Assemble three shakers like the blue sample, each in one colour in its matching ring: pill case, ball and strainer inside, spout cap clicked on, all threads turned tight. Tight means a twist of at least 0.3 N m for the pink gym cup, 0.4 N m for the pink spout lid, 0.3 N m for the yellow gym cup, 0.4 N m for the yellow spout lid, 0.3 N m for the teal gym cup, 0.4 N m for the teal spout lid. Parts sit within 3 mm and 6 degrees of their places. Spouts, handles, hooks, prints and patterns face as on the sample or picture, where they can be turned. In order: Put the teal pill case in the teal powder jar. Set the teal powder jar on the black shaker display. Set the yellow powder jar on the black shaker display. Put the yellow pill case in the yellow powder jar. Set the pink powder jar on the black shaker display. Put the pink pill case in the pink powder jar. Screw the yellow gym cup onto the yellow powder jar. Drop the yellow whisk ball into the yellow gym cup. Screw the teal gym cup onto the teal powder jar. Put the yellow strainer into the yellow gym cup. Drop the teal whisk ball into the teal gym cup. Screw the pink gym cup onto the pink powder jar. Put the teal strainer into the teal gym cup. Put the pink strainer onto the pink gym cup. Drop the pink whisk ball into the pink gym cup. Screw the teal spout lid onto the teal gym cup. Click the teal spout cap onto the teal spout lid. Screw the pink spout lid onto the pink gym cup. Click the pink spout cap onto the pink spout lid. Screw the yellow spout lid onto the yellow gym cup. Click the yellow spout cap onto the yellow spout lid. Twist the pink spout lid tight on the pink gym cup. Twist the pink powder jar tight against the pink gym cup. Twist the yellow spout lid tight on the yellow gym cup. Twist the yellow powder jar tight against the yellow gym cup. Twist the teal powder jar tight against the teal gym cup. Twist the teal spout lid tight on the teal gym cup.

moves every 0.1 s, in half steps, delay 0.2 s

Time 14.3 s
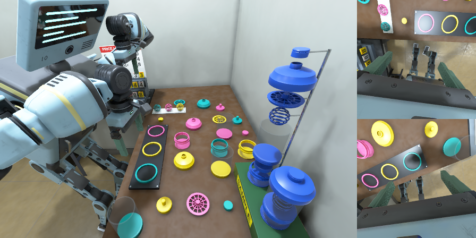C535 R456595355500600500478500402110e408552294 L440573440500600501477501403110e447538514

hold
R500502500 L500502500
Re500496500 Le500496502
R500502500e498490499 Le501490504
R500502500e498484499 L502502500e499484504
Re498482499 Le499482504
Re498478500 Le499478504
Re496476501 Le499476504
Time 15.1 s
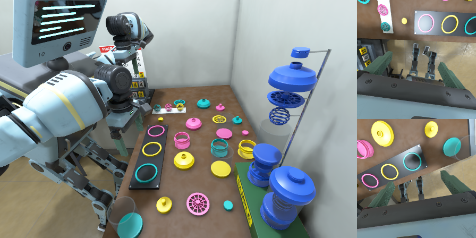C535 R456596355500600500478500402110e408548294 L440573440500600501477501403110e447535514

Re496476501 Le497476505
Re496476501 Le497476505
R500500500e497476503 L502500500e497476505
Re497478503 L502498500e497480503
R500500500e497486503 L500498500e497486503
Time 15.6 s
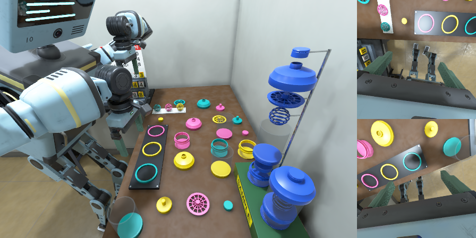C535 R456595355500600500478500402110e407542295 L440573440500600501477501403110e446528516

Re498492500 Le498492499
hold
hold
hold
hold
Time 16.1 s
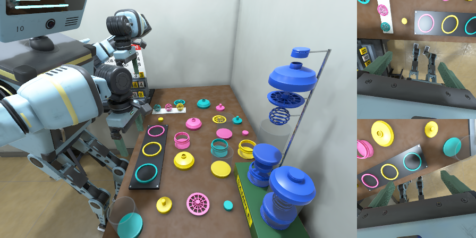C535 R456596355499600500478500402110e406540295 L440573440500600501477501403110e446526516

hold
B506501500
L500500500 B518502501
B532503503
B545504504
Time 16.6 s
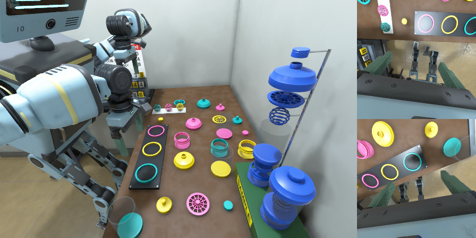C535 R458595355500600500478500402110e410539295 L441573440501600500477501403110e449526516

B554505505
B558506505
B559506505
B555505504
B548505504
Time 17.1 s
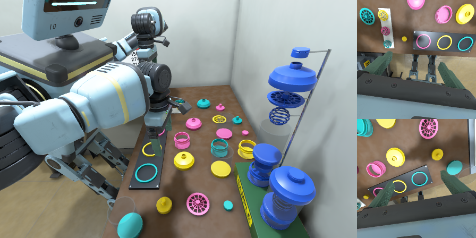C535 R488595353500600500480500402110e440539292 L471573438500600501479501402110e475526514

R498500499 B537504503
B524502502
B510501501
hold
hold
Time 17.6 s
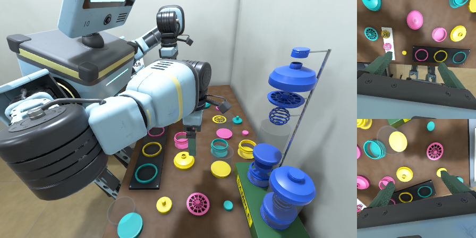C535 R507596352499600500481500402110e459540291 L489573437500600501480500402110e492526513

hold
hold
hold
hold
hold
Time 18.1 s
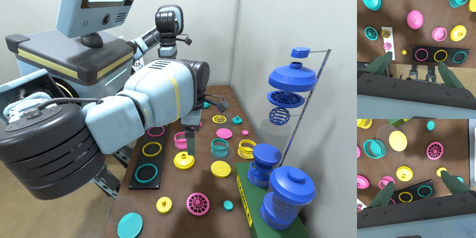C535 R506596352500600500481500402110e458540291 L488573437500600501480501402110e491526513

L511502502500500500460
R502502501500502500490 L527508502500500500460
R508504508500508500500 L552522504500500500460
R515508519500516500500 L573536505500500500460
R529524536500532500500 L586546506500500500460
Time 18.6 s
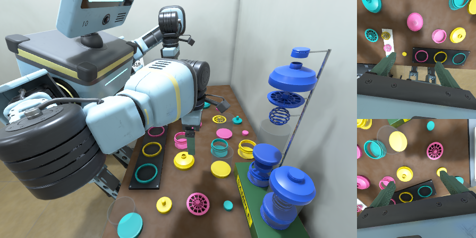C535 R507596353500600500479500402100e459540291 L494575437500600500480500402079e492529514

R543540551500548500500 L592550507500500500472e512528497
R552552562500558500500 L594552506
R555556567500560500500 L594552504
R556558569500562500500 L594552504
R555558567501564498500e543524578 L594552506
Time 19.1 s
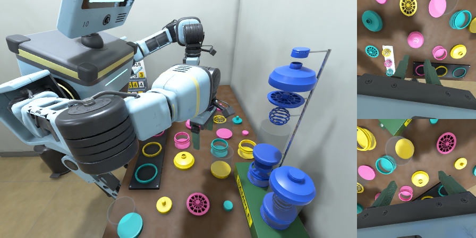C535 R518607367499600500439499421100e471544306 L518589439499600501480501402036e496538512

R555558567501564498500 L594552506
R555558565500560498500 L594552504
R549564560500556500500 L594554504
R543560549500548500500 L594552504e521522458
R526548531500530498500 L594552504
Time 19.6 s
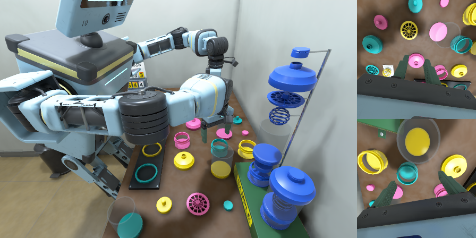C535 R533623384499600500406499467100e481553328 L543603441499600501480501402036e502546504

R512532516501514498500 L591554503
R505514505 L582564501
R500506500 L574574501
L562580502
L548576501
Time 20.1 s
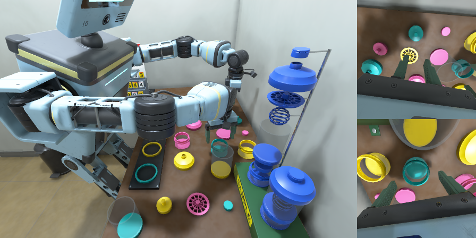C535 R536630389500600501402500481100e483559335 L566620442499600501479501402036e507556489

R500500500 L527560500
L512538499
L505518497
hold
L500500498
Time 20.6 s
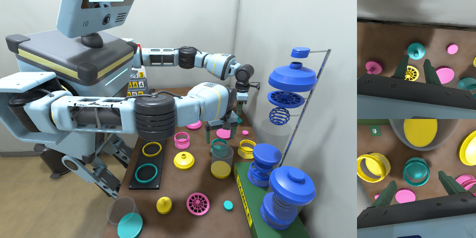C535 R536630389500600501402500481100e483559335 L572634442499600501479501402036e508564480

hold
R500502500 L500500500
R500510500498500500500 L500508502500500498500
R501524498 L499520502e499502504
R501542498 L499538502
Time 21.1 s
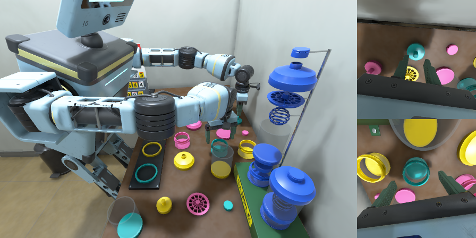C535 R536631389500600500402500481100e483559335 L572635442500600501479501402036e508564481

R501552498 L500548502
R500546500 L500544500
R500530500 L500526500
R498516500 L500512500
hold
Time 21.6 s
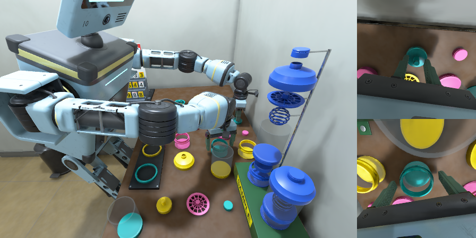C535 R537642388500600500402500481100e483565337 L572644443500600501479501402036e507569479

hold
R500500500500500500472 L500500500500500500473
hold
hold
hold
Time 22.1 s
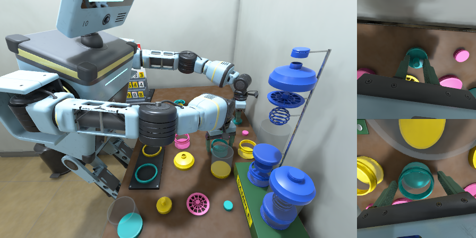C535 R536643388500600500402500481082e483566337 L572645443500600501479501402018e507569479

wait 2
R500498500500500500495 L500498500500500500496
R500486500 L500488500
R498472500 L498472500
R484460504 L487450497
R467452508 L473432490
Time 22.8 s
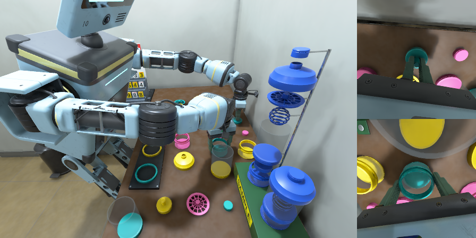C535 R536640388500600500402500481075e483564337 L572642443500600501479501402013e508568480

R441450512 L456422486e497448548
R420454517 L444420482e493446549
R408460518e491456463 L438422482e490450544
R402466519 L436422480
R400476522 L429430478
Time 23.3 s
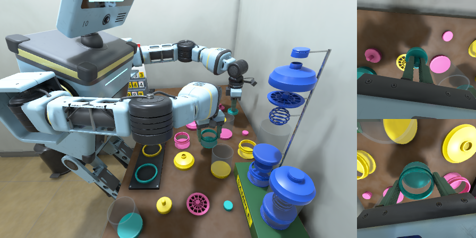C535 R519628392500600500402500481075e481554327 L560622439501600501479501402013e506555492

R398488522 L422446475
R398494520500500500500 L413468471
R398498520 L409494470e494486516
R404500521 L415518473
R414502519e503490514 L428532476500498502500
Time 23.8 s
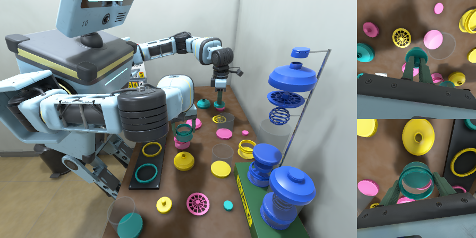C535 R492624397500600499402500481075e480549324 L538610432501600501479501402013e503548500

R438506515 L451534485
R463508509 L473528490
R484506502
hold
R500500500 L500500500
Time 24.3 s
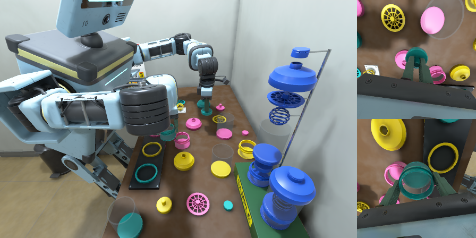C535 R477626400500600499402500481075e481548326 L527617428500600501480501402013e504551500

hold
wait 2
B499498496
B497492483
B495484465
B492476449
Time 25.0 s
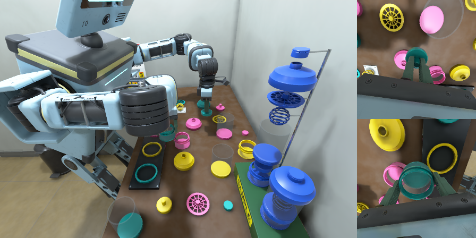C535 R477626399500600499402500482075e480548326 L527617427500600501479501402013e504551500

B490472440
B489470436
B490472439
B492476448
B494483463
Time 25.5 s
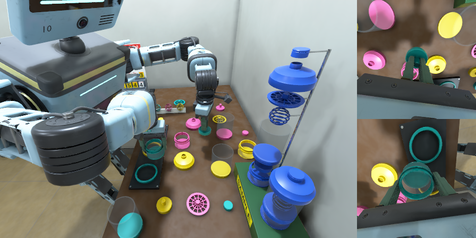C535 R464626371500600499400500502075e455548301 L519617388500600501460501408013e511551468

B497491480
hold
hold
hold
hold
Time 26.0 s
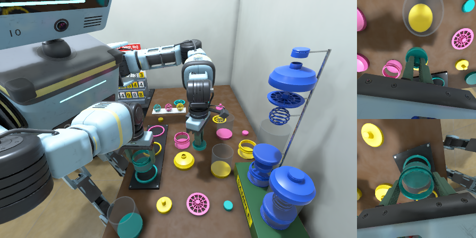C535 R456626360500600499401500512075e437548288 L512617371501600501451501413013e512550447

hold
hold
hold
hold
R500506500502500500500
R498516499504500499500
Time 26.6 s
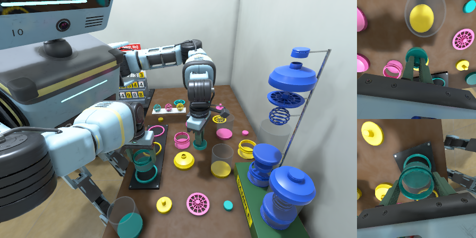C535 R457626360500600499401500511075e438548289 L513617372500600501451501413013e512551447

R498528499506500501500
R498534499508498500500
R498530499
R498522500504500499500
R500520500506500499500
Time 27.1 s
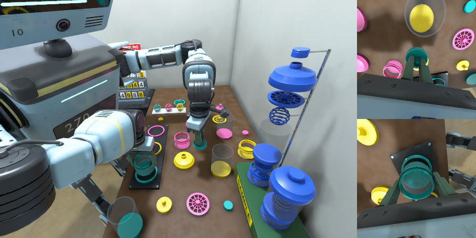C535 R456632360500600504401499511075e436553286 L513617372500600501451501413013e512551447

R500522500508500498500
R499522496
R498520492500500500500
R500518498490500502500
R501514504482500502500
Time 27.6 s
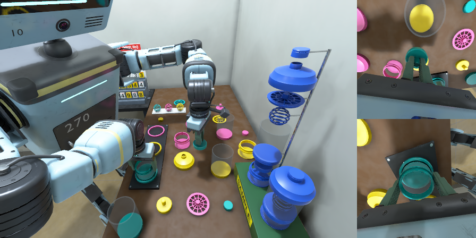C535 R456638359501600508401500511075e435558284 L513617372500600501451501413013e512551447

R501508504486500501500
R500504502496500499517
hold
R500500500
hold
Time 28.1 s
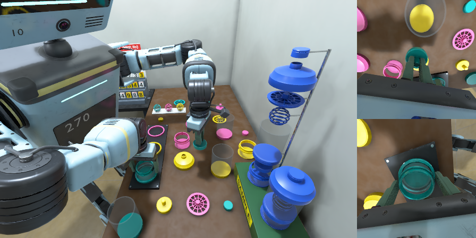C535 R456640360500600500401500511092e439558289 L513617372500600501451501413013e512551447

R500498500
R500488500
R500474498
R501452494
R498434484500502502460e485452481 L498500500
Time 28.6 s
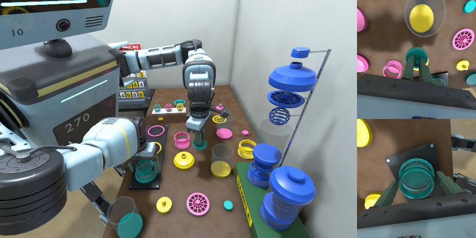C535 R456638360500600500401500511092e438557289 L513617372500600501451501413013e512551447

R496436458500506500460 L489496498
R494448432500508500460 L474492494
R492460414500510500463 L447494486
R490466406500512500500 L424498481
R489468404500512502500 L409500481
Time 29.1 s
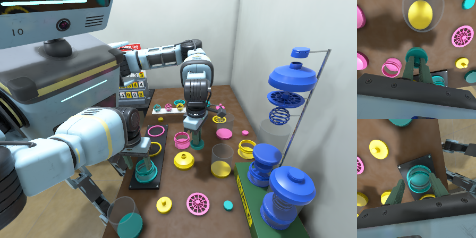C535 R455624349500600500401500515051e432547281 L509616371501600501452501413013e512550447

R492468405500512502500e420478441 L400502479
R491472403498514500500 L398504479
R491478403498512500500 L398504479500500502500e494494442
R490486408498512500500 L396504478
R491494420500510500500 L400504479500502502500
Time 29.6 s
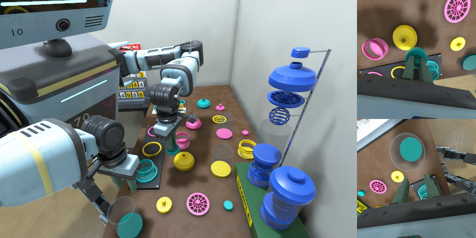C535 R453615323500600500404500527036e410542263 L483616366501600500451501413013e512550437

R494502442500508500500 L407510479
R498508466 L418518483
R499506486498502500500 L446522488
R499502496 L474522496
L492514500
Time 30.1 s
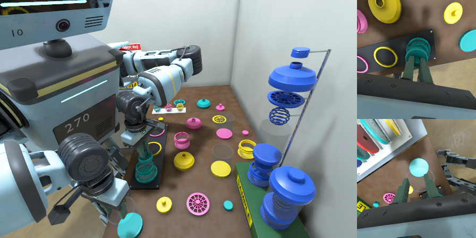C535 R451615306500600500406500534036e395544256 L458620360500600501451500413013e508552417

L498506500
hold
hold
L500514500
L498530500500500498500
L498544500
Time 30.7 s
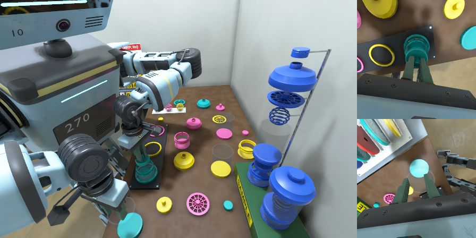C535 R451615306500600500406500534036e395544256 L457622360499600500451500413013e508554416

L500552500e499524496
L502554500e497524495
L502550500
L500542500
L500534500
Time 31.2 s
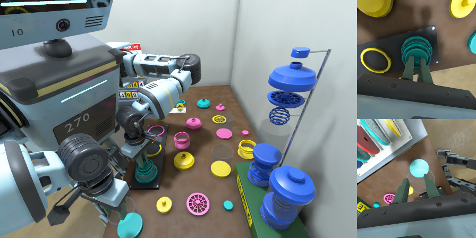C535 R451615306500600500406500534036e395543256 L456633360500600500451500413013e507559415

L500518498
L500506500500500500510
L500504500500500500509
L500502500
hold
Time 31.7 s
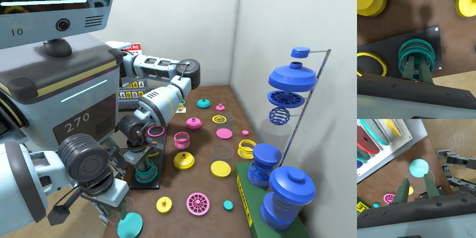C535 R451615307500600500406500534036e395543256 L456641360500600500451500413023e506564414

L500496500
L500486500
L500472500
L502448501
L509428502500500500540
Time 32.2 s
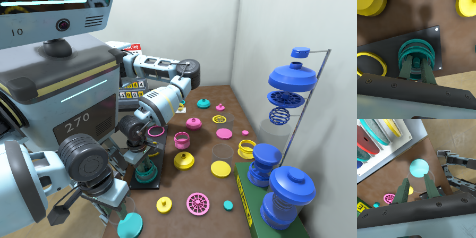C535 R451615306500600500406500534036e395543256 L456639360500600500451500413022e507562414

L532430507500500500540e511450530
L559448515500500500540
L581464520500500500540
L595476520500500500540
L600482521500500500531
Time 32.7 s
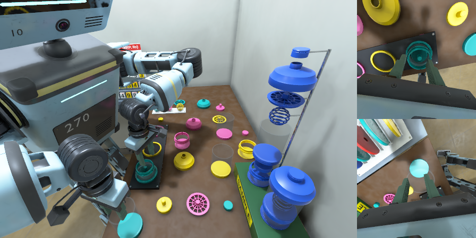C535 R451615306500600500406500534036e395544256 L465623362500600500451500413062e510552425

L600482521
L600482521e503484555
L600482523
L602482523
L602484523
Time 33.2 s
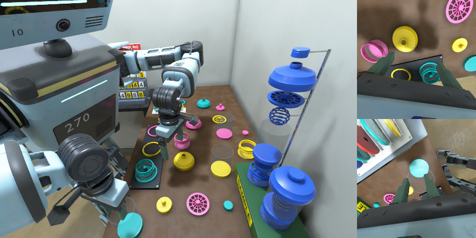C535 R451615306500600500406500534036e395543256 L492618368500600500451500413100e512549442

L600482521
L600482521
L600486521
L600490521e500496502
L602494521e501496496
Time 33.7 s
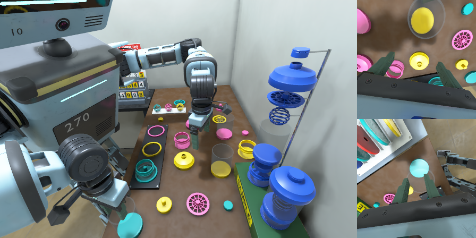C535 R451615307500600500406500534036e395543256 L517614373500600500451501413100e512549449

L602498521e502502489
L600506521
L598516522
L593534521
L584550517
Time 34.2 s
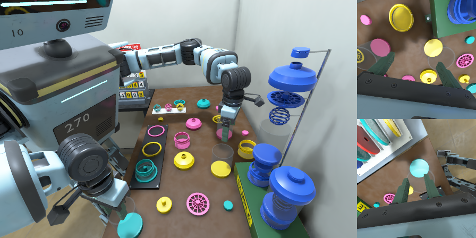C535 R451615306500600500406500534036e395543256 L545613379500600501451501413100e512550448

L569564512
L551570508
L530558505
L513538501
R500500500 L504518499
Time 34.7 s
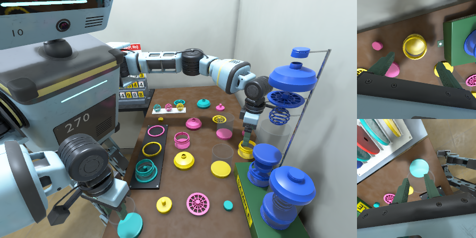C535 R451615306500600500406500534036e395544256 L566628384500600501451501413100e512561436

hold
hold
hold
R500500490500498500500 L498512500
R499500478500496500500 L498524500
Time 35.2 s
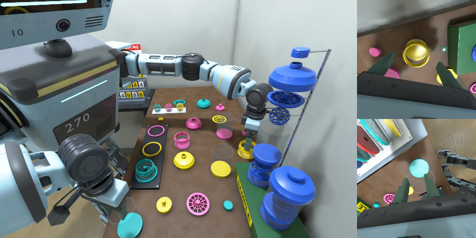C535 R451615306500600500406500534036e395544256 L567632384501600501451501413100e512562435

R498500455500494500500e471498490 L498542500e498516490
R497500435500492500500 L500552500e496522484
R497500418500490500500 L500548500e496524484
R495502411500488502500 L500534500500500500471e498518490
R494500415500488500500 L500516500
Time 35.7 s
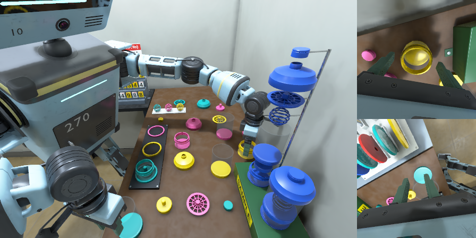C535 R451615293500600500404500528036e386544253 L567642384500600501451501413100e511567433

R495500427500488500500
R496500448498492500500
R499500469498496500500
R501500485
L500498500500500500496
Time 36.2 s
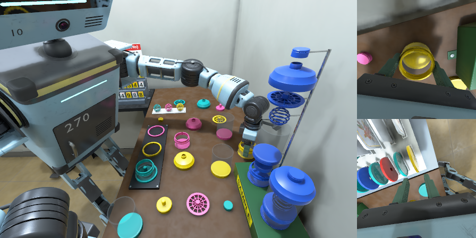C535 R450615276499600500402500519036e378546252 L566644384500600501450501413074e511568432

R500500500500500500500
L500498500
L500486500
L498470499
L489444496
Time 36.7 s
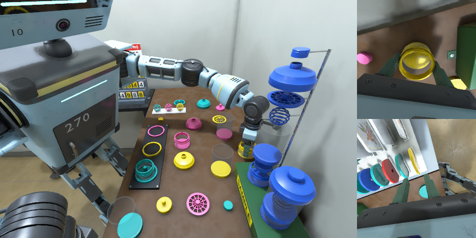C535 R450615275499600500402500519036e377546252 L566644384500600501450501413074e511568432

L476424493
L460410487
L446410482e504446534
L440412479500500502500e501448529
L435416478e499452521
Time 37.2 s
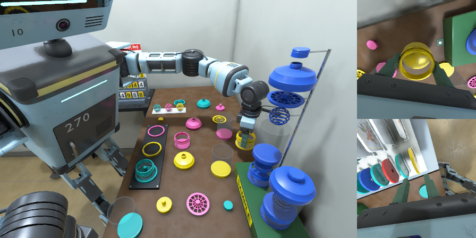C535 R450615276499600500402500519036e378547252 L559623381501600501451501413074e512556441

L424432475e498462517
L413450471e498472511
L404474467e499480502
L399490465e499488496
L397500465500500502500e499490488
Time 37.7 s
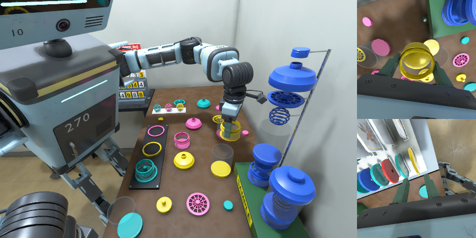C535 R450615276500600500402500519036e377546252 L537607374501600501451501413074e512547446

L397502463
L397504463
L397510465
L397516465
L399520465
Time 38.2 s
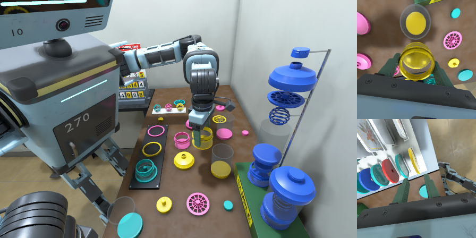C535 R450615275499600500402500519036e378546252 L509608364501600501451501413074e512545440

L399522465502500500500e495502444
L401520464e491500438
L399522465e486500431
L399522465
L399522466
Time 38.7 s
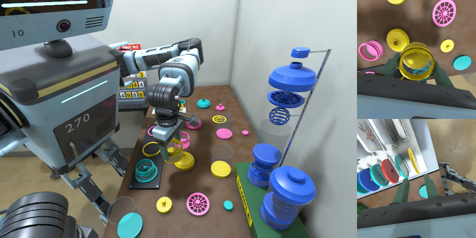C535 R450615275499600500402500519036e378547252 L484613356501600502451502413074e510546428

L401524466
L406524467
L417524471
L442524481
L469522491
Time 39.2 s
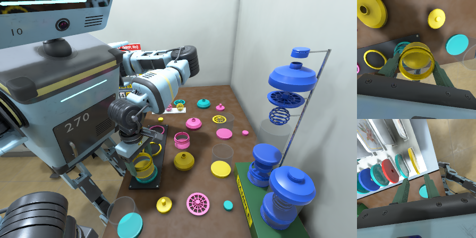C535 R450615275499600500402500519036e378546252 L456620346501600502451502413074e502550405

L489514496
hold
hold
hold
B499502504
B495508515
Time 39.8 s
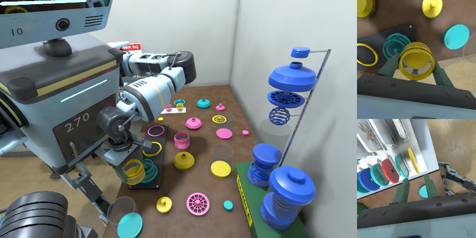C535 R450615275500600500402500519036e378546252 L451623345500600501451501413074e500552401

B489516529
B484523543
B481527553
B479530558
B479530557
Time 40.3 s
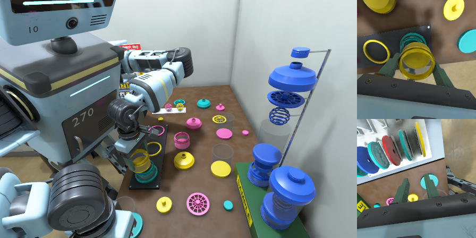C535 R463615295499600500400500507036e394546262 L456623364500600501462501408074e498552426

B481527552
B484521542
B490514528
B496507514
hold
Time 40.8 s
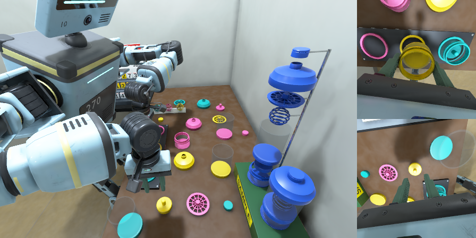C535 R476615326500600499401499490036e414546282 L458623393500600501478501402074e488552461

hold
hold
hold
hold
hold
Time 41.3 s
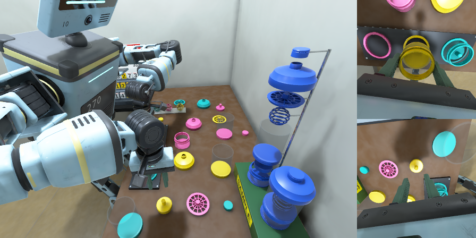C535 R477615326500600500401500489036e415546282 L458623393500600501479501402074e488552462

hold
hold
R500504500
R500510502 L498506500
R500530502 L498524500498500500500
R501550504 L499540502498502500500
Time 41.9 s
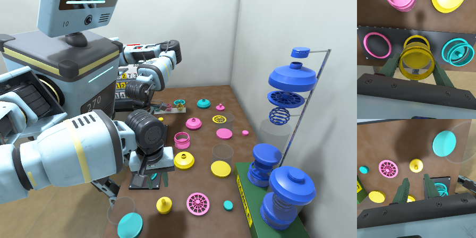C535 R477616327500600500401500489036e415547282 L458623393500600501479501402074e488552462

R501564504500498500500 L500540502
R501566504 L500530500
R499554502 L500516500
R498532500
R500514500
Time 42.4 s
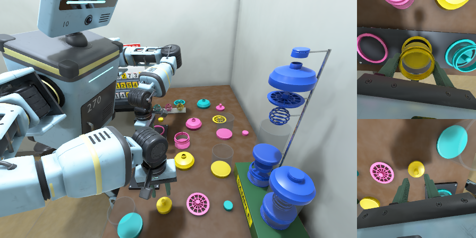C535 R477631328499600500401499488036e418553283 L458632394500600501478500402074e488558462

hold
hold
hold
R500510498502500500500 L500510498499500506500
R500520498 L500520498500500510500
R500536500e509508504 L500524500500500510500
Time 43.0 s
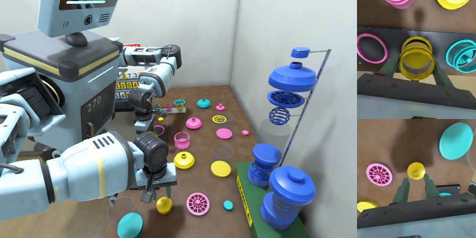C535 R477633328500600500401500488036e418554283 L458632394499600500478500402074e488558462

R502546500 L500524500500500510500
R502540500 L504522499
R500526500500500500474 L508520498500500500500
R498514500 L502518500500500490500e498496490
L496516499496500482500e497490486
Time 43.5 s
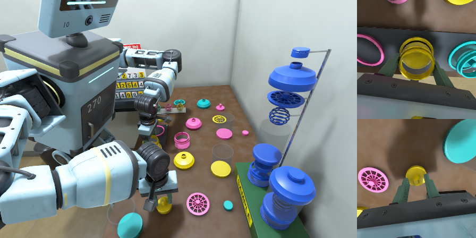C535 R478643327500600501401500488033e421557284 L458638393491600501478499402074e488564463

L498508499497500486500
L498504500499500496518
R502500500500500500496
L500500500
R500500500
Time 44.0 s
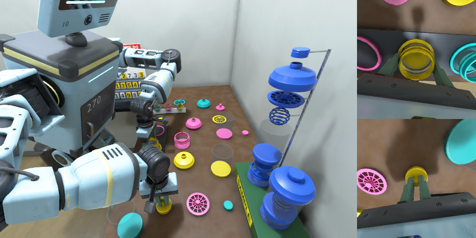C535 R477644327500600501401500488013e421557284 L458641393500600499478499402086e488563461

hold
R500492500
R500484500
R500474500 L500490500
R500472500 L500474502
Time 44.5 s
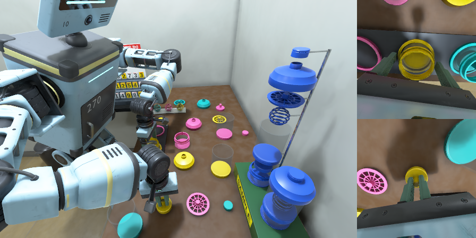C535 R477642327500600501401500488013e420557284 L458641393500600499478499402092e488563461

R500480500 L502452501
L509436502500502500508
L529442510500506500500
L553458516500510500500
L575478521500516500500e506478542
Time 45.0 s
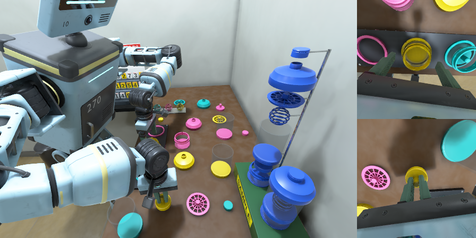C535 R477638327500600501401500488013e419555284 L460628394500600499476499403100e489556464

L588492524500518500500
L595498527500520500500
L593502527502518500500
L586510525502516500500
R500500500 L571522520500514500500
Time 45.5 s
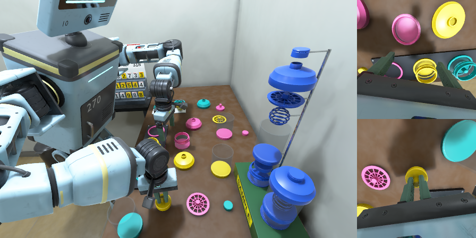C535 R477638327500600501401500488013e419555284 L481626400500600499462499408100e490553474

L544528514500510498500
L520524506e500506502
L504514501
L500504500500500500500
hold
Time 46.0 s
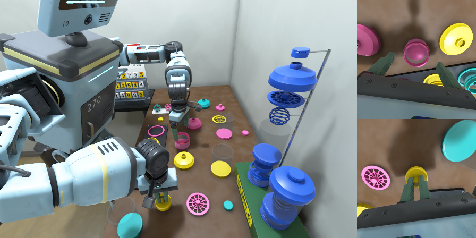C535 R477638327500600501401500488013e420555284 L494631404500600500454500411100e490557478

hold
R496494509500494500500 L498512499
R493484520500488500500 L498524499
R487468538500478500500 L498542500
R478456555500466500500 L500552500
R473450568500458500500 L500546500502502500500
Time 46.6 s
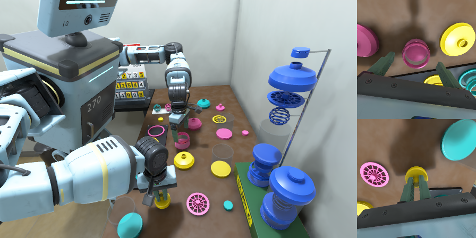C535 R476636330500600501402500482013e420554284 L494635404500600500454500411100e490560478

R469450575500454500500e522472513 L500532500500502500471
R466456582500450500500e532472521 L500516500500500500500
R466466588500446500500e541478527
R464476591500444500500e550484535 Le502494500
R464486589500446502500e552490539 L500500502
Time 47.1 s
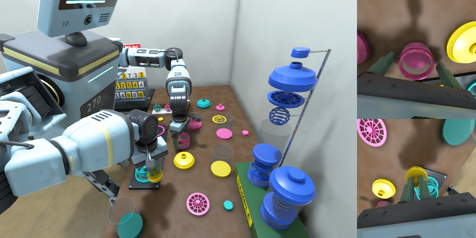C535 R469624348500600500415500447013e425549287 L494644404500600500453500412100e490564476

R467488586502448500500e551488543
R469496575502454501500
R476500555500466500500
R487504532500480500500
R495504514 L500490498500500500495
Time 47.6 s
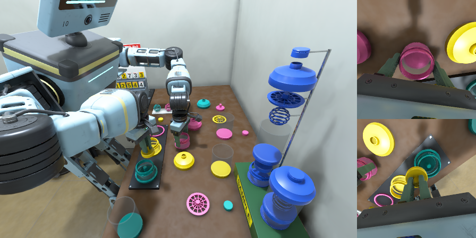C535 R459620372500600501453501412013e441545300 L494644404500600500453500412075e490563476

R499502504 L498478500
R500500500500500500500 L491464506
L479460515
L458464529
L437474540
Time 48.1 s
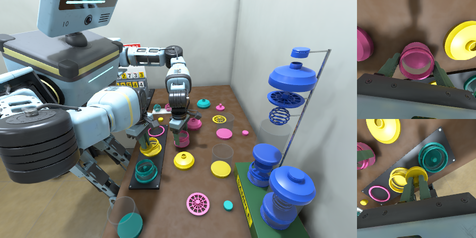C535 R458621375500600501458501409013e442546301 L492638405500600500453500412075e490560479

L427478548e500478541
L422478552
L420478552
L422482552
L429490548
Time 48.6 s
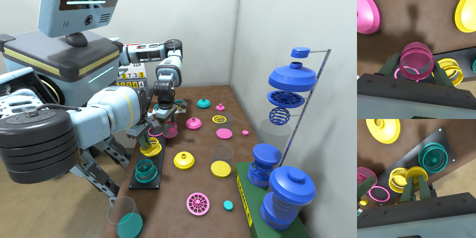C535 R458621375500600501458501409013e442546301 L477632415500600500453500411075e490555488

L438500542e496498519
L458510529e498502511
L480516513
L493514504
hold
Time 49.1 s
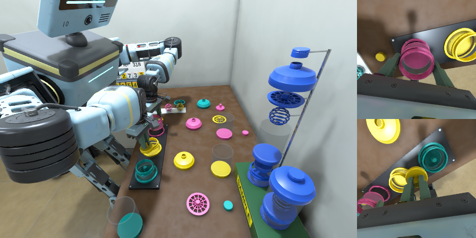C535 R458621375500600501458500409013e442546301 L459630427500600500454500411075e489555495

hold
hold
L500510500501500506500
L500520500505500511500
L500524500505500511500
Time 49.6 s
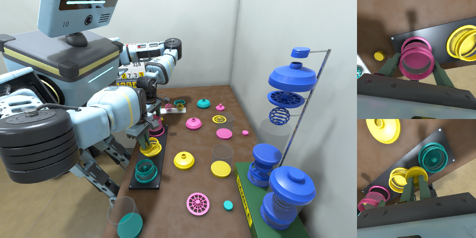C535 R458621375500600501458500409013e442546301 L459632427498600500453500411075e489556495

L502524500504500507500
L504522499503500503500
L505520497500500500500
L502520500496500491500
L499516502492500485500
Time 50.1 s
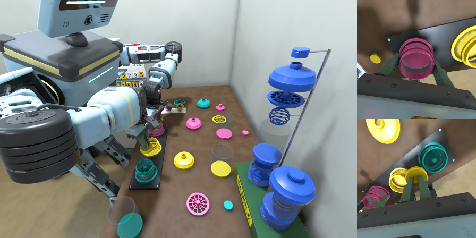C535 R458621375500600501458500409013e442546301 L459638427492600504454500411075e489560494

L498508500493500489500
L500506500497500497517
L500504500500500500500
hold
hold
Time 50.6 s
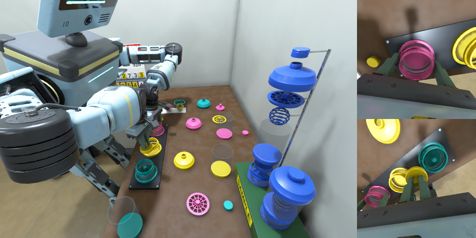C535 R458621375500600501458500409013e442546301 L459641427500600500453500411092e489562494

L498498500
L500486500
R500500502500498500500 L500470500e500474502
R500498510500490500500 L502446501e500458508
R499494523500478500500 L509428504500500500460e498450517
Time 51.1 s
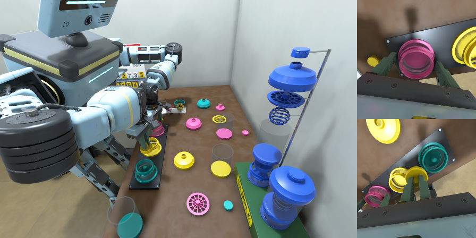C535 R458621375500600501459500409013e442546301 L459638427500600500454500411092e489560494

R500490543500458500500 L529438518500500500460
R500486560500440500500 L553458531500500500460
R500490568500432500500e542488562 L578478543500500500465
R499498564500438500500e539496561 L590494548
R498510544500458500500e527506545 L595502551
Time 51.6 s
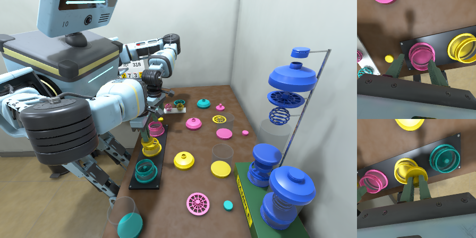C535 R458618387500600500500500400013e450544312 L470624433500600500453500412042e487550506

R499518521500478500500 L592502550
R502510508 L594498549500500500500
R498508500500498500500 L592504550
R500500500 L594502549e489498521
L595502551
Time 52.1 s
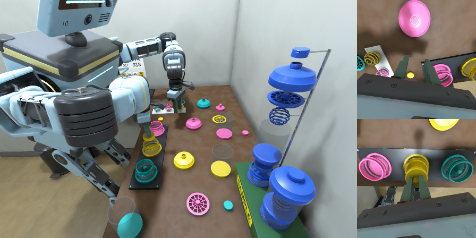C535 R457621393500600500522500402013e454545318 L495625446499600500453499412036e481551520

L595502551
L592502550
L594502549
L594502549
L594504549e508504484
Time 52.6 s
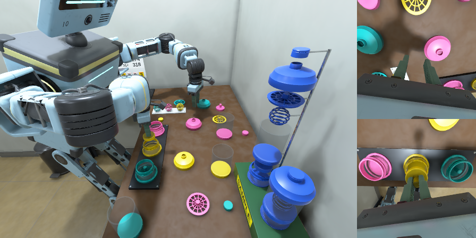C535 R458621393500600500522500402013e454545318 L521625460499600500453500411036e480552522

L594502549e514502474
L594502549e517508467
L590506548e519516458
L582518542e521522450
L568532535
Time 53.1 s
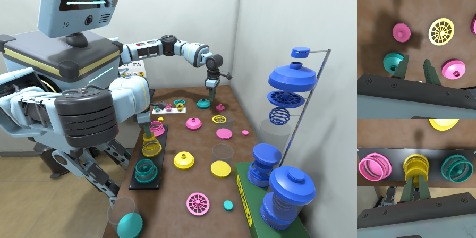C535 R458621393500600500522500402013e454545318 L546627474499600500453500412036e484555514

L542538521501500498500
L518530508
L504518501
L500508500
hold
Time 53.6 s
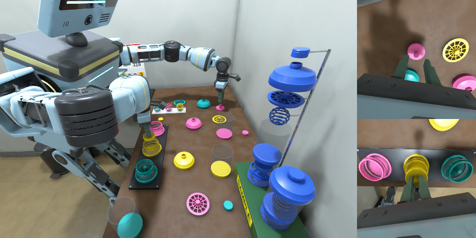C535 R458621393500600500522500402013e454545318 L556634479499600501453501412036e487561506

hold
R500510500 L500510500
R500522500 L500520500
R500536500 L500538500
R502544500 L500548500500498500500
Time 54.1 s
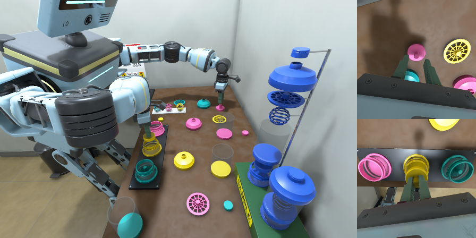C535 R457623393500600500522500402013e455547319 L556636479500600501453501412036e487562505

R500546500 L500542500
R500542500 L500526500500500500473
R500540500 L500512500
R500540500
R500532500
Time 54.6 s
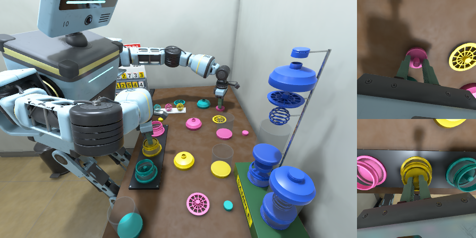C535 R458634393500600500522500402013e456553320 L556645479499600501454501411022e487567503

R500524500
R500514500
R500504500500500500510 L500500500500500500496
R498502500500500500509
R500502500
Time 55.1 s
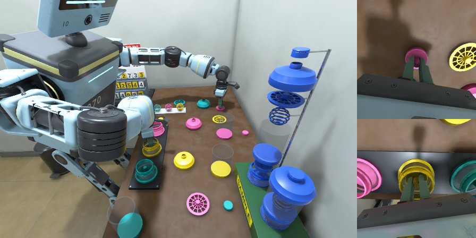C535 R458640393500600500522500402018e456558320 L556645479499600501454501411013e487567503

R500500500 L500500500
L500498500
L500486500
L498472499
L484462492
R500498500e503490503 L465460482e489462542
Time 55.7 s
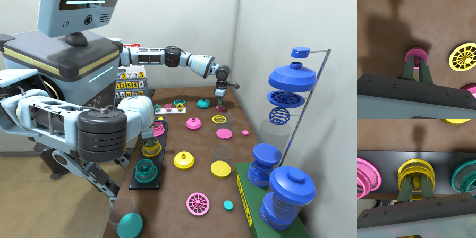C535 R458640393500600500522500402022e456558320 L556644479499600501454501411013e487567503

R500486500e500484502 L441464469e485460551
R500472500 L422470459e480466552
R505448497500502500500 L411474453e479472548
R515428494500504500540 L408474450e482474537
R541434484500510500540 L405474449
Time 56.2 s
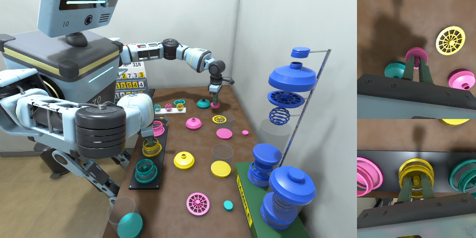C535 R458636393500600500521500402022e456553320 L542634471500600501454501411013e483556517

R569452471500516500540 L405472449
R588470463500522500540 L405478449
R595476459498524500540 L407480448
R599478460498524500534 L405482449e500484500
R599480460500524500500 L405484449e505482488
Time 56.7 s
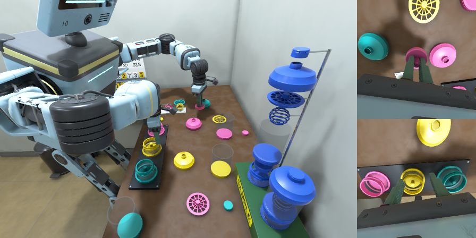C535 R474622387500600500508500400075e452547315 L516627458500600501454501411013e480552522

R597480460500524500500 L405486449
R599478458500524498500e508492515 L405484447
R599482458500526498500 L403486447
R599480460500526498500 L403484447
R597480460500524500500 L405484447
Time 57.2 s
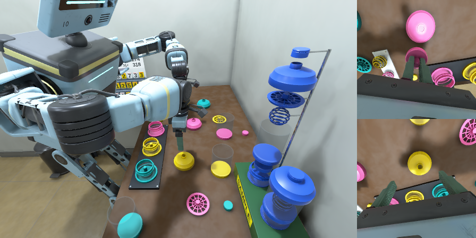C535 R501616375499600500485500401102e454546317 L490622444500600500454500411013e482548517

R597480460500524500500 L405486449e522488435
R592488462500524498500 L410492452e521488433
R584494465500522498500 L418498456e518494430
R560508475500514498500 L443510468
R534518488498508499500 L469518483
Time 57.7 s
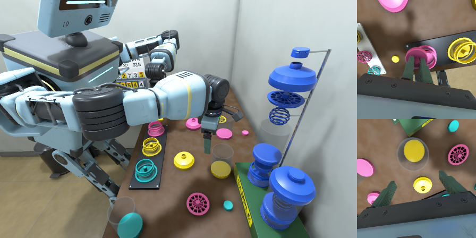C535 R527612365499600501463500407102e460549330 L465619430500600500454500411013e488546500

R513518495 L486516493
hold
hold
R500502500
hold
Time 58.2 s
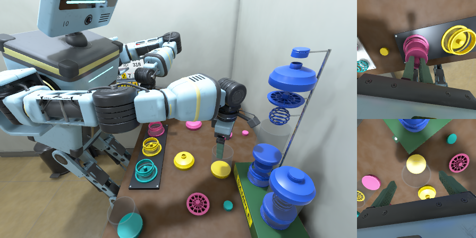C535 R533614363500600500458500409102e462552335 L459621427500600500454500411013e489548495

R500512502502500500500 L502508501
R500526502 L500518502
R500548500 L500532502
R500564500 L502544500
R500562500 L502548500
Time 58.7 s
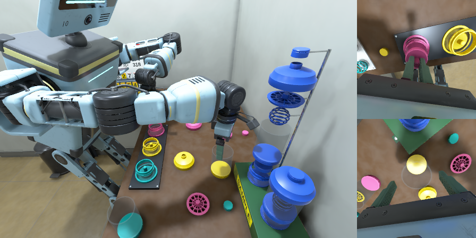C535 R534618363500600501458501409102e462555335 L459624427500600500454500411013e489550495

R500546500500500500471 L502544500
R500522500 L500540500
R500506500 L498540500
L500534500e500518492
L500526500e501510494
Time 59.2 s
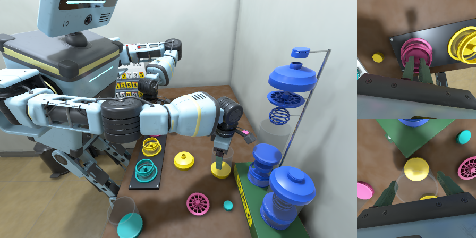C535 R534630363500600501458501409080e462560336 L459636427499600500454500411013e489559494

L502514500
R500500500500500500493 L500504500500500500510
L500504500500500500509
hold
R500500500500500498504
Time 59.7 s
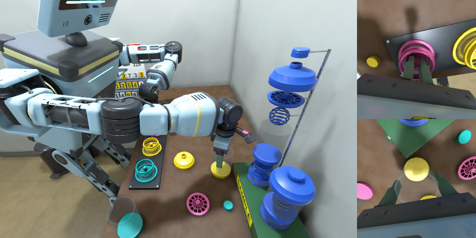C535 R534630363500600501458501409078e462560336 L459640427500600500454500411015e490560493

hold
R502490500
R500478500
R489460505500492500500
R472448513500482500500 L500498500
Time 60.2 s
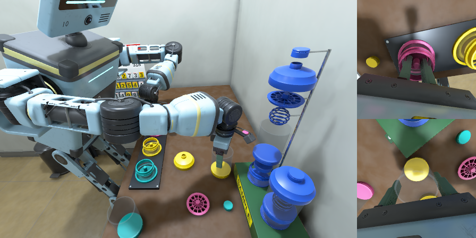C535 R534628363501600500458501409078e462559335 L459641427500600500454499411022e490560493

R449442520500470500500 L500488500
R427446530500456502500 L500476500
R414456535500448502500e475456448 L501456504
R408466538500444502500 L504438507500502500540
R405472539500442502500 L515440527500502500540
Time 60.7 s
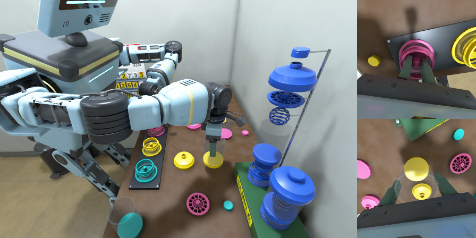C535 R523616367501600500479500402078e458551325 L459638427500600500454499411022e489559494

R405480539500440500500 L528458549500500500540
R405484541500440500500 L541480570
R403484542499440502500 L549494583e462486600
R403484542499440502500e489482490 L552500590e454488599
R403484540500440502500e492482494 L552498588
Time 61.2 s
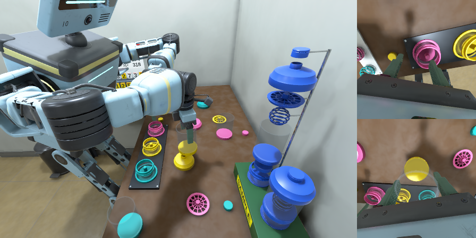C535 R498609377501600500532500405078e452544315 L465626437500600499453499411066e486550509

R403484540500440502500e496484499 L552498588
R405486539500440500500e502490508 L552500588
R408492538500442500500e505490513 L554500588
R416498536500448502500 L552500588
R441506527500464502500 L551504583
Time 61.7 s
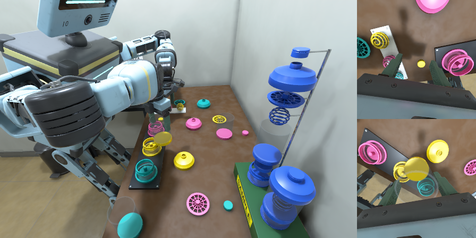C535 R469605389501600500581500441078e451539314 L480626463499600499453499411066e468550538

R466520514500480502500 L543514576
R489514505500492500500 L531518552
R498506500 L516522525
L506516507
R500500500 L502506501
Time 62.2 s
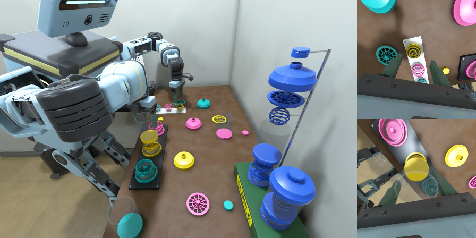C535 R458607393500600500592500462078e452540317 L491629482500600500453499412066e458553548

hold
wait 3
L500500498
hold
hold
R500508500500490500500 L500510500
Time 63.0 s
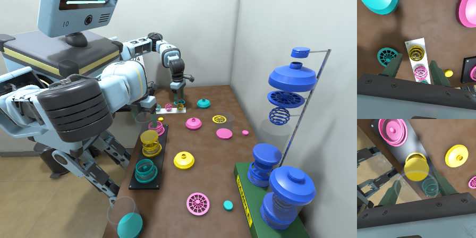C535 R458607393500600500592500462078e452540317 L492630482500600500453500412066e458553547

R500518498499480502500 L498524500
R498532499499480502500 L498542500
R500540500500488500500 L500552500e514510488
R500536500 L500546500
R500524498 L502530500500500500477
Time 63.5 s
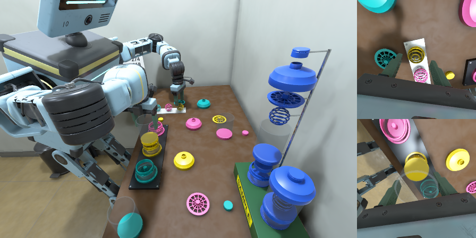C535 R457613393499600500596501473078e453544317 L491637482500600500453500412066e460555546

R498512500500512500500 L500516500
R500510498500530500500
R500510498500558500500e500500502 L500500500
R498510499500582500500e500498502
R498510499500598500500e501500504 L500500500500500500495
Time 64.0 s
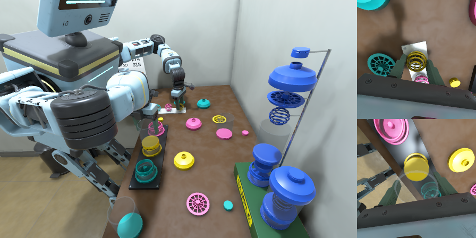C535 R458616393499600500591500460078e454545317 L491642482499600500453500411047e461556545

R498510499500604500500e501504504
R498510500500608500500e502506501
R498510500500608500500e502506500
R498510500500608500500e502506500
R500510500500608500500e501502504
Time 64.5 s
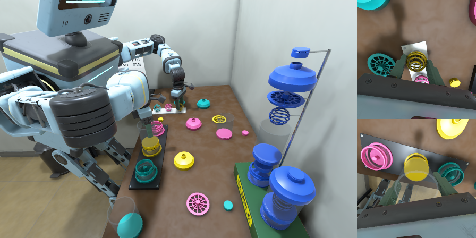C535 R458616393499600500524500403078e454545318 L491642482499600500453500412046e461556545

R500510502500608500500e501498506
R500510502500608500500
R500510500500608500500
R500510500500608500500
R502510500500610500500e501502506
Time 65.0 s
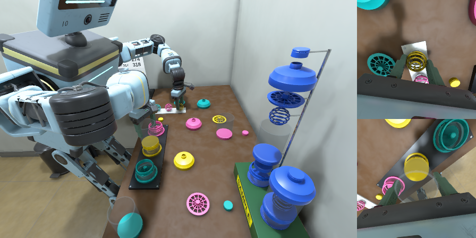C535 R457616393499600500432499427078e454544318 L491642482499600500453500411046e461556545

R502510500500610500500e501496506
R502510500500610500500
R502510500500608500500
R502510500500608500500
R501510498500608500500e500500502
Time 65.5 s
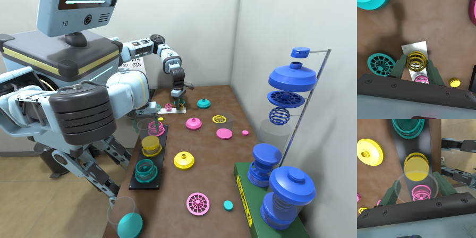C535 R457616393499600500402499518078e454544318 L491642482500600500453500411046e461556545

R501510498500610500500e500498502
R501510498500608500500e500500502
R501510498500608500500e500502502
R501510498500608500500e500502502
R501510498500610500500e500502502
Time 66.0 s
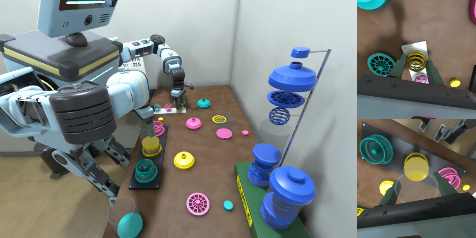C535 R457617394500600500461500592078e454543318 L491642482499600500453500411046e461556545

R501510498500608500500e500502502
R501510498500608500500e500502502
R501510496500608500500e500502502 L502498500
R501510496500604500500 L502488500
R501510496500594500500 L499474496
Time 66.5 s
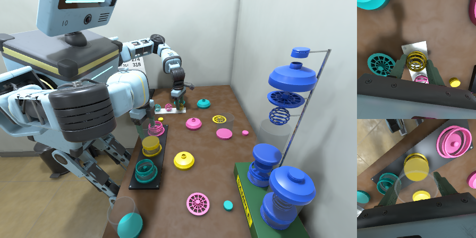C535 R458617394499600500555500583078e454542319 L491642482499600500453500411046e461556545

R499510496500570500500 L494460485
R499510496500544500518 L488452468
R499510496500522500500 L480450443
L472452425
L469454415e551474447
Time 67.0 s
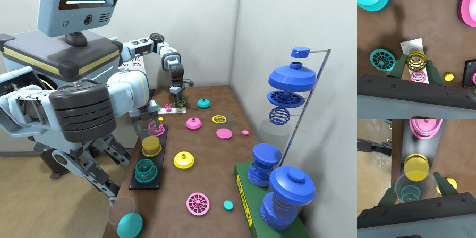C535 R457618393499600500594501534094e454544318 L490633477500600500454500411046e463553543

L467454413e553468438
L467454413e551468430
R502496500 L467454413500500500500
R502484500 L468454411
R500472498 L467456413
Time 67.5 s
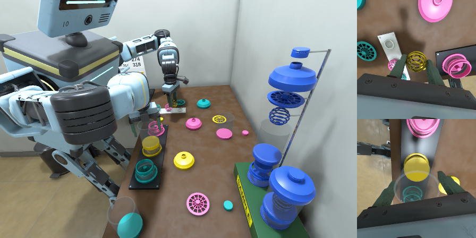C535 R457618393500600500595501533096e454543318 L481620454500600500454500411046e476545526

R499444494500496500500 L466452411e535464415
R498426484500490500506 L467454413e528460411
R496434456500472500500 L467454413
R493456426500456502500e446482429 L467454413
R493482403500444502500 L466454411
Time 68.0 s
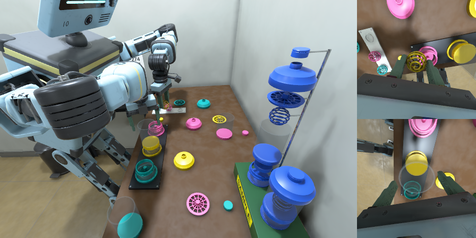C535 R457605390500600500592500538102e449536312 L473608431500600501454501411046e485536502

R493498393500436500500 L466456411
R492506389500432500500 L466466409
R490512389500432500500 L464478410e493478403
R490516391500432500500 L467496413
R492518391498432499500 L472514425
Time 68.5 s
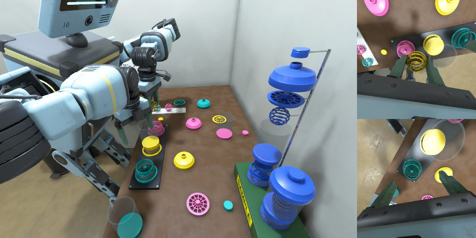C535 R456601366499600500563500578102e431540293 L464597409500600501454501411046e487531482

R493518393498434500500 L483526453
R491516393498434500500 L495524479
R491516393500432500500e400522470 L501516496
R491518393500434500500e407518479
R492522397500436498500
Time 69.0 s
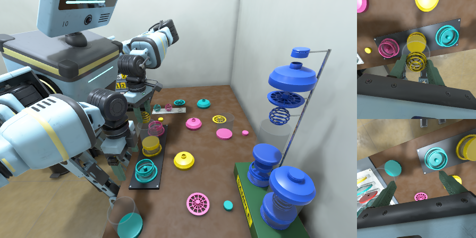C535 R453606334499600501499499600102e398550276 L458601393500600500454500411046e485532464

R493526411498444500500
R496528439498462500500 L500500500
R499526471500482500500
R500518490500492500500
hold
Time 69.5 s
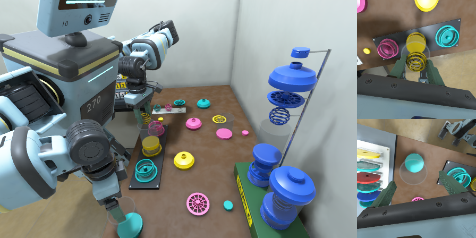C535 R451613312499600501454499589102e384554275 L458601393500600500454500411046e485532464

hold
hold
R500512502498502499500 L500510502
R500530502 L500520502
R500552502 L500530502
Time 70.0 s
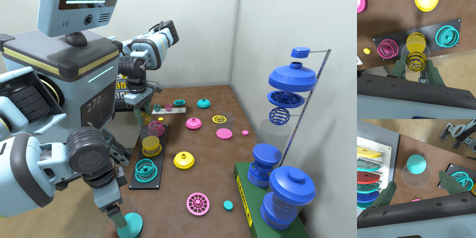C535 R451615312500600500453500588102e384554275 L458602393500600500454500411046e485532464

R500564500 L500532502
R500558500 L500528500
R500540500 L500518500
R499520502 L500510500
hold
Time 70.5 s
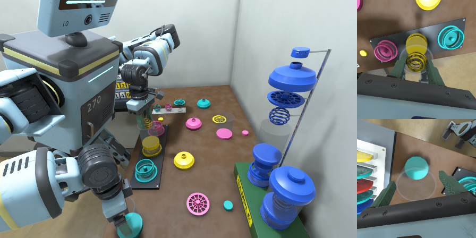C535 R451629312500600500453500588102e386557275 L458609394500600500454500411046e486536463

R500500500
R500500500500500500471
R500500500
hold
hold
hold
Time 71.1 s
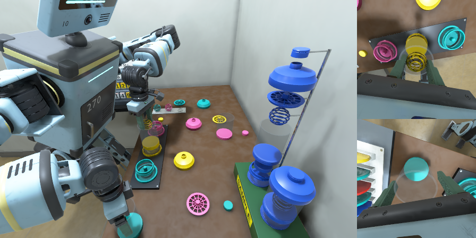C535 R451630312500600500453500588081e386557275 L458609394500600500454500411046e486536463

hold
R500500500500500500494
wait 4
L500500502
hold
hold
hold
R500486500 L500510500
R500472502500498500500 L500520500
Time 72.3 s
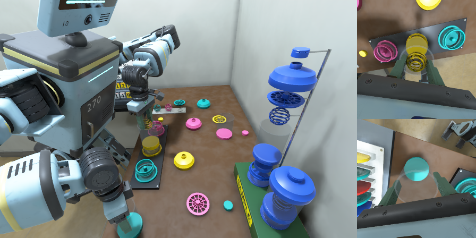C535 R451630312500600500453500588078e386557275 L458609394500600500454500411046e486536463

R501462506500486500500 L498524500
R503460514500470500500 L498522500e501508496
R502468526500448500500 L500514500e500498498
R504476536500428500500e523486501 L502506500500500500510e500498500
R506478542500416500500 L500500500500498500504
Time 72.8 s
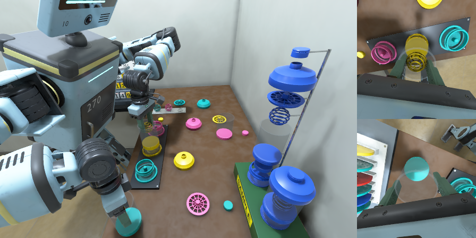C535 R452622314500600500440500580078e386556275 L458614394500600500454500411046e486538462

R506476544500412500500
R504476544500410502500
R504476544500410500500
R504476544500408500500
R504478544500410500500e540482511 L500498500500500500490
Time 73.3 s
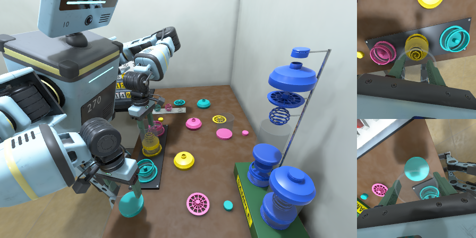C535 R453616324500600500402500521078e393553275 L458614394500600500454500411049e486538462

R504478544500410500500e537480510 L500494500
R504478544500410500500e540480513 L500488500
R504482544499410502500 L500482502
R506482544498410500500 L502470501
R504486544500408500500 L507454504
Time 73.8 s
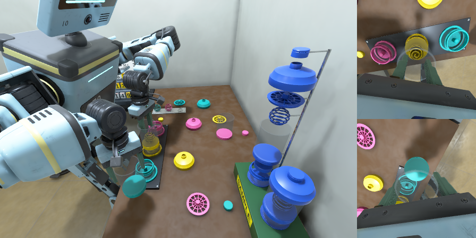C535 R454609337500600500426500433078e406548278 L458612394500600500454500411039e486537463

R504486544500408502500 L517442510500502500497
R504488542500410502500e542488519 L541456527
R506488544500410500500e542482523 L566480542
R506488544500410500500 L580500551
R504488544500412500500 L587512553
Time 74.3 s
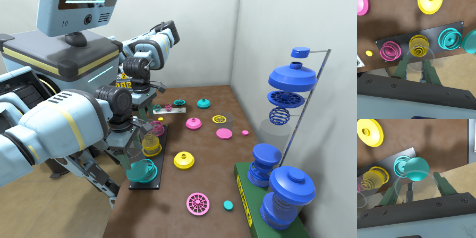C535 R455606348500600500493500400078e415546282 L463602397500600500454500411036e486532469

R503496538500418500500 L587526553
R504502534500430500500 L584532552e503520557
R503514522500454500500 L582536550
R501520512500476500500 L582536550
R499514504500488500500 L584538552
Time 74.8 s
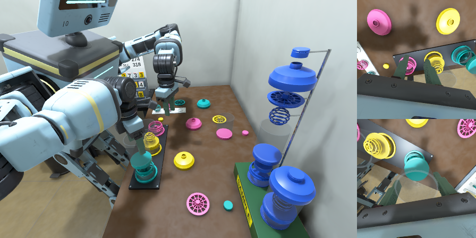C535 R456605359500600500569500427078e426546288 L488607412500600500454500411036e488539489

R500504502500496500500 L584538552
R500500500 L582536550e499524529
Re500492502 L582538550e499520521
L582536550
L582536550
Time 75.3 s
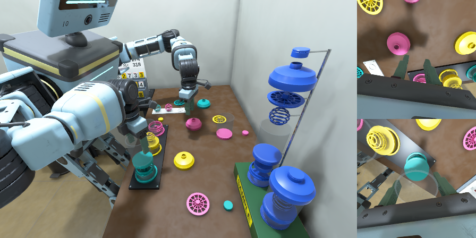C535 R456607360500600500574500433078e427546289 L510617426500600501454501411036e488546498

L582538552
L582538552
L582538550
L581538548e504526483
L574542544e504528474
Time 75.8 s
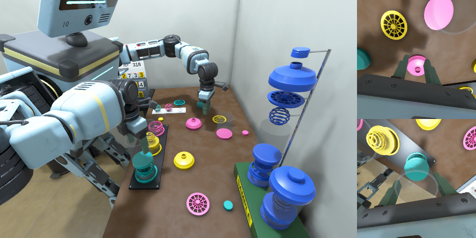C535 R456607360500600500574500433078e427546289 L533627440499600501454501411036e489555499

L563542538e504532472
L541538523
L519530510
L507516502
hold
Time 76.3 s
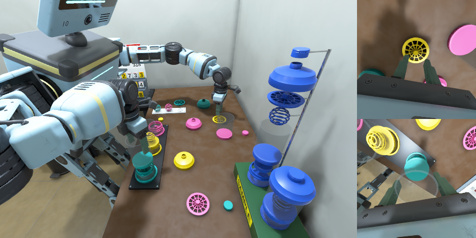C535 R456607360500600500574500433078e427545289 L548638449499600501453501411036e489562493

hold
R500504500500492500500 L499514496
R500510498500484500500 L499528496
R500520498500478502500 L499534496498498500500
R500528500500478502500 L501530498498498499473
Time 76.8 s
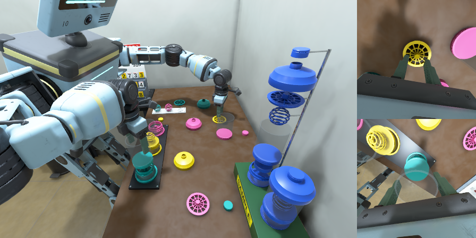C535 R456608360500600500576500436078e427546289 L549642449500600501453501411036e489564492

R500530500500486500500 L500520500500500500500
R500530500
R500524500 L500500500
R500518500500502500500
R500510500500514500500
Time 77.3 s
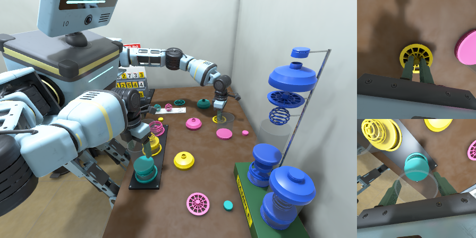C535 R456615360500600500584500446078e428551289 L549647449500600501454501411013e489567490

R500510500498530500500 L500502500500500500496
R500510500498556500500
R500510500500582500500e503502503
R500510498500596500500e500500500
R500510500498604500500e505504503
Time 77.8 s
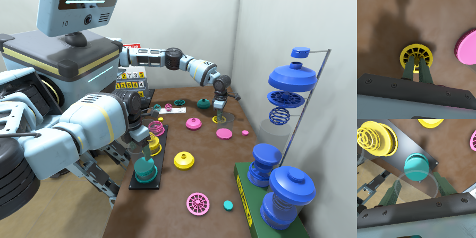C535 R456616360499600500564500423078e428551289 L549647449500600501454501411013e489567490

R501510498498608500500e502506501
R501510498498610500500e502506501
R501510498498608500500e502506500
R500510498498608500500e502506500
R500510498498608500500e502506500
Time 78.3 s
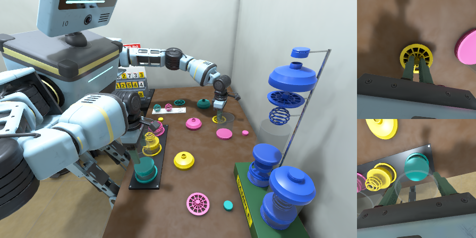C535 R456616360500600500473500404078e428551289 L549647449500600501454501411013e489567490

R500510498500610500500e500504500
R500510498500608500500e500504500
R500510500500608500500e502506501
R500510500500608500500e502508501
R500510500500610500500e502508501
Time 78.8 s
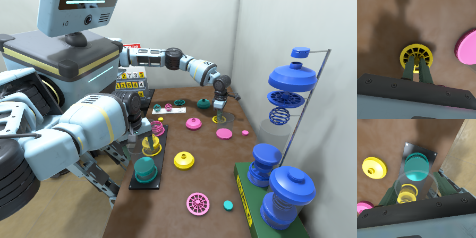C535 R456616360500600500408500460078e428551289 L549647449500600501454501411013e489567490

R500510500500610500500e500506498
R500510500500608500500e500506498
R500510500500608500500e500506498
R500510500500608500500e500508498
R500510500500608500500e500508498
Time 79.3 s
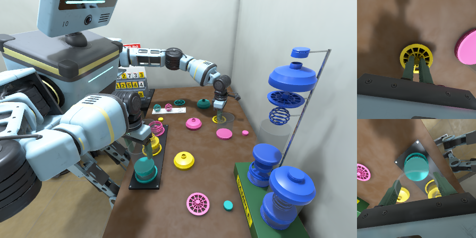C535 R456616360499600500417500555078e428552289 L549647449500600501454501411013e489567490

R500510500500608500500e500506498
R500510498500608500500e500506502
R501510498500608500500e497508497
R500510498500610500500e500508502
R500510498500608498500e500506502 L502498500
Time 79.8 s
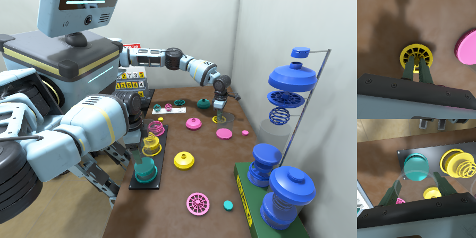C535 R456616360499600500511500599078e428553289 L549647449500600501454501411013e489567490

R500510498500608498500e500506502 L502488500
R500510498500608500500e500508502 L500474498
R500510498500604500500e500508502 L486458491
R500510498500592500500e500508502 L473446482
R500510498500568500500e500506500 L454442470e498452527
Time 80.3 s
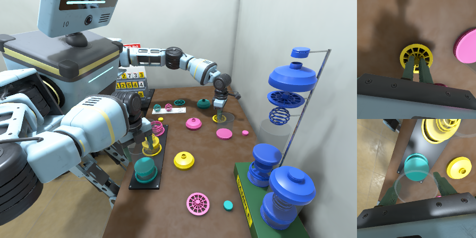C535 R456616360499600500589501546078e428554288 L548643449500600501454501411013e489564493

R500510498500544500518 L435446460
R500510498500522500500 L425448454
L422450451
R502500500500502498500 L420454451
L420458449e499466494
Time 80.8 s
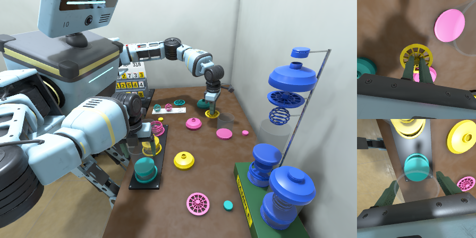C535 R456618360499600500600501503096e428555288 L535630441500600501454501411013e489554499

L420458449
R500498500 L420458449
R498488500 L418460450
R500470502 L420458449
R502444501 L418458450e500468467
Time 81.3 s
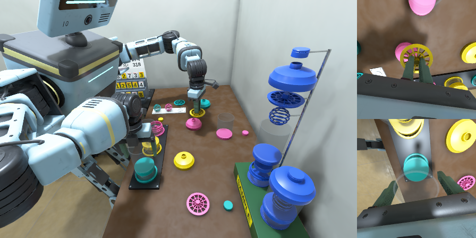C535 R456618360500600500600500502096e428554288 L513617427500600500454501411013e488546498

R509426502500496500506 L420460451e499468463
R531428509500488500500 L418460450e498468459
R556446518500478502500 L418458450
R579472522500468502500 L418462450
R596490524500462500500 L420462449
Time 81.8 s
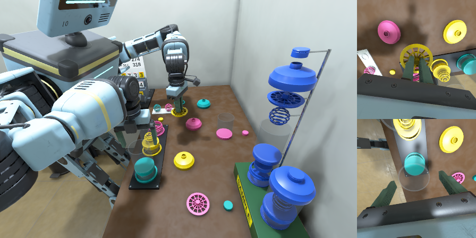C535 R461602361500600500600500508102e431546291 L489605412501600500454500411013e488536487

R601502527500458500500 L418468450
R602504529500458500500 L418470448
R601506527500460498500e551498560 L420480451e485478438
R603506527500458498500 L428492456e487480444
R603508527500458498500 L454508470
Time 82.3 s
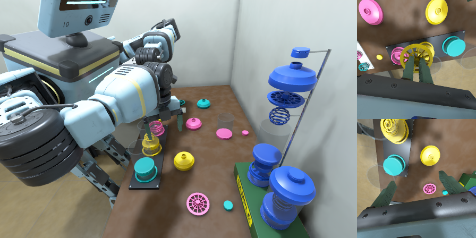C535 R484599368498600500592501540102e443547302 L469596400501600500454500411013e486530474

R599512528500460498500 L478518487
R597512526500462498500 L493514496
R586514523500466498500
R559520515500476498500
R532522507500488498500
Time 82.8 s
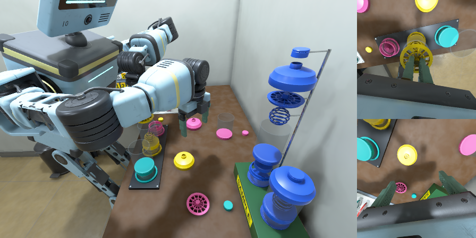C535 R513601376499600500568501573102e458549325 L458597393500600500454500411013e484529464

R513514501500494498500
hold
hold
R504498499500490500500 L502510501
R508496500500476500500 L503522503
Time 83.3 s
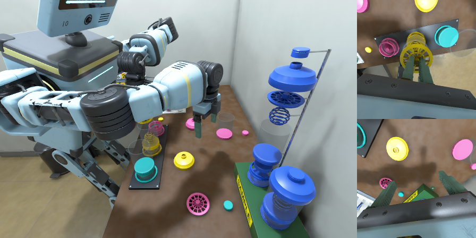C535 R519604377500600500561500579102e459550329 L458597393500600500454500411013e484529464

R515500501500452500500 L502534501
R518506500500430500500 L502538501
R522512499500416502500 L500532500
R524512498500412502500 L500520500
R524512498502408500500 L498512500
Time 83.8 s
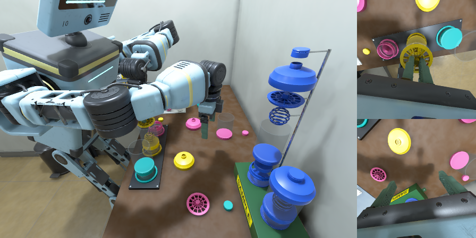C535 R523605377499600500524500597102e461551332 L459604394500600500454500411013e485533464

R523512501502408500500 L500504500500500500511
R524514498500408500500
R524514498500408500500
R524514498500412500500
R520512499502420500500
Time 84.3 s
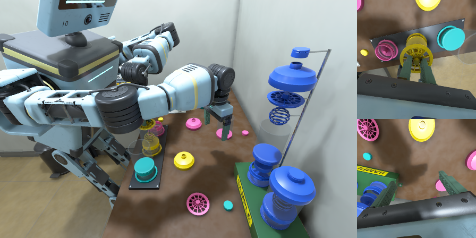C535 R530608377499600500443500582102e463554340 L459607394500600500454500411024e486534464

R515508501502440500500
R510504500500462500500 L500498500
R504502501500482498500 L500488500
L500474502
R500500498500500500500 L503462512500502500500
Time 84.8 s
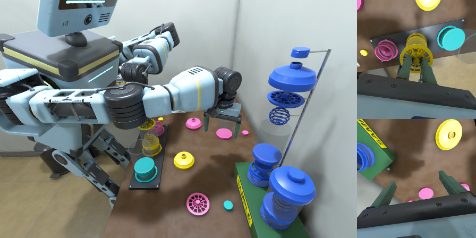C535 R534610377499600500408499539102e464555344 L459606394500600500454500411024e485534464

L507458527500502500540
L517472554500504500540e502478561
L524490576500506500534
L528504590500508500500
L529514596502508500500
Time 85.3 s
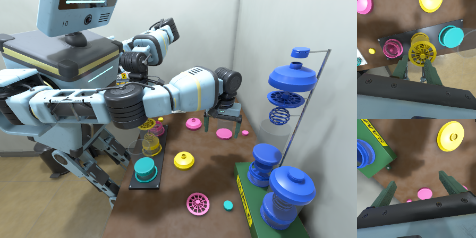C535 R534611377499600500408499538102e464555344 L461598402500600500452500412054e486529476

L529526594502508500500
L528536590500508500500e492524596
L527544586500508500500e485526592
L528546584502508500500
L528548584502506500500
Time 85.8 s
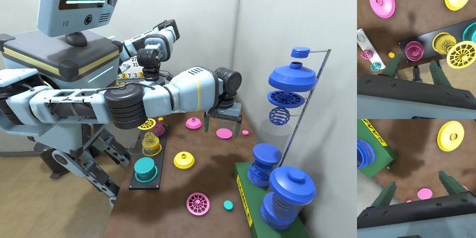C535 R534611377499600500408499538102e464556344 L469604427500600499445500416066e485535503

L527550586500506500500
L525550587500508500500
L526550584502508500500e459530580
L524546576502506500500e459522567
L523542569500504500500
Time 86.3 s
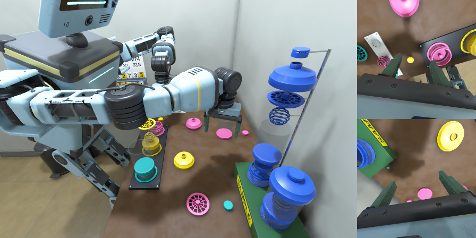C535 R534610377499600500408499538102e464556344 L475616448500600499440500420066e478544523

L516530552500504500500
L510518533
L503508514
hold
hold
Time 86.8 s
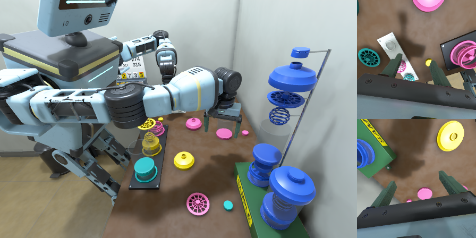C535 R534611377499600500408499538102e464555344 L480626464500600500437500423066e469550537

hold
B500498503
B502494511
B504488523
B506481534
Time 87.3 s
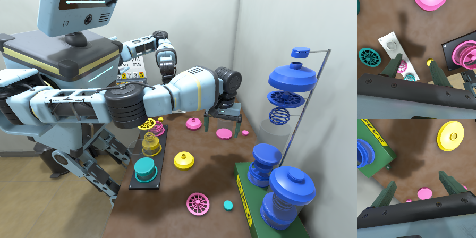C535 R534610378499600500407500537102e465555344 L479626464500600500438500422066e468550537

B507475544
B509471553
B510468559
B511466562
B511466563
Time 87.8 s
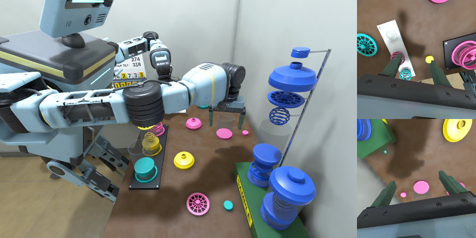C535 R542610391499600500402499521102e479555346 L473626466500600500452500412066e448550536

B511467561
B510469558
B508473551
B507477543
B505483532
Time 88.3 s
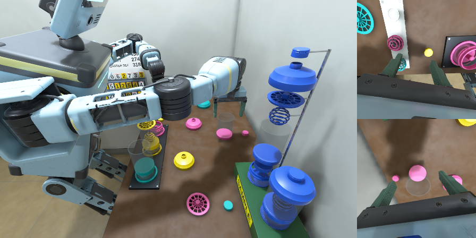C535 R548611409499600500400499498102e496555352 L464626467500600500473500404066e424550531

B503489521
B501495509
hold
hold
hold
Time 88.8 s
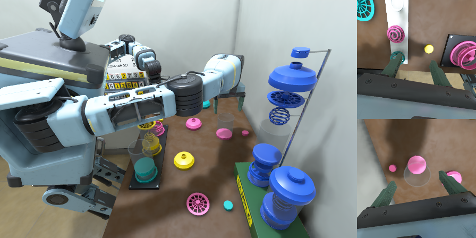C535 R549611415499600500400499491102e502555354 L461626468500600500480500402066e417550528

hold
R500496502 L498496507
R499492504 L492494516
R498502509502498500500 L482496535
R498516509 L475500551
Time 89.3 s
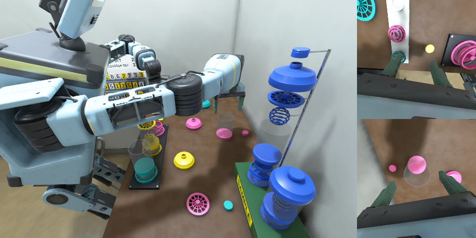C535 R549610416499600500400499492102e501555355 L460625469500600500479500402066e415550529

R499522504 L473510558
R500520502 L476520553500502502500
R500512500 L484524535
L494522516
L499512504
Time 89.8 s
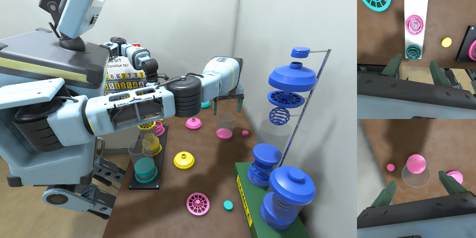C535 R548614417500600500400500491102e501557355 L454628482499600500479500402066e400553532

hold
hold
R500514502 L502510500
R500532502500498498500 L502524500500500498500
R498554500 L500542500e512508497
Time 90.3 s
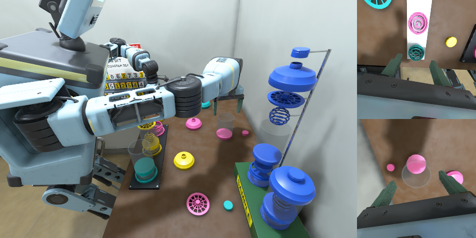C535 R548615417500600501400500491102e501558356 L454631483499600500478500402066e400554532

R500566500 L500552502
R500558500 L500546502
R500540500500500500471 L500532500500498500476
R500518500
R500506500 L500504500
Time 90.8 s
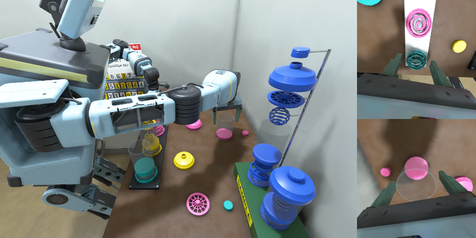C535 R548629417500600500401500490093e500565357 L454642483500600500479500402056e403557532

hold
R500498500 L500498500
R500488500500500500493 L500486500500500500495
R500474498500498500504 L501472496
R494460493500488500500 L504458483
R487452487500474500500 L508450463
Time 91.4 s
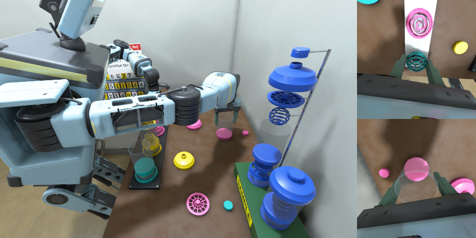C535 R548628417500600500401500490078e500564356 L454640483500600500479500402046e403556532

R480452478500454500500 L516450437e558472486
R472458468500434500500 L523452416
R466460463500424500500 L525452408
R464458459499420502500 L525452406
R462456460499416502500 L523450406
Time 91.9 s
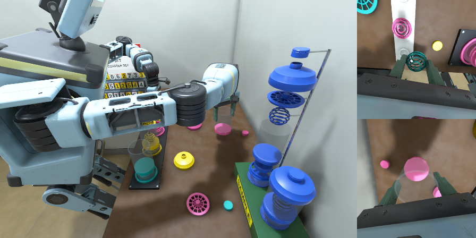C535 R544617412501600500410501457078e504558346 L458629470500600500479500402046e414551529

R462456462500416500500 L525452406e590468446
R466460463500422500500 L525452406e586460436
R471468466498432500500 L525452406
R478480478498452500500 L525450408
R487496487499472502500 L523452408
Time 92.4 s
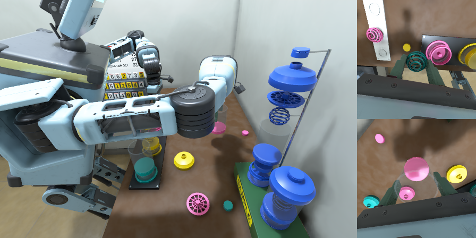C535 R533605401501600500470501405078e505552327 L465614442500600500479500402046e442541511

R495498495500486502500 L523452408
L525452406e552468418
R500500500 L525452408e546464415
L523452408498502500500
L523458408
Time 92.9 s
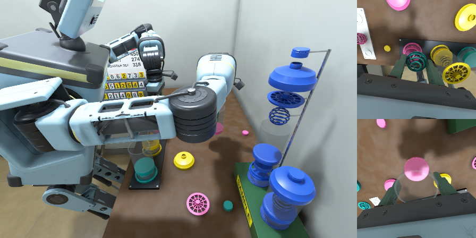C535 R531604398500600500489500401078e505552325 L471603420500600500480500402046e455534494

L523468408
L523484408
L525500408e523496406
L526510410
L523514414
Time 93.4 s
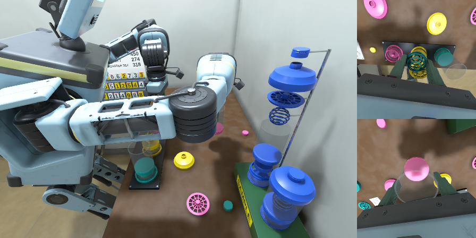C535 R531604398500600500489500401078e505552325 L478593392500600500479500402046e466529465

L516516439
L510514465
L505508486
hold
hold
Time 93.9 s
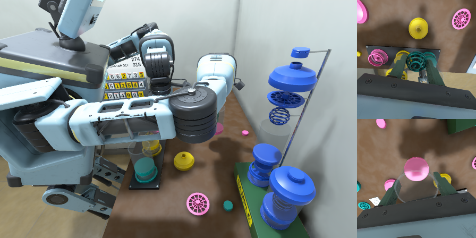C535 R531604398500600500489500401078e505552325 L482596376500600500479500402046e468532451

hold
B500501499
B496503490
B490508474
B484513457
L494498499 B480517444
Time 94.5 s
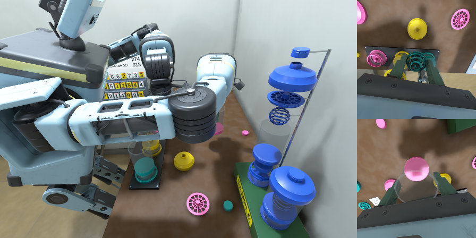C535 R531604397500600500488500401078e504552324 L482597375500600500478500402046e468532450

B477520437
B477521436
B479518442
B483514453
B489509469
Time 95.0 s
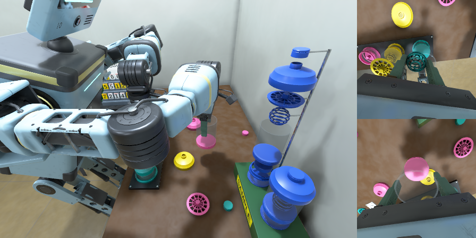C535 R516604373500600500466500406078e471552306 L463596362500600500457500410046e467532438

B496504487
hold
hold
hold
hold
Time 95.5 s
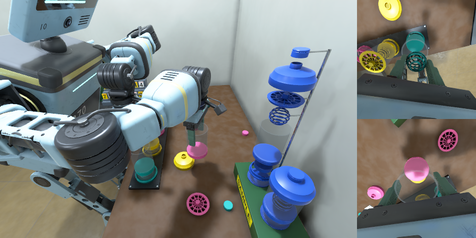C535 R510604366500600500459500409078e463552304 L457597359500600500450500414046e466533435

hold
hold
hold
L500508502
L501518506
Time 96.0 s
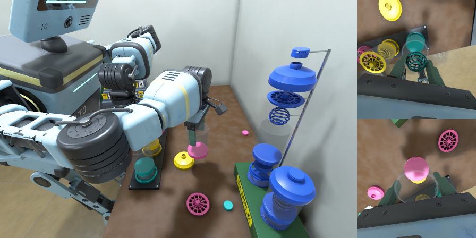C535 R510604366500600500459500409078e463552304 L457597359500600500450500414046e466533435

L501532506
L501542504500502500500
L500542500
L500534500
L500524500
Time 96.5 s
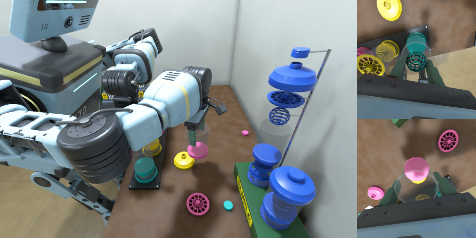C535 R510604366500600500459500409078e463552304 L457604360500600500449500414046e468537435

L500518500
L500510500
hold
hold
L500510500
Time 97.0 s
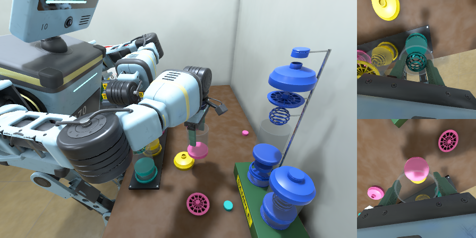C535 R510604366500600500459500409078e463552304 L457609360500600500449500414046e468539435

L500520500
L500524500
L500520500
L500514500e499500496
L500506500500500500510
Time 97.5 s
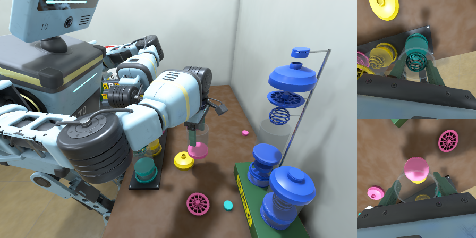C535 R510604366500600500459500409078e463552304 L457614360500600500449500414046e468542434

L500500500502500500504
L500498500500500500490
L500492500
L500486500
L500478500
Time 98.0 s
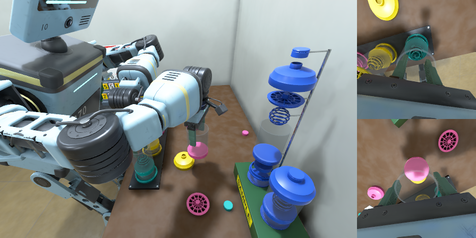C535 R510604366500600500459500409078e463552304 L457614360500600500449500414040e468541434

L500468502
L503448512
L504436526500500500496
L511448555
L520468584e509476582
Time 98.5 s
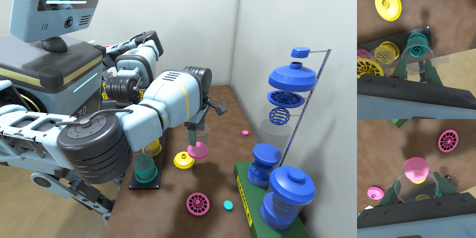C535 R510604366500600500459500409078e463552304 L458603362500600500449500414036e468536438

L524484601e507478597
L524490607e503488608
L524498607e499502609
R500498502 L526498607e492506605
R498492511500494500500 L524502607e484504605
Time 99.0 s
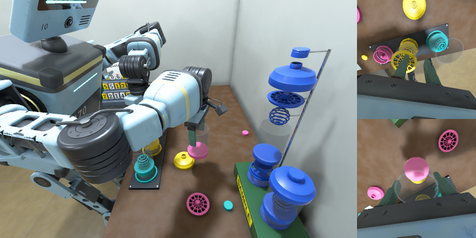C535 R510604366500600500459500409078e463552304 L464598389500600499449499414036e469532465

R498490525500486500500 L524506609
R496492552500472500500 L526512609
R493498576500458500500 L525520605
R487500593500448500500 L523530604e462524589
R482500599500442500500 L523536604e455522587
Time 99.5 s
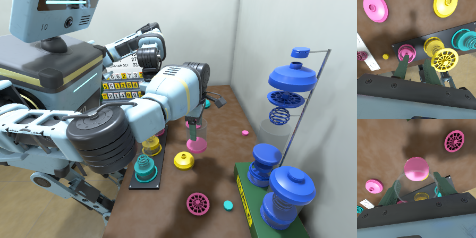C535 R509602376500600500478500403078e465551312 L470600417500600499449499414036e463536494

R474500599500442500500 L524538601
R466500599500442500500 L524540601
R457502595500442500500 L522540602
R448500591500442500500 L522538602
R437500581500442500500 L524538601e442524557
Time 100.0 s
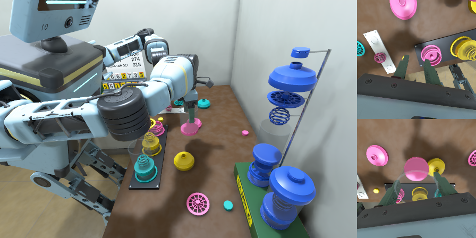C535 R501603403500600500532500405078e468551332 L476611445500600500449499414036e449544516

R427500573500442500500 L524540601e445518546
R418500563502442500500 L524538601
R412500554500442500500 L522538602
R407500543500442502500 L522540602
R405500533500442502500 L522538600
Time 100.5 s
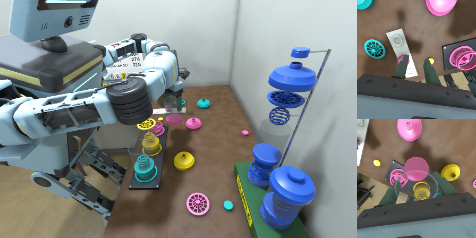C535 R481603421500600500577500436078e467551345 L483621472499600500449499414036e434551530

R411506521500448502500 L522538602
R423512512500456500500 L524538599e471508515
R450520508500472500500 L522542591e483506508
R478524503500488500500 L519544580
R494516499 L513540553
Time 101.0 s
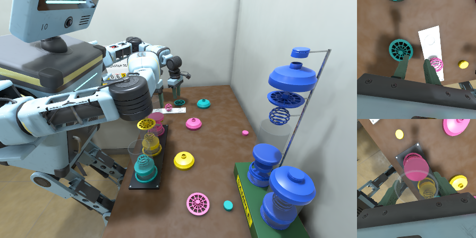C535 R460605427500600500596500473078e467552349 L488631497499600500449499414036e426554534

L506532525
R502498500500500500500 L502516508
L500506502
R500500500
hold
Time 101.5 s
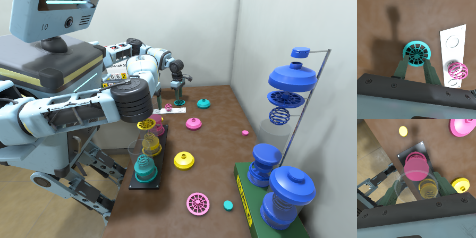C535 R459607427500600500597500476078e467554350 L490639507499600500449500414036e425557535

R500500500
hold
R500502500500496500500 L500506498
R500506500498490500500 L500520498502498500500
R500514500498484500500 L500532498
R500524500500480500500 L500534498
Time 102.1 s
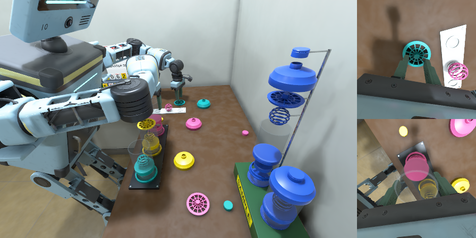C535 R459608427500600500597500477078e467554350 L490640507499600500449500414036e425557535

R498530500500482500500 L500526500500500500474
R498530500 L500512500
R500524500
R500518500 L500500500
R500512500500506502500 L500500500500500500496
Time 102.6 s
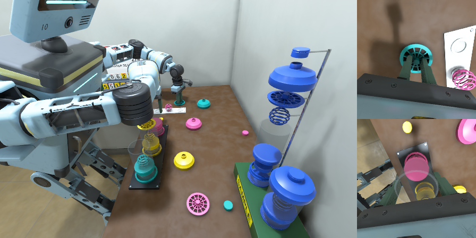C535 R459615427500600499600500490078e466558350 L490646506499600501449501414013e427559534

R500508500500520500500
R500508500500544500500 L500500500500500500496
R500508498500570500500
R500508498500590500500
R500508500500600500500 L502500500
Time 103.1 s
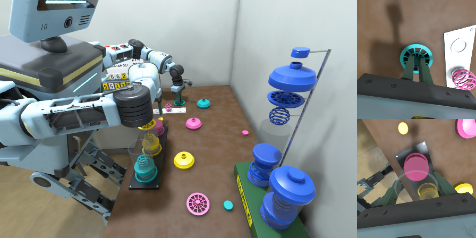C535 R459616427500600500595500468078e466559350 L490646506499600501449501414013e427559534

R500508500500606500500
R500508500500608500500
R500508500500608500500
R500508500500608500500
R500508500500608500500
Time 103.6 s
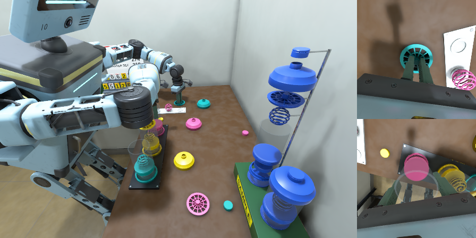C535 R459616427499600500530500405078e466560350 L490646506499600501449501414013e427559534

R500508500500608500500e500500500
R500508500500608500500
R500508500500610500500
R500508500500608500500
R500508500500608500500
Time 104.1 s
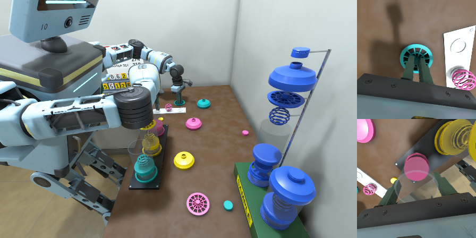C535 R459616427499600500445500417078e466560350 L490646506499600501449501414013e427559534

R502508500498608500500
R502508500498608500500
R502508500498608500500
R501508498498608500500
R501508498498608500500
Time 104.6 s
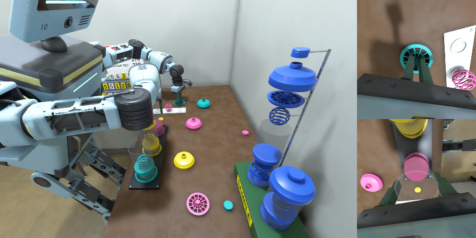C535 R459616427499600500400499501078e466561350 L490646506499600501449501414013e427559534

R501508498498608500500
R501508498498608500500
R501508498498610500500
R501508498498610500500
R501508498498610500500
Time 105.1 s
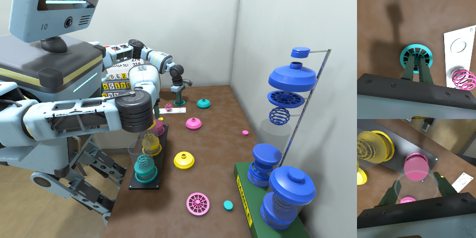C535 R459616427500600500446500584078e466563350 L490646506499600501449501414013e427559534

R501508498498608500500
R501508498498608500500
R501508498498604500500
R501508496498598500500
R501508496498582500500
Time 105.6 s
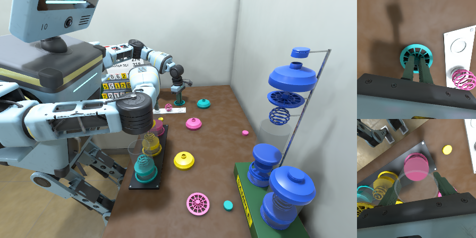C535 R459617427500600500550500587078e466566350 L490646506499600501449501414013e427559534

R501508498498558500500
R501508498498534500518 L500492500
L500480500
L498460490
L493438473
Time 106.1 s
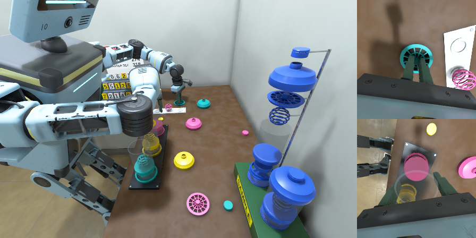C535 R459617427500600499588500548087e466567350 L490645506499600501449501414013e426558534

L489426453
L484426434e502474500
R500494500 L480432418e515474492
R500482500 L481438410e522478489
R500458498 L480444408e533478482
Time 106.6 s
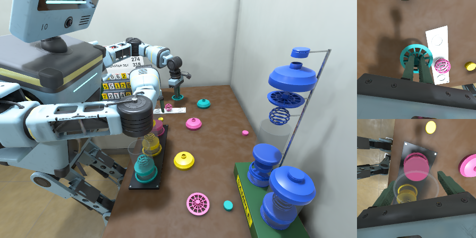C535 R459618427500600499588501548096e466567350 L488628495500600501450501414013e426553534

R501436496 L478450407e535478481
R508426482502500501460 L477450405e543476473
R520432462502500500460e509446461 L479448404498500500500e546472468
R531454439500500500460e510448438 L481448404e550470461
R538474419500500500460e508472420 L479450404e553468456
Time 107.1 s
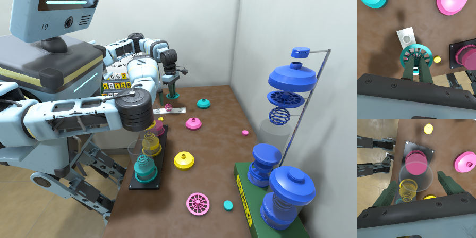C535 R460603424499600500588501548085e467557346 L482613470500600501450501414013e436546528

R544488409500500502473 L479452402e555466448
R546494407 L478454400e556466441
R545502405 L476464399e556468433
R545504405 L477472396e556470425
R544514407 L477482394e556474415
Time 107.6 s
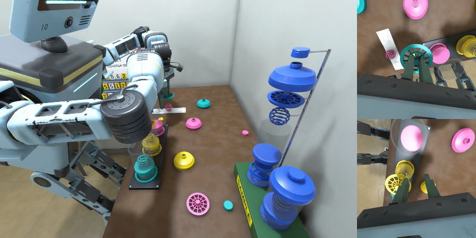C535 R471598402499600500588501548036e468555322 L476600443500600501450501414013e451537513

R544524409 L476486393e551476412
R541534414 L476490393e547482404
R541544414 L476492393e542486400
R540548416 L476494393e533482396
R540550416 L476494393
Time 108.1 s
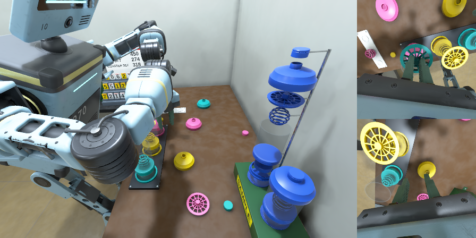C535 R483604377499600500588501548036e462559301 L470596414500600501450501414013e464531487

R540550418 L474494393
R540548418500502498500 L474494393
R538550419 L476496393
R538550417e472510461 L476496393e497494394
R540548416e474518467 L477500396
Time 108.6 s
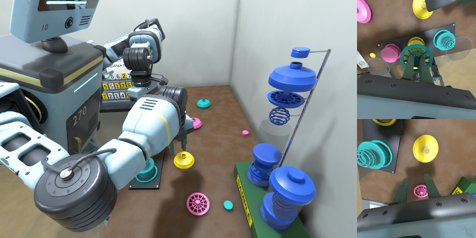C535 R494617355499600501588500547036e454566287 L463594385500600501450501414013e469529458

R540548416 L477504403
R535552424 L482514424
R533552432 L491520455
R523548451 L498520482
R514536472
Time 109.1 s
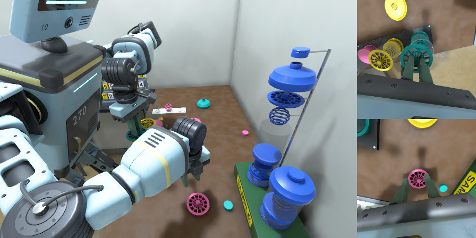C535 R504631333499600501588500547036e447571280 L457595361500600501450501414013e466531436

R506524490
R501510498
hold
hold
hold
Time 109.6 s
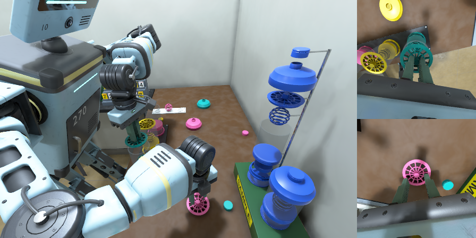C535 R507638328500600501588500547036e447573280 L457597360500600500450500414013e466532435

R500506502 L500510500
R500516502500498500500 L500524502
R500528502 L500534502500502500500
R500534500 L500536500
R500528500 L500532500
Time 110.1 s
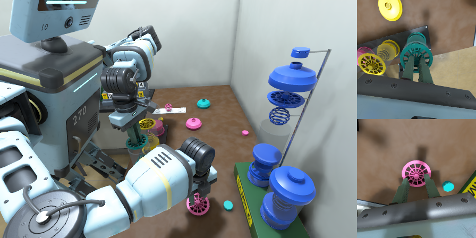C535 R507641329500600501588500548036e447574280 L457602360500600500449500414013e467534435

R500518500 L500522500e500502500
R500510500 L500510500e499500496
L500504500e500500498
hold
R500498500500500500473
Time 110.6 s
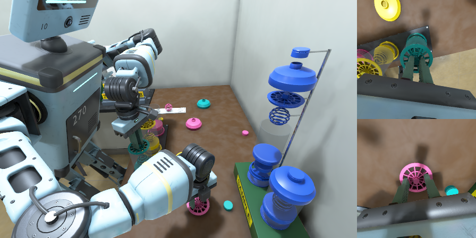C535 R507646329500600501588500548036e447577281 L457606360500600500449500414013e467536434

R500500500
hold
hold
R500500500
hold
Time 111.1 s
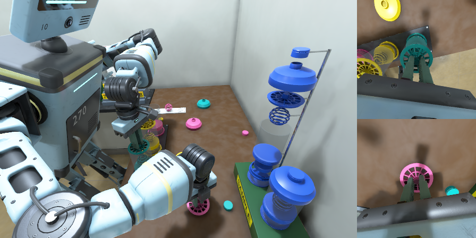C535 R507646329500600501588500548013e447576281 L457606360500600500449500414013e467536434

R500500500500500500496 L500504500500500500511
hold
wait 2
R500496500 L500492500
R500488500 L500478500
R500480500 L501464506500498500540
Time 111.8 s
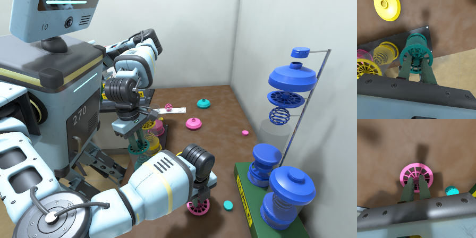C535 R507646329500600501588500548013e447576281 L457607360500600500449500414024e467536434

R500472500 L502456518500494500540
R500476500 L503464540500488500540
R500488500 L508482568500480500527
L513496589500472500500e508480586
L514500603500468500500e504482596
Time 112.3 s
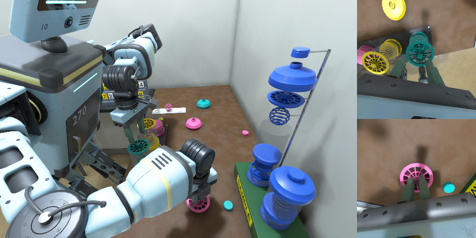C535 R507640328500600501588500548013e447574280 L458598366501600500455500411061e468531444

L513500608500466500500e498484605
L513500608500466502500
L514502610500466502500
L516500609502468500500
L514500610502468500500e470496606
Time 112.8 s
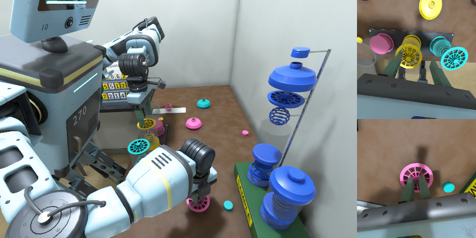C535 R507640328500600501588500548013e447574280 L461598391500600500480500402066e468527466

L513504608500466500500e462498606
R500500500 L513506608500466500500
L514510610502466501500
L514514610502468501500
L515518605500468500500
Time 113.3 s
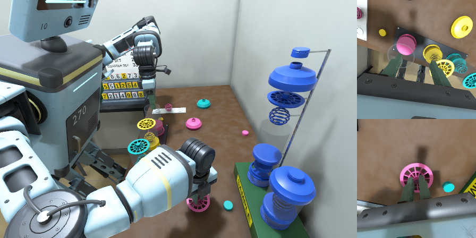C535 R507640328500600501588500548013e447574280 L465599424501600500515500401066e456529502

L514526603500468500500e436528583
L514538602502470500500e436532575
L513548598502470500500e438540566
L512556594500470500500e439544556
L512558594500472500500e440540549
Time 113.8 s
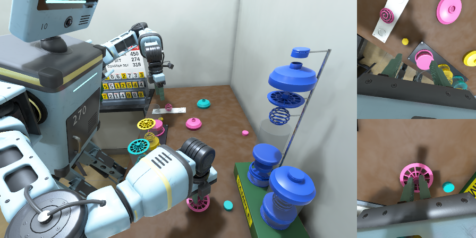C535 R507640328500600501588500548013e447574280 L469606452500600500543500410066e440539524

L512558592502472500500
L513558587502474500500
L511560580500476500500
L508554560500482500500
L504542534502490500500
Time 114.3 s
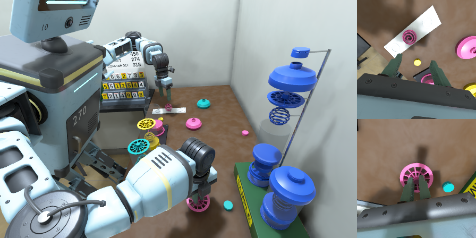C535 R507640328500600501588500548013e447574280 L472622476500600500565500424066e424549535

L503526512502496500500
L500512502
hold
hold
hold
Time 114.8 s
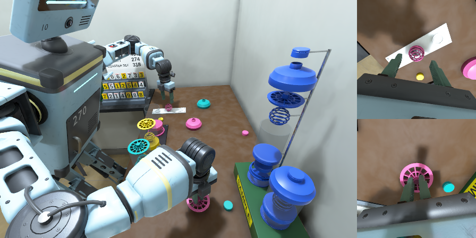C535 R507640328500600501588500548013e447574280 L473630482500600501570501429066e423552536

L500510500
L500524500498500500500
L500542500
L500552500
L500546500
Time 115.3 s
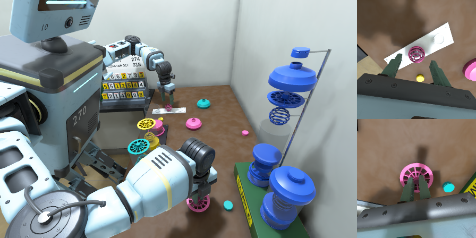C535 R507640328500600501588500548013e447574280 L473635482499600500570500429066e424553535

L500532500
L500516500
hold
hold
L500498500500500500476
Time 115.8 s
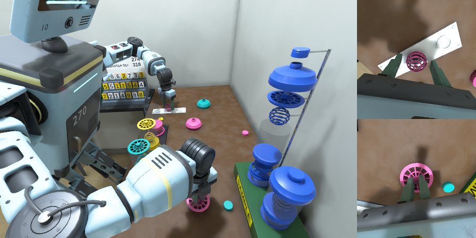C535 R507640328500600501588500548013e447574280 L473642482499600500570500429066e426555534

hold
hold
hold
L500498500
L500488500500500500495
L500472498
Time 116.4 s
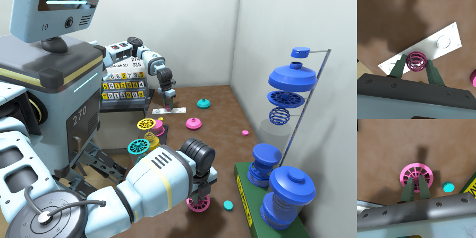C535 R507640328500600501588500548013e447574280 L473642482499600500570500429047e426555534

L496452484500504500500
L493436469500508500500
L488428449500510500500
L485426436500514500500
L483426430500516500500
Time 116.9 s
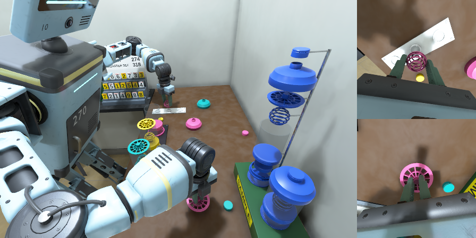C535 R507640328500600501588500548013e447574280 L472631478500600500568500426046e426552534

L481426428500516500500
L481424428500516500500
L483426428500516502500e547454464
Re500496502 L482428426499516502500e547448458
L481432422498516500500e548450450
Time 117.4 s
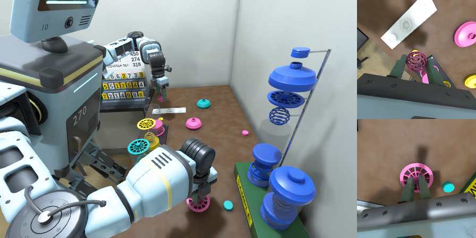C535 R507640328500600501588500548013e447574280 L467610459501600500556500417046e436543527

L478448415500518500500e554454442
L478466409500520500500
L478490409500522500500
L481512420498518500500
L487522447498512500500
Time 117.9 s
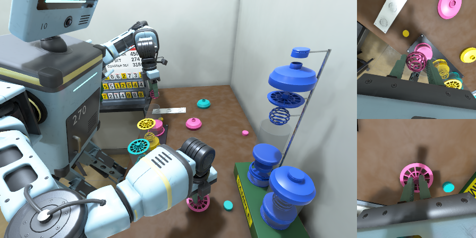C535 R507640328500600501588500548013e447574280 L462596437500600500541500409046e451531510

L494524477
L499516494
hold
hold
hold
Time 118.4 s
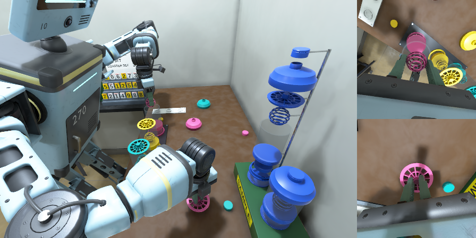C535 R507640329500600501588500548013e447574280 L459601427500600500534500406046e457533503

L500510500
L500522502
L500530502e504508493
L502532500502500500500
L502526500
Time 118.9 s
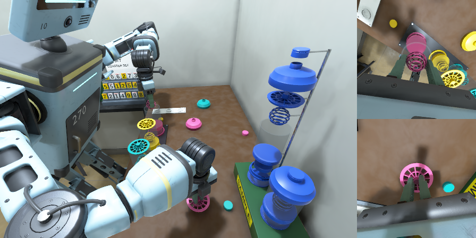C535 R507640328500600501588500548013e447574280 L459604427500600500534500406046e457534503

L500518500
hold
hold
L500500500
hold
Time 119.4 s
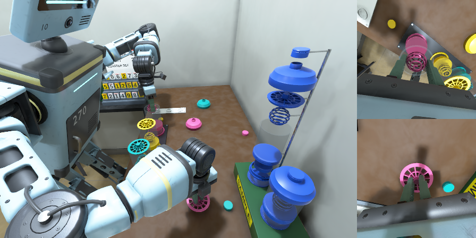C535 R507640328500600501588500548013e447574280 L459609427500600500534500406046e459536502

L500502500
L500510500
L500520500
L500524500
L500522500
L500514500
L500504500500500500510
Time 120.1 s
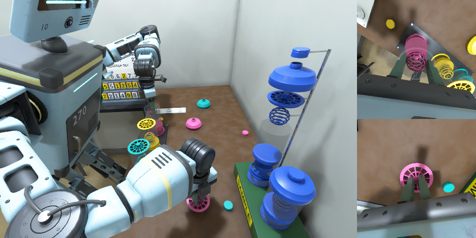C535 R507640328500600501588500548013e447574280 L459614427500600500534500406046e460539501

L500500500500500500504
R499498502
R494492510
R489482523500498500500
R480464546500496500500
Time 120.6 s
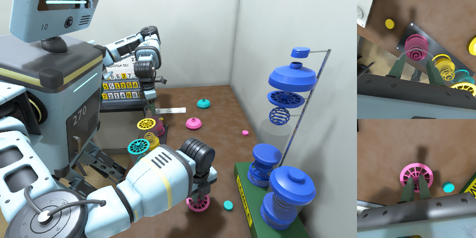C535 R506639329500600501588500548013e447574280 L459614427500600500534500406049e460539501

R470448565500494500500 L500498500500500500490
R463438577500492500500 L500494500
R462436581500492500500 L500486500
R460436584500494500500 L500478500
R460434584500494500500 L500468500
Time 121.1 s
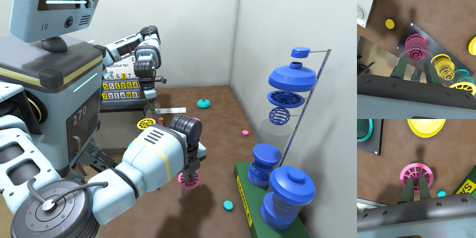C535 R499628344500600500585500552013e450571283 L459613427500600500534500406039e460539501

R460434582500492502500e533466545 L505452505500498500500
R462434581500492502500 L513442511500492500540
R462436583500492500500 L527460526500480500540
R460436584500492500500 L545486543500468500540e473498535
R460438584500492500500 L561510559500458500540e471510542
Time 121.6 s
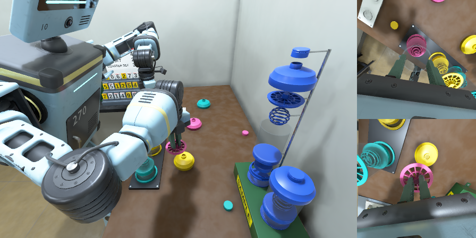C535 R488610366500600500582500558013e458563293 L461602429500600500538500408056e457534504

R459444588500492500500 L574522569500450500532e473522541
R456458593500492502500e522452577 L575528573500446500500e476524537
R453470598500492502500e520452582 L577530572500446500500e478522530
R452482600500492500500 L576532570500446500500e485522522
R452492600500490500500 L574532571500448500500e490524517
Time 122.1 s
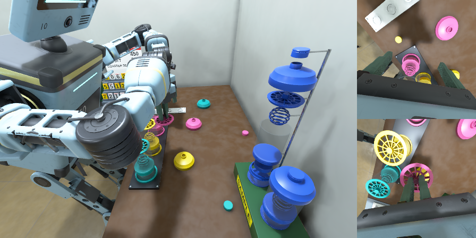C535 R476595393500600499576500565013e466551316 L481607448499600500577501436110e449538516

R452492600502490500500 L576530570501448498500e493518512
R452494600502492500500 L574532571501448498500e499514504
R455498595502492500500 L576530568500448498500
R458506584500492500500 L576532568500446500500
R473514558500494500500 L576532570502446500500
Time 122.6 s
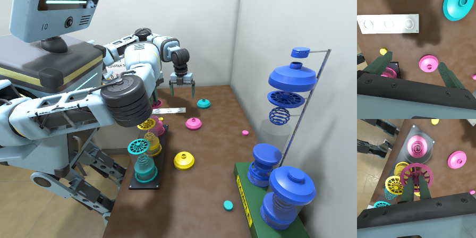C535 R463593419500600499571500571013e467548343 L502616467499600500598501481110e448543518

R487520530 L576532570501448498500
R496516509 L575532566500448498500
L575530566500448498500
L570534561501452498500e534526463
L562538555501458498500e533526459
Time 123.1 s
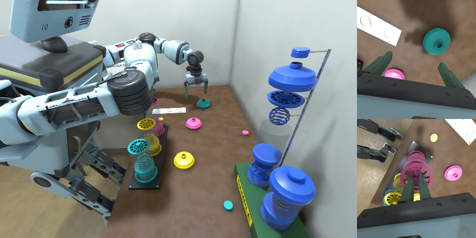C535 R459597428500600499569500573013e466549351 L522625486499600500595501530110e453550513

L541536533500472500500
L520532514500488500500
L509518502
R500500500
hold
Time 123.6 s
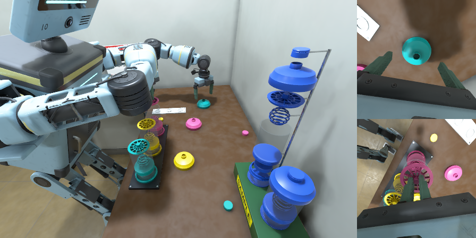C535 R459597427500600499569500573013e466549351 L531633494499600501586501551110e459556505

L500500500
R500502500
R500510498 L498508500500498500500
R498522499500498502500 L498518500
R500532500 L498536500
R500536500 L500546500
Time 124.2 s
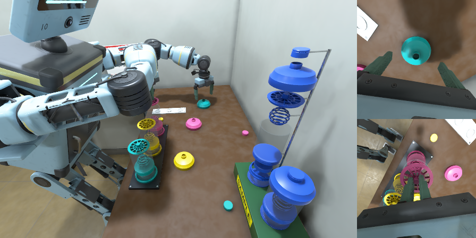C535 R459598427500600499569500573013e466551350 L531634494499600501586500551110e459557505

R500532500 L500554502
R500522500 L500552500
R500512500 L500540500
R500504500500500500511 L500524500500500498473
L500512500
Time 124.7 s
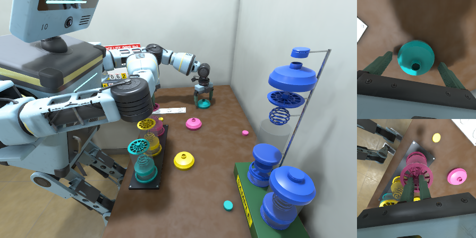C535 R459606427499600500568501573013e466555350 L531647494499600501586501551110e460564503

L500504500500500500500
hold
R500498498
R500486500 L500500500500500500494
R501472498502498500526 L500498500
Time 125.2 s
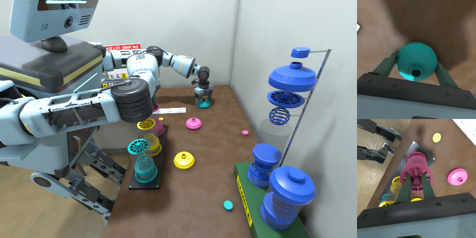C535 R459606427499600500568501573024e466555350 L531649494499600501586500551088e460565502

R509464486500488500500 L500484500
R521462468500474500500 L499470496e498474507
R538476446500454500500 L490458482500504500500
R554492425500436500500 L479452464500510500500
R562502415500426500500 L467452440500518502500
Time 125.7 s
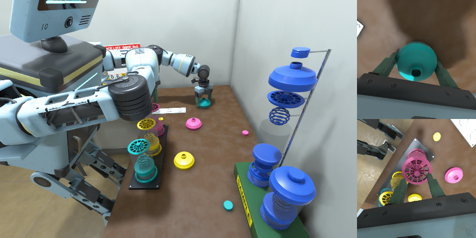C535 R462598423500600500557500582050e467551343 L531645494500600501586500551088e460561504

R562508413500424500500 L458456420500522502500
R562520413500424500500 L452458411500524500500
R560530416500424498500 L450456411500524500500e495464505
R560534416500426498500 L450456411500524502500e501464496
R560536416500426500500 L450456409500524502500e504470491
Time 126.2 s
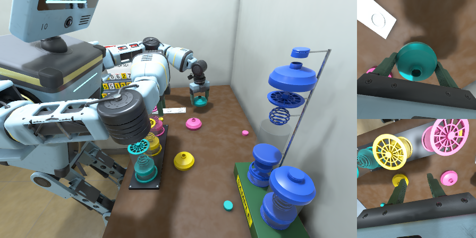C535 R478601400499600500493500600050e467555321 L520632475500600501594499534088e456551509

R560538416500426500500 L450458409499526502500e507472486
R559538418500426500500 L451458409498526500500e510474481
R559538418500426498500 L452456411500524500500e512470474
R559538418500426498500 L450456411500524500500
R558538416500426500500 L450456409499524502500
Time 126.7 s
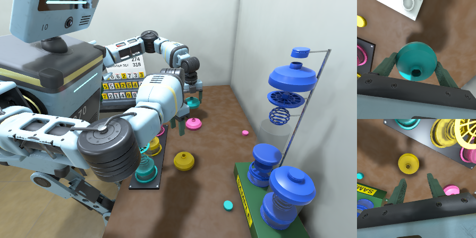C535 R494611378499600501431499572050e463560305 L507621450500600501599500511088e458543505

R558538416500426500500 L450458409500524502500
R559536418500428498500 L452458411500526500500
R559538418500426498500 L452456411500526500500e519468444
R559538418500426500500 L452456411498524500500e519466442
R559536418500426500500 L450458409498524500500
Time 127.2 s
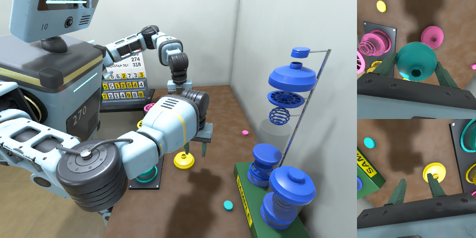C535 R509620357500600501402500519050e460563297 L495610428500600501600500490088e462538496

R559538418500426500500 L450460409500524502500
R557536421500428498500 L450462409500524502500
R552542426500432498500 L449472407500524500500
R546544435500442498500 L449480405498524500500e509482418
R530540460500462500500 L448486403498524500500
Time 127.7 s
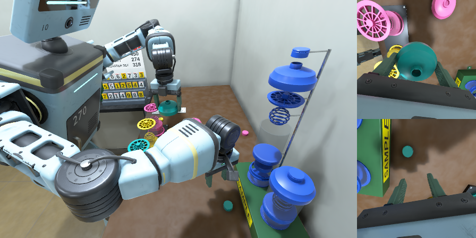C535 R526631333500600501415500448050e459568296 L480598402500600501594500466088e468530474

R514530482500480500500 L446488404500522500500
R505516495 L444490404500520500500
R502504500500498498500 L446490404500518500500
L449496407498516500500e486496407
L453504417498514500500
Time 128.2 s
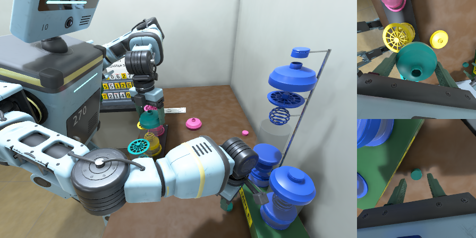C535 R532639325499600501430500429050e460571300 L467594378500600501586500449088e468527454

L470514445498510499500
L485520473
L496514491500502500500
L500506498
hold
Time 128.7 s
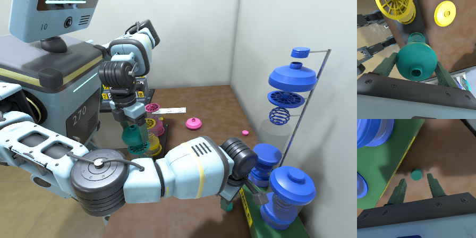C535 R532639325500600501430501429050e460571300 L457596360501600500580500440088e465529435

hold
R500508500 L502506500500488500500
R500516500 L502516500498480500500
R500530500498500500500 L500534500498480500500
R500536500 L500546502500486500500
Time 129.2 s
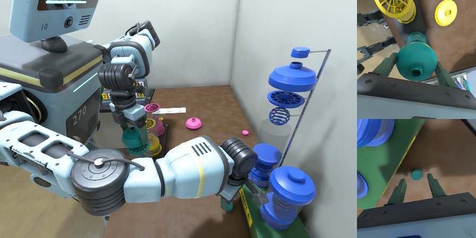C535 R532640325500600501430501429050e460571300 L457598360500600500583500444088e465530435

R498532500 L500544500
R500522500500500500470 L502534500500498500500
L500524500
R500504500 L500524500500502500500
L500526500498512499500
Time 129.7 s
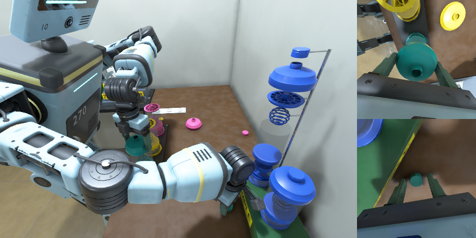C535 R532647325500600500430500429040e460575303 L457607360500600500587500451088e466534434

L502520501498530499500
L502506501500556500500e503508503
L500504500502580500500
L500504500502598500500
L498504500502606500500e504518501
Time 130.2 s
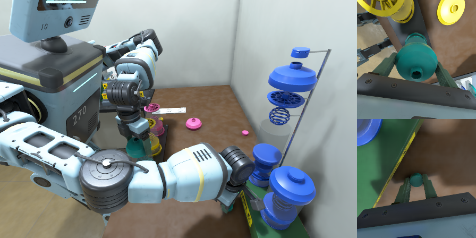C535 R532647326500600500430500429029e460575303 L457610360500600499574499433088e467536435

L500504502502608500500
L500504502502608500500e502510500
L500506502502608500500
L500506500501608498500
L500504502501606498500e501512498
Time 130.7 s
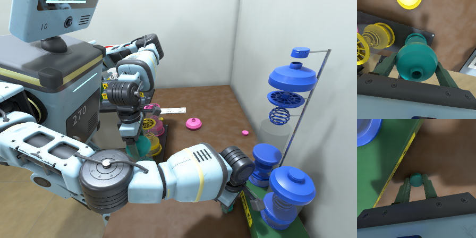C535 R532647325500600500430500429029e460575303 L457610360500600499479499402088e468541435

L502504501501608498500
L500504502501608498500
L500504502501608498500e501510498
L502504501501608496500
L502504501499608496500e500504500
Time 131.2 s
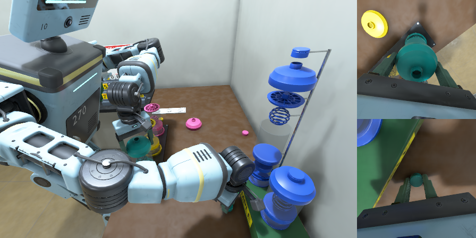C535 R532647325500600500430500429029e460575302 L457610360499600499407499464088e469545435

L504506501499608496500
L502506501500606498500
L502506501500606498500e502510500
L502506501500608498500
L502506501500608498500
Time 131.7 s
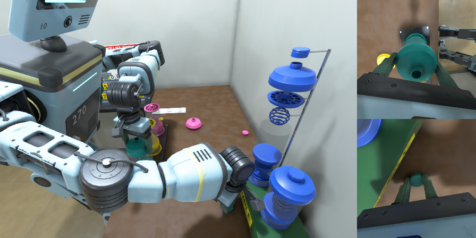C535 R532647325500600500430500429029e460575303 L456610360499600500419499558088e469547435

L502506501498608499500e501504504
L502506501498608499500
L502506500498608499500
L502506500498608499500
L502506500498608500500e503508503
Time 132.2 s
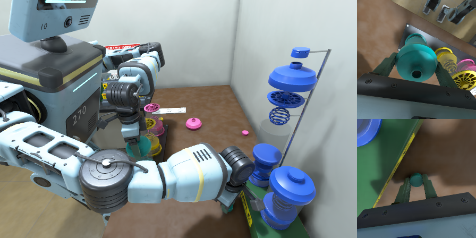C535 R532647325500600500430500429029e460575303 L456610360500600501504499600088e469549435

L504506499498608500500
L502506500498608500500e501506504
L502506500498602500500
L502506500499592502500
L500506500499568502500
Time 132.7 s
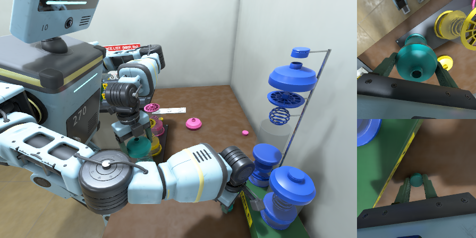C535 R532647325500600500430500429029e460575302 L457610360501600501581499559088e470550435

L500506498499544502517e501502504
L500506498499522504500
hold
hold
L500496500500500500500
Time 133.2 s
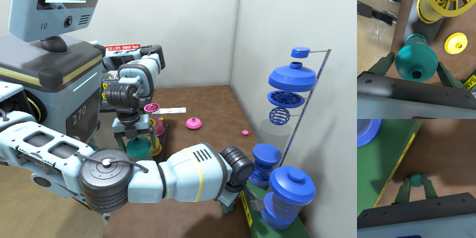C535 R532647325500600500430500429029e460575303 L457611360500600500600500509105e470551436

L500484500
R500500500 L500468500
R500488500 L500442502500498500500
R498472500 L504422507500492500505
R485452508500492500500 L514424523500470500500
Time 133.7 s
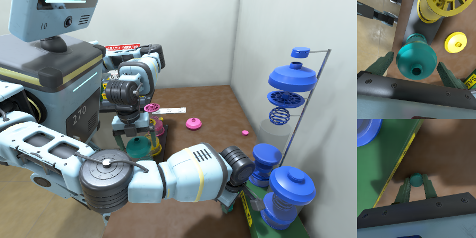C535 R532647325500600500430500429029e460574302 L457606360500600500600500509105e469547436

R465440517500482500500 L526442541500448500500e504460542
R444436526500470500500 L538468557500428500500e508474558
R430434533500462500500 L544488565500414502500e508484568
R422434537500458502500 L545500569500410502500
R422434537500456502500 L547504569500410500500
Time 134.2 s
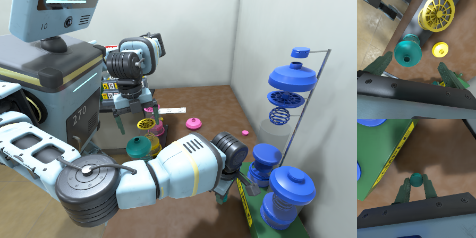C535 R523633329501600500443500418029e455566290 L464591370500600500586500551110e471539449

R421436538500456502500 L547514569500410500500
R421434538500456502500 L548522571502408500500e498500570
R422434537500458502500 L545532569502410501500e496502563
R421434538500458502500 L547536569500410500500e494508563
R421434538500458502500 L547542569500410500500
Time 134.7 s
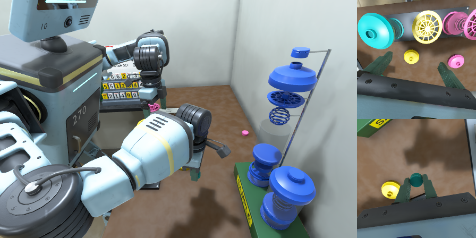C535 R504617338501600500476500403029e450560282 L475594387500600500527500596110e471539464

R422434537500458502500e494464493 L547544569500410500500
R421436539500456502500 L547544569500408500500
R419438540500454502500 L548542571502408500500
R415444541500454502500 L547542569502410500500e488514544
R413454541500454502500 L547544569500410500500e486514544
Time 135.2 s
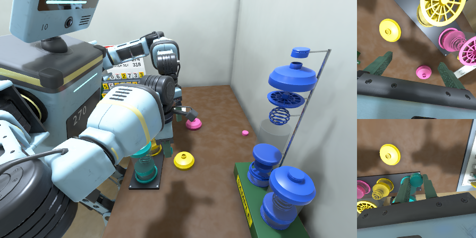C535 R480598349501600500519500402029e448550279 L489606408500600500438500578110e469545483

R415466541500454502500 L547544569500410500500e485518543
R423482539500458502500 L545544569500410500500e487522538
R447500527500470502500 L547542569500410500500e488520534
R473516515500484502500 L547544569500410500500e489522529
R491514506 L544552564500418500500e491528523
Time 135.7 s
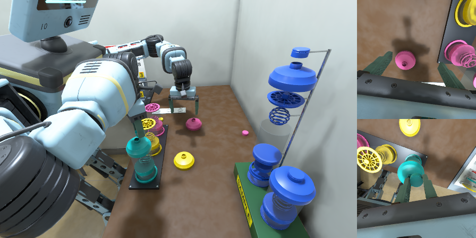C535 R458589359500600500556499417029e451546283 L502618426500600500400500505110e465550494

L537554553500430500500e493526514
R500500500 L522548534500454500500
L510534514502480500500
L501520504
hold
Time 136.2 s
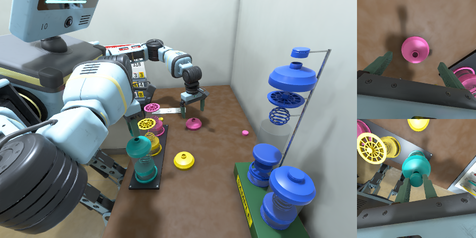C535 R456591360500600500560500420029e451547283 L511631440499600500415500447110e464556497

L500500500
hold
R500502500 L500502498
R502512501 L500508498
R502522501 L500518498
R500530502 L500534498
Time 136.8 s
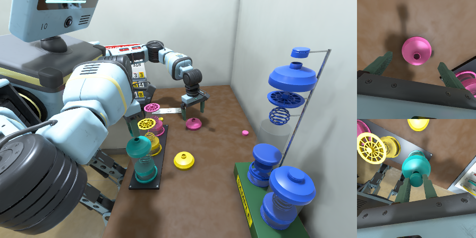C535 R456592360500600500560500420029e451547283 L511633440500600501416500446110e464557497

R500532502 L500548500498500499500
R500528500 L500554500
R500522500 L500552502
R500524500 L500542500e505516488
R502518500 L500526500500500500473
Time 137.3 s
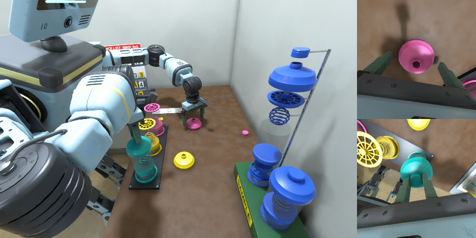C535 R456598360499600500560500420029e451551283 L510644440500600500416500446110e464562496

R500524500
R502528500 L502504500
hold
hold
R502512500
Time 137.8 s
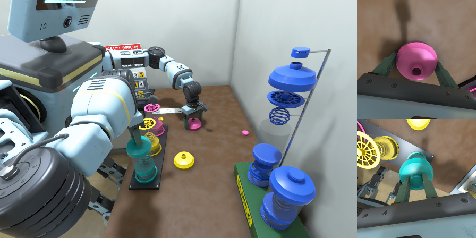C535 R456600360500600500559500420029e451553283 L510649440500600500416500446089e465565494

R502504500 L502502501500500500493
R500496500
R500490502
R500488502 L500502500
hold
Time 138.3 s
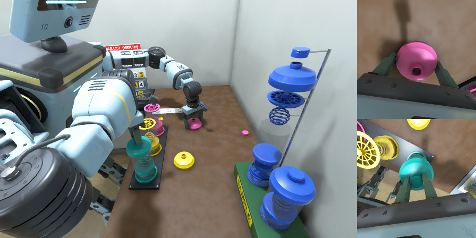C535 R456600360499600500560500420029e451553283 L510649440500600500416500446088e465565495

hold
hold
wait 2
R500502500 L500488500
R500506500 L498472500500498500500
R500508500 L489448496500486500500
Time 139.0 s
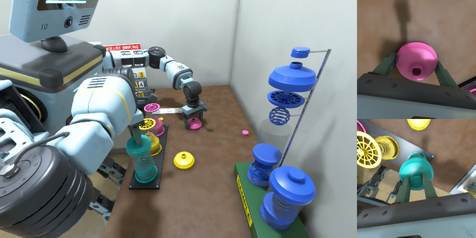C535 R456599360499600500560500420029e452552283 L510648440500600500416500447088e465564495

R500508500 L474430494500470502500
L460418489500454502500
R500504500500500500515 L450416487500442500500e487452524
L445414486500436500500e487450522
L443414485500434502500e486452520
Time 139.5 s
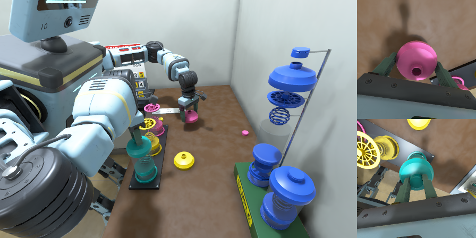C535 R456600360499600500560500420031e452553283 L503629438501600500437500422088e462555500

Re500494500 L443418485500434502500e487456515
L443416485500434502500e485458516
L441414485499432502500e484454512
R500500500 L439422484499428502500e485454508
R500490500 L434436481500422502500e488456503
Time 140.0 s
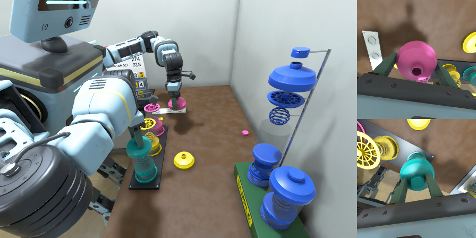C535 R456601360500600500560500420044e452552283 L487606434501600500494500400088e458542505

R500478500 L428452482500416502500e490462500
R500464500e500490500 L427468480499414502500e491468498
R500458500500500500540e500480502 L429480480498414500500
R500476500500500500540 L434496483500422502500
R500494500500500500540 L443502487500432502500
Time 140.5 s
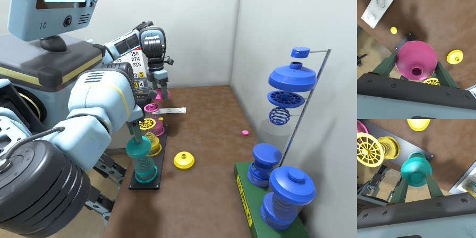C535 R456594360499600500560500420045e451549283 L468594429500600500565499424088e455532505

R500502500500500500540 L463510490500454500500
R500502500500500500536 L480520494500476500500
L493514498500490500500
hold
hold
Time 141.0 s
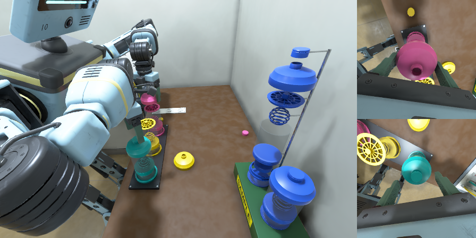C535 R457593360500600500560500420084e451548283 L459597427500600500588500453088e456531503

hold
hold
hold
L500508502498490500500
L500518502499480502500
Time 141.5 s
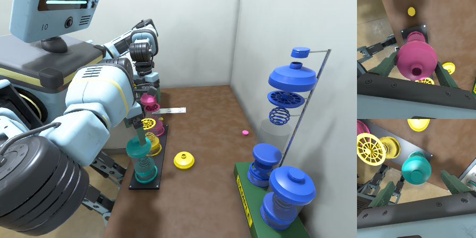C535 R457593360500600500559500420110e451548283 L459597427500600500588500453088e456531503

L500534500500480502500e506508499
L500546500502488500500e510512491
L500544500500494500500
L500536500
L500526500
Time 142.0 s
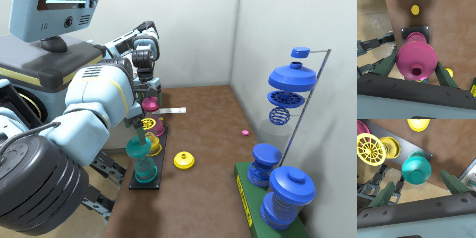C535 R457593360500600500559500420110e451547283 L459606427499600500594501465088e458534502

L500520500500502500500
L500512500500514500500
L502512501500530500500
L502512501500556500500
L502512501500580500500e502506500
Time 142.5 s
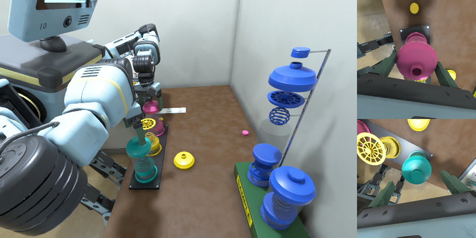C535 R456593360500600500559500420110e451548283 L459609427500600499589500455088e458537502

L502512501500598500500e502506500
L502512501500604500500e502510501
L502512501500608500500e503514503
L502512501500608498500e502510500
L502512501500608498500e502510500
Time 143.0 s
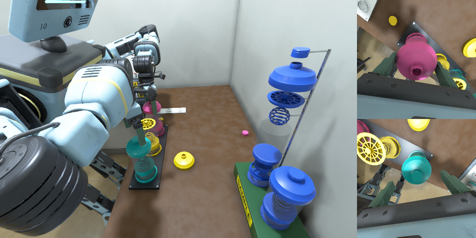C535 R456593360500600500559500420110e451548283 L459609427499600500524500403088e459538503

L502512501500608498500e502512500
L502512501500608500500e502512501
L502512501500608500500e502514501
L502512501500608500500e502512500
L502512501500608500500e502510500
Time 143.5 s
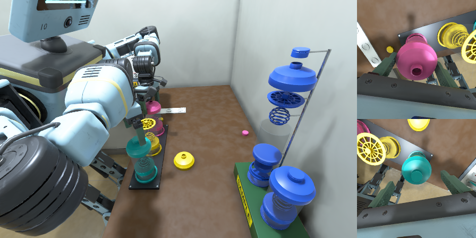C535 R456593360500600500559500420110e451548283 L459609427500600500432500427088e459539503

L502512501500608500500e502510500
L502512501500608500500e502514501
L502512501500608500500e502508500
L502512501500608500500e502508500
L502512501500608498500e500508502
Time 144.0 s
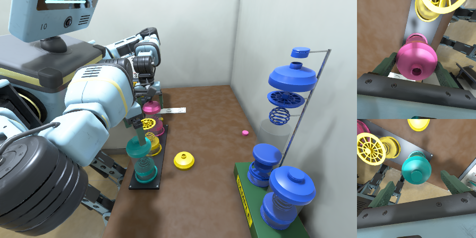C535 R456593360500600500559500420110e451548283 L459609427499600500401499517088e459541503

L502512501500608498500
L502512501500608500500
L502512501500608500500
L502512501500608498500e501510504
L502512501500608500500e502506500
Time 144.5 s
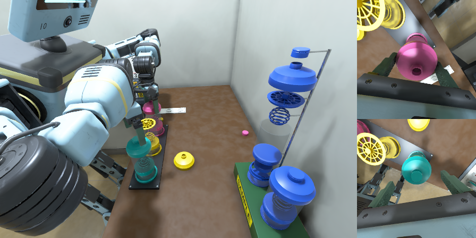C535 R456593360500600500559500420110e451548283 L459609427499600500452500588088e459542503

L502512500500608500500e502504500
L502512500500608500500e502506500
L502512500498608500500e500510502
L502512501498608500500e500510500
L502510501500602500500
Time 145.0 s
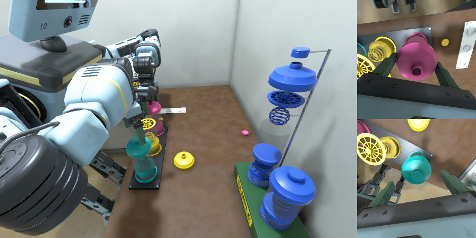C535 R456593360500600500560500420110e451547283 L459610427500600500547500588088e459543503

L502510501500592500500
L502510501500570500500
L502510500500544500516
L502510501500522500500
hold
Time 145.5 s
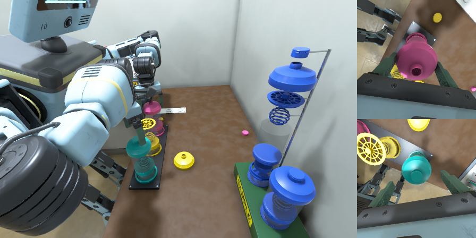C535 R456593360500600500559500420110e451548283 L459610427499600500596501526094e460545503

L500500500
L498498499
L500486498
L500468500e495474503
L500440502498496500500
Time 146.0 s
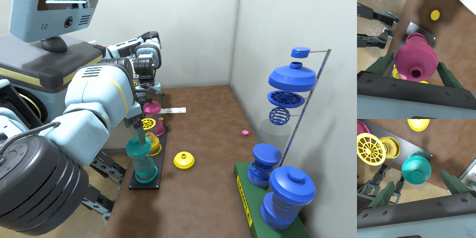C535 R457593360500600500559500420110e451548283 L459610427499600500597500523104e460545503

R500500502 L503418503498490500460
R503496512 L515424511500472500460
R508494525 L527444518500450500460
R518496549 L539470526500430502467e480482521
R526498574 L547490532500416502500e481486517
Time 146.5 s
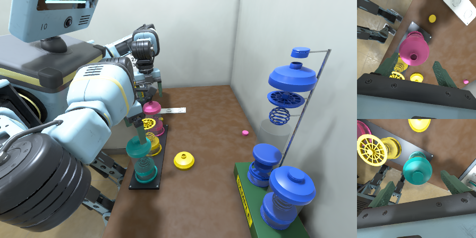C535 R457592362500600500560500420110e452547284 L462594429500600500593500538076e457537505

R532502591 L552500535500408500500
R533504597 L550502535500408500500
R534502599 L552508535500408500500e489502513
R534504599 L551518533502408501500e493504512
R534504599 L551526533502408500500e496510509
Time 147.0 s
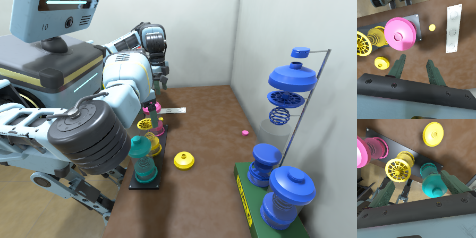C535 R466592386499600499559500420110e464546309 L476592438499600499528501596050e451535511

R534506599 L551536533500406500500e496512509
R533506593 L549542533500406500500e500514508
R530504581 L549542533500408500500e500518502
R523500560 L551540533500408500500e502514501
R515502538 L551542533500406500500e506518499
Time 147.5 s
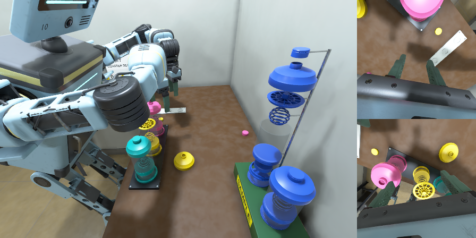C535 R474594412499600500559500420110e468546335 L490601447499600499445500583050e451538513

R508500517 L549542533502408500500e507516496
L549544533500408500500e509514494
L551540533500408500500
L551544533500406500500
L551542533500406500500
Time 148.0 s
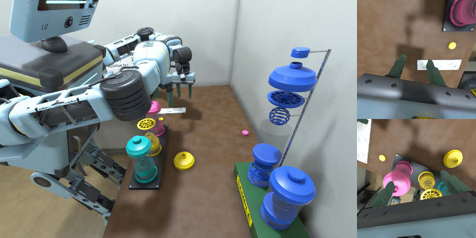C535 R476594417500600500559500420110e467546340 L503613456499600500401499511050e453542512

L551542533500408500500e513516487
L551542533500408500500e516514482
L551540533500408500500
L549542533500408500500
L549542532500408500500
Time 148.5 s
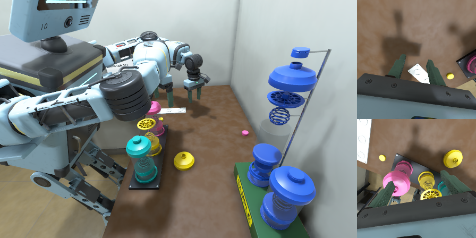C535 R476594417500600500559500420110e467546340 L517625465499600500428499431050e457548508

L549540532500410500500e520522473
L544536529500418500500e522520470
L532526521500440500500
L520516514500464500500
L510508506500482500500
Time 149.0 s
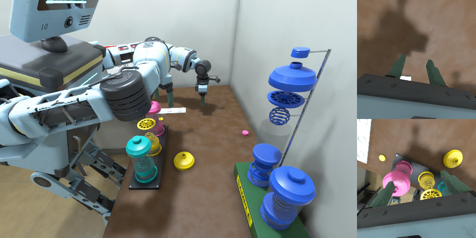C535 R476594417500600500559500420110e467546340 L529635473499600500494500400050e462554501

hold
hold
L500500500 B501500499
B505499490
B511496475
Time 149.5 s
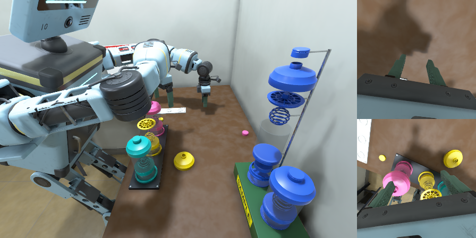C535 R476594417500600500559500420110e467546340 L530636474499600500502500400050e463555500

B519493457
B526491444
B529490436
B529490436
B526491441
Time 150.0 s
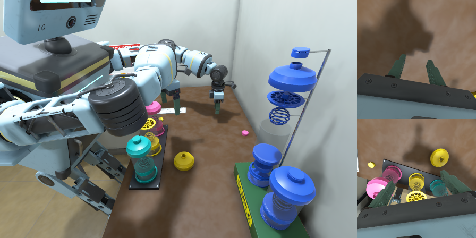C535 R489594395500600500545500411110e467546321 L551636443499600500486500401050e488555480

B522493452
B515495467
B506498486
hold
hold
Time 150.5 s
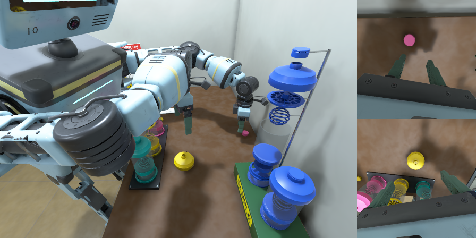C535 R497594373500600500531501405110e464546304 L566636410499600500471500404050e509555458

R499508502 L508494506500494500500 B501500499
R501522498 L521496509500488500500
R500550500 L537508518502478500500
R495574505 L544518529502472500500
R492594508500498500500 L533524525502478500500
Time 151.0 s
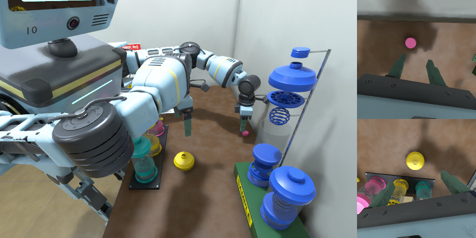C535 R497599373500600500531500405110e465549303 L570636413499600501480501402050e510556455

R494604508 L515524511
R495604505 L504516501500498498500
R495594505 L502506500
R497568503500500498500
R498544500
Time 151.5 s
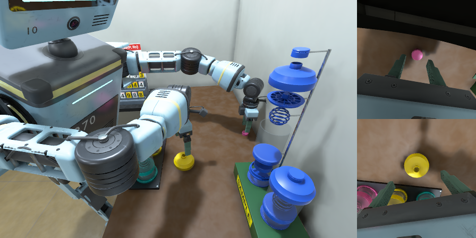C535 R495623375499600500532500405110e465561304 L575640416500600501490501401050e511561451

R500520500
hold
hold
hold
R501508498 L502508500
R503518495 L501518498500500502500
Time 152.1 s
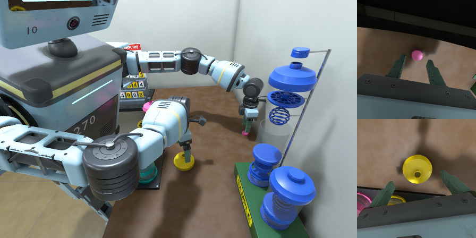C535 R495631375500600500532500405110e465566305 L575640416500600501490501401050e511561451

R503536495500500502500 L501530498
R501548498 L501538498
R500554500 L502534500
R500552500 L502522500500500500470
R500542500 L500510502
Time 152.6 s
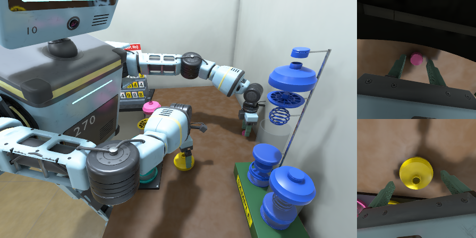C535 R495641375499600500532501405110e464572305 L575648416499600501489501401050e511566447

R500526500
R500510500 L500500500
hold
R500500502
R500500500500500500473
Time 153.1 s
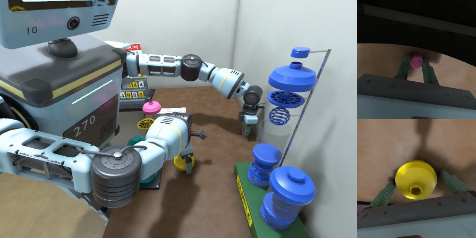C535 R495647375499600500532500405110e463575306 L575649416499600501490501401029e510567447

R500500500
hold
hold
L500498500
L500488500
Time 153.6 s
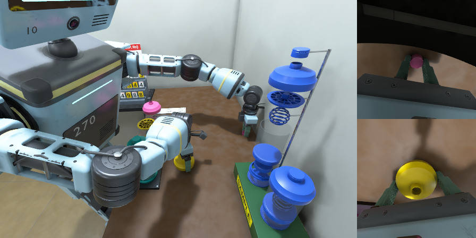C535 R495647375499600500532500405089e463575306 L575649416499600501490501401029e510567447

R500498500500500500493 L498472499
R500488500 L484454494500504500500e501456529
R500474500 L468440487500510500500
R500448500 L446434480500516500500
R500426498500498500500 L429436472500522500500
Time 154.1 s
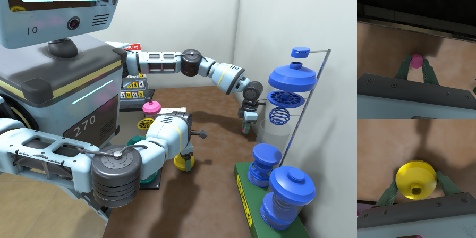C535 R496645375499600500532501405088e464573306 L572640414499600501486501401029e511559453

R500410492 L420436468500526502500
R496406484500498500500 L420438468500526502500
R495404470500496500500 L420436468500524502500e487454530
R494410458500492500500 L420436468500524502500e489458521
R494414448500490502500 L420436466500526502500e489460515
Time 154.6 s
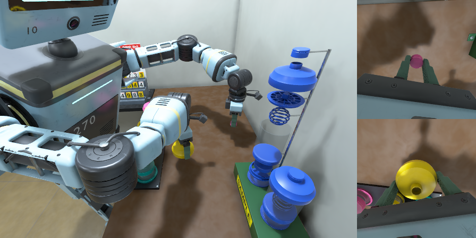C535 R495621371500600500534500406088e464561300 L551623406500600501465501406029e507546465

R492420442500490502500 L420438466500526502500
R494418440500490500500 L422434465500524502500
R492422442500490500500 L420438468500524502500
R493428446498490500500 L420438468500526502500
R495440452498492500500 L422438467499526502500e492462492
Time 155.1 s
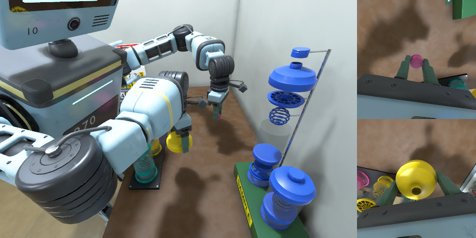C535 R493599356500600501543501410088e459549286 L530605397500600502444501417029e505536468

R496460466500494500500 L427440468499524502500
R497480478 L433448471500520502500
L450470479500514502500
R501498498 L470484487500510500500
L486496495
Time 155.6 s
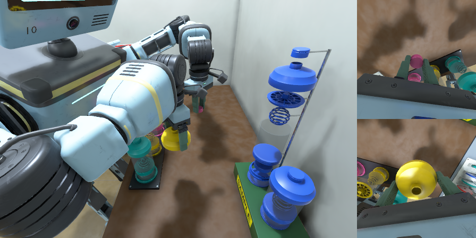C535 R492590348500600501547501412088e455545280 L512591390499600501429500430029e503528465

hold
hold
hold
B496499504
B486497514
B472495529
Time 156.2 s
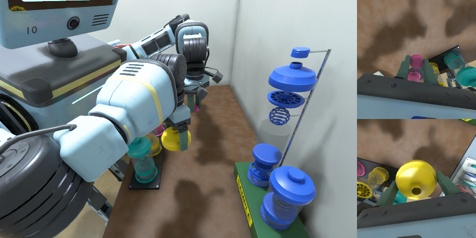C535 R492590348500600501547501412088e455545280 L510591389499600501427500431029e503528465

B458492543
B448489553
B444488559
B443487560
B448488556
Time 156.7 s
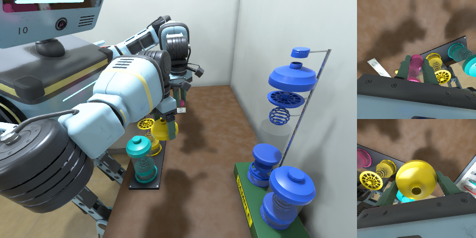C535 R479590363499600500557501418088e450545291 L492591406499600501436500423029e476528480

B456491546
B467494535
B482496520
hold
hold
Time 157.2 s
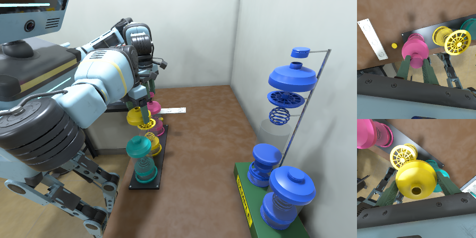C535 R455589382500600500572500430088e441545306 L459590427499600501452500412029e430528496

hold
hold
hold
hold
hold
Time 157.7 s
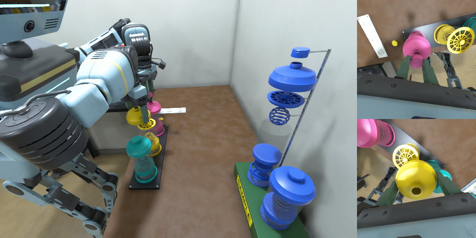C535 R455590383500600501572501431088e441545307 L459591428499600501453500412029e428528497

hold
hold
hold
L502512500
L504526499500502498500
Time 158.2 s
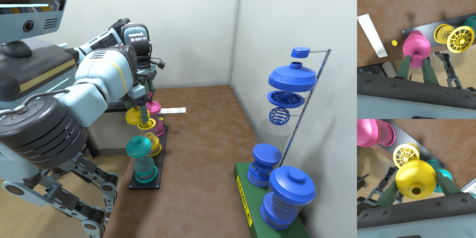C535 R454590383500600500573501431088e441545307 L459591428499600501453500412029e428528497

L503536497
L502538500
L500532500
L500524500
L500520500
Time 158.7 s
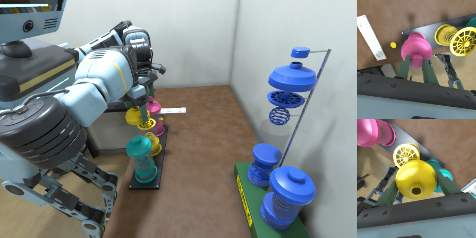C535 R454590383500600501573501431088e441545307 L459598427500600501452501412029e430532497

L500520500
L500518500
L500524500
L500524500
hold
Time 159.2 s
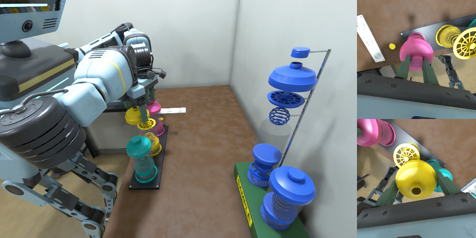C535 R454590383500600501573501431088e441545307 L459601427500600501452501412029e430533497

L500514500
L500504500
L498496500e497494503
L498490500e496490501
L500488500e498490499
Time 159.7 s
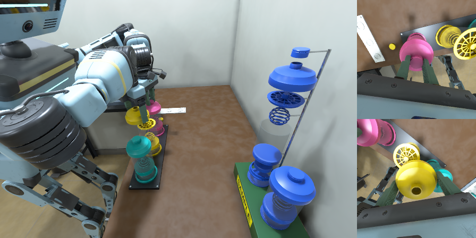C535 R454590383500600501573501431088e441545307 L459601427500600501452501412029e430533497

hold
hold
hold
hold
hold
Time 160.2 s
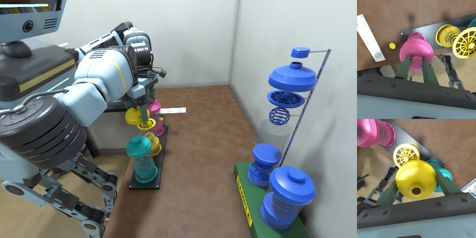C535 R454590383500600500573501431088e441545307 L459600427500600501452500412029e430532497

L500502500
L500506500
L500508500
L500506500
L500504500
L500502500500500500515
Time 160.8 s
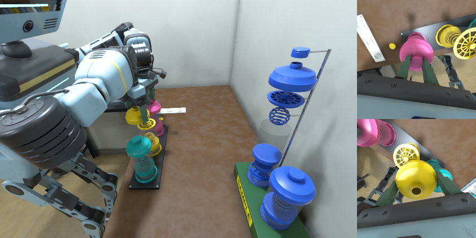C535 R454590383500600500573501431088e441545307 L459601427500600501452500412029e430532497

L500502500
hold
hold
L500498500
L500486500
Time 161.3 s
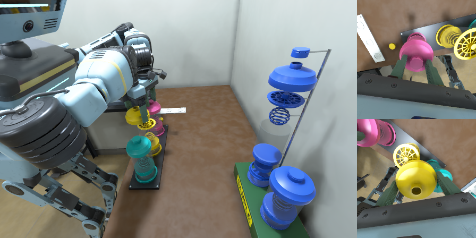C535 R454590383500600500573501431088e441545307 L459602427500600501452501412044e430533497

R500500502 L500470500
R503498512500494500500 L499448502500498500500
R506498525500484500500 L498432509500494500506
R512510542500474500500 L502442533500480500500e473476523
R515526554498468499500 L503466557500466500500e462484538
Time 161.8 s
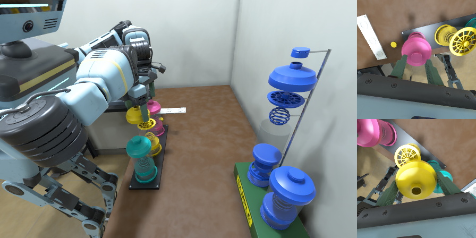C535 R455589385499600501576501435088e441545309 L459591428500600501454501411046e428529498

R510532543498476499500 L506488579498454500500
R506530523500488500500 L505502589500446500500
R501516506 L505520579500452500500
L504544559500464500500
L503572540500474502500
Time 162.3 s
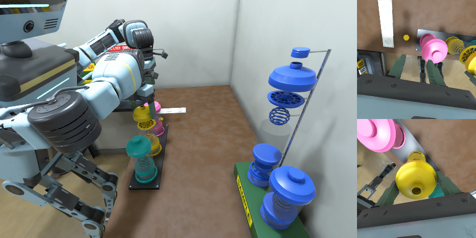C535 R458596394500600500586500449088e443548318 L460587446500600500490500401050e419529508

L505594530502482501500e499534513
L503604522502486500500e504534507
L502606518500490498500e506538507
L501606514500492500500e509540502
L503606512500494500500e512540499
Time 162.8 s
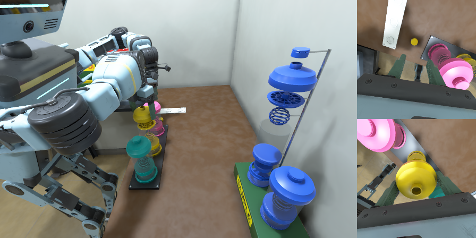C535 R457596394500600500586500449088e443548318 L461613455500600500510500401050e416540515

L504600507500496498500e517538492
L501590506500496498500e515534492
L500566502
L500542502
L500518500
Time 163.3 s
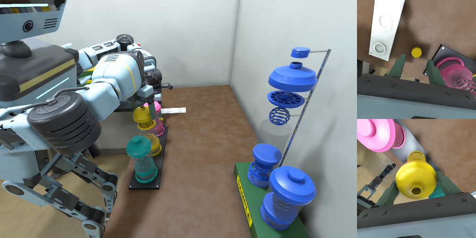C535 R457596394500600500586500449088e443548318 L461638457500600500515500401050e420550513

hold
hold
hold
R502508501500488500500 L500506500
R502516501500478500500 L502516500
R502534501500480500500 L502530500500500502500
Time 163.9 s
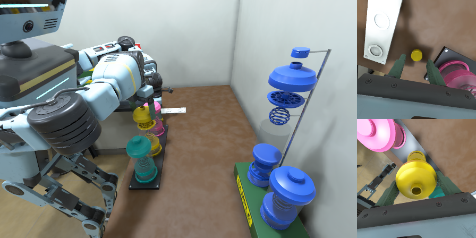C535 R457596394500600500587500450088e443549318 L461640457500600500514500401050e420551513

R502546500500486500500 L500536500
R500544500 L500532500
R500534500 L500520500500500500470
R500528500 L500510500
R500524500500502498500
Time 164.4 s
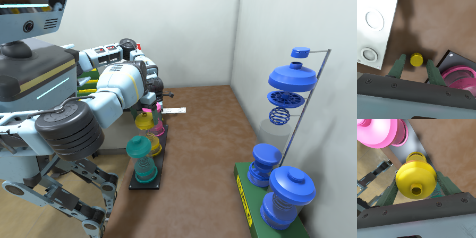C535 R458605394500600500593500462088e443553318 L461647457499600500514500401050e422554511

R500514500500512500500
R501510498500530500500
R502510500500556500500
R502510500500582500500
R502510500500598502500
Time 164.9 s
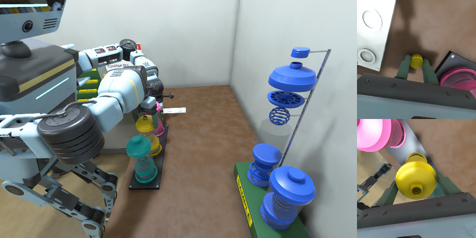C535 R458608394500600500586500449088e443555318 L461648457499600500514500401029e422555511

R502510500500606502500
R502510500500608502500e500498502
R500510502500608500500
R500510502500608500500
R502510500500608502500
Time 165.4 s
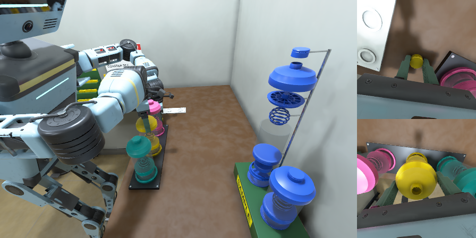C535 R458608394500600500511500401088e443555318 L461648457499600500514500401029e422555511

R502510500502608501500
R502510501502608500500
R502510501500608500500
R504510501500608500500
R502510501500610500500
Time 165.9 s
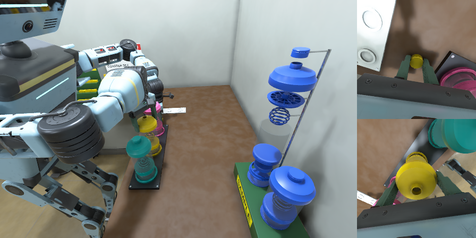C535 R457608394499600500423499436088e443555318 L461648457499600500514500401029e422555511

R502510501500608500500
R502510500500608498500
R502510500500608500500e499498496
R504510499500608500500
R504510501500610500500
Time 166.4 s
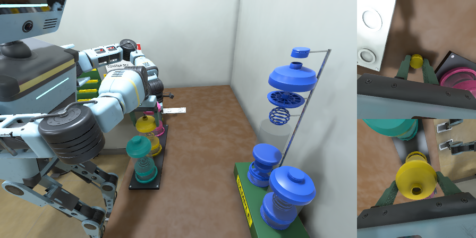C535 R457609394499600500404499529088e443555318 L461648457499600500514500401029e422555511

R504510501500608500500
R502510500500608500500
R502510500500610498500
R502510500500610500500
R504510499500608500500
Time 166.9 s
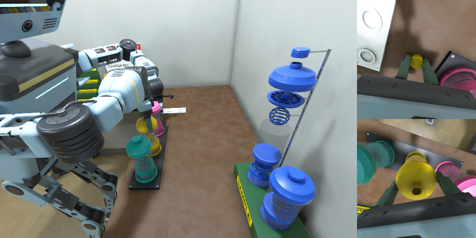C535 R458609394499600500472499596088e443555318 L461648457499600500514500401029e422555511

R502510500500608500500
R502510500500608500500e500498500
R502510500500608500500e500496500
R504510499500602500500
R504510499500594500500
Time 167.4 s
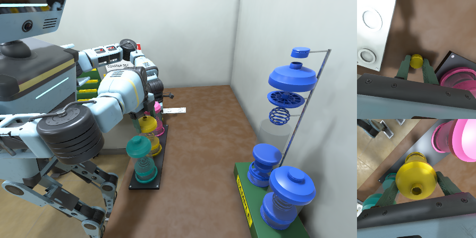C535 R458609394500600500565500576088e443554318 L461648457499600500514500401029e422555511

R502510500500570500500
R502510500500544500516 L502498501
R502510500500522500500 L502486501
R502506501 L500468500
R500498500500502500500 L498440500
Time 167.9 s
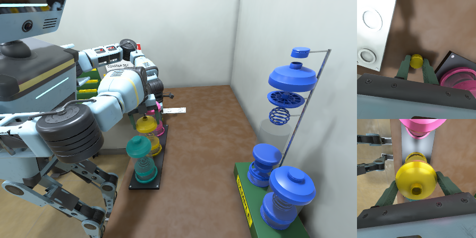C535 R458610394500600500597500522102e443555318 L461648457499600500514500401029e422554511

L498414500e482460512
R500500500 L500396498e482454510
R500500500 L497392497e481454509
R500488500 L498392490e485456506
R500472500 L498392482500502500500e492460500
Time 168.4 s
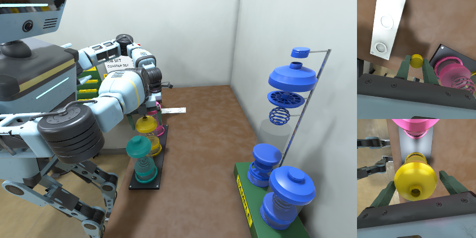C535 R458610394500600500598500521104e443555318 L462627457499600500515500401029e417544514

R500448498e500486500 L497394470500504500500e502458489
R499426494502496500494e498460492 L498398457500504500500e511452479
R492430473500480502500 L495418444500506502500e523458466
R486434450500464500500 L497430427500506500500e532456453
R478462427500448500500 L495458411500508502500e543462440
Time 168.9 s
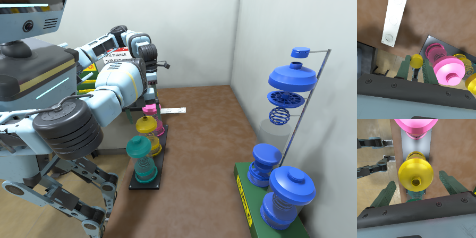C535 R458600393500600500598500522098e443550317 L461601451500600500513501401029e416535512

R474482410500436500500 L496478398500510500500
R470494402500430500500 L496490390500510500500
R470496400500430500500 L496492388500510500500
R470496402498430500500 L496492388498510500500e543480414
R470498402498430500500 L494492390498508500500
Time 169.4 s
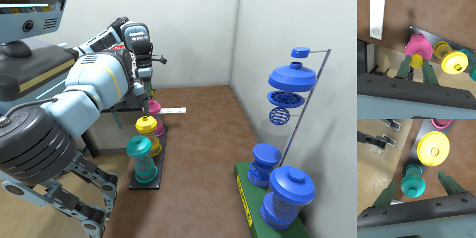C535 R452590373500600501575499566098e438546297 L460590427499600501505501400029e428526495

R470498402499428502500 L496496396500508498500
R470496402500428502500 L496506404500508498500
R470496402500430500500 L497516435500506500500
R470496402498430500500 L498522467
R471496404498428500500 L500514490
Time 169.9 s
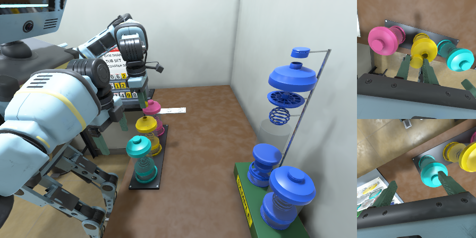C535 R443589344500600501512499599098e421551268 L458589396500600501496501400029e439523468

R471496406500430500500e413506430
R472500410500434500500e414504440
R476504417498440500500e418506448
R483512445498458500500
R491514471500478500500
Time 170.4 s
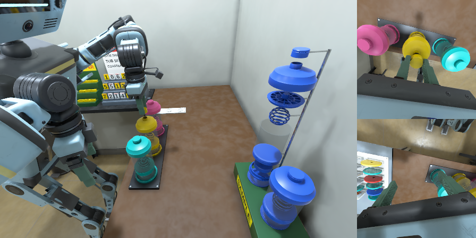C535 R435588319500600501451499587098e399553251 L458592394500600501495501400029e440525467

R497510488500492500500
hold
hold
hold
L500512500498502499500
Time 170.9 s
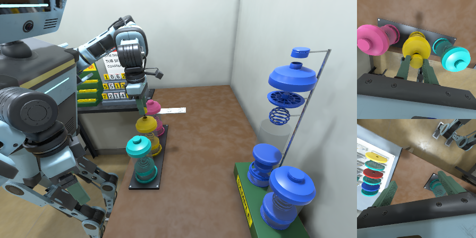C535 R433591313500600501438499578098e394554248 L458592394500600501495501400029e440524467

L498524500e501504504
L498532500
L500532500
L500530500
L500522500
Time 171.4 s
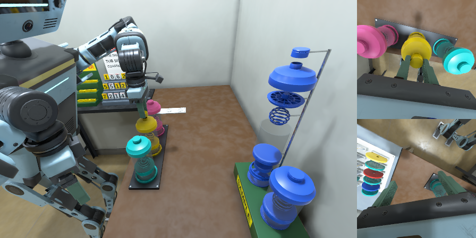C535 R433590313500600500438500579098e394554248 L458598394500600500494500400029e441526467

L500520500
L500518500
L502522500
L502526500
L502526500
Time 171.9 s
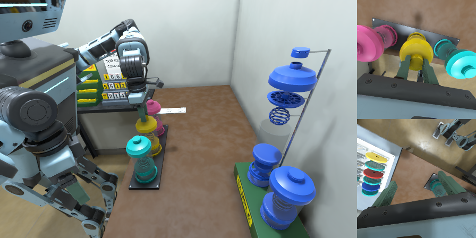C535 R433590313500600500438500579098e394554248 L458601394501600500494500400029e442528467

L502524501
L500514502
L500506500
L500498500
L500490500
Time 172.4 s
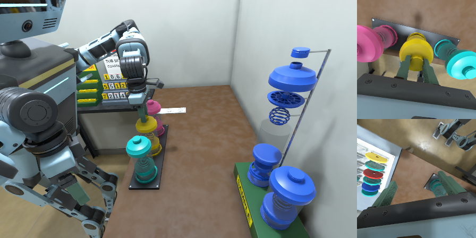C535 R433591313500600500438500579098e394554248 L458602394501600500494500400029e442529467

L500488500
hold
hold
hold
R500502500500488500500 L500502500
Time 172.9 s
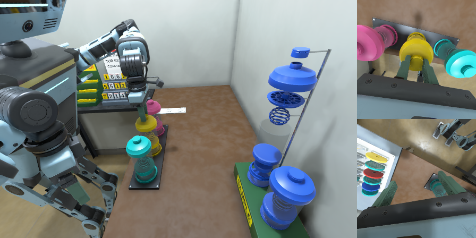C535 R433590313500600500438500579098e394554248 L458600394500600500494500400029e441528467

R500500500500474500500 L500506500
R500500500500452500500 L500508500
R500500500500432502500 L500506500
R500502500500420500500 L500504500
R500500500500414500500 L500502500500500500515
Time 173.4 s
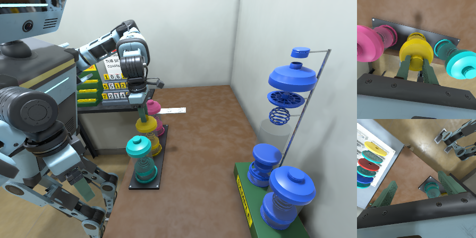C535 R433590313499600501415499553098e394555248 L458601394500600500494500400029e442529467

R500500500500412500500
R500500500500410500500e503498503
R500500500500410500500
R500500500500410500500
R500502500500410500500
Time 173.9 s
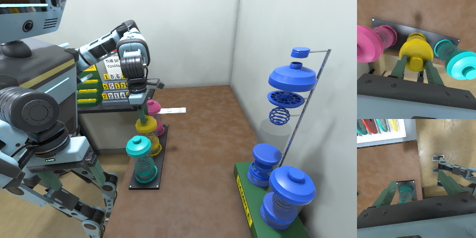C535 R433590313499600500402500482098e394555249 L458602394500600500494500400044e442529467

R500500500500412500500 L500498500
R500500500500412500500e502498501 L500488500e498486499
R500500500500410500500 L500476502
R500500500500414500500 L501460506500498500500
R500500500500424500500 L505452513500494500540
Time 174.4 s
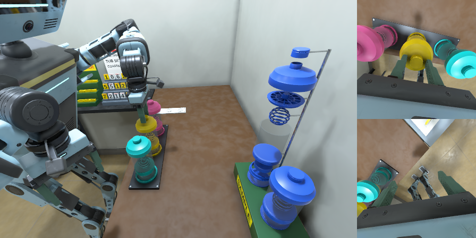C535 R434590313500600500454500411098e395556249 L458599394500600500494500400044e441527467

R500500500500444500500 L516464531500484500540
R500500500500464500500 L522482550500474500540
R500500500500484500500 L531490571500464500540e482496552
L538490583500458500531e477494557
R500500500498500500500 L542490591500454500500e473496560
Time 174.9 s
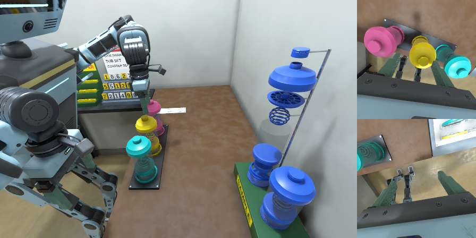C535 R434590313500600500498500400098e395557249 L463591404500600500513500401090e437524476

L542492591500454500500
L542492591500454500500
L542492589500454502500
L539494585500458500500
L535498576500462500500e479504534
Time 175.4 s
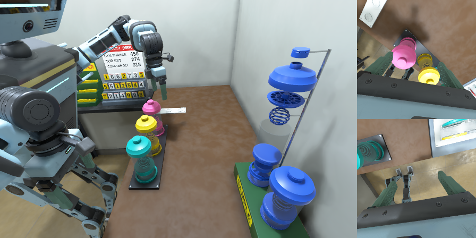C535 R434590313500600500498500400098e395557249 L474589429500600500554500416106e430525491

L525502554500472500500e486500520
L515504529502484500500
L507504513502494500500
hold
hold
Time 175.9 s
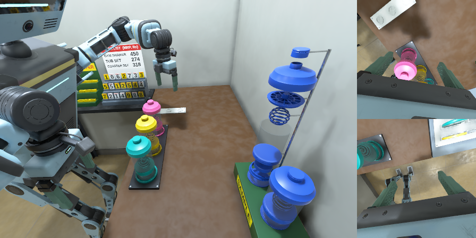C535 R434590313499600500498500400098e395557249 L480589441500600500571500429106e427526497

hold
B496499500
B484498499
B472496498
B469495498
B477496499
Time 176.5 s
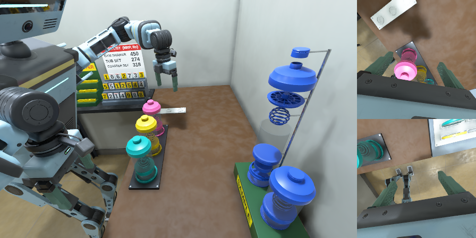C535 R431591312499600500498500400098e389557248 L478590441499600500571501429106e422526496

hold
hold
R511504504500500502500
hold
hold
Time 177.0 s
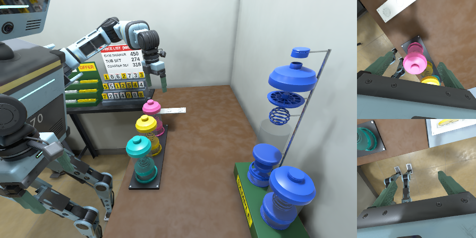C535 R422591311499600500498500400098e383557247 L469590439500600500570500429106e416526495

L496498499
hold
hold
hold
hold
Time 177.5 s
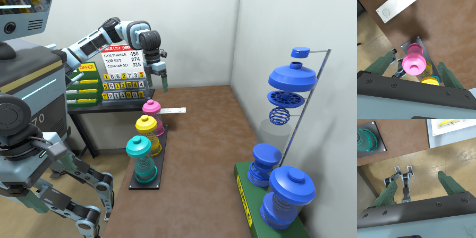C535 R422591311499600500498500400098e383557247 L469589439500600500570500429106e416526495

hold
Re502510501
Re505518503
Re507520504
R501510520507496502500
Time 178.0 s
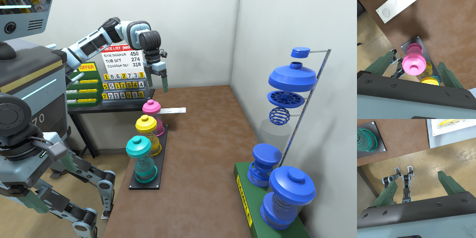C535 R421590311499600500498500400098e383559248 L469589439500600500570500429106e416526495

R501522549518490506500
R501532574527486508500e525518517
R499538591531484511500e529526520
R494536602538484512500
R488536614544484514500
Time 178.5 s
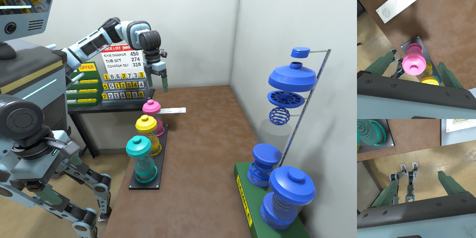C535 R421595320495599511504511401098e387563250 L469589439500600500570500429106e416526495

R482530622549486515500
R476524631554488518500
R471514636557492521500
R469504639561496522500
R469492639563502524500
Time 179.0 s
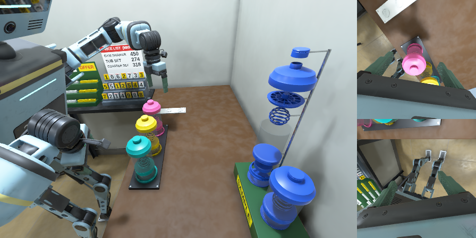C535 R417604355476582552512556418098e397581261 L469589439500600500570500429106e416526495

R471480636566506525500
R479470628567512529500
R486462621565520532500
R499456607562526535500
R511454596561532539500
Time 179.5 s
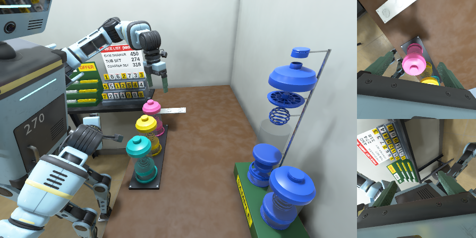C535 R410599391465531589489593464098e395606277 L469589439500600500570500429106e416526495

R525458580557538542500
R537464567551542543500e431582580
R547478552546546547500e424570580
R556492538541548550500
R562508526533550554500
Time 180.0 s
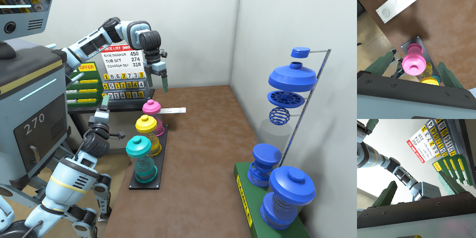C535 R416588414497473596453585522098e379629299 L469590439500600500570500429106e416526495

R561526516528550555500
R555544507521548555500
R550560502516546558500
R540572497512542557500e464510537
R529586493508540558500
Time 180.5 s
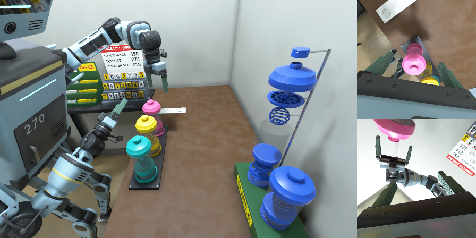C535 R430592419549461578439549562098e363637313 L469589439500600500570500429106e416526495

R515590494503536555500
R503588495500532551500
R495586495499526549500
R486580495499522548500e467498533
R481570496496518542500e486498520 L497498495500508500500
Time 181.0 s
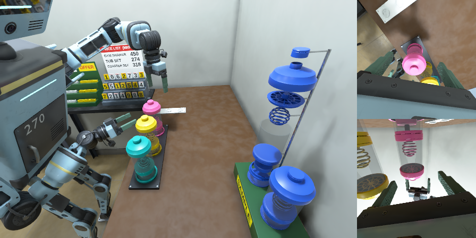C535 R437616418586496550450512586098e349639327 L469589439500600500570500429106e416526495

R479560497496514536500e498498511 L491496490500518500500
R494542501497510523500e509500510 L482498478500538500500
R514522507 L471504466500558500500
R539514515 L465512459500570500500
R557514523 L465518457500574500500e511504487
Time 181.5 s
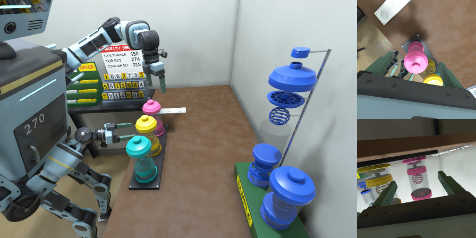C535 R433632417589524539460500592098e348639330 L467589437500600500559500419106e416526494

R555514524 L474524467500558502500
R539510517 L485524481500534502500
R521506509 L492518492500514500500
L497506497
L500500500500500500500
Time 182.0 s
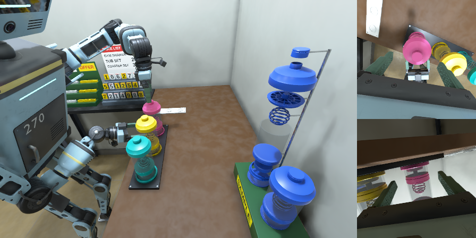C535 R445635423589525539460500592098e357637336 L459594428499600501507501400106e419528492

hold
hold
R507502502 L500506500
R514504505 L500514500
R527506510502500500500 L502530500
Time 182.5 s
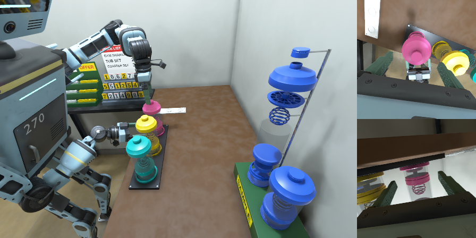C535 R446635423589525539460500592098e358637337 L459595427500600501507501400106e419529492

R543508516e539494515 L502546500
R552510520502502500500e557490513 L500554500
R552510520e555486516 L500554502
R541506517 L500542502
R528506512 L500530500
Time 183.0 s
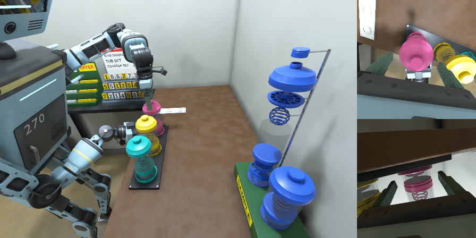C535 R456638427589524538461499592098e368635340 L459605427499600501507501400106e421534492

R514504505 L500516498
hold
hold
R500500500500500500472 L500500502500500500470
hold
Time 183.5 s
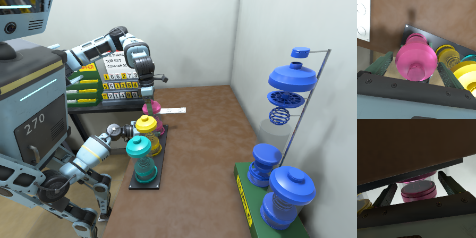C535 R461638429589524538461499592098e371633342 L459611427499600500507500400106e422536492

hold
L500500500
hold
L500500500500508500500
R500500500500500500494 L500500500500520500500
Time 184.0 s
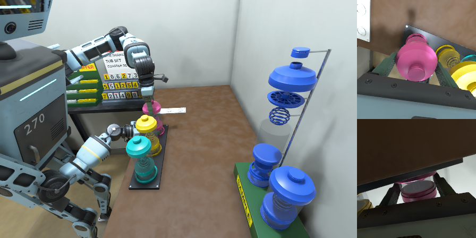C535 R461639429589524538461499592074e371633342 L459611427499600500507500400089e422536492

L500500500500544500500e501500498
L500500500500568500500
L500500500500584500500
L500500500500594500500e500506502
L500500500500600500500
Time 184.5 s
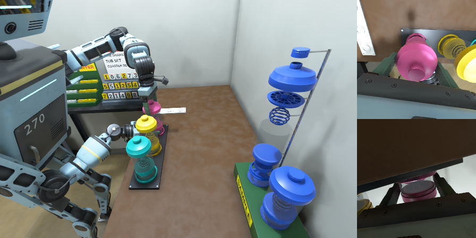C535 R461639429589524538461499592074e371633342 L459611427499600500460500408089e422538492

L500500500500600500500e500506502
L500500500500600500500
L500500500500600500500e500508502
L500500502500602500500
L500500502500602500500e500502500
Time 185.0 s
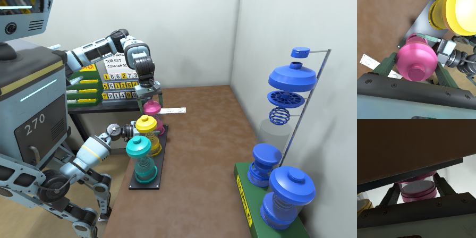C535 R461639429590524537462499592074e371633343 L459611427500600500403500476089e422539493

L498502500500606500500
L498500499500610500500
L498502499500604500500e502506500
R499500502500492500500 L500502500500596500500
R499500502500492500504 L500502500500576500500
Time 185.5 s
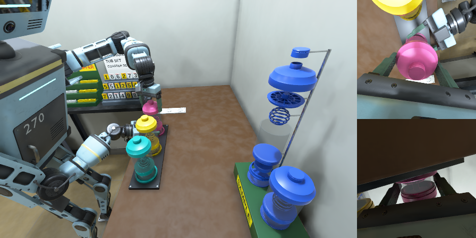C535 R461639428591524535464499593075e370633344 L459611427499600500416499554087e422541493

L500502502500552500500
L498502499500532502500
hold
hold
hold
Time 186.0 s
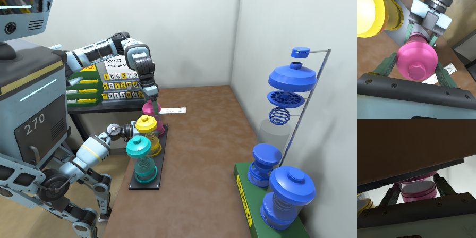C535 R461639428590524536464499593074e371633343 L459611427500600501449499586087e422542493

R501500504500494500504
hold
hold
R500500502500494500524 L498502500500506502519
hold
hold
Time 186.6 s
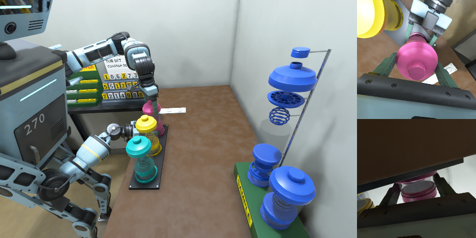C535 R461639429590524536464499593075e371633343 L459611427500600501450499586088e422542493

hold
R500500500 L500498500
R491498498 L500490500
R480494493 L500476500
R459490483 L500450500500498500500e492470502
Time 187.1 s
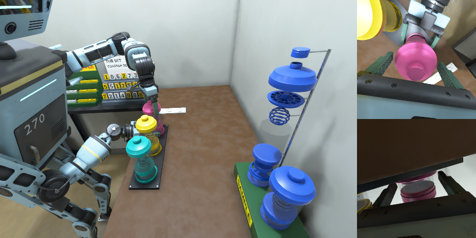C535 R461638429589524538461499592098e371633342 L459611427499600501452499588106e422542493

R436484474 L500424498500496500500
R421478463 L498422490500482500500
R414478457 L497436480500462500500
R430482441 L499458471500440500500
R454488420 L500480465500424500500e509474469
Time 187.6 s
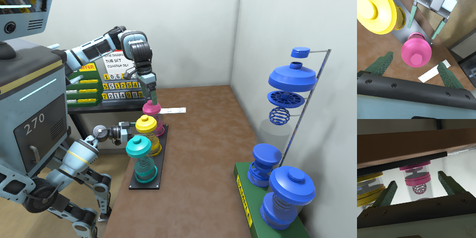C535 R446634422589524538461499592098e362637335 L459595426499600501443499582106e421535493

R475494405 L500494459500416500500e511476467
R490498399 L500496457500412500500e512480464
R500500403 L498498459500410500500e512480462
R506502412 L498498459500410500500
R520506438 L500498459500410500500
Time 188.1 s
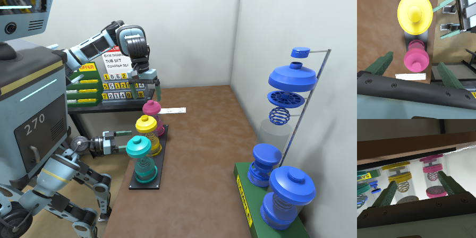C535 R436632396589524538461499592098e351638309 L458590415499600501401499514106e424528483

R540510470 L500498459500410500500e509482461
R546512493 L498498459500410500500e507478459
R537510508 L498498459500410500500e505478460
R518508508 L498500459500410500500e504480458
R507502504 L500498457500410500500e502480458
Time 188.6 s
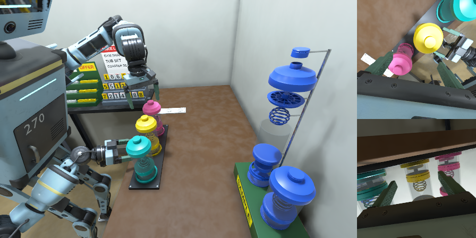C535 R445635389589524538461499592098e356636302 L458590404499600501423500436106e426523472

L499502461500416500500e501484463
L498510467500426498500e501488469
L501520477500448498500e504496472
L501522485500472500500
L499518496500488500500
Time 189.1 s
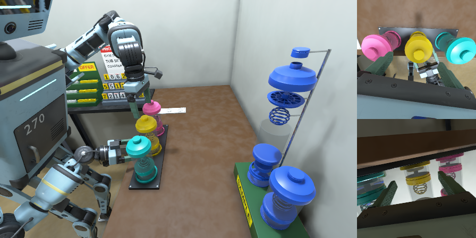C535 R445635389589524538461499592098e357636303 L458591395500600501480501402106e427519464

L500508500
hold
hold
R507502502 L500508500
R516504506 L498518500499502502500
R532508513 L498536500
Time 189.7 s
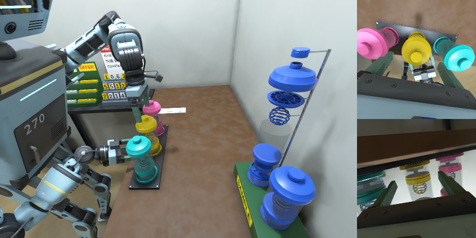C535 R446635389589524538461499592098e357636303 L458594394500600501488501401106e427520461

R545512518 L500548502
R550512521 L500554500
R546510520 L500552500
R534508514500498500500 L500540500e507514494
R521506509 L500526500
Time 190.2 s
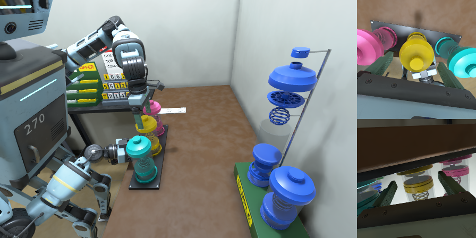C535 R456638394589524538461499592098e365636309 L458606394499600500487500401106e430526461

R509502504
R502504501500500500500 L500506500
R500500500
R500500500500500500472 L500500500500500500470
hold
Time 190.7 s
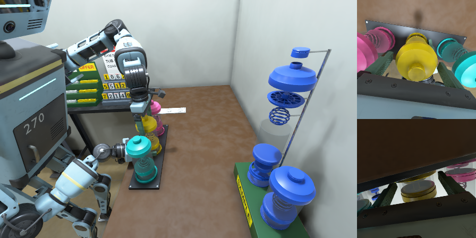C535 R460639395589524539460499592098e367635310 L458611394499600500487500401106e431527460

hold
hold
hold
hold
R500500500500500500494 L500500500500506500500
L500500500500516500500
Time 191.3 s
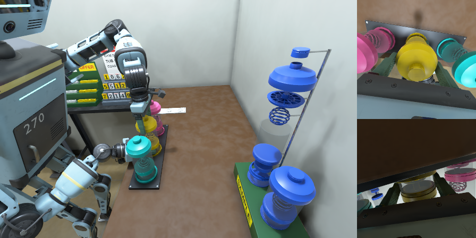C535 R460639395589524539460499592074e368635310 L458611394499600500487500401088e431527460

L500500500500538500500
L500500500500562500500e501508506
L500500500500582500500
L500500500500594500500
L500500502498598500500e504518509
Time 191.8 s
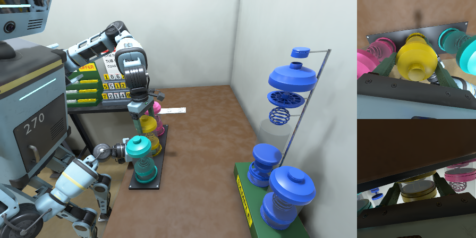C535 R460639395589524539461499592074e368635310 L458611394499600500446500416088e431530461

L500500502498600500500
L500500500500600500500e503512503
L500500500500600500500
L500500500498600500500
L498500500498602500500e501510506
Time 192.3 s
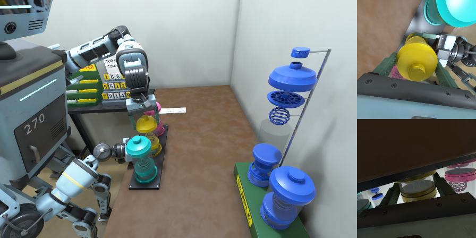C535 R460639395589524538461499592074e368636311 L458611394499600501400499492088e432534463

L498500500500604500500
L498500499500606500500
L500500500500606500500e501512506
L500500500498598500500
R497500503500492500495 L498500500500580500500
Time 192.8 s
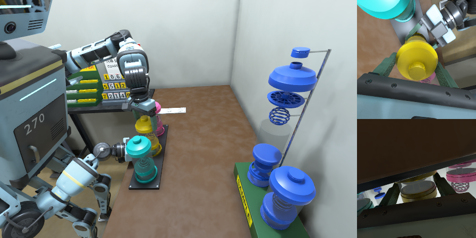C535 R460639395590524535464499593075e366636313 L458611394499600501425499567087e433538464

R499498502500492500492 L498500500500558500500
R498498500500492498504 L500500500500534500500
L498500500500520500500
L498500500
R499500502502492500500
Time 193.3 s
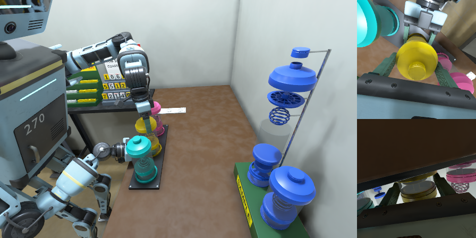C535 R460639395591524535464500593075e366636312 L458611394499600500465500594087e433540465

hold
hold
hold
R500500502500492500523 L500500500500508500519
hold
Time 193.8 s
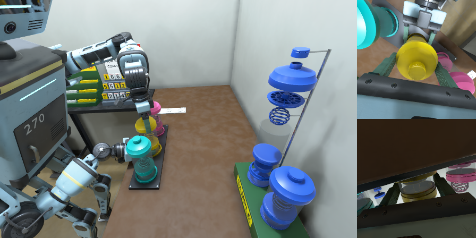C535 R460639395591524535464499593075e366636312 L458611394499600500466500594087e433540465

hold
hold
R494498499 L500494500
R482494494 L500480500
R463490484 L498458500500498500500e494474501
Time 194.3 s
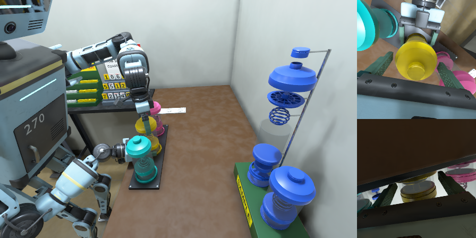C535 R460639395589524538461499592098e367636310 L458610394499600500469500595106e433540465

R440486473 L498432500500496500500e490460502
R424480465 L499422496500486500500e489456498
R414478459 L498430490500470502500
R425480444 L498454484500450502500
R449486426 L499474480500430500500
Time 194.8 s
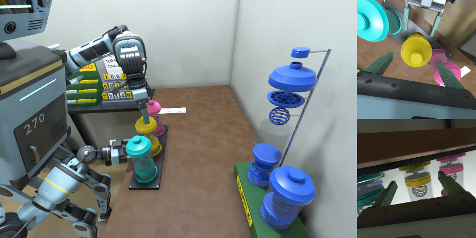C535 R443634387589524538461499592098e355636301 L458594393499600500458499591106e431531465

R474494410 L501490477500418500500e496478476
R488498400 L500498475500414500500e498478467
R497500400 L500498473502412500500e496478468
R503500409 L500498473500412500500e497482470
R517506432 L500502475500412502500e497486470
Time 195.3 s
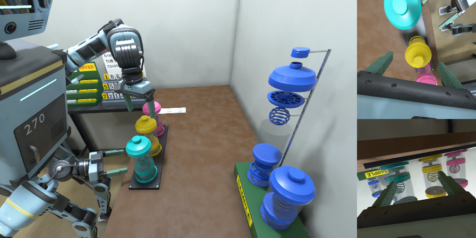C535 R435632363589524538461499592098e345625277 L457590387500600500408500539106e430525458

R537508464 L500498475500410500500e497486470
R545512489 L500496475500412500500e494484475
R538510505 L500498475500412500500e493482471
R523508509 L498500476500412500500e493482469
L500496473500412500500e491482469
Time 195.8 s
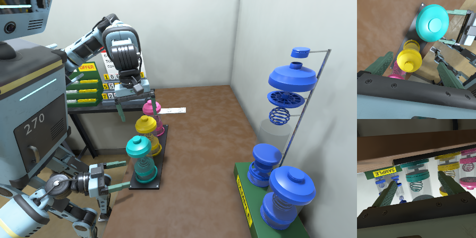C535 R443635355589524538461499592098e348621271 L457590380499600500409499458106e429521450

L498498474500412500500e491484469
L500498473500410500500e490484467
L500498475500410500500e488482468
L500500475500412500500e488484466
L500500475500412500500e487486464
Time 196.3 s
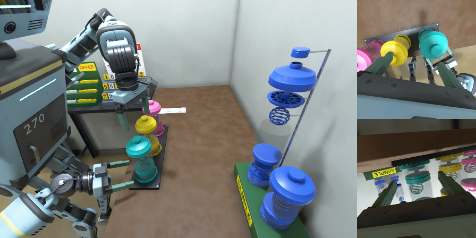C535 R444635355589524538461499592098e349621272 L457590373500600500470500405106e426516441

L500498475500412500500e486486466
L498500476500412500500e492496475
L498498476500412500500e496502476
L500500473500412500500e500510475
L500500473500412500500e499508478
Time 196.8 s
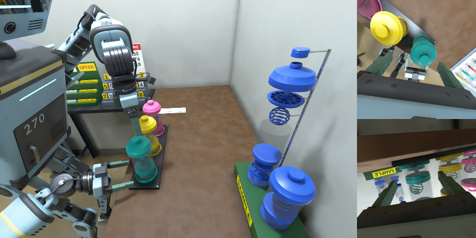C535 R444635355589524538461499592098e349621272 L457590367500600501542501409106e424514434

L498504476500416500500e504516483
L500510482500426500500
L501520485500446500500
R502498500 L502522489500468500500
L499522496500486500500
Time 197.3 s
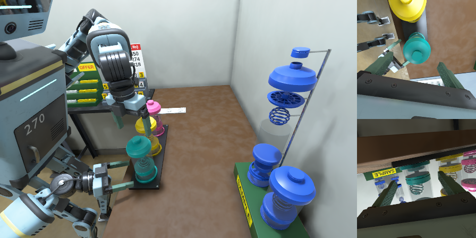C535 R444635355589524538461499592098e349622272 L457592361500600501594500466106e424517427

hold
hold
hold
hold
R507502504 L500514500
R516504508 L500532502
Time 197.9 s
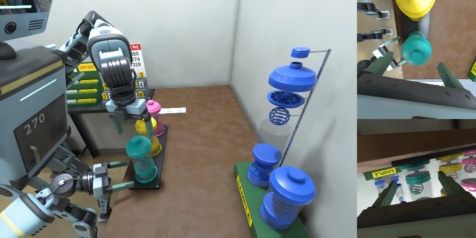C535 R444635355589524538461499592098e349621272 L457594360500600501596500472106e424518426

R532508515 L500554502
R543512518 L500566502e510526491
R548514521 L500558500
R546512522500500502500 L500540500
R535508516 L500522500
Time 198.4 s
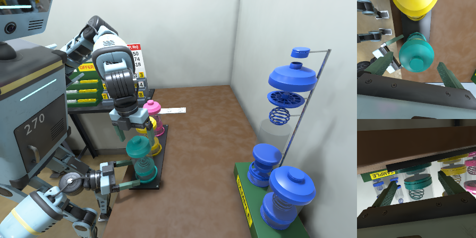C535 R452637359589524538461499592098e357624277 L457606361500600501596501472106e426524425

R521506509 L500506500498498500500
R509504504
hold
hold
R500498500500500500472 L500500500500500500470
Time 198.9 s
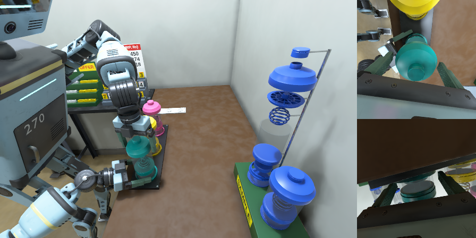C535 R459639362589525538461499592098e361626280 L457610361499600500596501472106e427525425

hold
R500500500
hold
hold
hold
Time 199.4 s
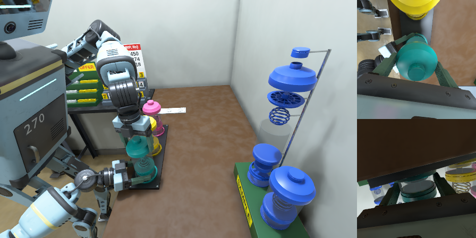C535 R459639362589524538461499592075e362626280 L457610361499600500596501472087e427525425

R499500502502500500494 L500500500500502500500
L500500500500514498500
L500500500500530498500
L502500500500554500500
L502500501500576500500e507512511
L502500501500594498500
L500500502500600498500
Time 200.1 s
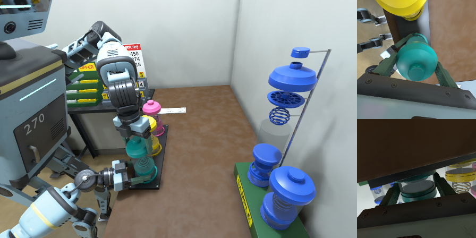C535 R459639362589524538461499592075e361626280 L457610360499600501583501445087e428528426

L502500501500604498500e509516510
L502500501500604498500
L502500500500606498500
L502500500500604498500e506516509
L500500502498604499500
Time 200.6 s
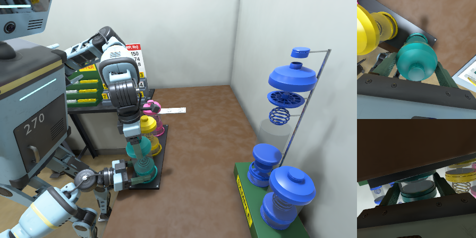C535 R459639362589524538461499592075e361626280 L457610360499600501504501400087e431533429

L500500502498604499500e506512509
L500500502498604499500
L500500500498604499500e506514507
L500500500498604500500
L500500500500604500500e503514505
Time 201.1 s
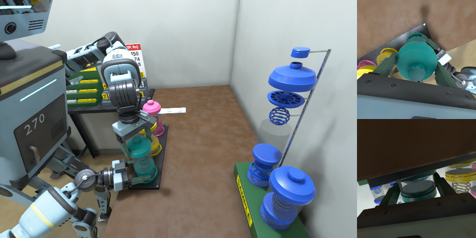C535 R459639362589524538461500592075e362626280 L457610361500600500420500441087e432537431

L500500500498606500500
L500500500498606500500e503512505
L500500502498604500500
L500500500498604500500e503510503
L500500500498604500500
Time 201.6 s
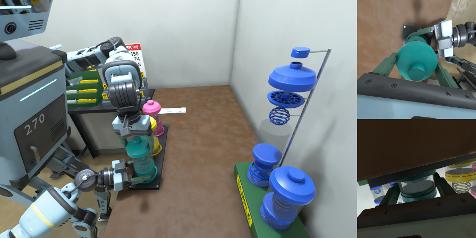C535 R459639362589524538461499592075e362626280 L457611360500600501406500533087e433541432

L498500500498604500500
L499500502498600500500e503508503
L499500502500590500500
R499502502 L500500502500570500500
L500500500502550500500
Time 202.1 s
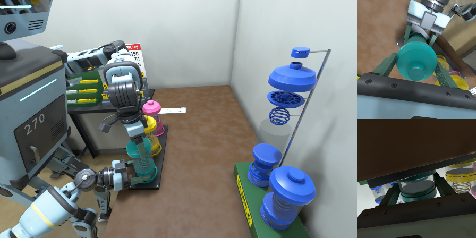C535 R459639362590524536463499593075e361627282 L457611360500600500468500595087e434544433

L500500500500528500500
hold
L499500502
hold
L498500500500506502500
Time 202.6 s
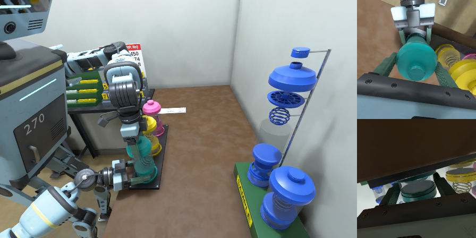C535 R459639361590524536463499593075e361626281 L457611360500600500495500600087e434545433

L500500500500512502500
L498500500500520500500
L499500502500534500500
L500500502500544500500e500498500
L500500502500540502500
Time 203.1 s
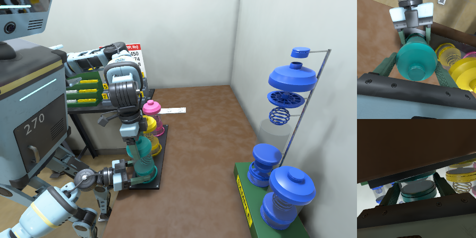C535 R459639361590524536463499593075e361626281 L457611360500600500501500600087e434545433

L500500502502532500500
L498500500502520500500
R501500504500492500500
hold
L499500502500508502500
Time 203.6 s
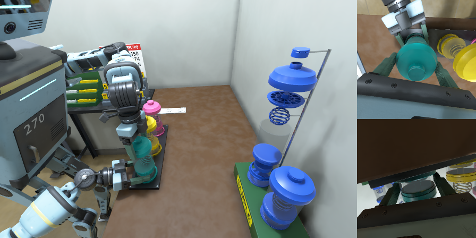C535 R458639361590524535464499593075e360627281 L457611360500600500525500597087e434545433

hold
hold
R503500503500492500523 L498500500500508502519
hold
L500500502
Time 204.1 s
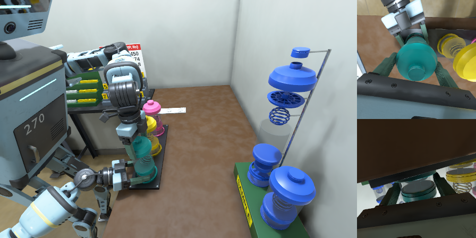C535 R458639361590524535464499593075e361627281 L457611360500600500525500597088e434545433

hold
R498498500 L500498500
R491496496 L500486500
R479494491 L500470500
R461490483 L500444500
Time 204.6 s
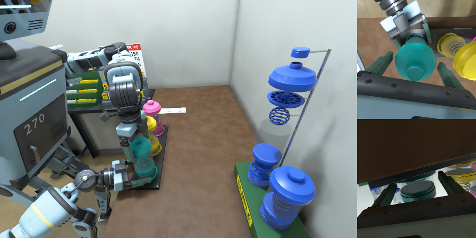C535 R458639362589524538461499592098e361625279 L457610361499600500528500596106e434545433

R441484475 L500422500e492454500
R427480468e434482464 L498410500
R422480465e428476464 L498414500
R425480469e434470464 L498436499
R436482474e443468468 L500460498
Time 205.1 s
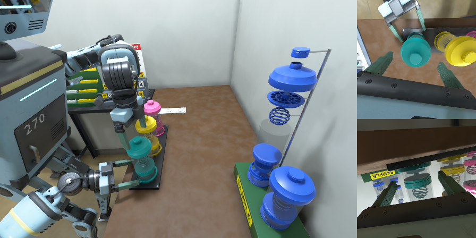C535 R444635355589525538461499592098e347621271 L457592361500600500528500596106e432534433

R455488482e460476479 L500482500
R472492488e476484487
R488498495e488494495
Re496498499
R500500500
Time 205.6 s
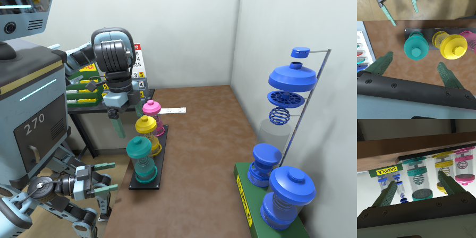C535 R431632350589525538461499592098e337615265 L457584360499600500528500596106e431532433

hold
hold
hold
hold
hold
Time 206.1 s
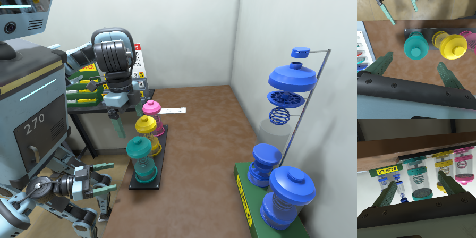C535 R431632350589524538461499592098e337615265 L457584361499600500528500596106e431532433

hold
hold
hold
hold
hold
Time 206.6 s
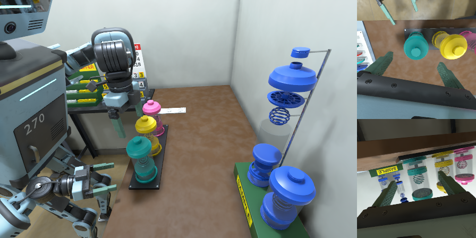C535 R431632350589524538461499592098e337615265 L457584361499600500528500596106e431532433

done
